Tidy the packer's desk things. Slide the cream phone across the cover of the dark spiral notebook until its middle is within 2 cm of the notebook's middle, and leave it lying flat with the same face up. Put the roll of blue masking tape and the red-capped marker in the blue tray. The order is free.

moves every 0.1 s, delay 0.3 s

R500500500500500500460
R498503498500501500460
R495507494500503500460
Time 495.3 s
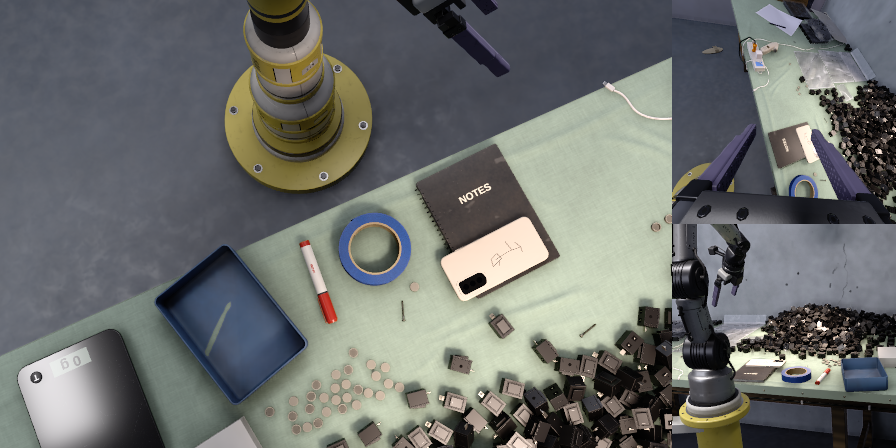C580 R546669334566573483504474403080e472595403

R490513488501507499471
R485520482502511498500
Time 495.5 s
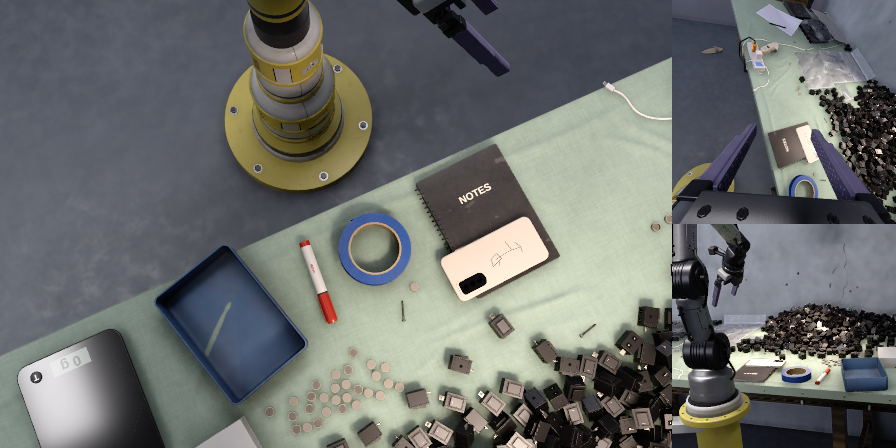C580 R546669334566573483504474403079e472595403

R480528476502514497500
R476533472503517497500
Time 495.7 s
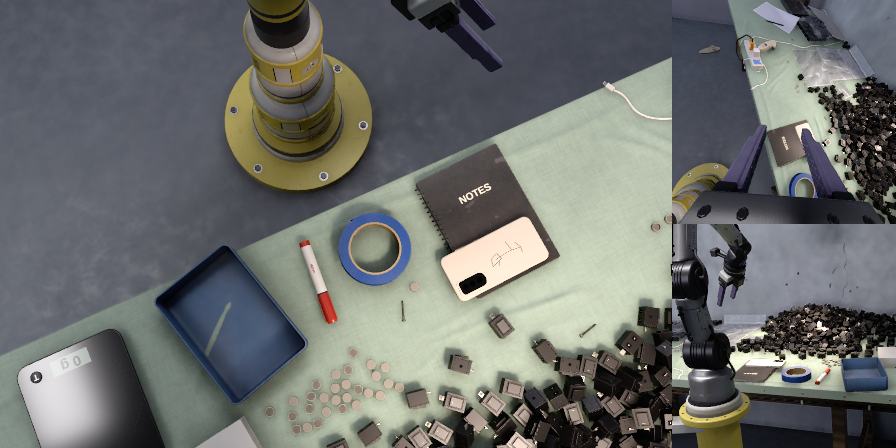C580 R545671332566573481501474403043e473595403

R473536470503518497500
R473536469503518497500
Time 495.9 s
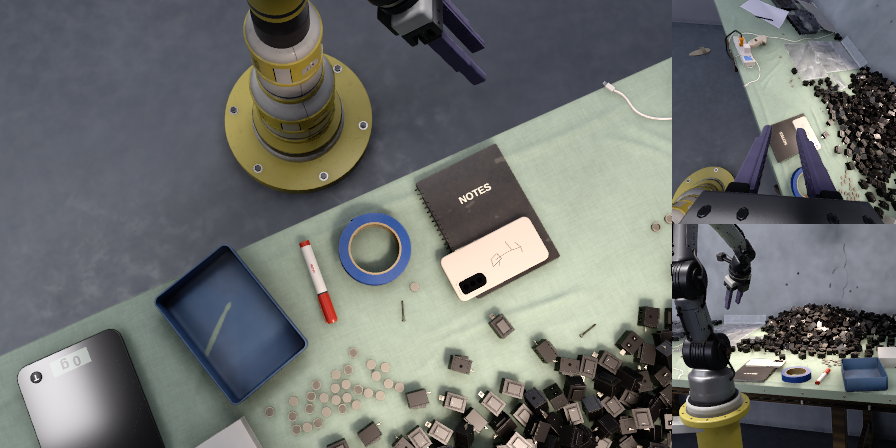C580 R541676328565572477492476403035e473595401

R473536469502518498500
R472537469502519498500
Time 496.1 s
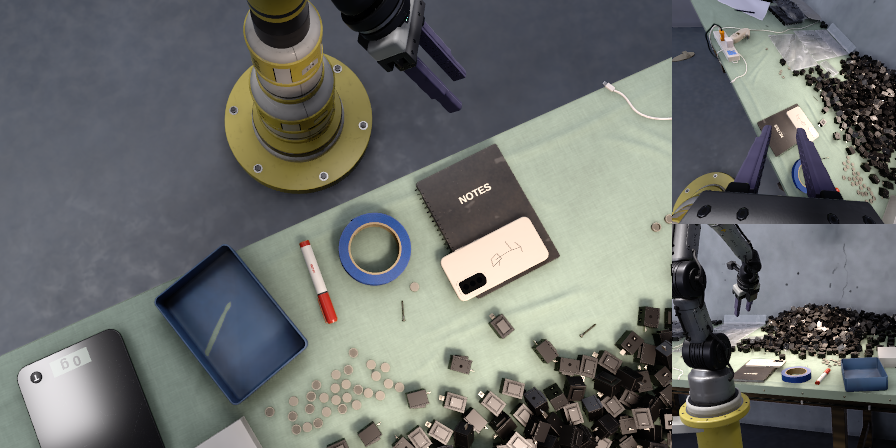C580 R537682323564572472482478404035e475597397

R472536469503519497500
R472536469503519497500
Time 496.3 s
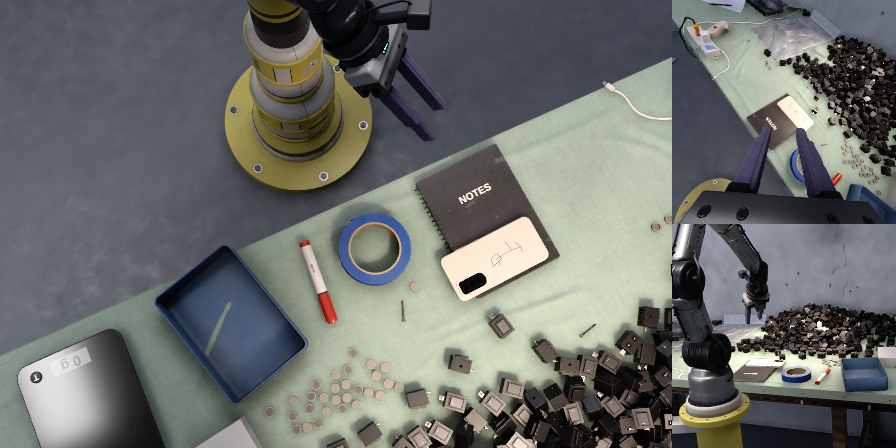C580 R530692314561571463466482408035e476599392

R472536470503519498500
R472536470502518498500
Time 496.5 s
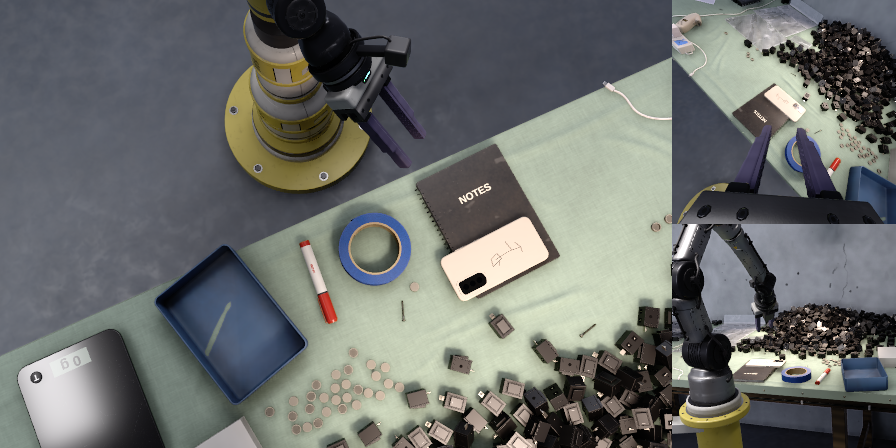C580 R524700308556570456452484413035e477603387

R473536470502518497500
R472536470503519497500
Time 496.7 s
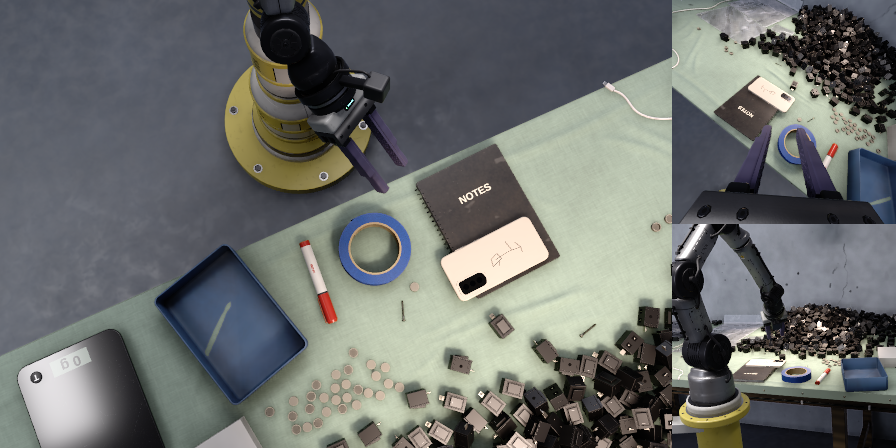C580 R519706302553570452443487419035e477608381

R472535470503519497500
R472535470502519497500
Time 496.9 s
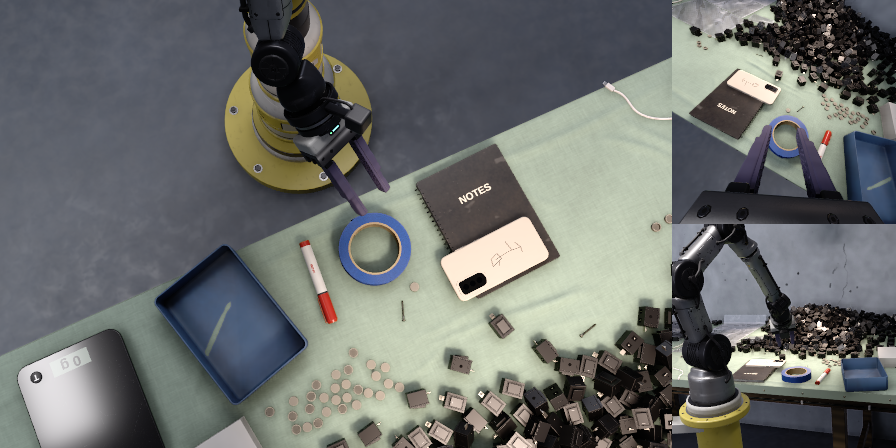C580 R513714296547570447433490427035e477614376

R474533472502517498500
R477529476502515498500
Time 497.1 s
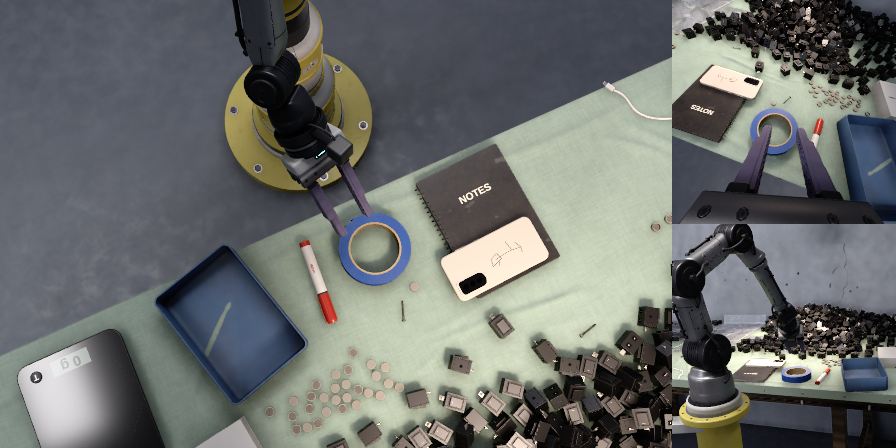C580 R507722289541571442423493437035e476620370

R483521481501512498500
R489514488501508499500
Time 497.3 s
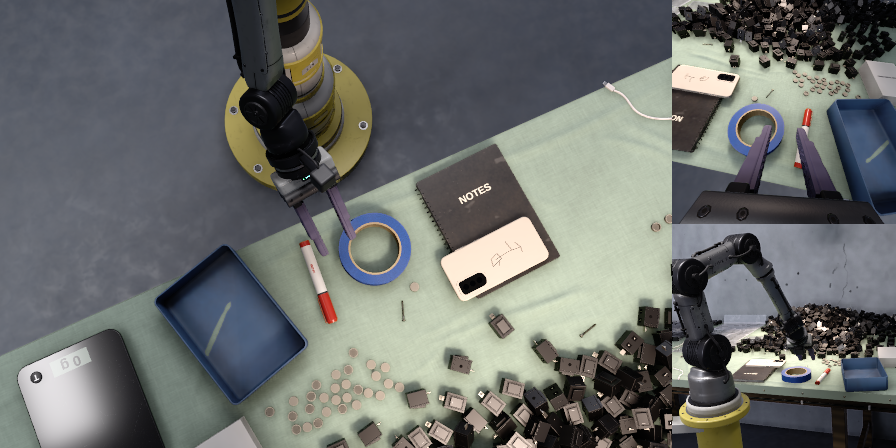C580 R499732281533571438413497451035e476627365

R494507494
R497503497500501500500
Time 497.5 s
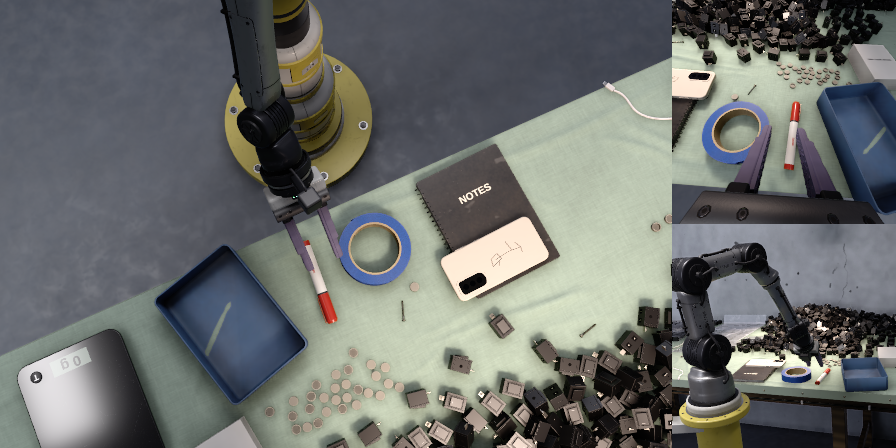C580 R495738277527572436408499460035e475633361

hold
hold
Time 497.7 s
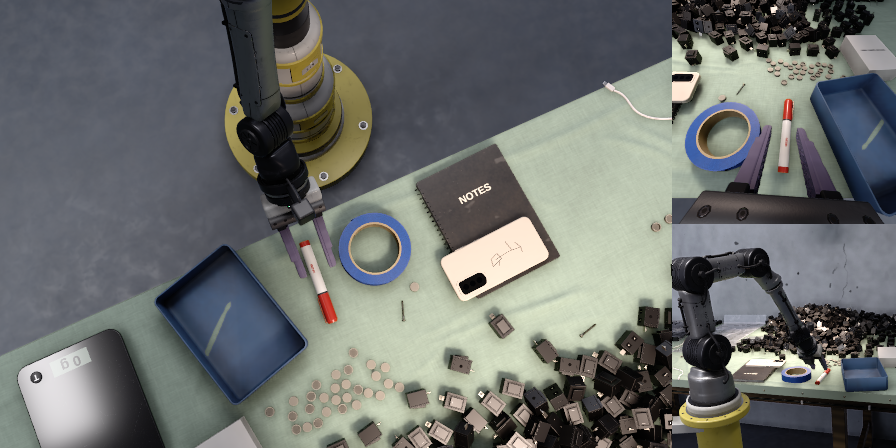C580 R493741275525572435407500464035e475637359

R501500499
R501505496500501500500
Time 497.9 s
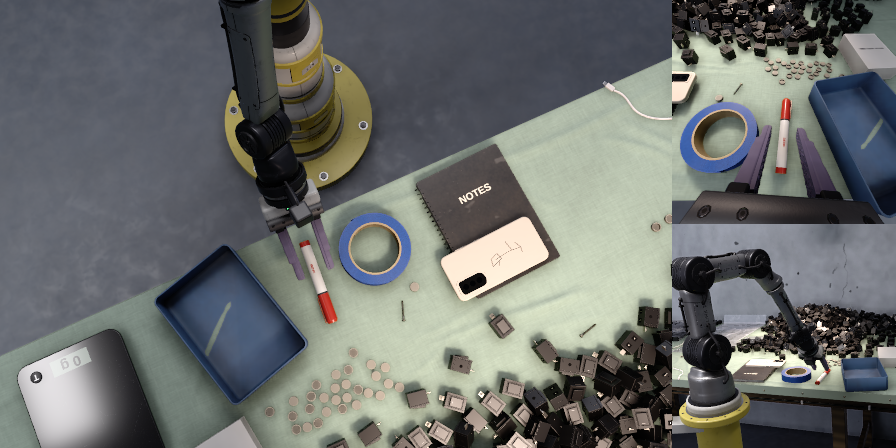C580 R492741274525572435406500465035e475637359

R501511493
R502517491
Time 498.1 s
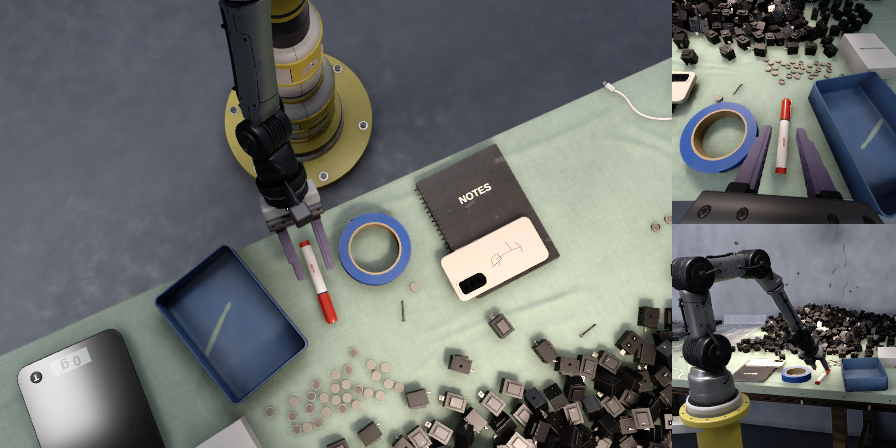C580 R492741274525572435406500465035e475637359

R503521490e502517486
R502516493e502513488
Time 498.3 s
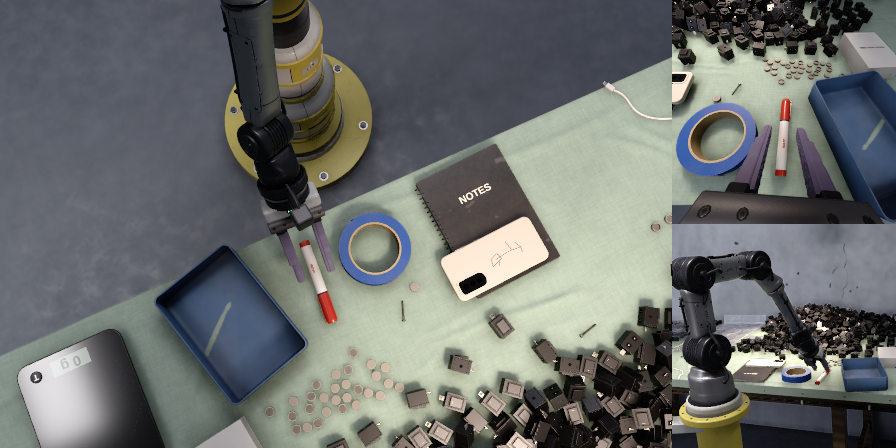C580 R492742273524572435406500465035e475638358

R501509496e501507494
Re501504498
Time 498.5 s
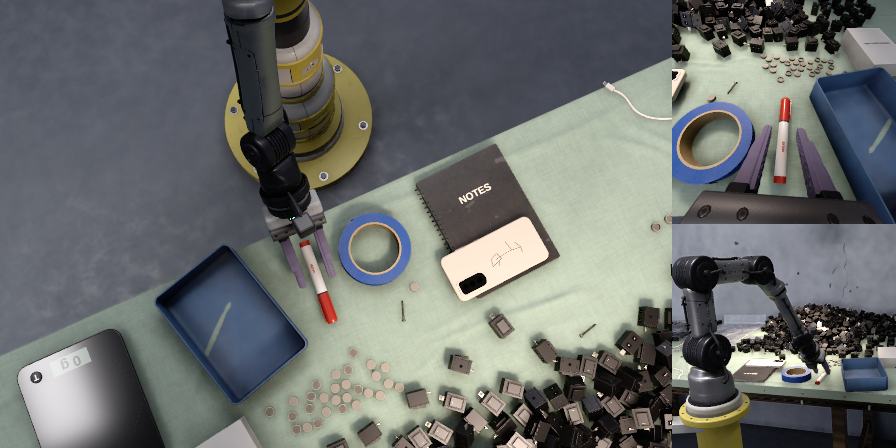C580 R493747271524572435406500465035e475642356

hold
R500500500
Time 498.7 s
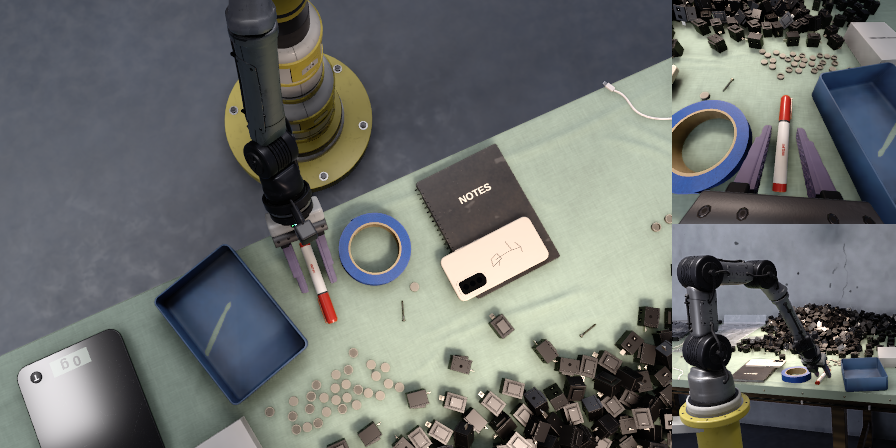C580 R493749270524572435406500465035e476645353

R500500500500500500464
hold
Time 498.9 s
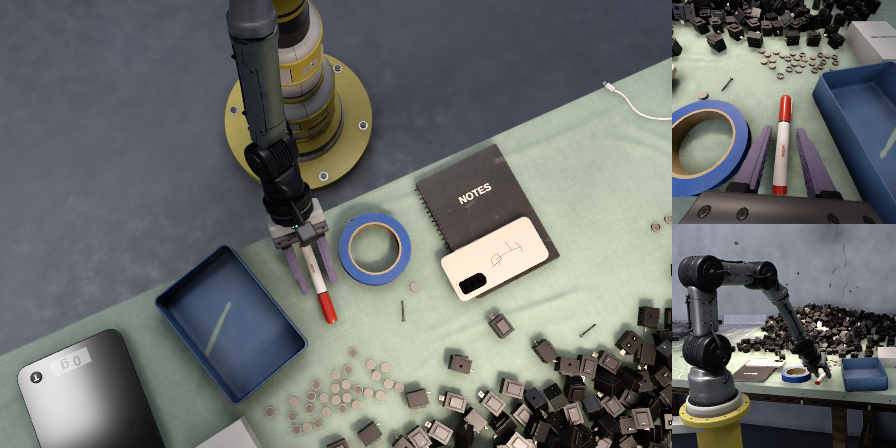C580 R493750269524572435406500465035e476646352

hold
hold
hold
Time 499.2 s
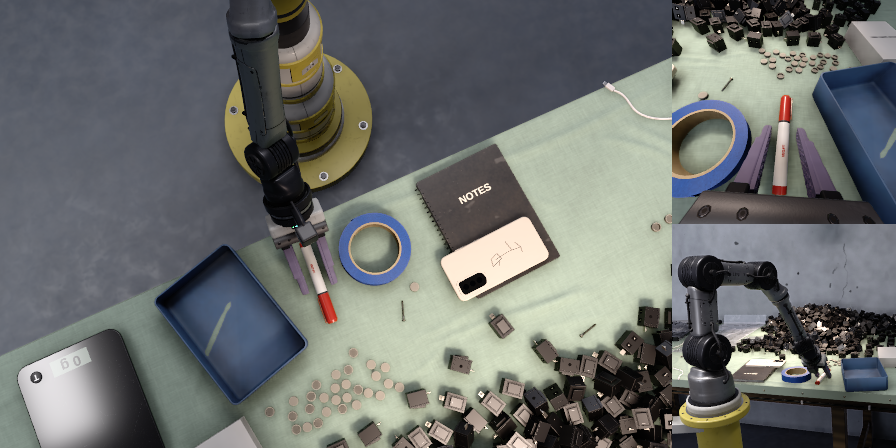C580 R493750269524572435406500465033e476646352

hold
R500494500
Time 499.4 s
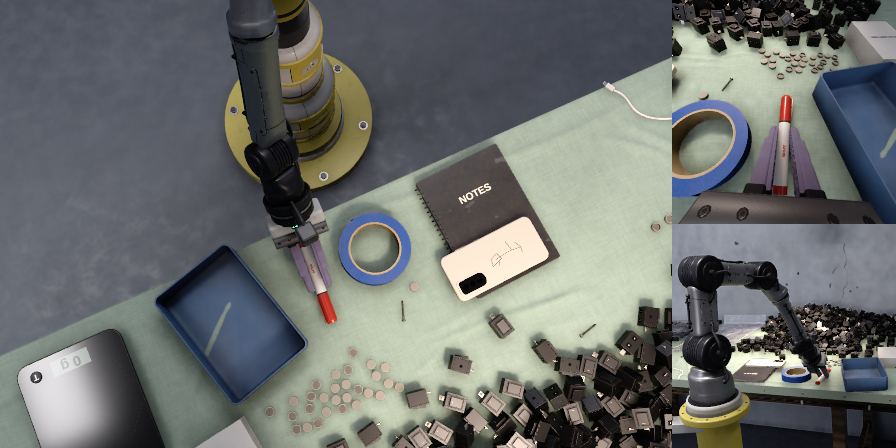C580 R493750269524572435406500465015e476646352

R500487500
R500476499
R499468499500501500500
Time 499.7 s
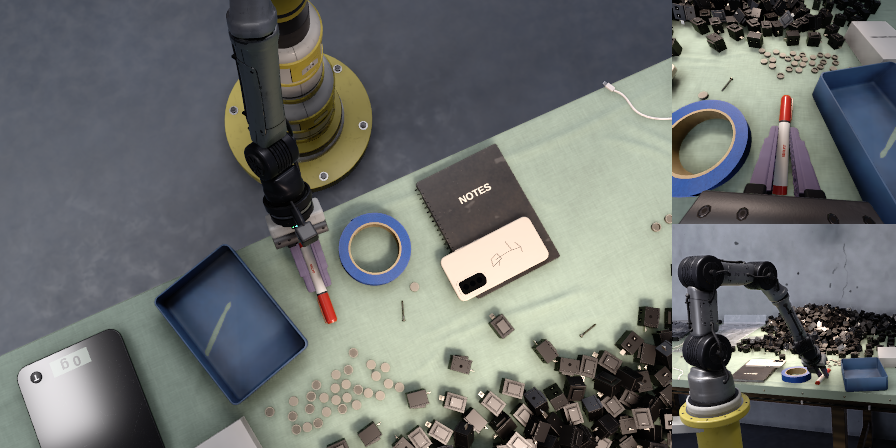C580 R493750269524572435406500465015e476646352

R496465496500503500500
R492468492500505500500
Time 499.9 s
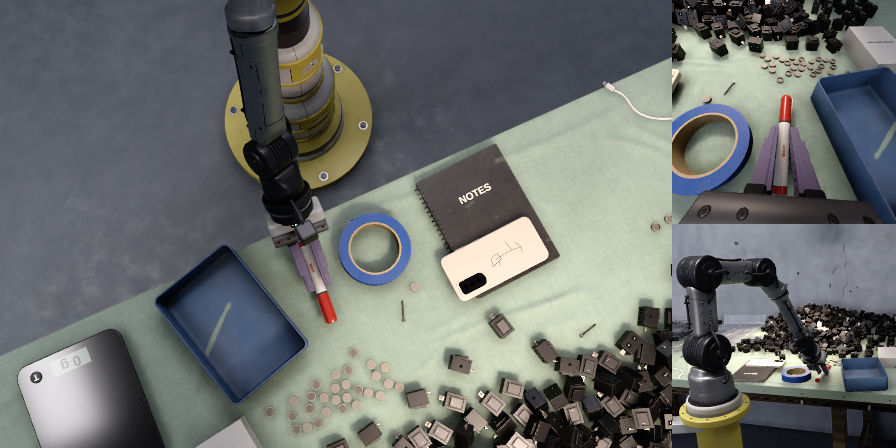C580 R493746269524572435406500465015e476643353

R485478486500510500500
R479489480500514500500
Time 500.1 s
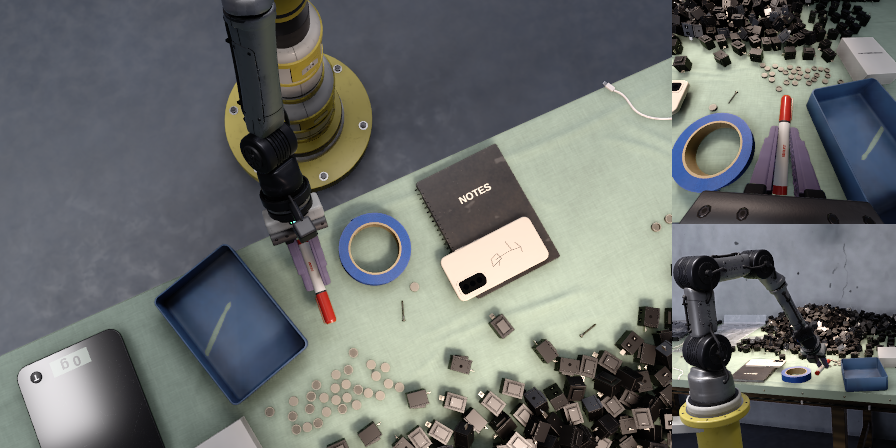C580 R493741269524572435406500466015e476638355

R475499475500517500500
R472505474500518500500
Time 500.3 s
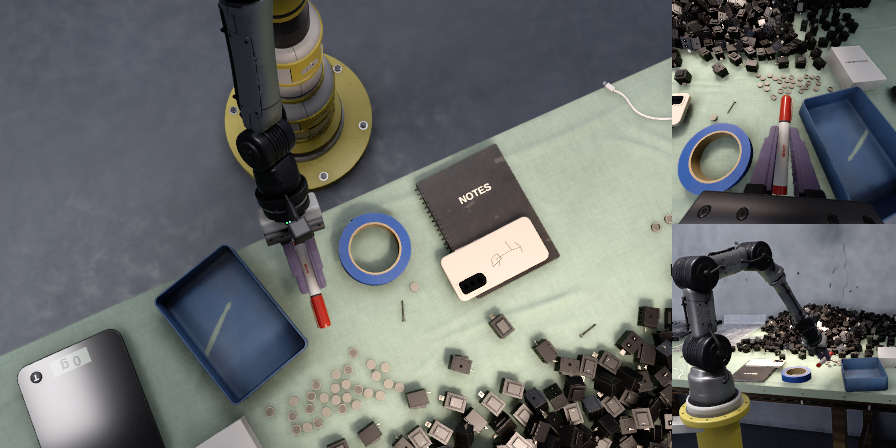C580 R491732267520572433404500471015e476632356

R471506473500519500500
R472505474500519500500e500533496
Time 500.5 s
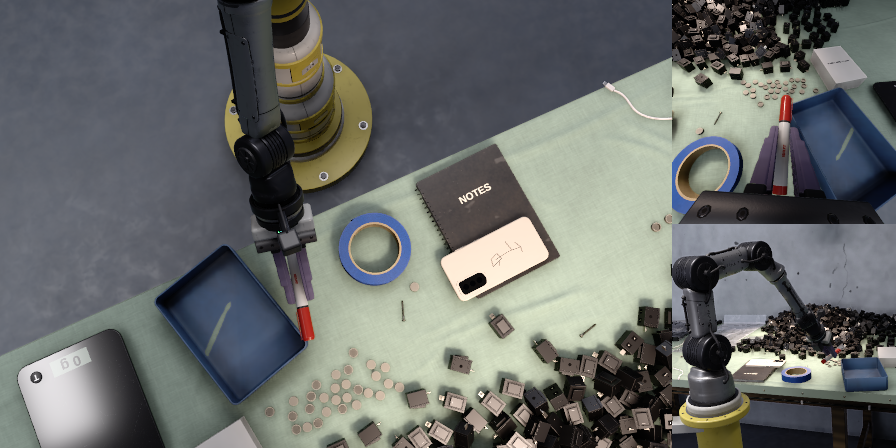C580 R486731262512572432402500482015e475632356

R474505477500517501500e501526490
R477504480499515501500e501520488
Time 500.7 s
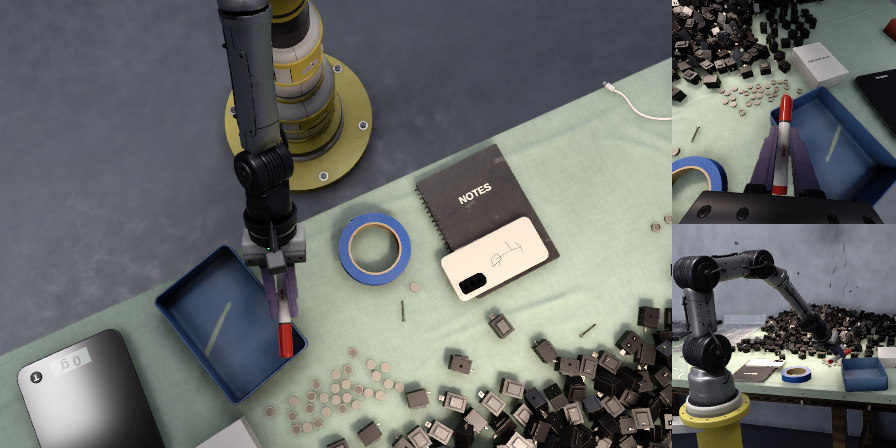C580 R480732256503572431400500496015e475638355

R484502485499511500500
R491501491500506500500
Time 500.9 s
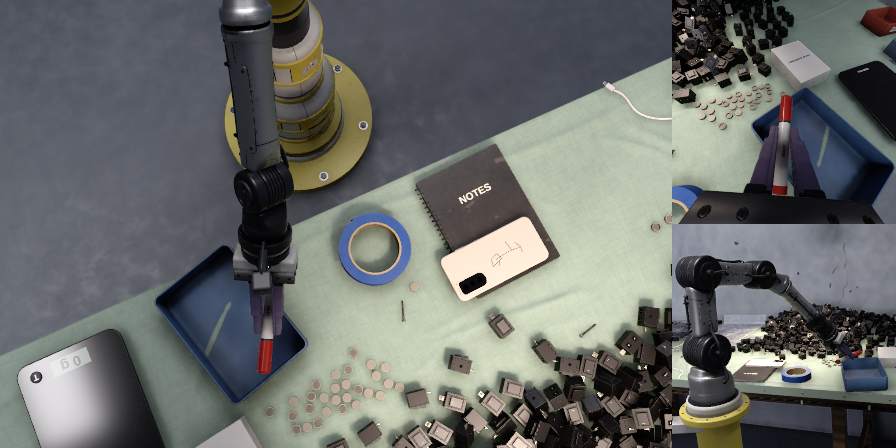C580 R474733250493572431401501510015e475645354

R496501496500503500500
Re500499497
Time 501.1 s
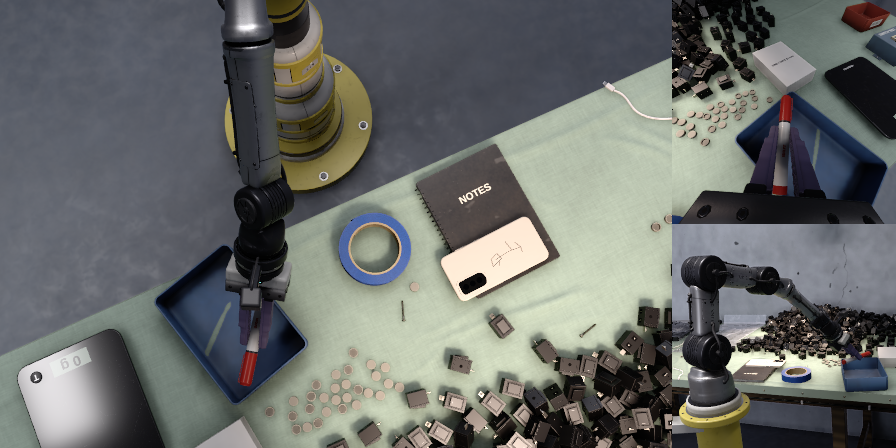C580 R470734247487572432402500518015e475649351

R500501500
hold
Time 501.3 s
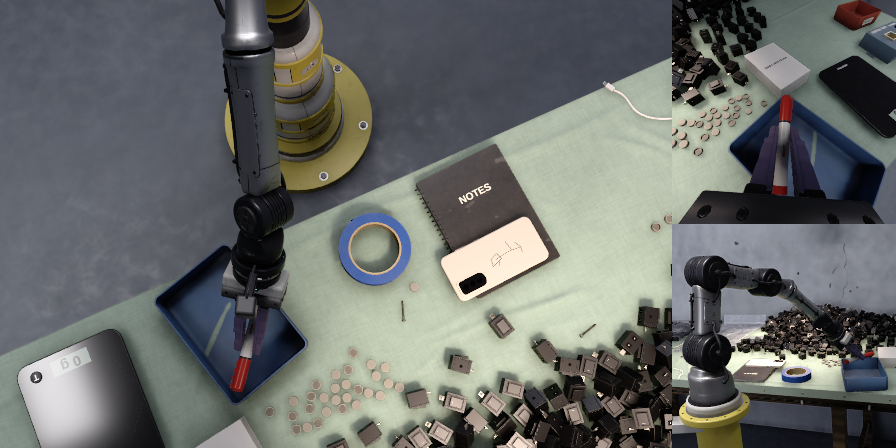C580 R468735245484572433403500523015e475650349

R500500500
hold
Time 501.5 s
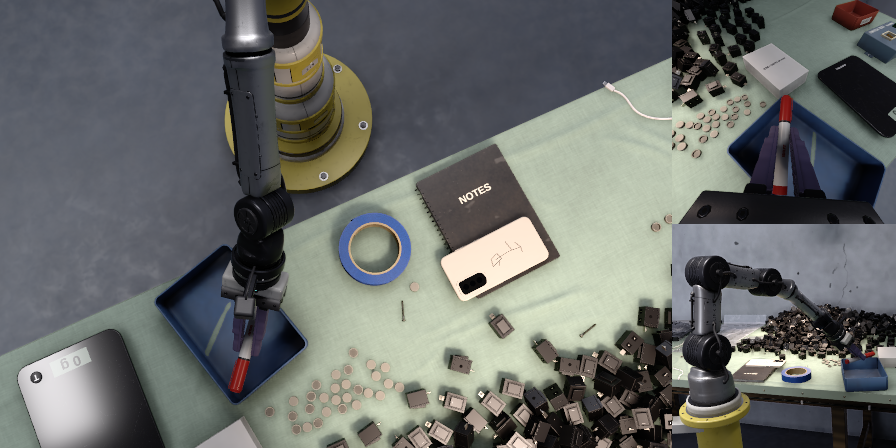C580 R467735245483572433403500525015e475651349

hold
R500497500
R500493499501501500500
R500491498503501499500
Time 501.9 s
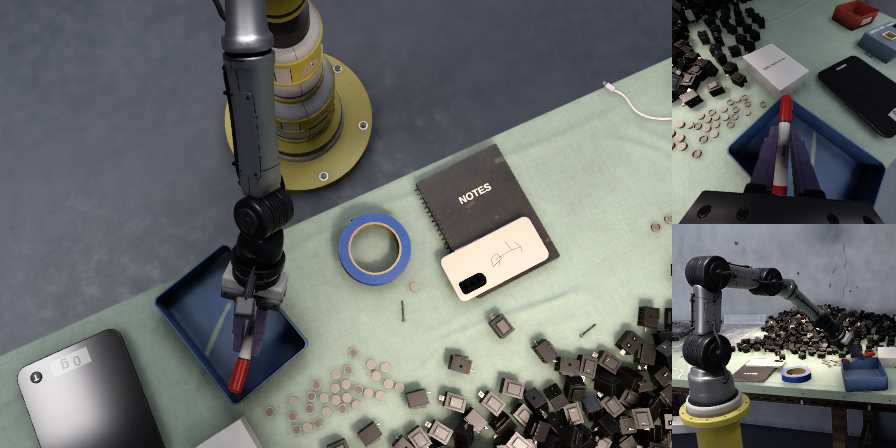C580 R467735245483572433403500524015e475650348

R500493497506502498500
R499497496509503497500
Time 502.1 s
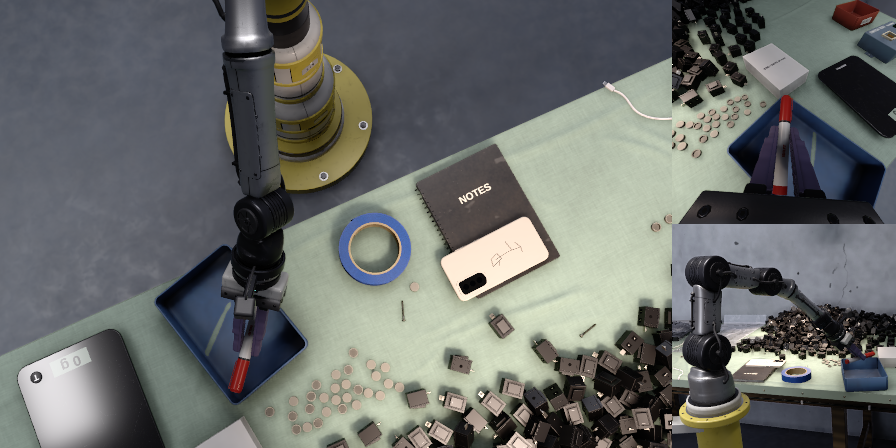C580 R467734245483572433403500524015e475650348

R500501496512504497500
R500506495514505496500
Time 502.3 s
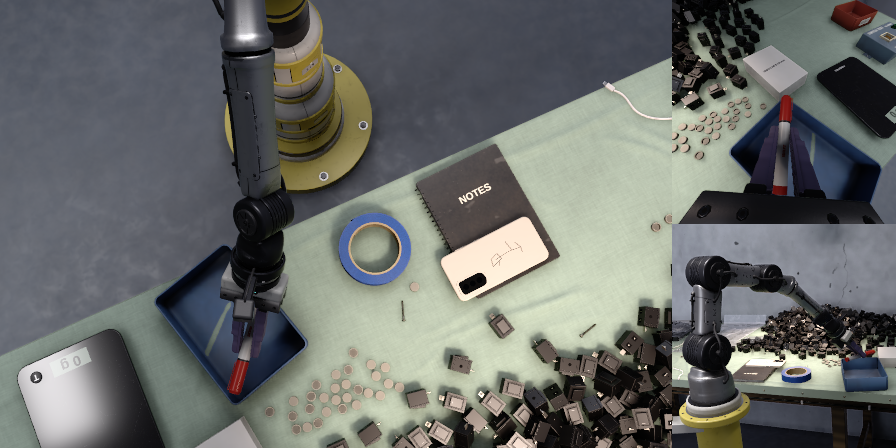C580 R468732244483573434403500525015e475647347

R501509494514505495500
R501509495511504496500
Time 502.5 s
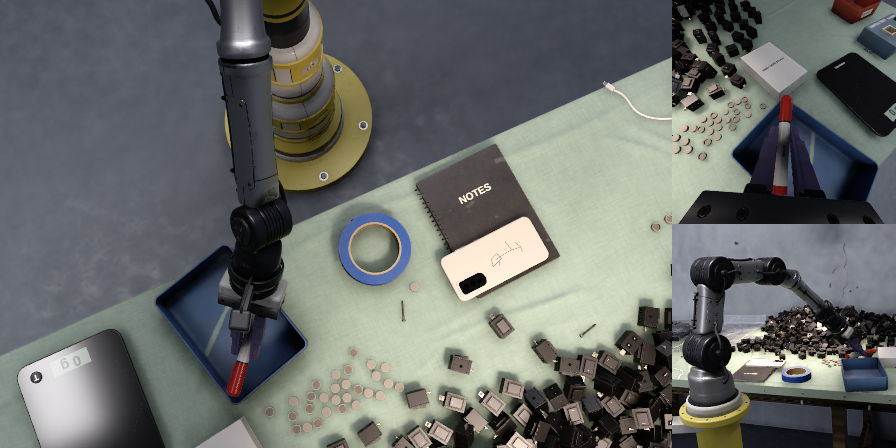C580 R467731243483578439404501527015e475643342

R500506495508503497500e499503482
R500504496507503498500e499494480
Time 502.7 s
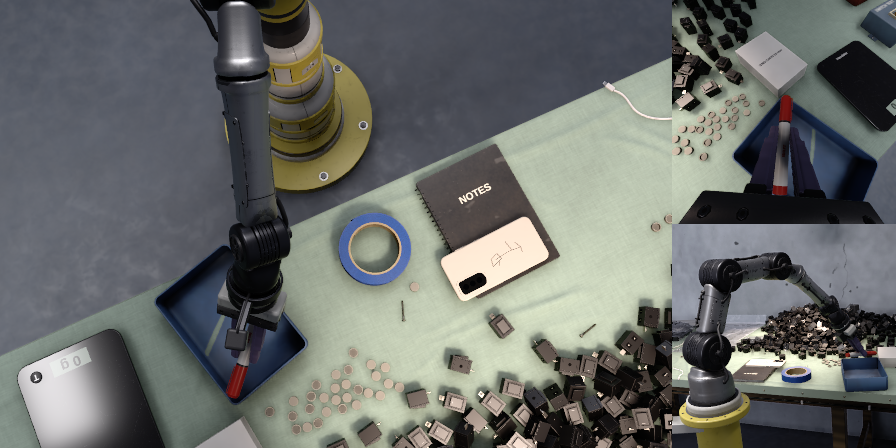C580 R467732243483583446405500530015e475641336

R500503497505502498500e500488480
R500502499503501499500e500488485
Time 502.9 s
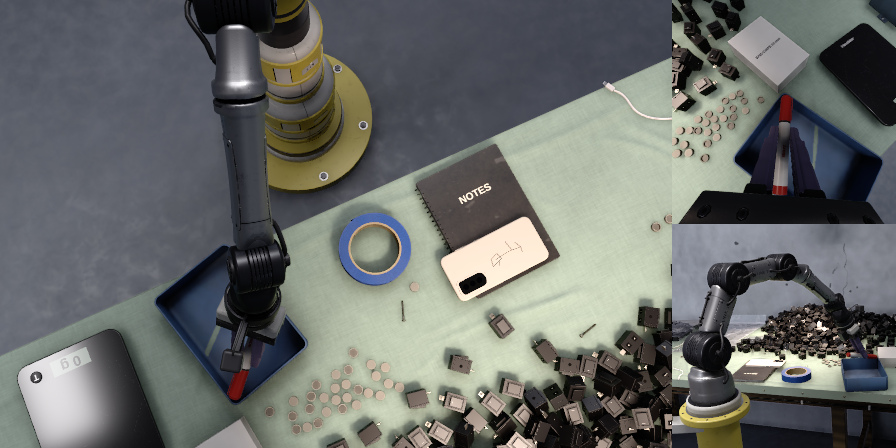C580 R468734242485588456406500533015e475643332

R500500500501501499500e500491491
R500499499e500495496
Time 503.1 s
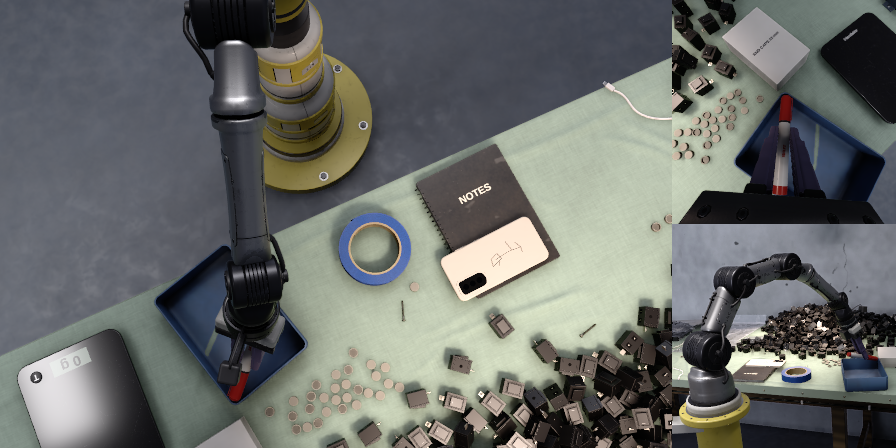C580 R468736241486591461407500536015e475642327

R500499499500500500500
hold
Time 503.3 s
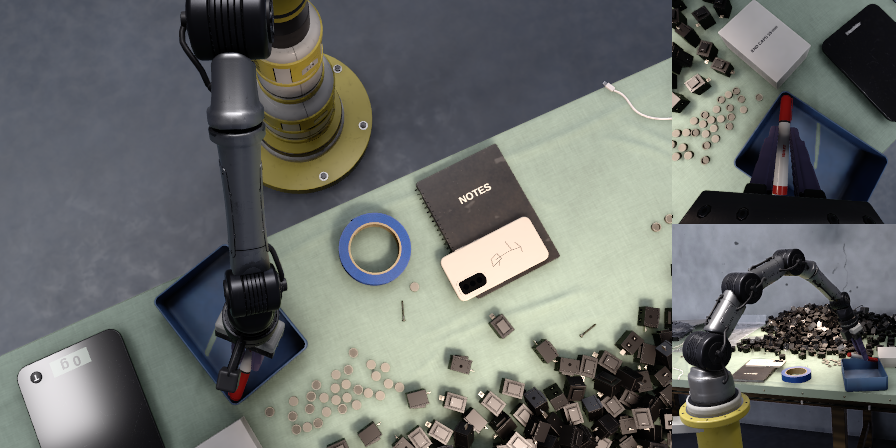C580 R468737241486593465407500537015e475639324

hold
hold
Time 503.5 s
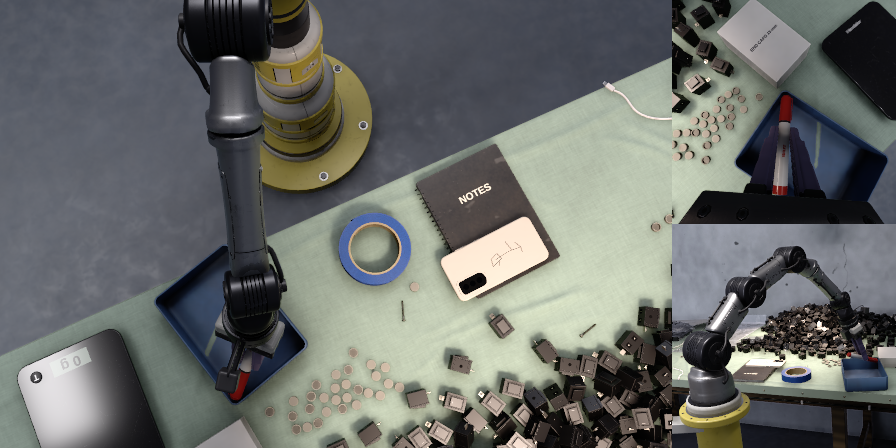C580 R468737240486593465407500537015e475638323

hold
R500499500498500501500
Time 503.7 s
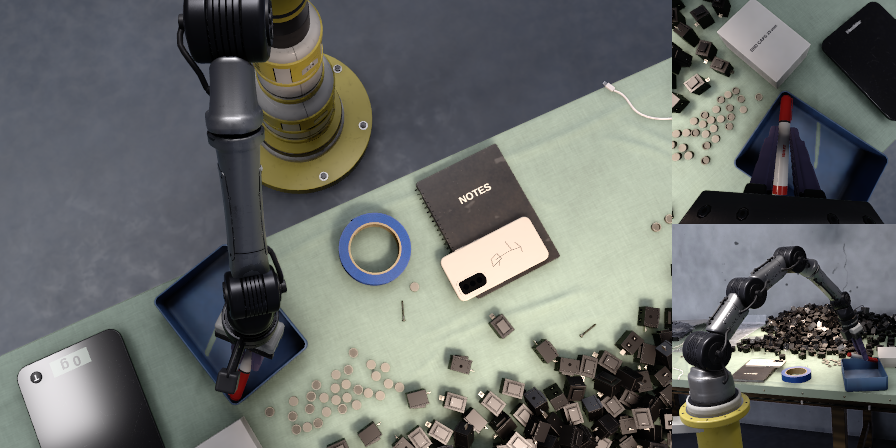C580 R468737240486593466407500537015e475638323

R500499501496500502500
R500499502493499503500
R499499503490498504500
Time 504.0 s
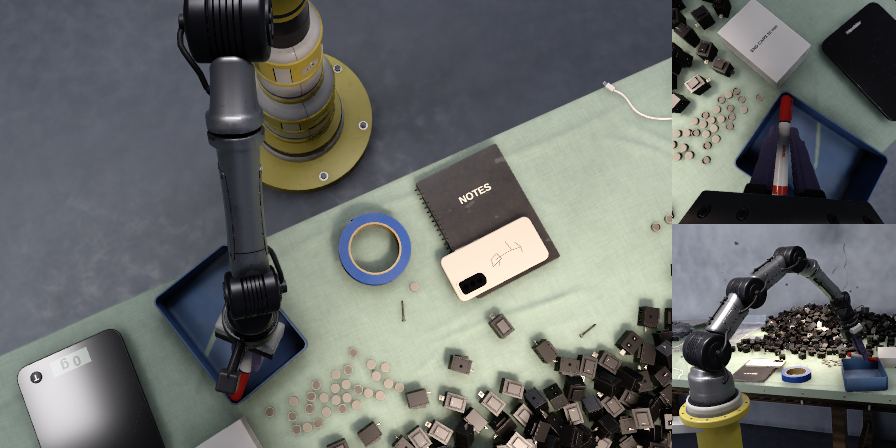C580 R468737240486593465407500537015e475638323

R500498503488498504500
R501497504488498504500
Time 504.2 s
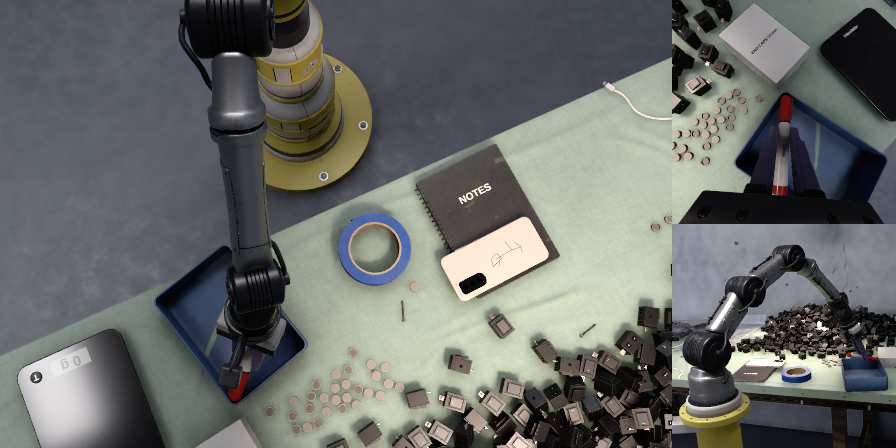C580 R468736241485591462407500537015e475637324

R502497504489498504500
R502498504489498504500
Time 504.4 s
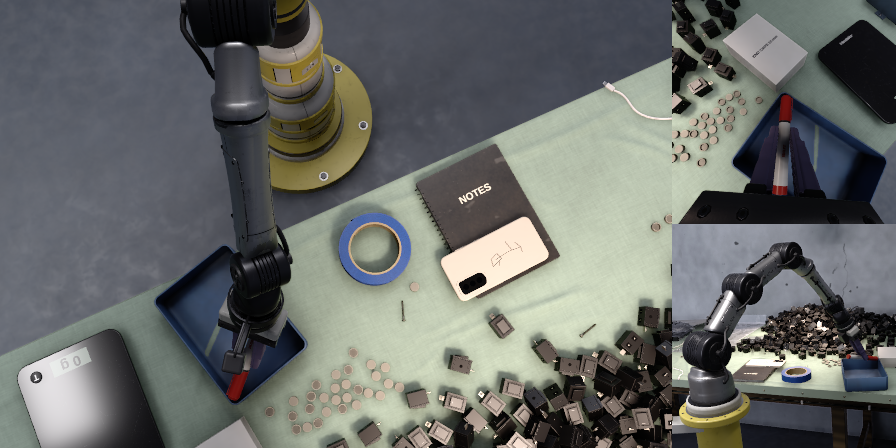C580 R467736241482587454407500536015e476635325

R501498504489498504500
R501499504492498503500
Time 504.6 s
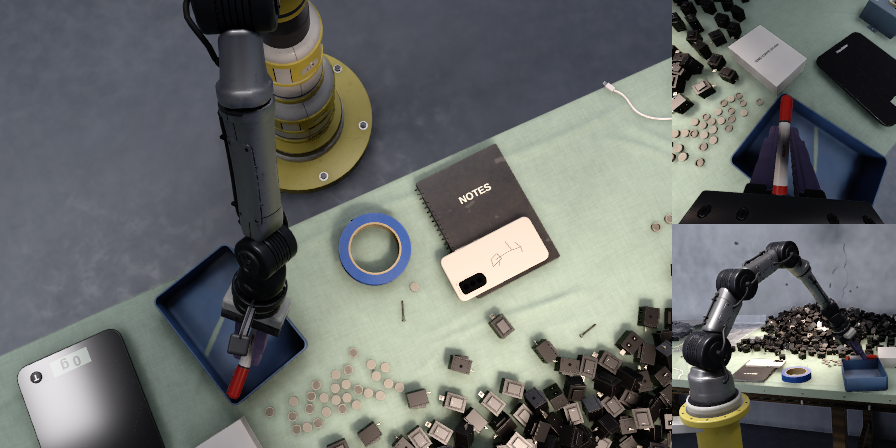C580 R468736242481582446406500534015e477634328

R500501503495499502500
hold
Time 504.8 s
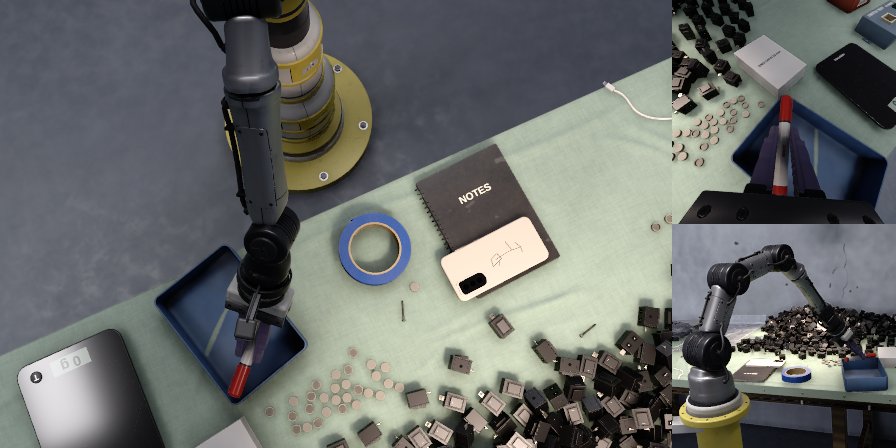C580 R468735243479577439405500532015e478636333

hold
R500500500
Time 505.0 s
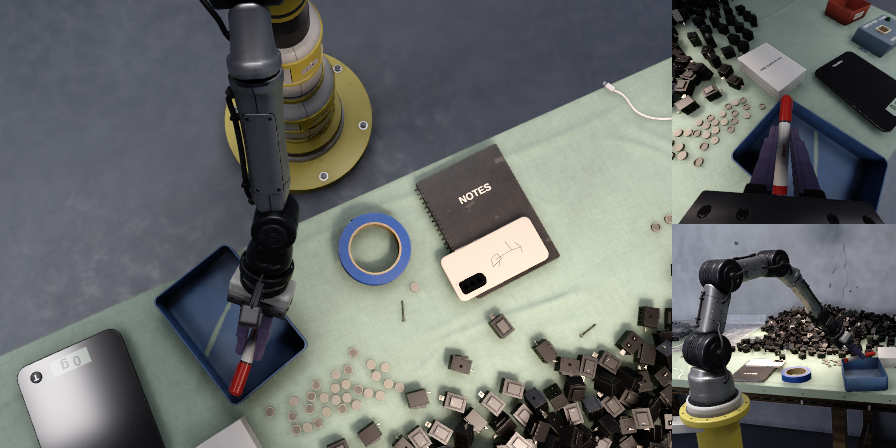C580 R468734244479573435405500531015e478639338

hold
hold
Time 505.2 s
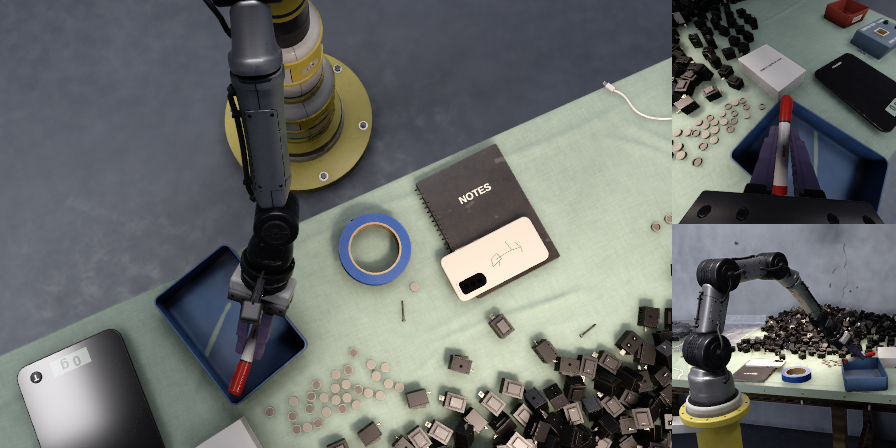C580 R468735244478572434405500531015e478641339

R500505500
R500510500
R500518500
R499523500
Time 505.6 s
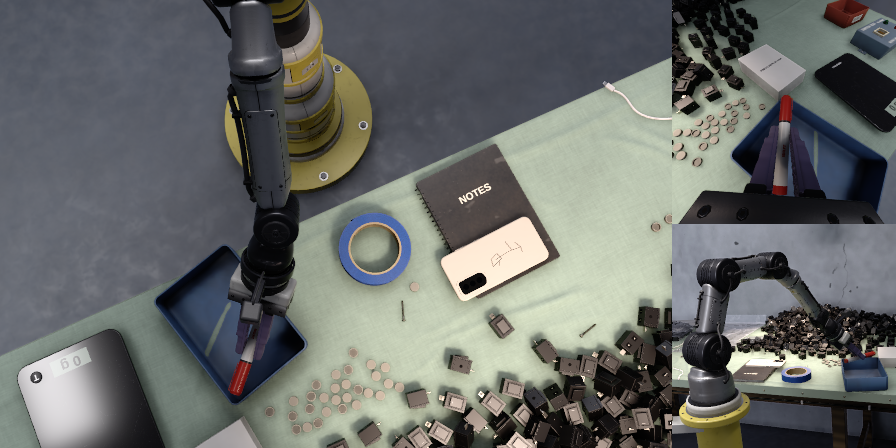C580 R468735244478572434405500531015e478640339

R499524500
R500521499
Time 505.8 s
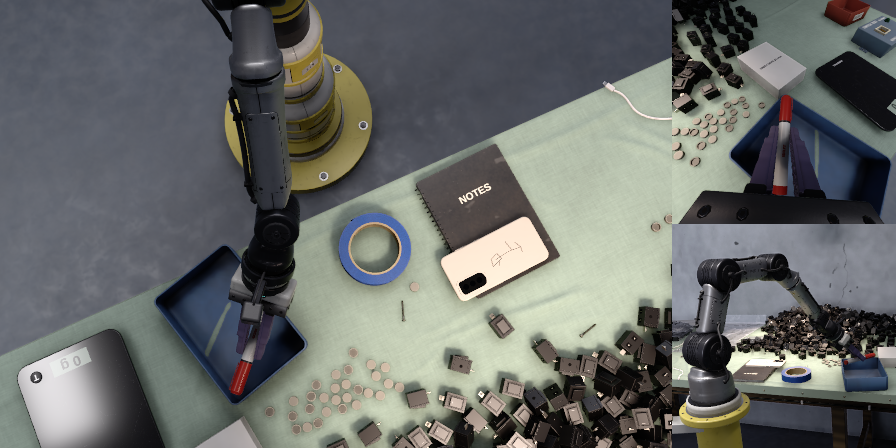C580 R468737244478572434405500531015e478642339

R500515499
R500509500
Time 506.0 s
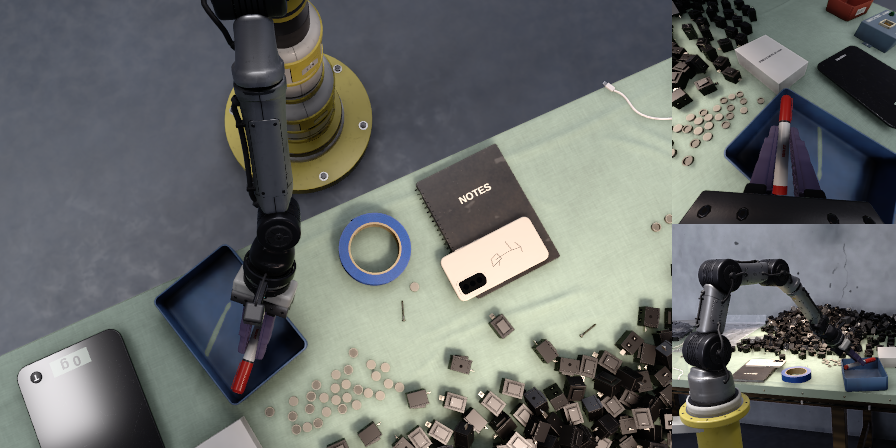C580 R468740244478572434405500531015e478647338

R500505500
R500503500500500500511
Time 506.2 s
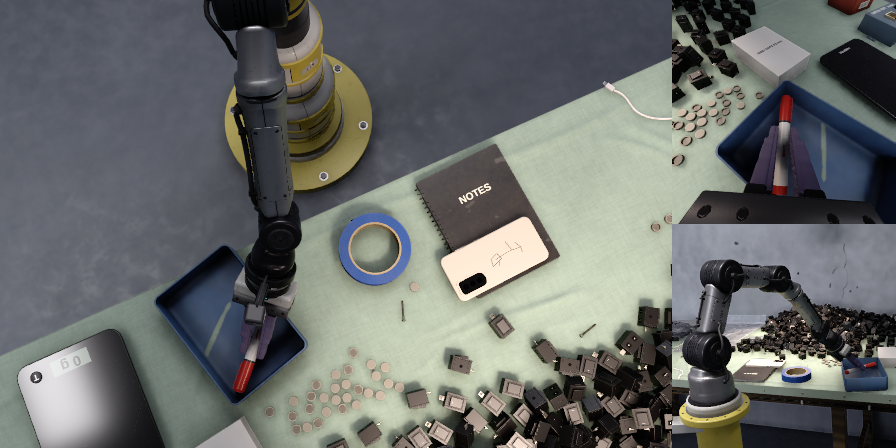C580 R468747243478572434405500531015e478651337

hold
hold
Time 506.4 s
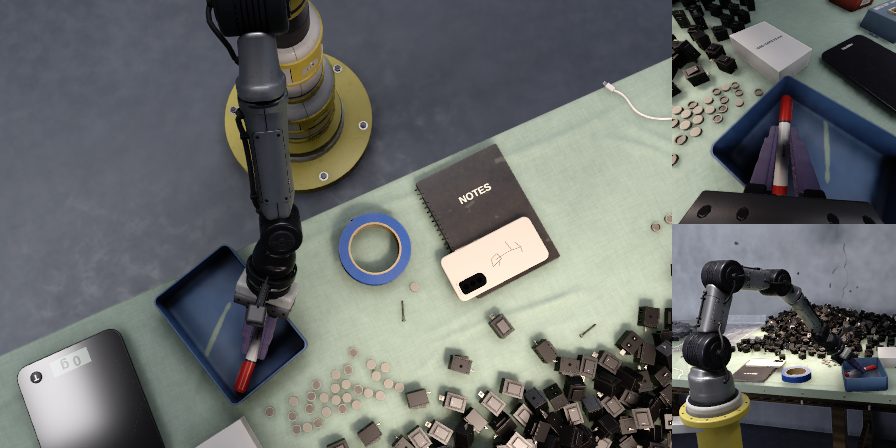C580 R468748243478572434405500531015e478653337

hold
hold
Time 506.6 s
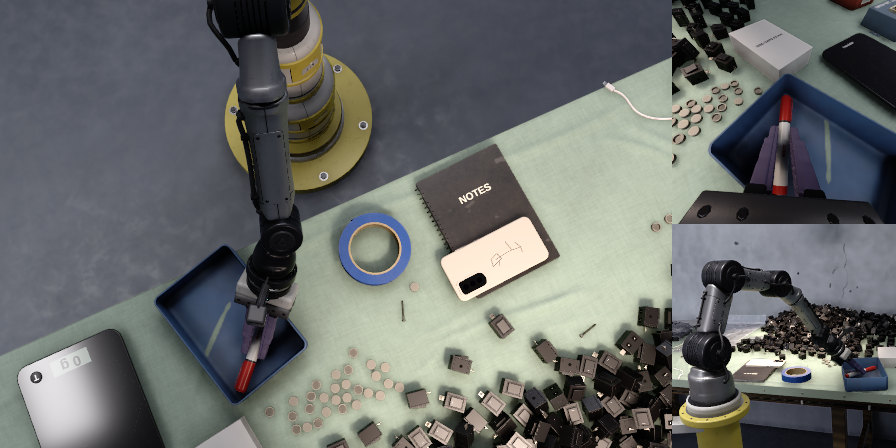C580 R468749243478572434405500531016e478653337

hold
hold
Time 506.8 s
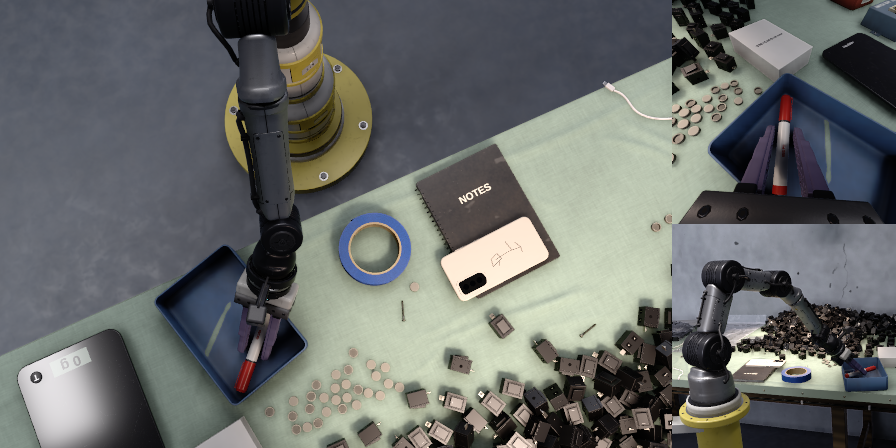C580 R468749243478572434405500531026e478653337

hold
hold
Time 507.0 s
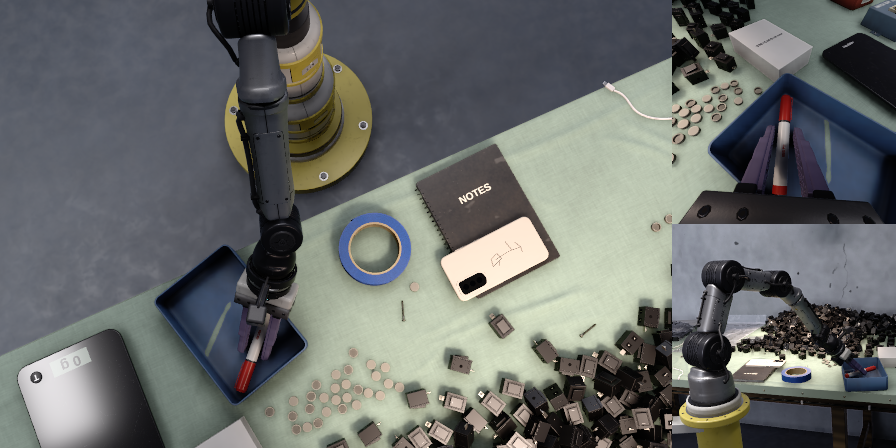C580 R468749243478572434405500531026e478653337

R500494500
R500486500
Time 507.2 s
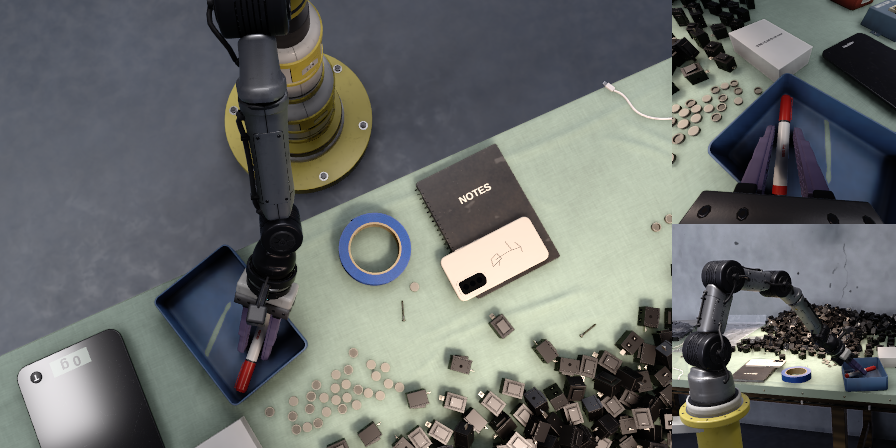C580 R468749243478572434405500531026e478653337

R502476501
R504470503
R512470507
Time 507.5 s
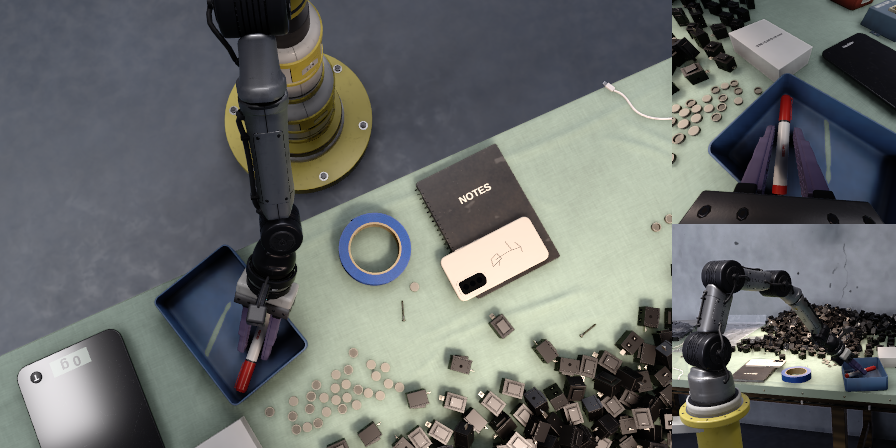C580 R468749244478572434405500531026e478653337

R521477513500499500500
R532488520499499500500
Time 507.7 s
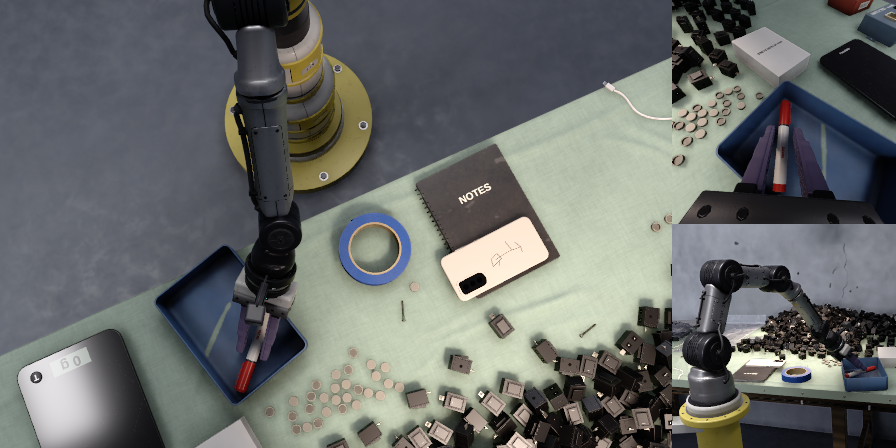C580 R468744244478572434405500531026e478648338

R541498525499499500513
R546504529499499501500
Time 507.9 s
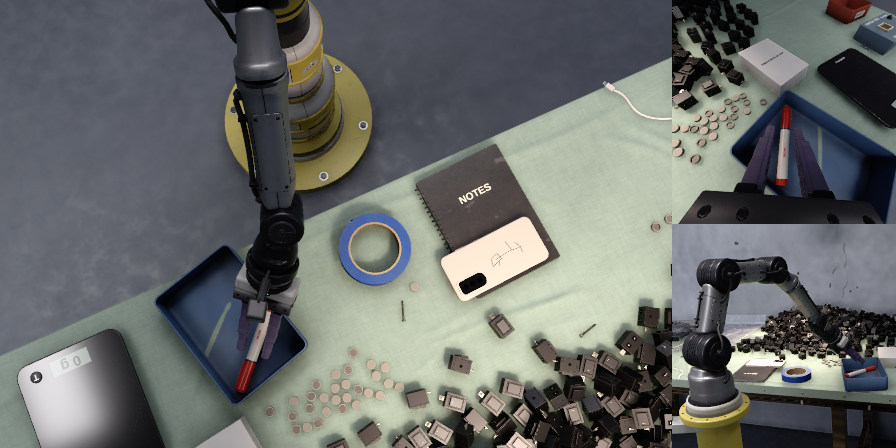C580 R470738244478572434405500531026e479642340

R547506530499499501500
R548507530499499500500
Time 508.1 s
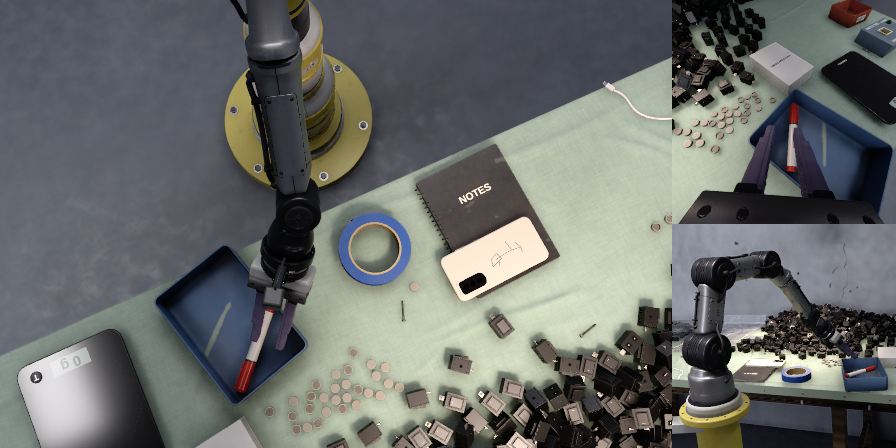C580 R477734249479571433405500530026e482639344

R548507529499499500500
R548507529499499500500
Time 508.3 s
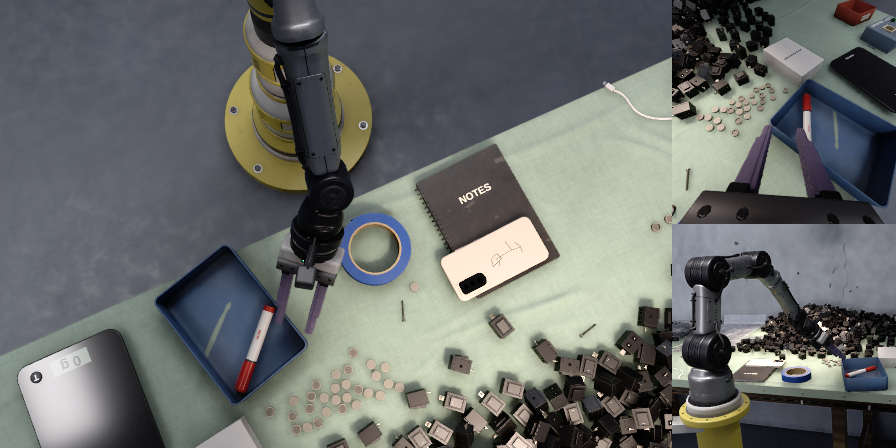C580 R487734255479571432404500530039e487639348

R547506529499499500500
R543506526499499500500
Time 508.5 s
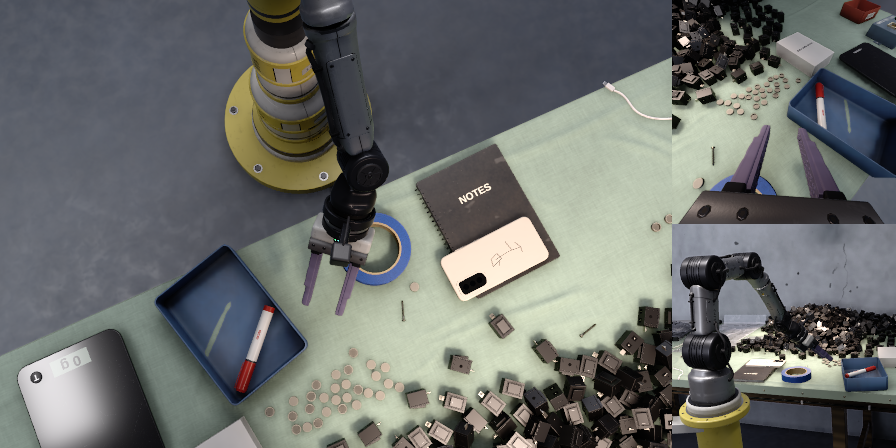C580 R498736262479570432404500529039e492640352

R537505522
R526504516500499500500
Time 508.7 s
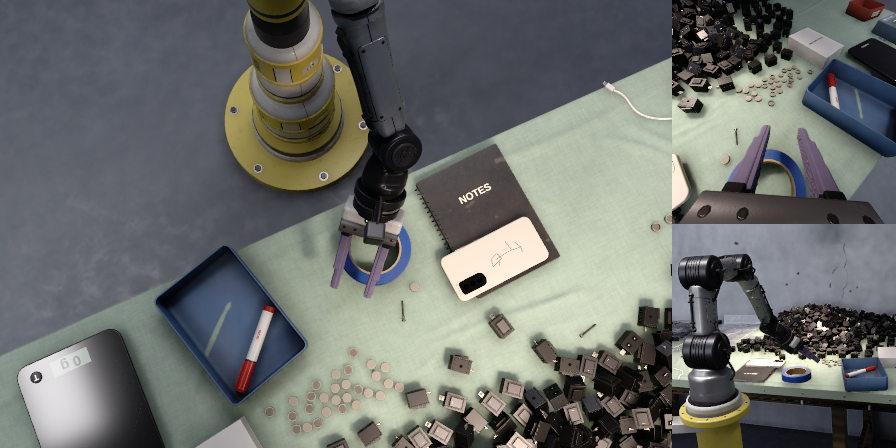C580 R508737268479569431404500528039e498640356

R516502510
R508502505
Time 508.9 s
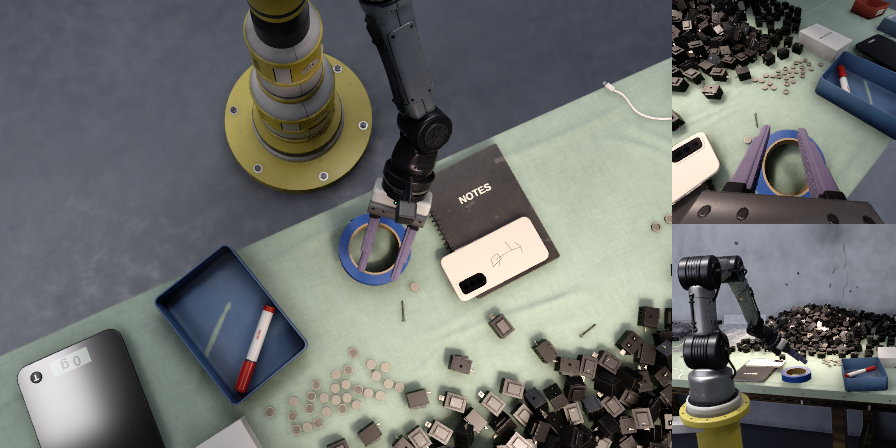C580 R518738274480568430404500528039e503641359

hold
hold
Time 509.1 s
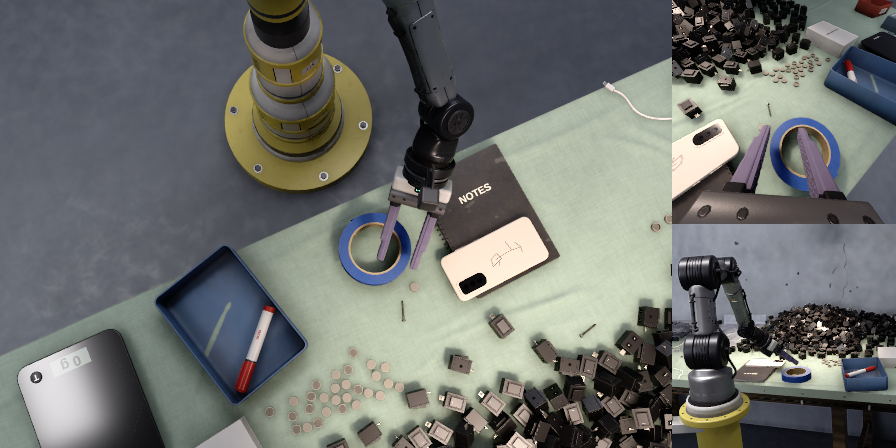C580 R524739278480568430404500527039e506642360

hold
R500505499
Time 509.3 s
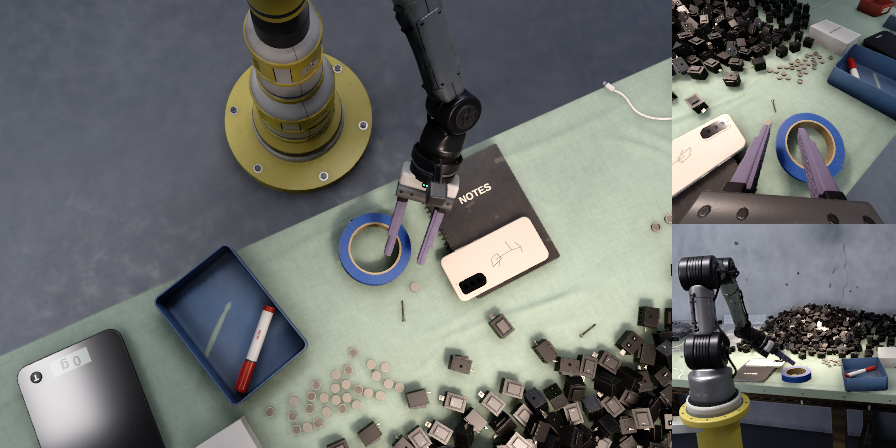C580 R526740280480568430404500527039e507642361

R500512498
R500518497
R500521496
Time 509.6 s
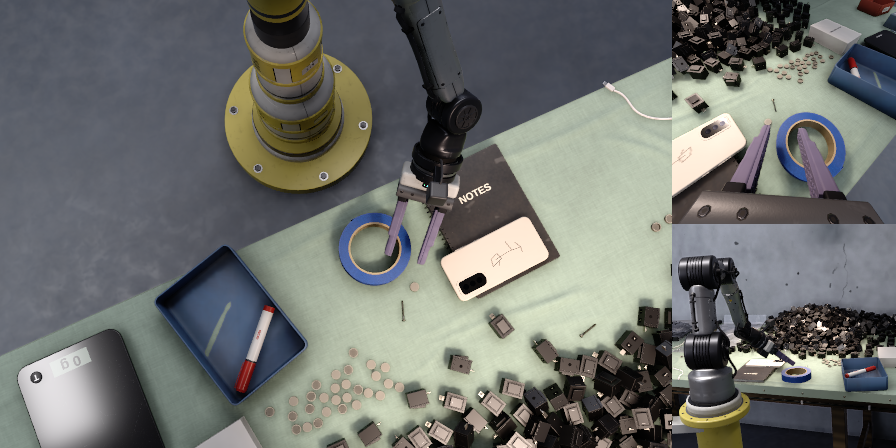C580 R526740280480568430404500527039e507642361

R500516496
R499509498
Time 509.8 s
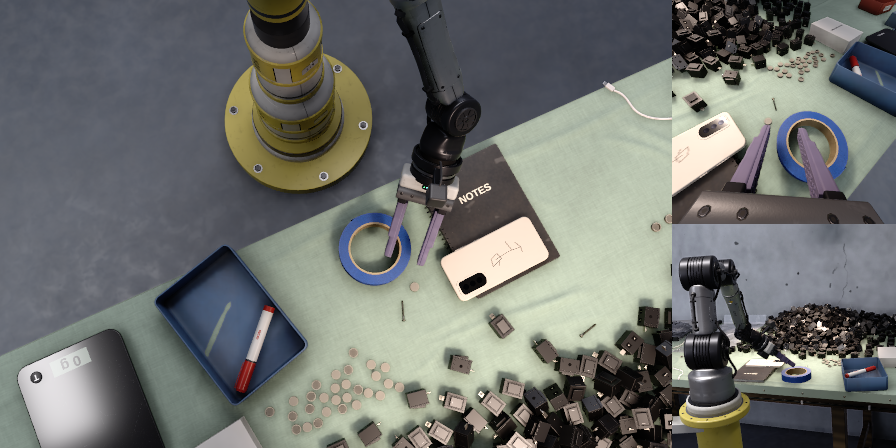C580 R526742279480568430404500527039e508644360

R500504500
hold
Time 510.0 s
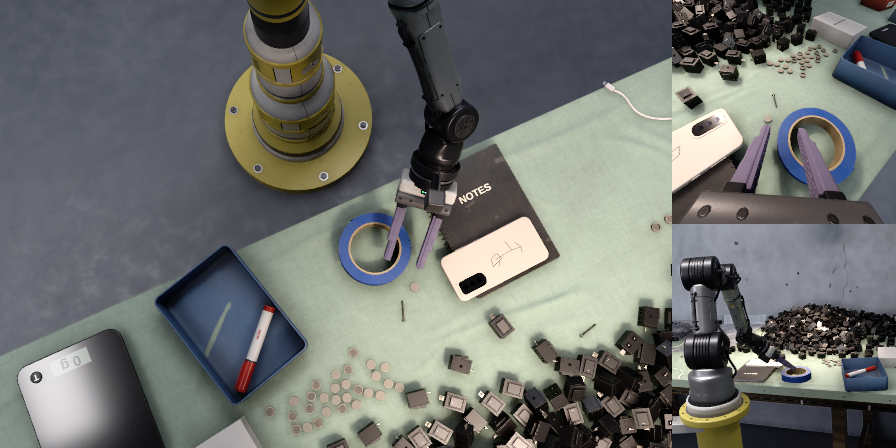C580 R526746278480568430404500527039e509647358

hold
R500500499500500500460
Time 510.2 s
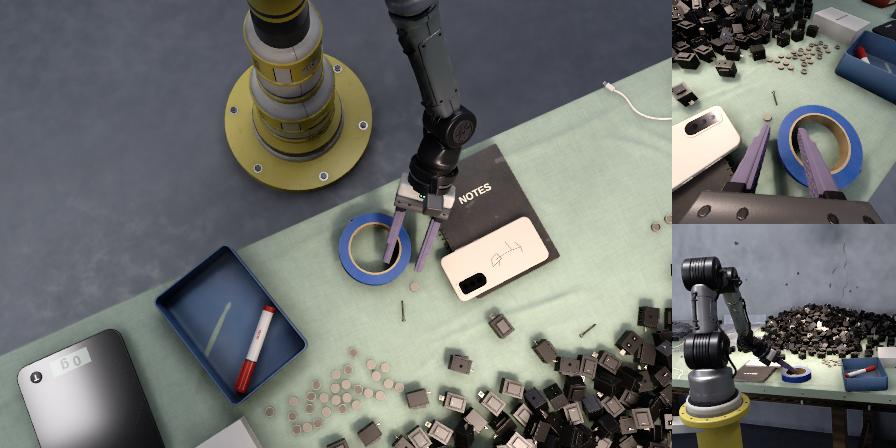C580 R526749278480568430404500527039e509649357

hold
hold
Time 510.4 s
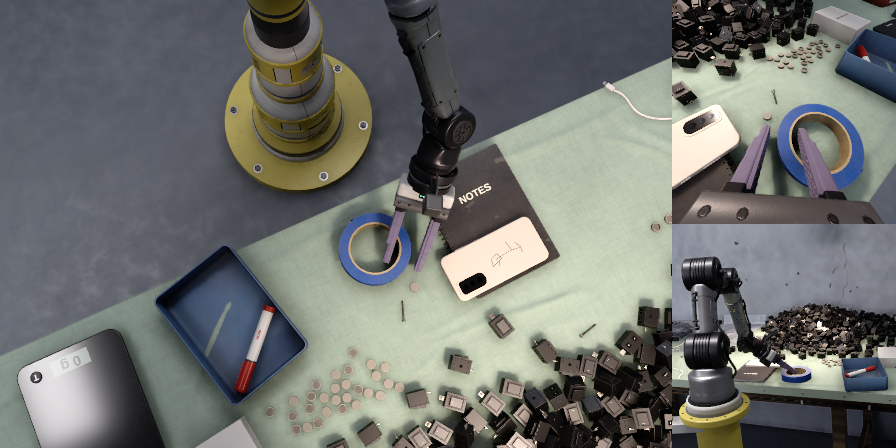C580 R526749278480568430404500527039e509649357

hold
hold
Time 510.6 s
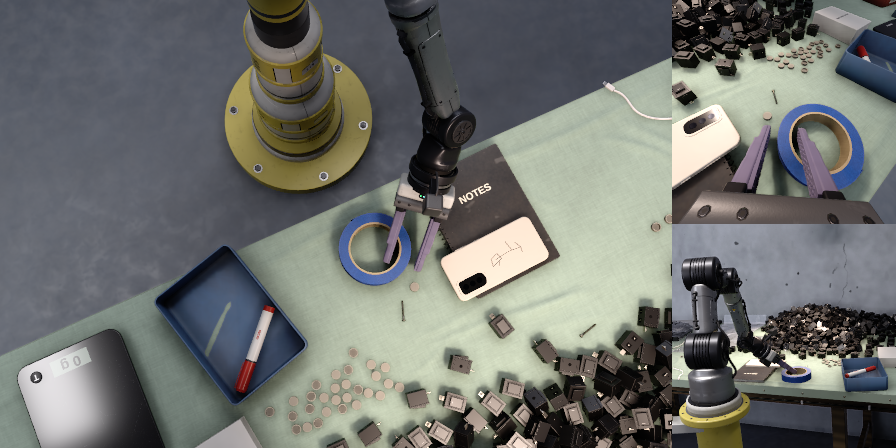C580 R526749278480568430404500527031e509649357

hold
R500494501
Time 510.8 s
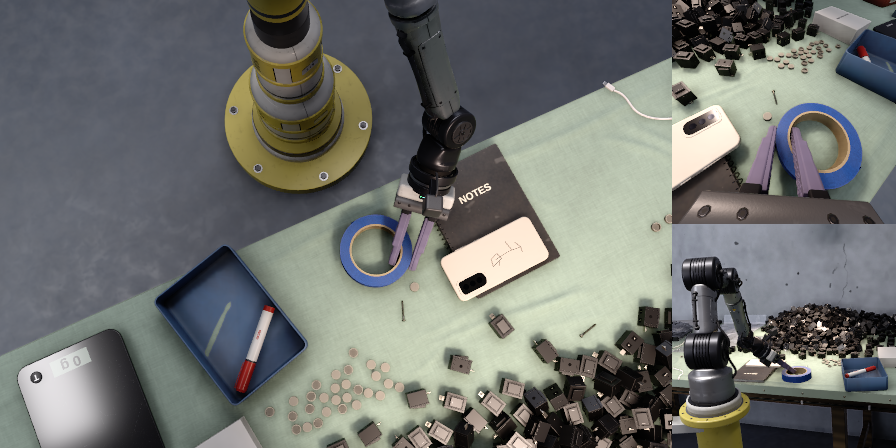C580 R526749278480568430404500527020e509649357

R498487500
R493479496499502500500
R484476493500505500500
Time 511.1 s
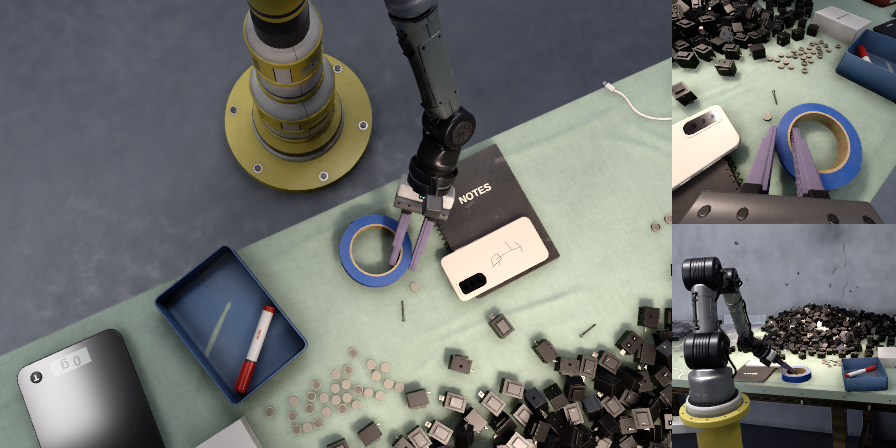C580 R526749278480568430404500527020e509649357

R472476488500510500500
R460479483500514501500
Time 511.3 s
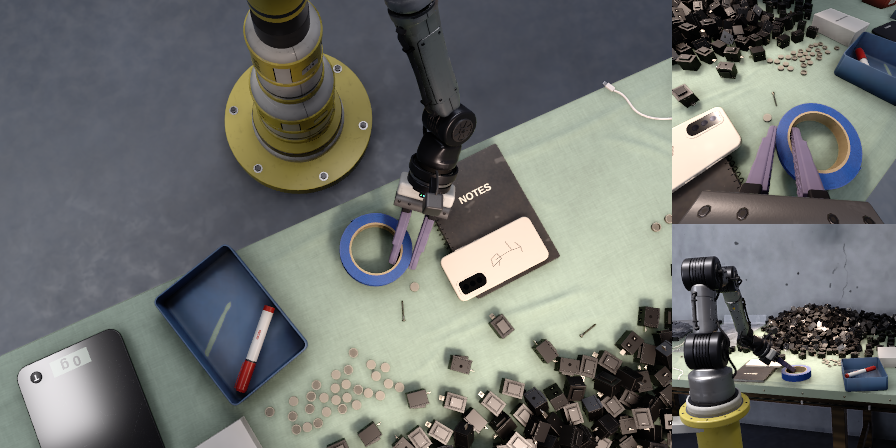C580 R526748278480568430404500527020e509647358

R453483480500516501500
R449486479500517500500
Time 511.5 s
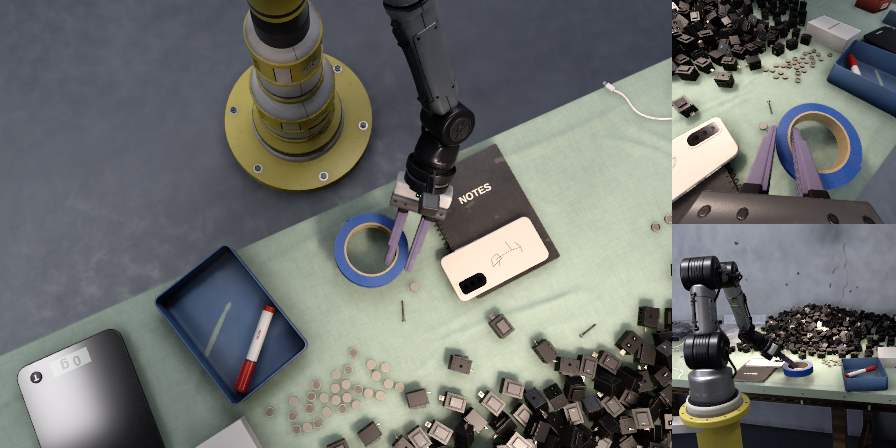C580 R523741276478568430405500530020e507644358

R447488478500518500500
R447487478500518501500
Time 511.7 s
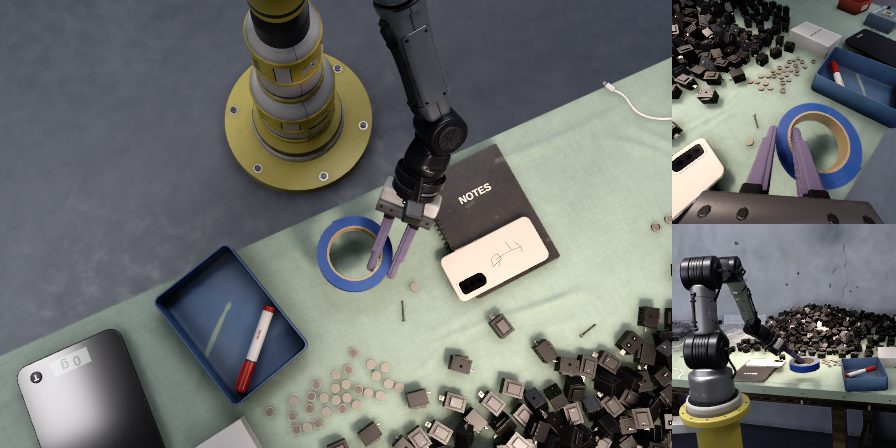C580 R517738274473568432407500537020e504641356

R448487478500518501500
R448489479500517501500
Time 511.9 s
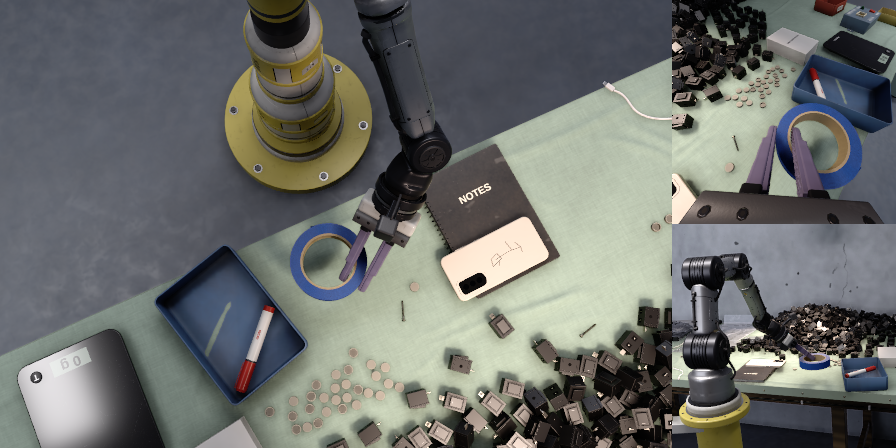C580 R503734268463569437414500551020e501639352

R450493480499515501500
R454499481499513501500
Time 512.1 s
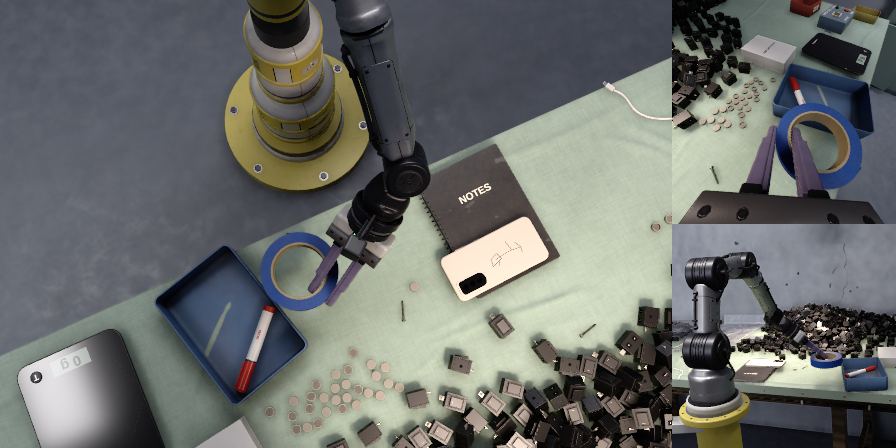C580 R494732264457569442420500560020e498639348

R462506483500509500500
R470510486500505500500
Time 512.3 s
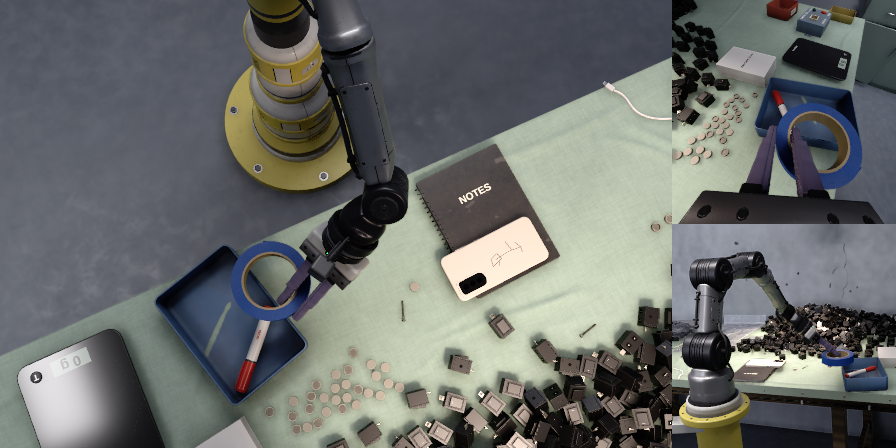C580 R483729259449569448429500570020e494640343

R480510491
R489508495500501501500
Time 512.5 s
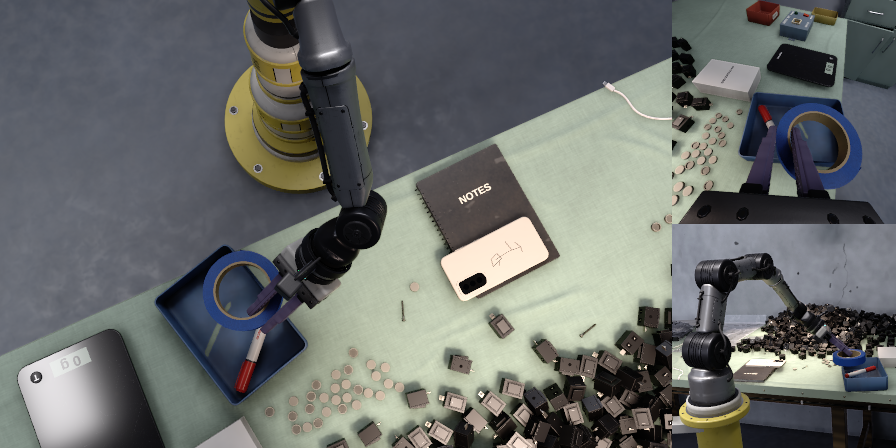C580 R470729254442568455438500579020e491642339

R495504498
R498502499500500500500
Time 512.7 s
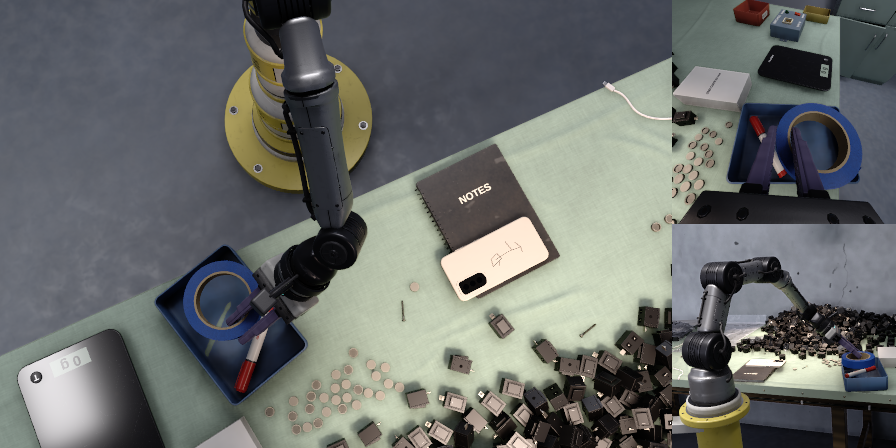C580 R463731251441569458442500581020e488644335

hold
hold
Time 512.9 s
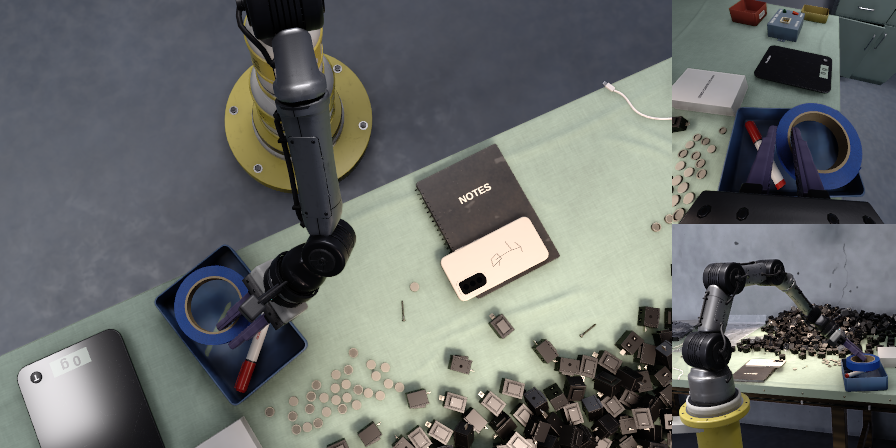C580 R460733250440568458442500582020e487646334

hold
R500504500
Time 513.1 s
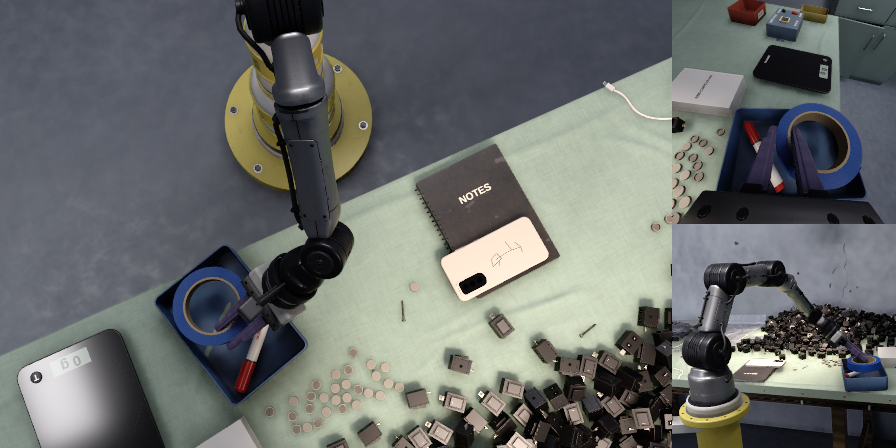C580 R460733249440568458442500582020e486647333

R500509500
R500517500
R500523500
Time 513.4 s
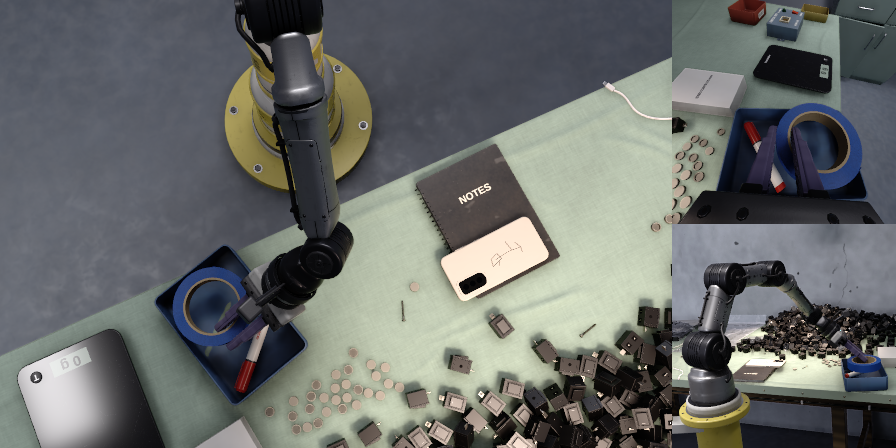C580 R460733249440568458442500582020e486647333

R500526501
R500522500
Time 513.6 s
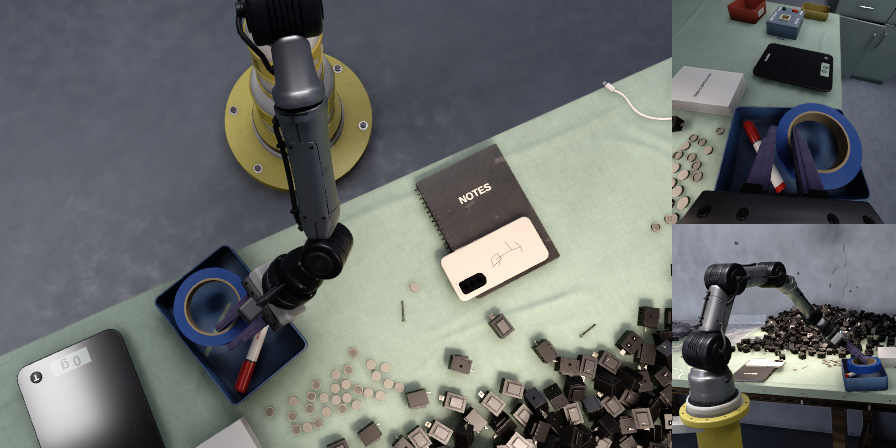C580 R460735249440568458442500582020e486648333

R501514500
R501508500
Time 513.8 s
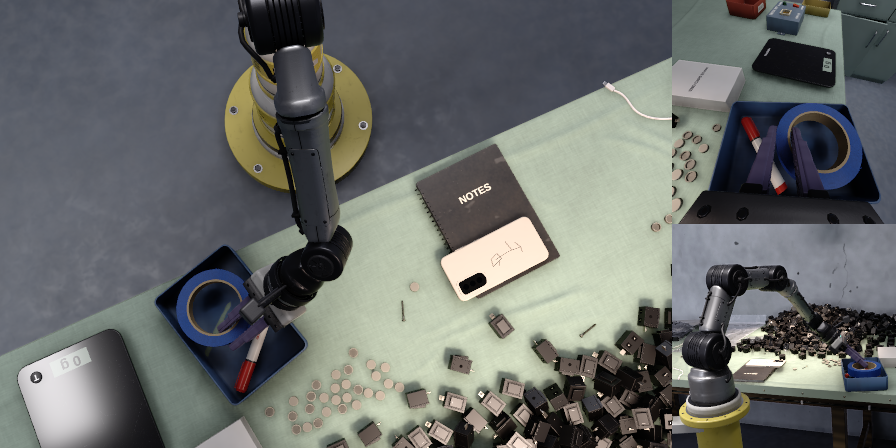C580 R460740249440568458443500582020e487651331

R500504500
R500503500500500500511
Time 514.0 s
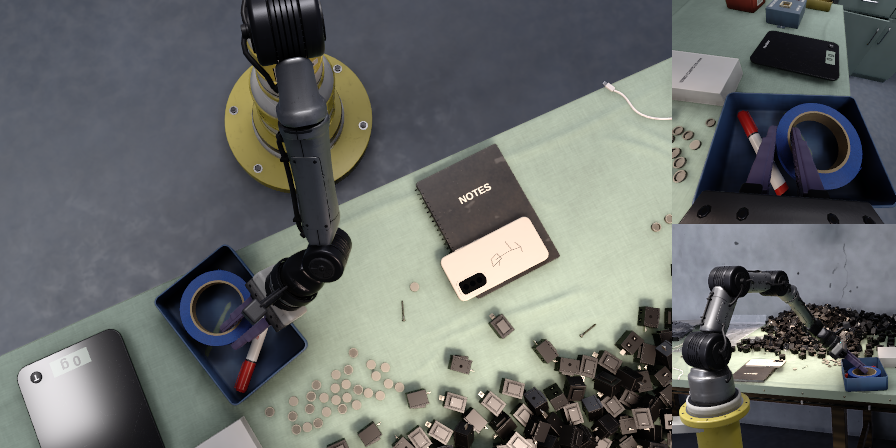C580 R460745249440568458443500582020e487655330

hold
hold
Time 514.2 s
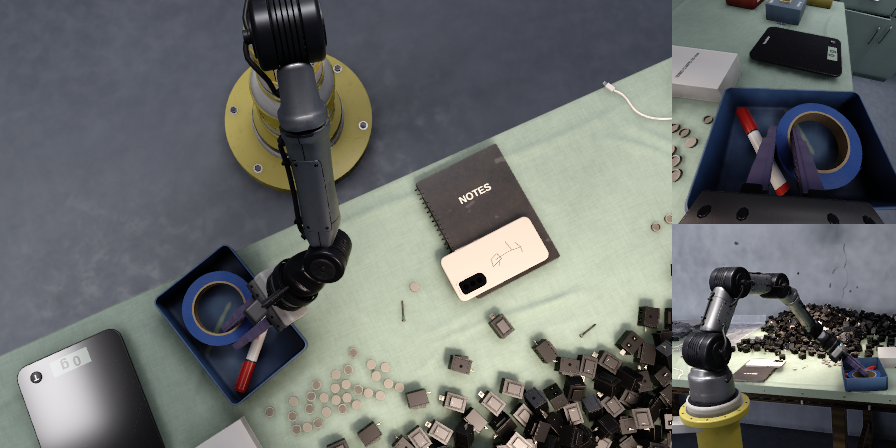C580 R460747249440568458442500582020e487656330

hold
hold
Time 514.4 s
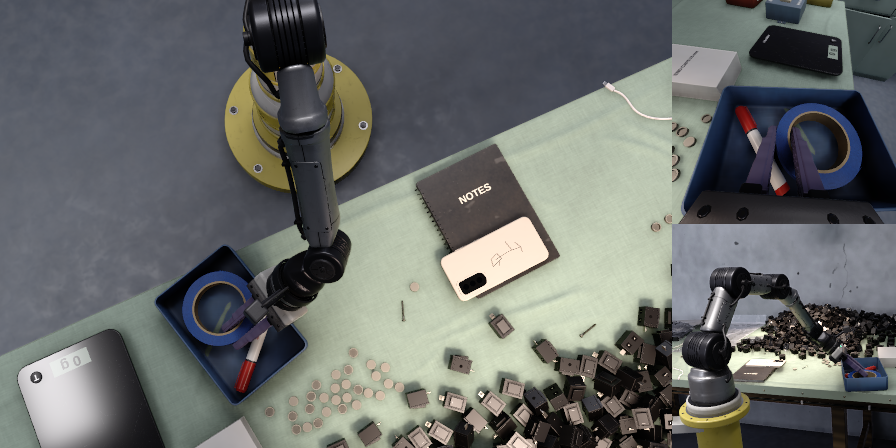C580 R460748249440568458442500582027e487657330

hold
R500494500
R500487500
R503478501500499500500
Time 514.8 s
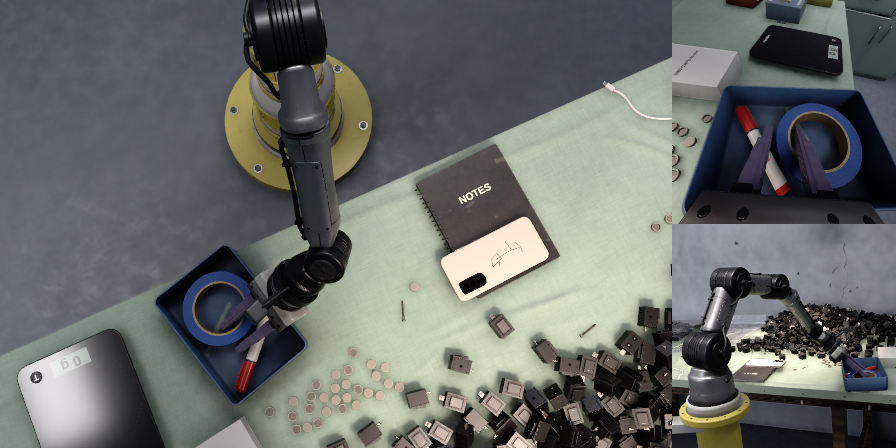C580 R460748249440568458442500582031e487657330

R508472503500498500500
R518472506500495500500
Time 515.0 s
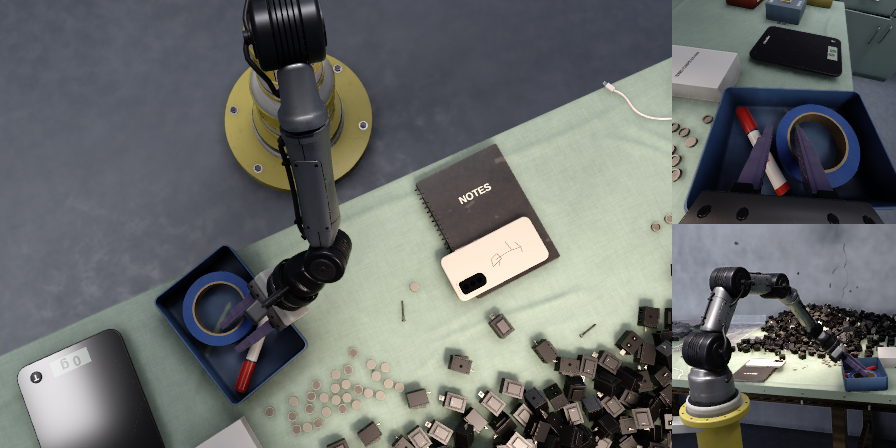C580 R460746249440568458442500582031e487656330

R529478510500491500500e509481521
R541487514500488500500
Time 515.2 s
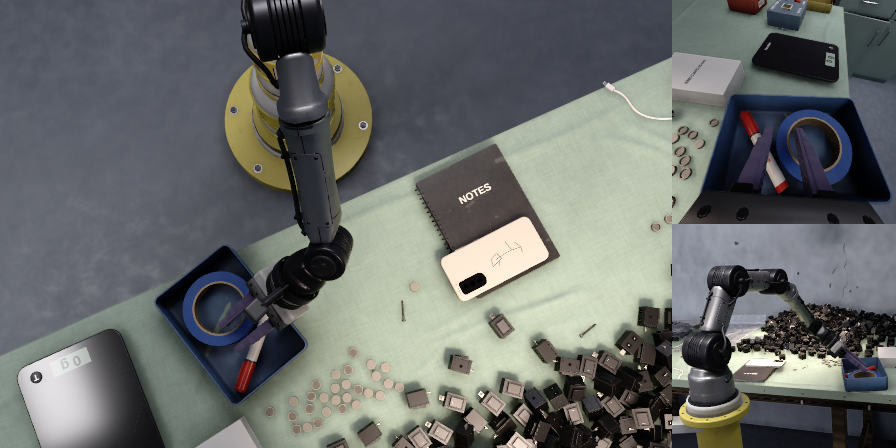C580 R460743250440568458442500581031e487653331

R550494517499486500469
R554499519499484501500
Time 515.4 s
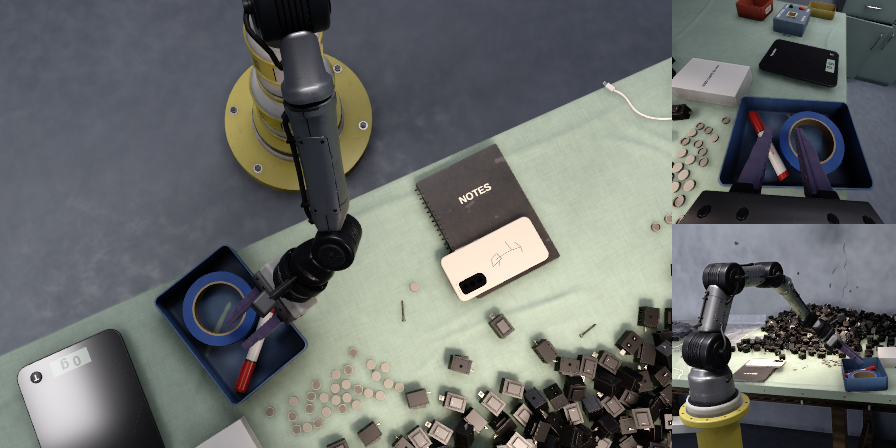C580 R466735251443568454438500578031e488647334

R555500519500484500500
R555499519500484500500
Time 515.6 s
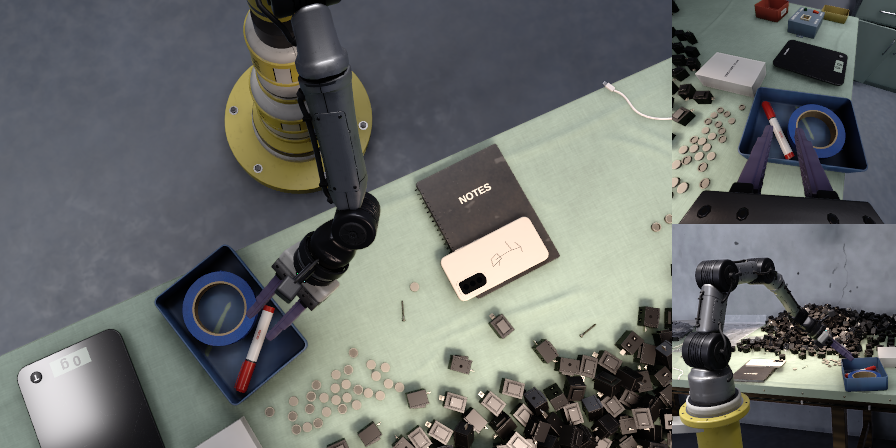C580 R475733255448568449430500572031e491644339

R555499520499484500500
R555500520499484500500
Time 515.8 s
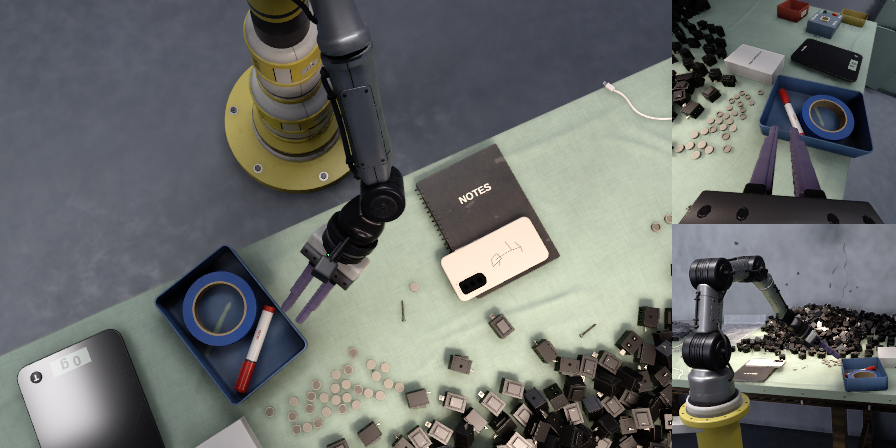C580 R484733258452567443424501565016e495642345

R555500519500484500500
R555499519500484500500
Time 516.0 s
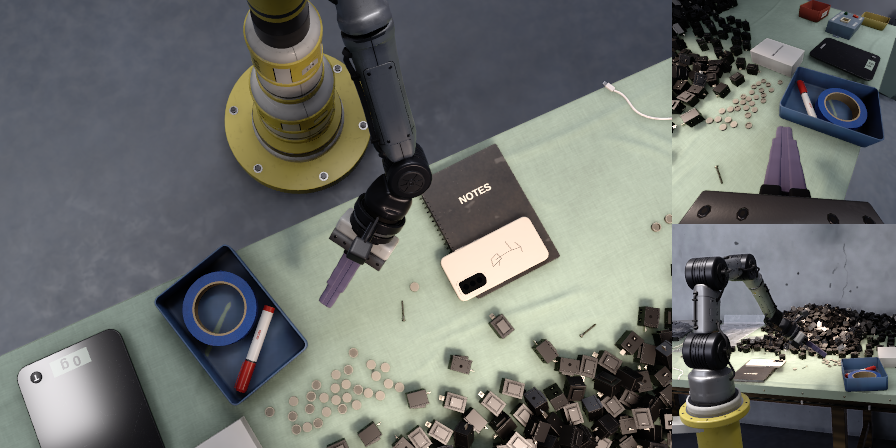C580 R499732263461567437415501553000e499640349

R555499520500484500500
R556499520500484500500
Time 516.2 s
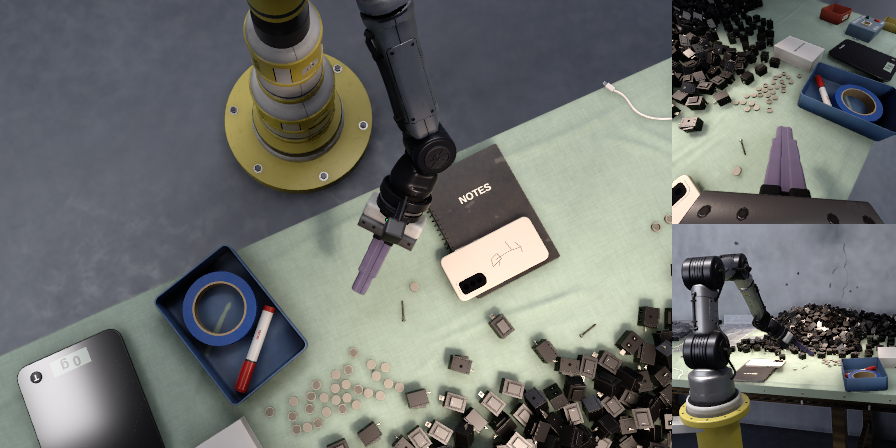C580 R511732268469566432409501542000e502640354

R556499520499483500500
R556499520499483500500
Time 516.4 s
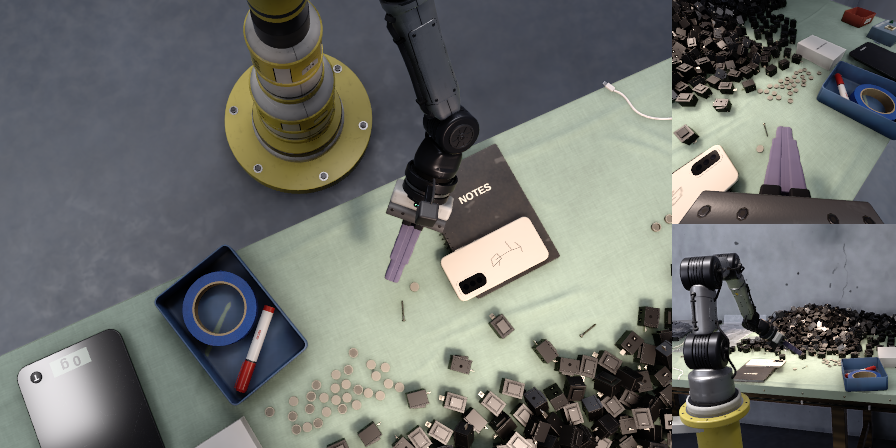C580 R523732272477566429405500531000e506639357

R555499520500484500500
R550500519500486500500
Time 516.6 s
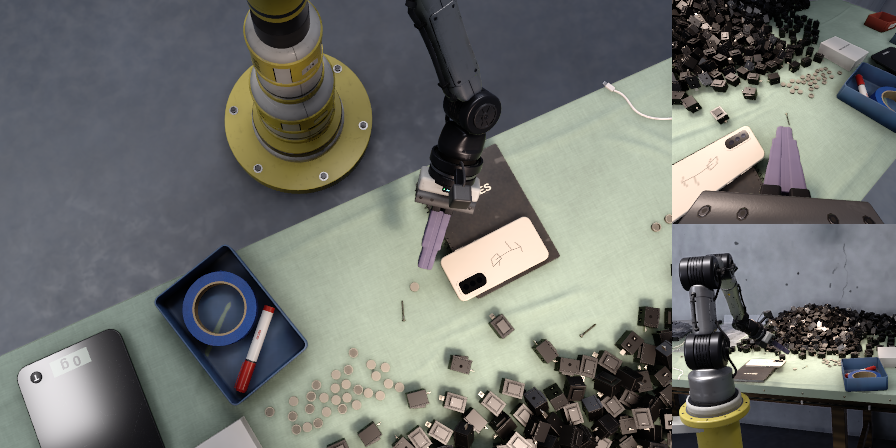C580 R536732276486566426402500519000e509639360

R542500516499487500500
R530500511500491500500
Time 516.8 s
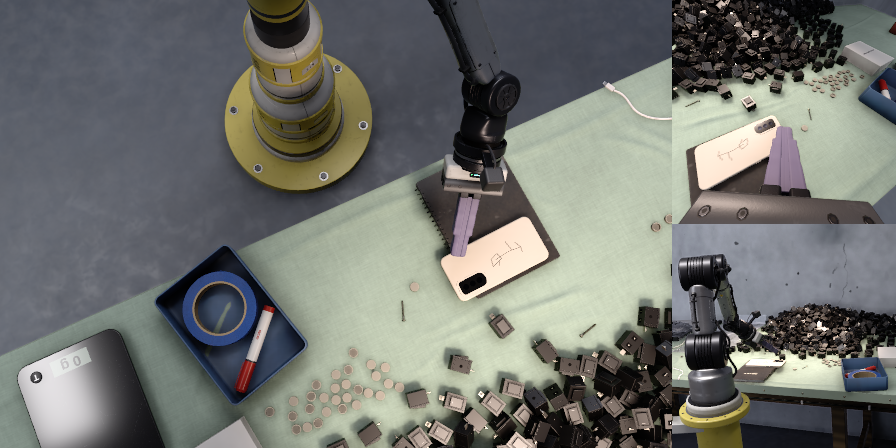C580 R548731281495565424400500507000e512639364

R519500507500495500500
R510499504500497499500
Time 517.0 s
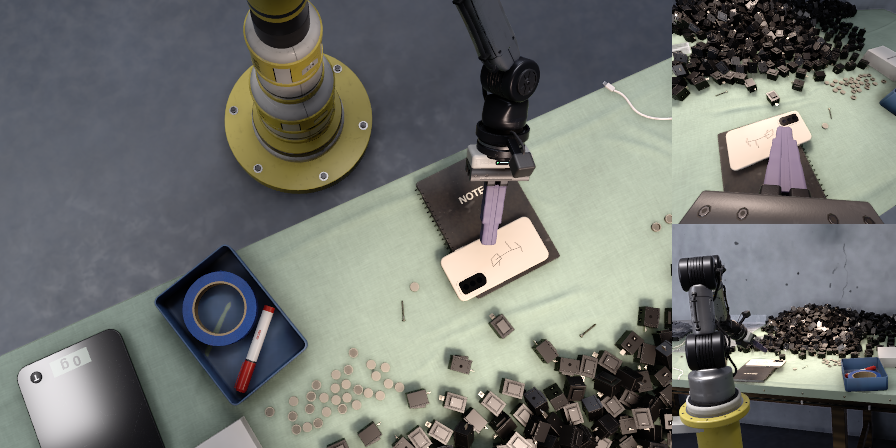C580 R558731285503565424400500496000e516640366

hold
hold
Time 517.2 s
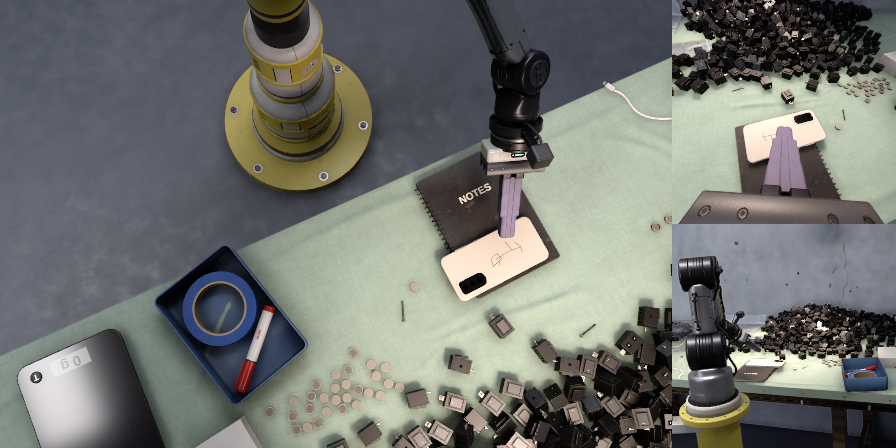C580 R563732287506565424400500491000e518640367

hold
R501502493
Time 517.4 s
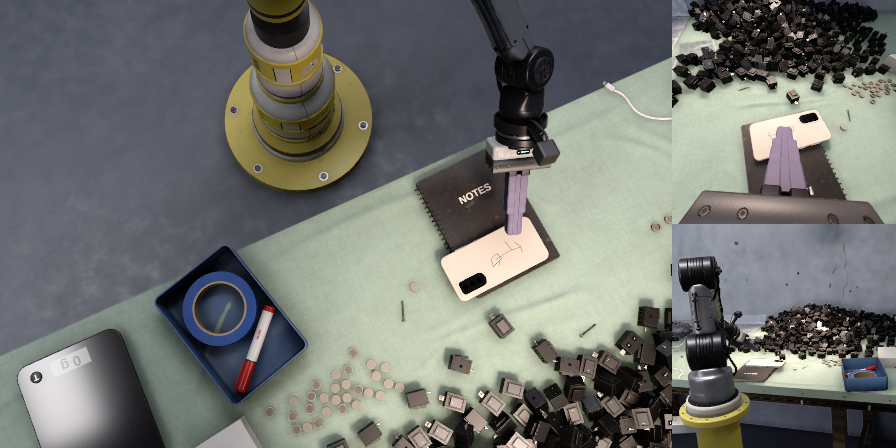C580 R566731288509565424401500489000e518640367

R502505485
R503508475
R504510467
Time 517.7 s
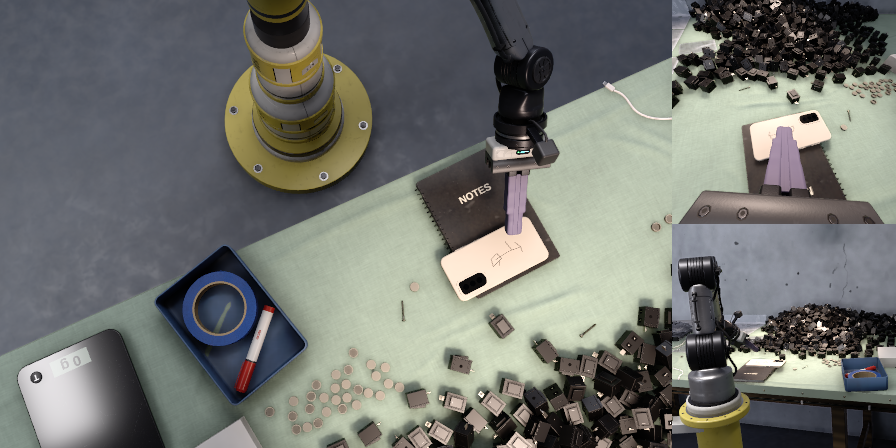C580 R566731288509565424401500489000e518640367

R505512462
R505513463
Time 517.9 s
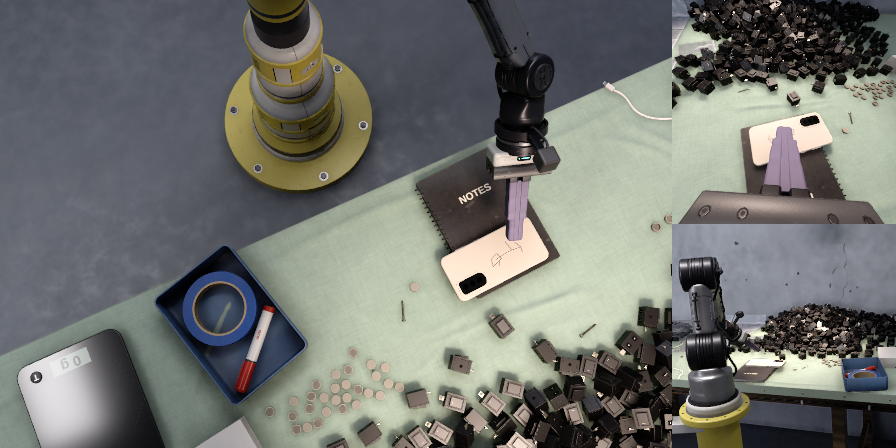C580 R566732285509565424401500489000e519642365

R503517471
R502520480
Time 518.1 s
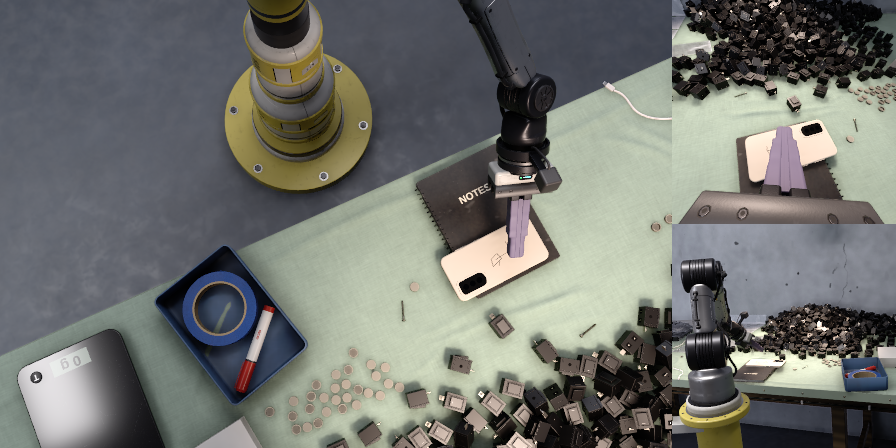C580 R567734278509565425401500489000e520645361

R502520492
R500516503
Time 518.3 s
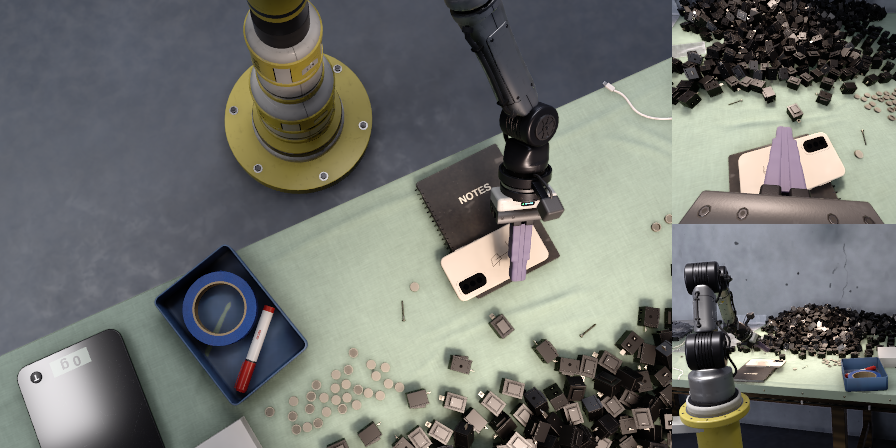C580 R568737269509565425401500489000e522649355

R498510512
R497504516
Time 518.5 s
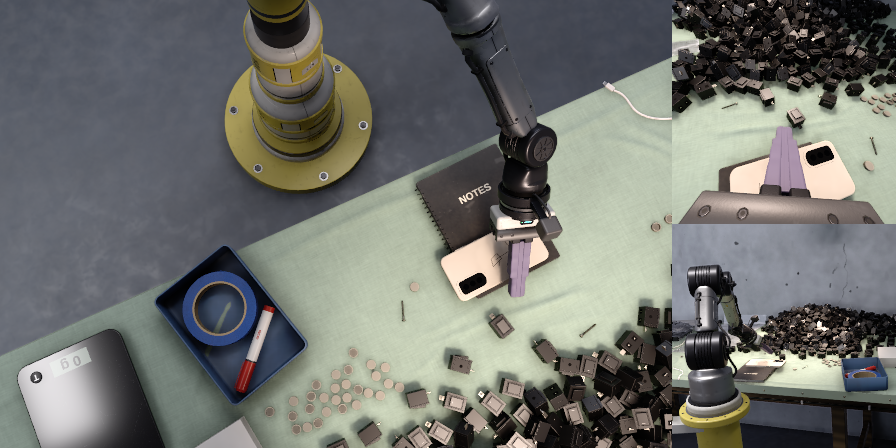C580 R568741266509565425401500489000e524654352

R497501518
R497501520
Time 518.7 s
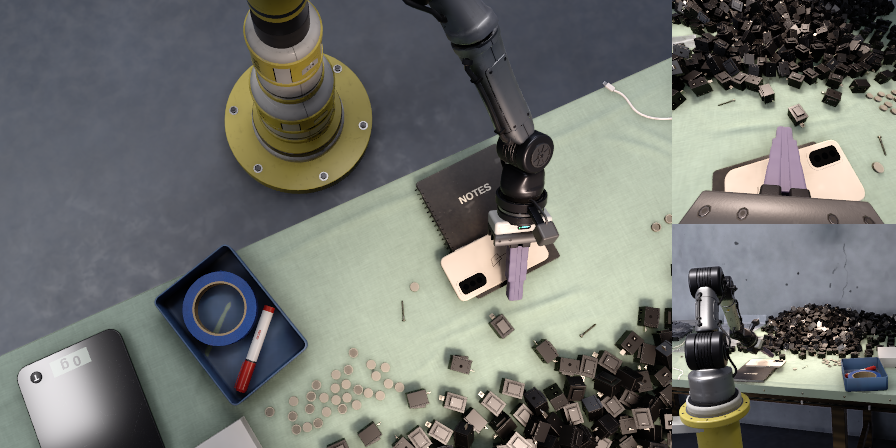C580 R569745265509565425401500489000e524657351

R497501520
R497501519
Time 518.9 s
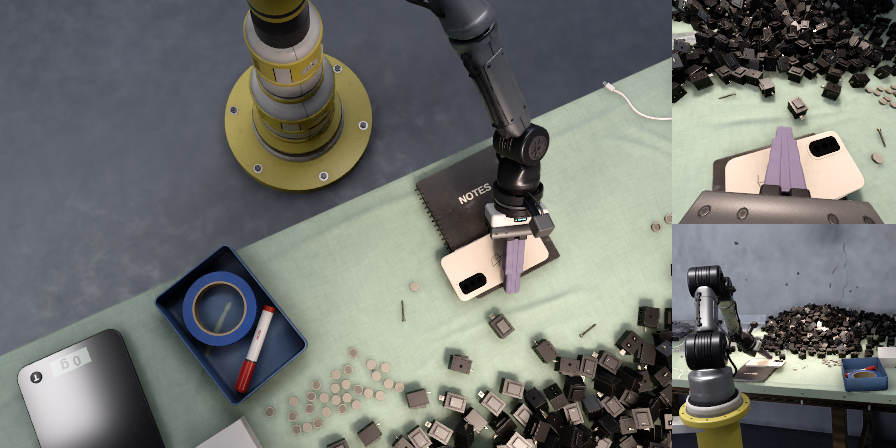C580 R568746267509565424401501489000e523657353

R497501518
R497501517
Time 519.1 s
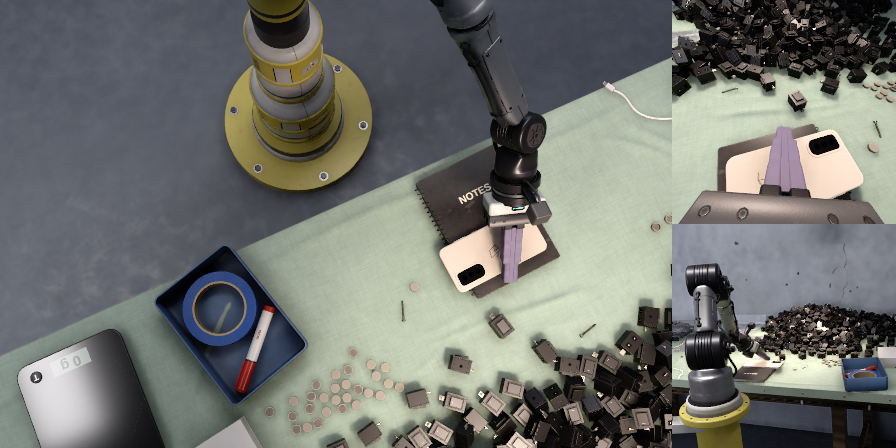C580 R567746273509565424401501489000e523656356

R498501514e496499510
R499501509
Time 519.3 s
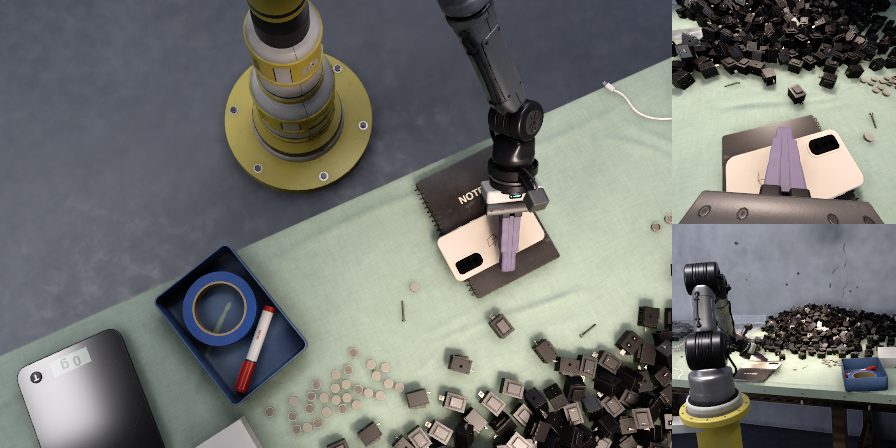C580 R567746276509565424401501489000e522654359

R499501504
R499501502
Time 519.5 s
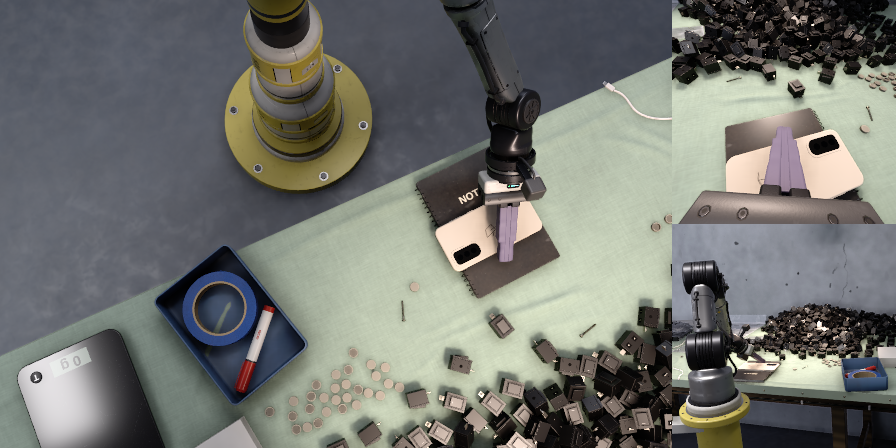C580 R566746281509565424401501489000e522653361

hold
hold
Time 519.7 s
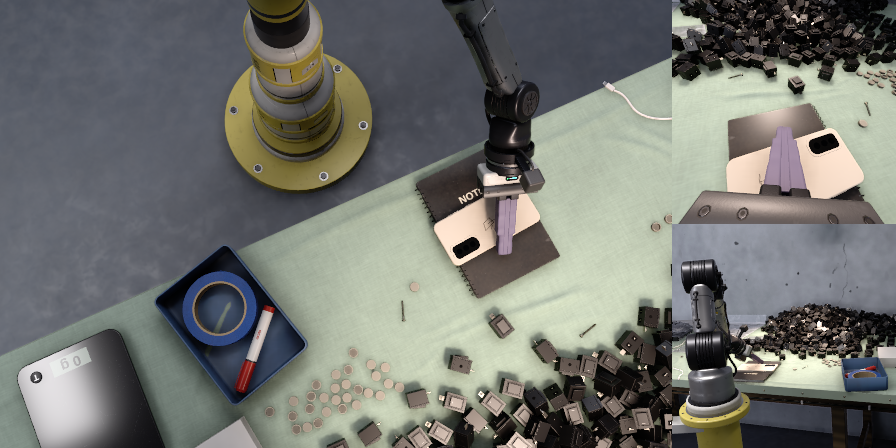C580 R566746283509565424401500489000e521654363

hold
R500496499
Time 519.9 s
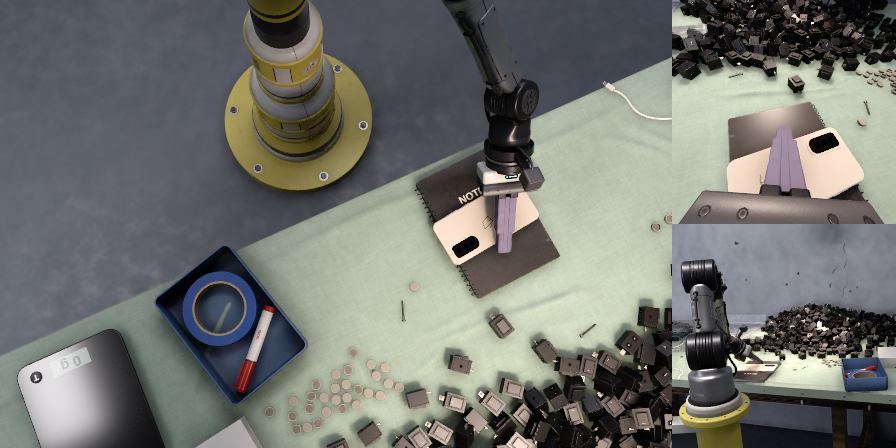C580 R566746283509565424401501489000e521653363

R500490498
R501479497
R501471499500500500540
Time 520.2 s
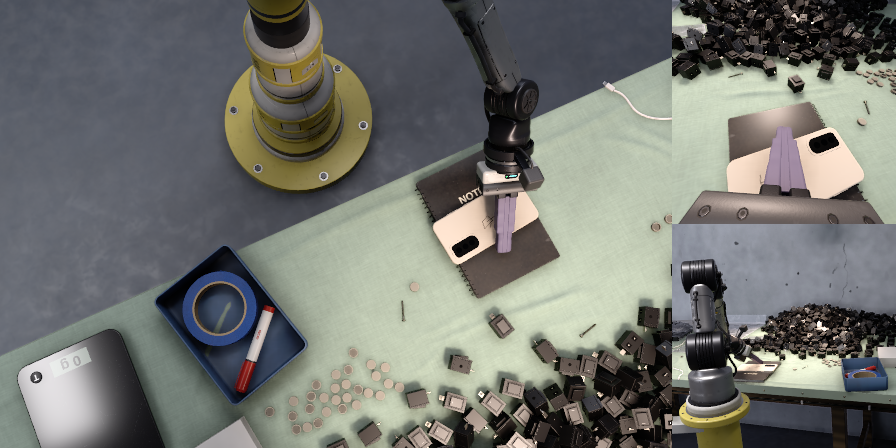C580 R566746283509565424401500489000e521653363

R500464505500500500540
R499462511500500500540
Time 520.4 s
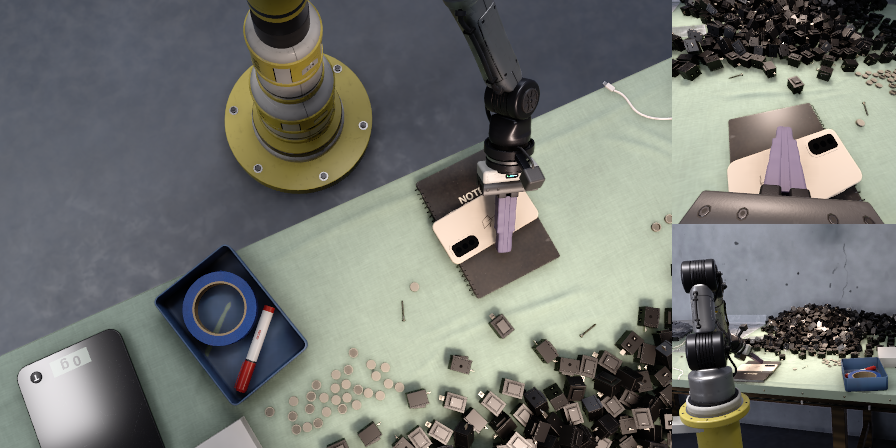C580 R565745283509565424401500489000e520652363

R498464515500500500540
R498468517500500501540
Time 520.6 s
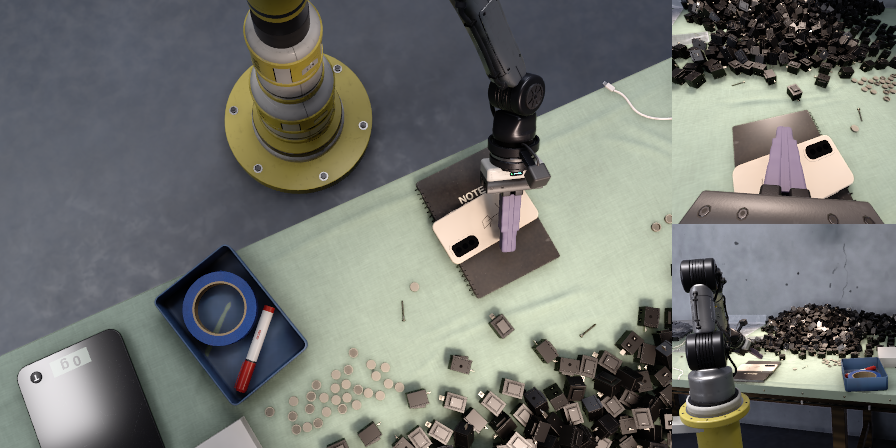C580 R566739283509565424401500489003e519647364

R499477514500500501534
R499486509
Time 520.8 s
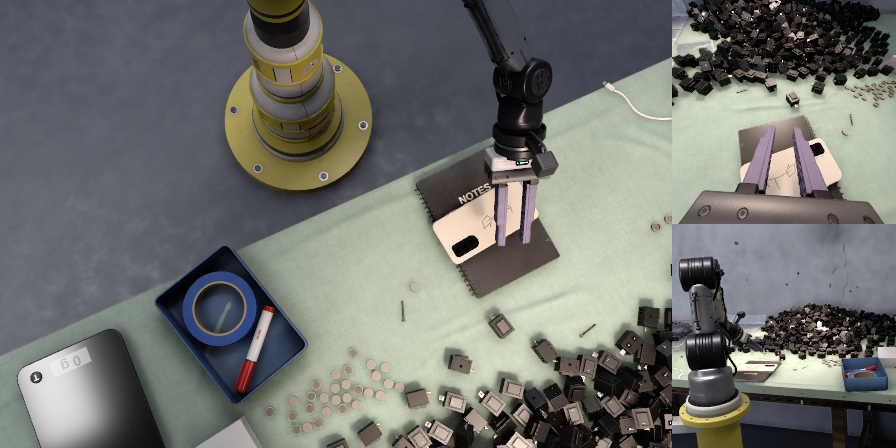C580 R565732284509565424401501489024e517641366

R500493504
R500497501
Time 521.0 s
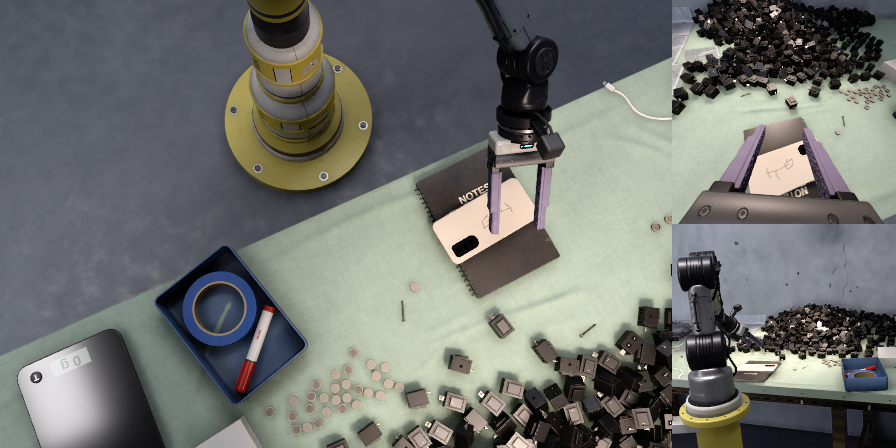C580 R565723289509565424401500488060e515635370

hold
hold
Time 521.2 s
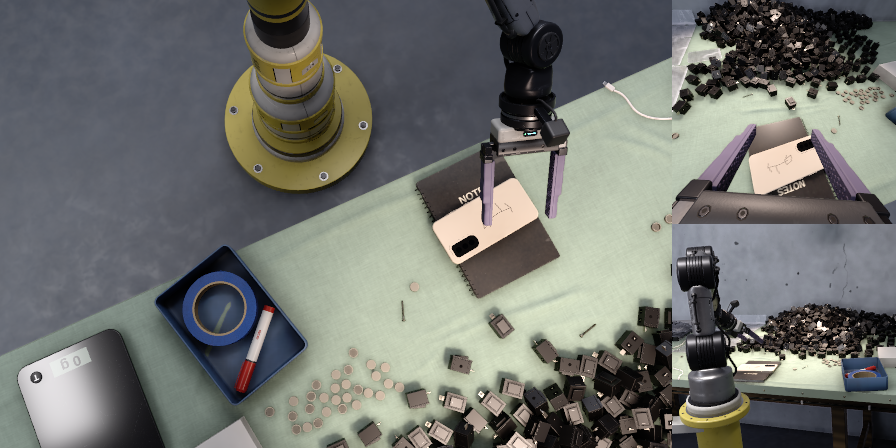C580 R565720291509565424401500488080e514632372

hold
hold
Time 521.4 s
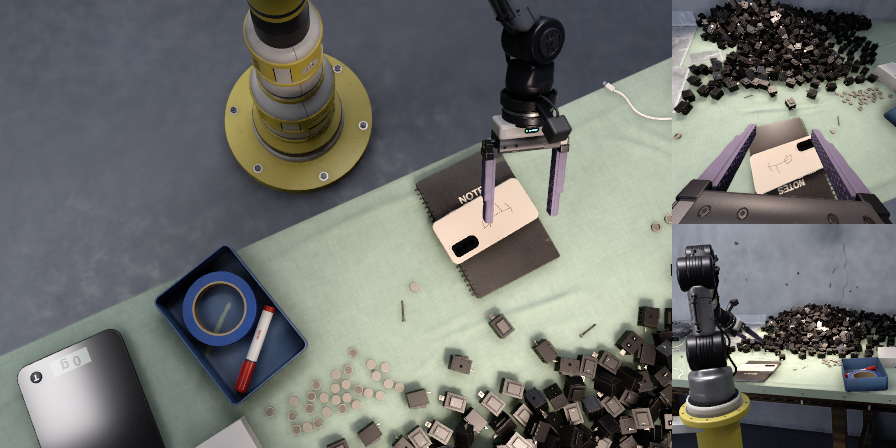C580 R565719291509565424401500488080e514632372

hold
hold
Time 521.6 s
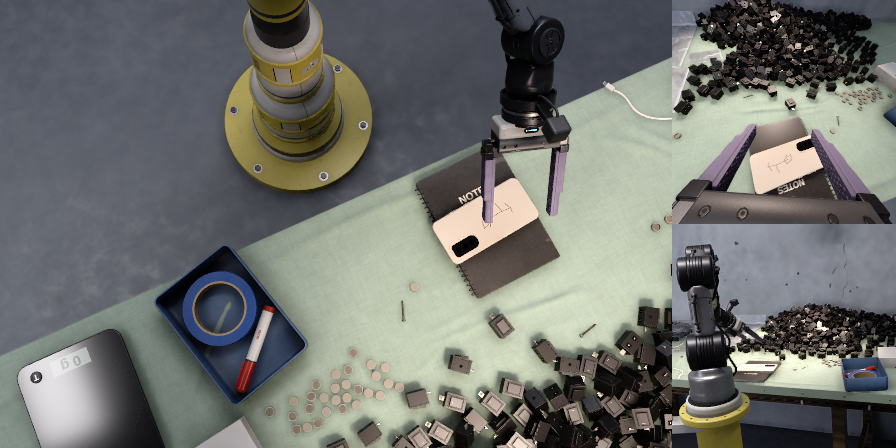C580 R565719291509565424401500489080e514632372

hold
hold
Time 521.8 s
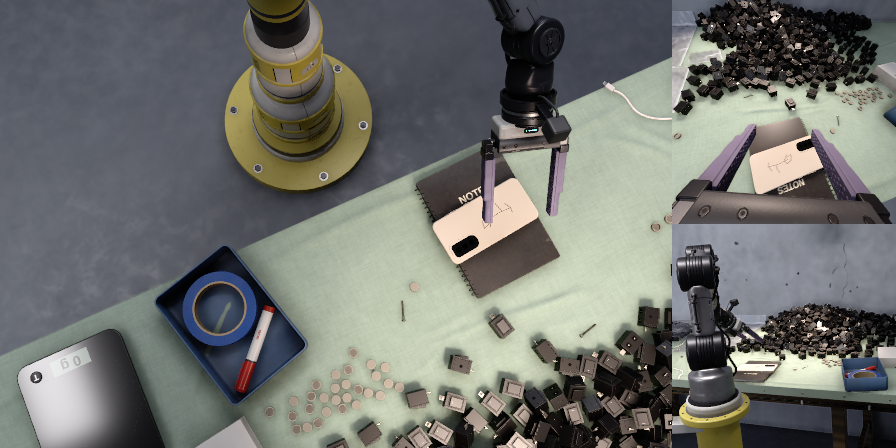C580 R565719291509565424401500489080e514632372

hold
hold
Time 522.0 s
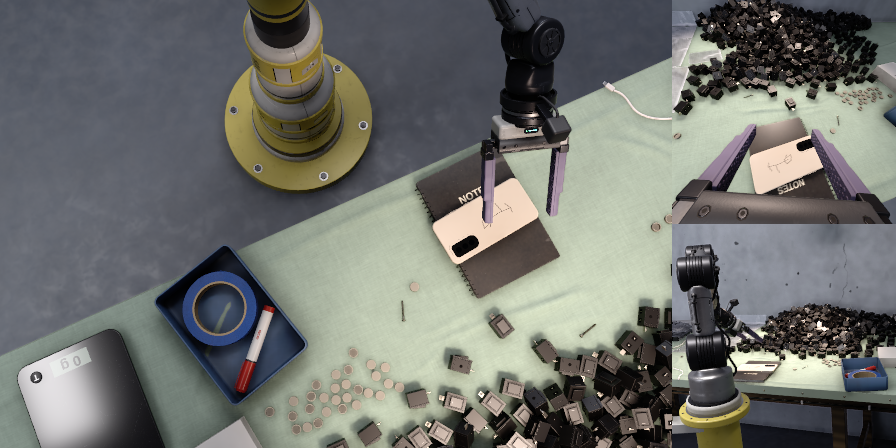C580 R565719291509565424401500489080e514632372

done
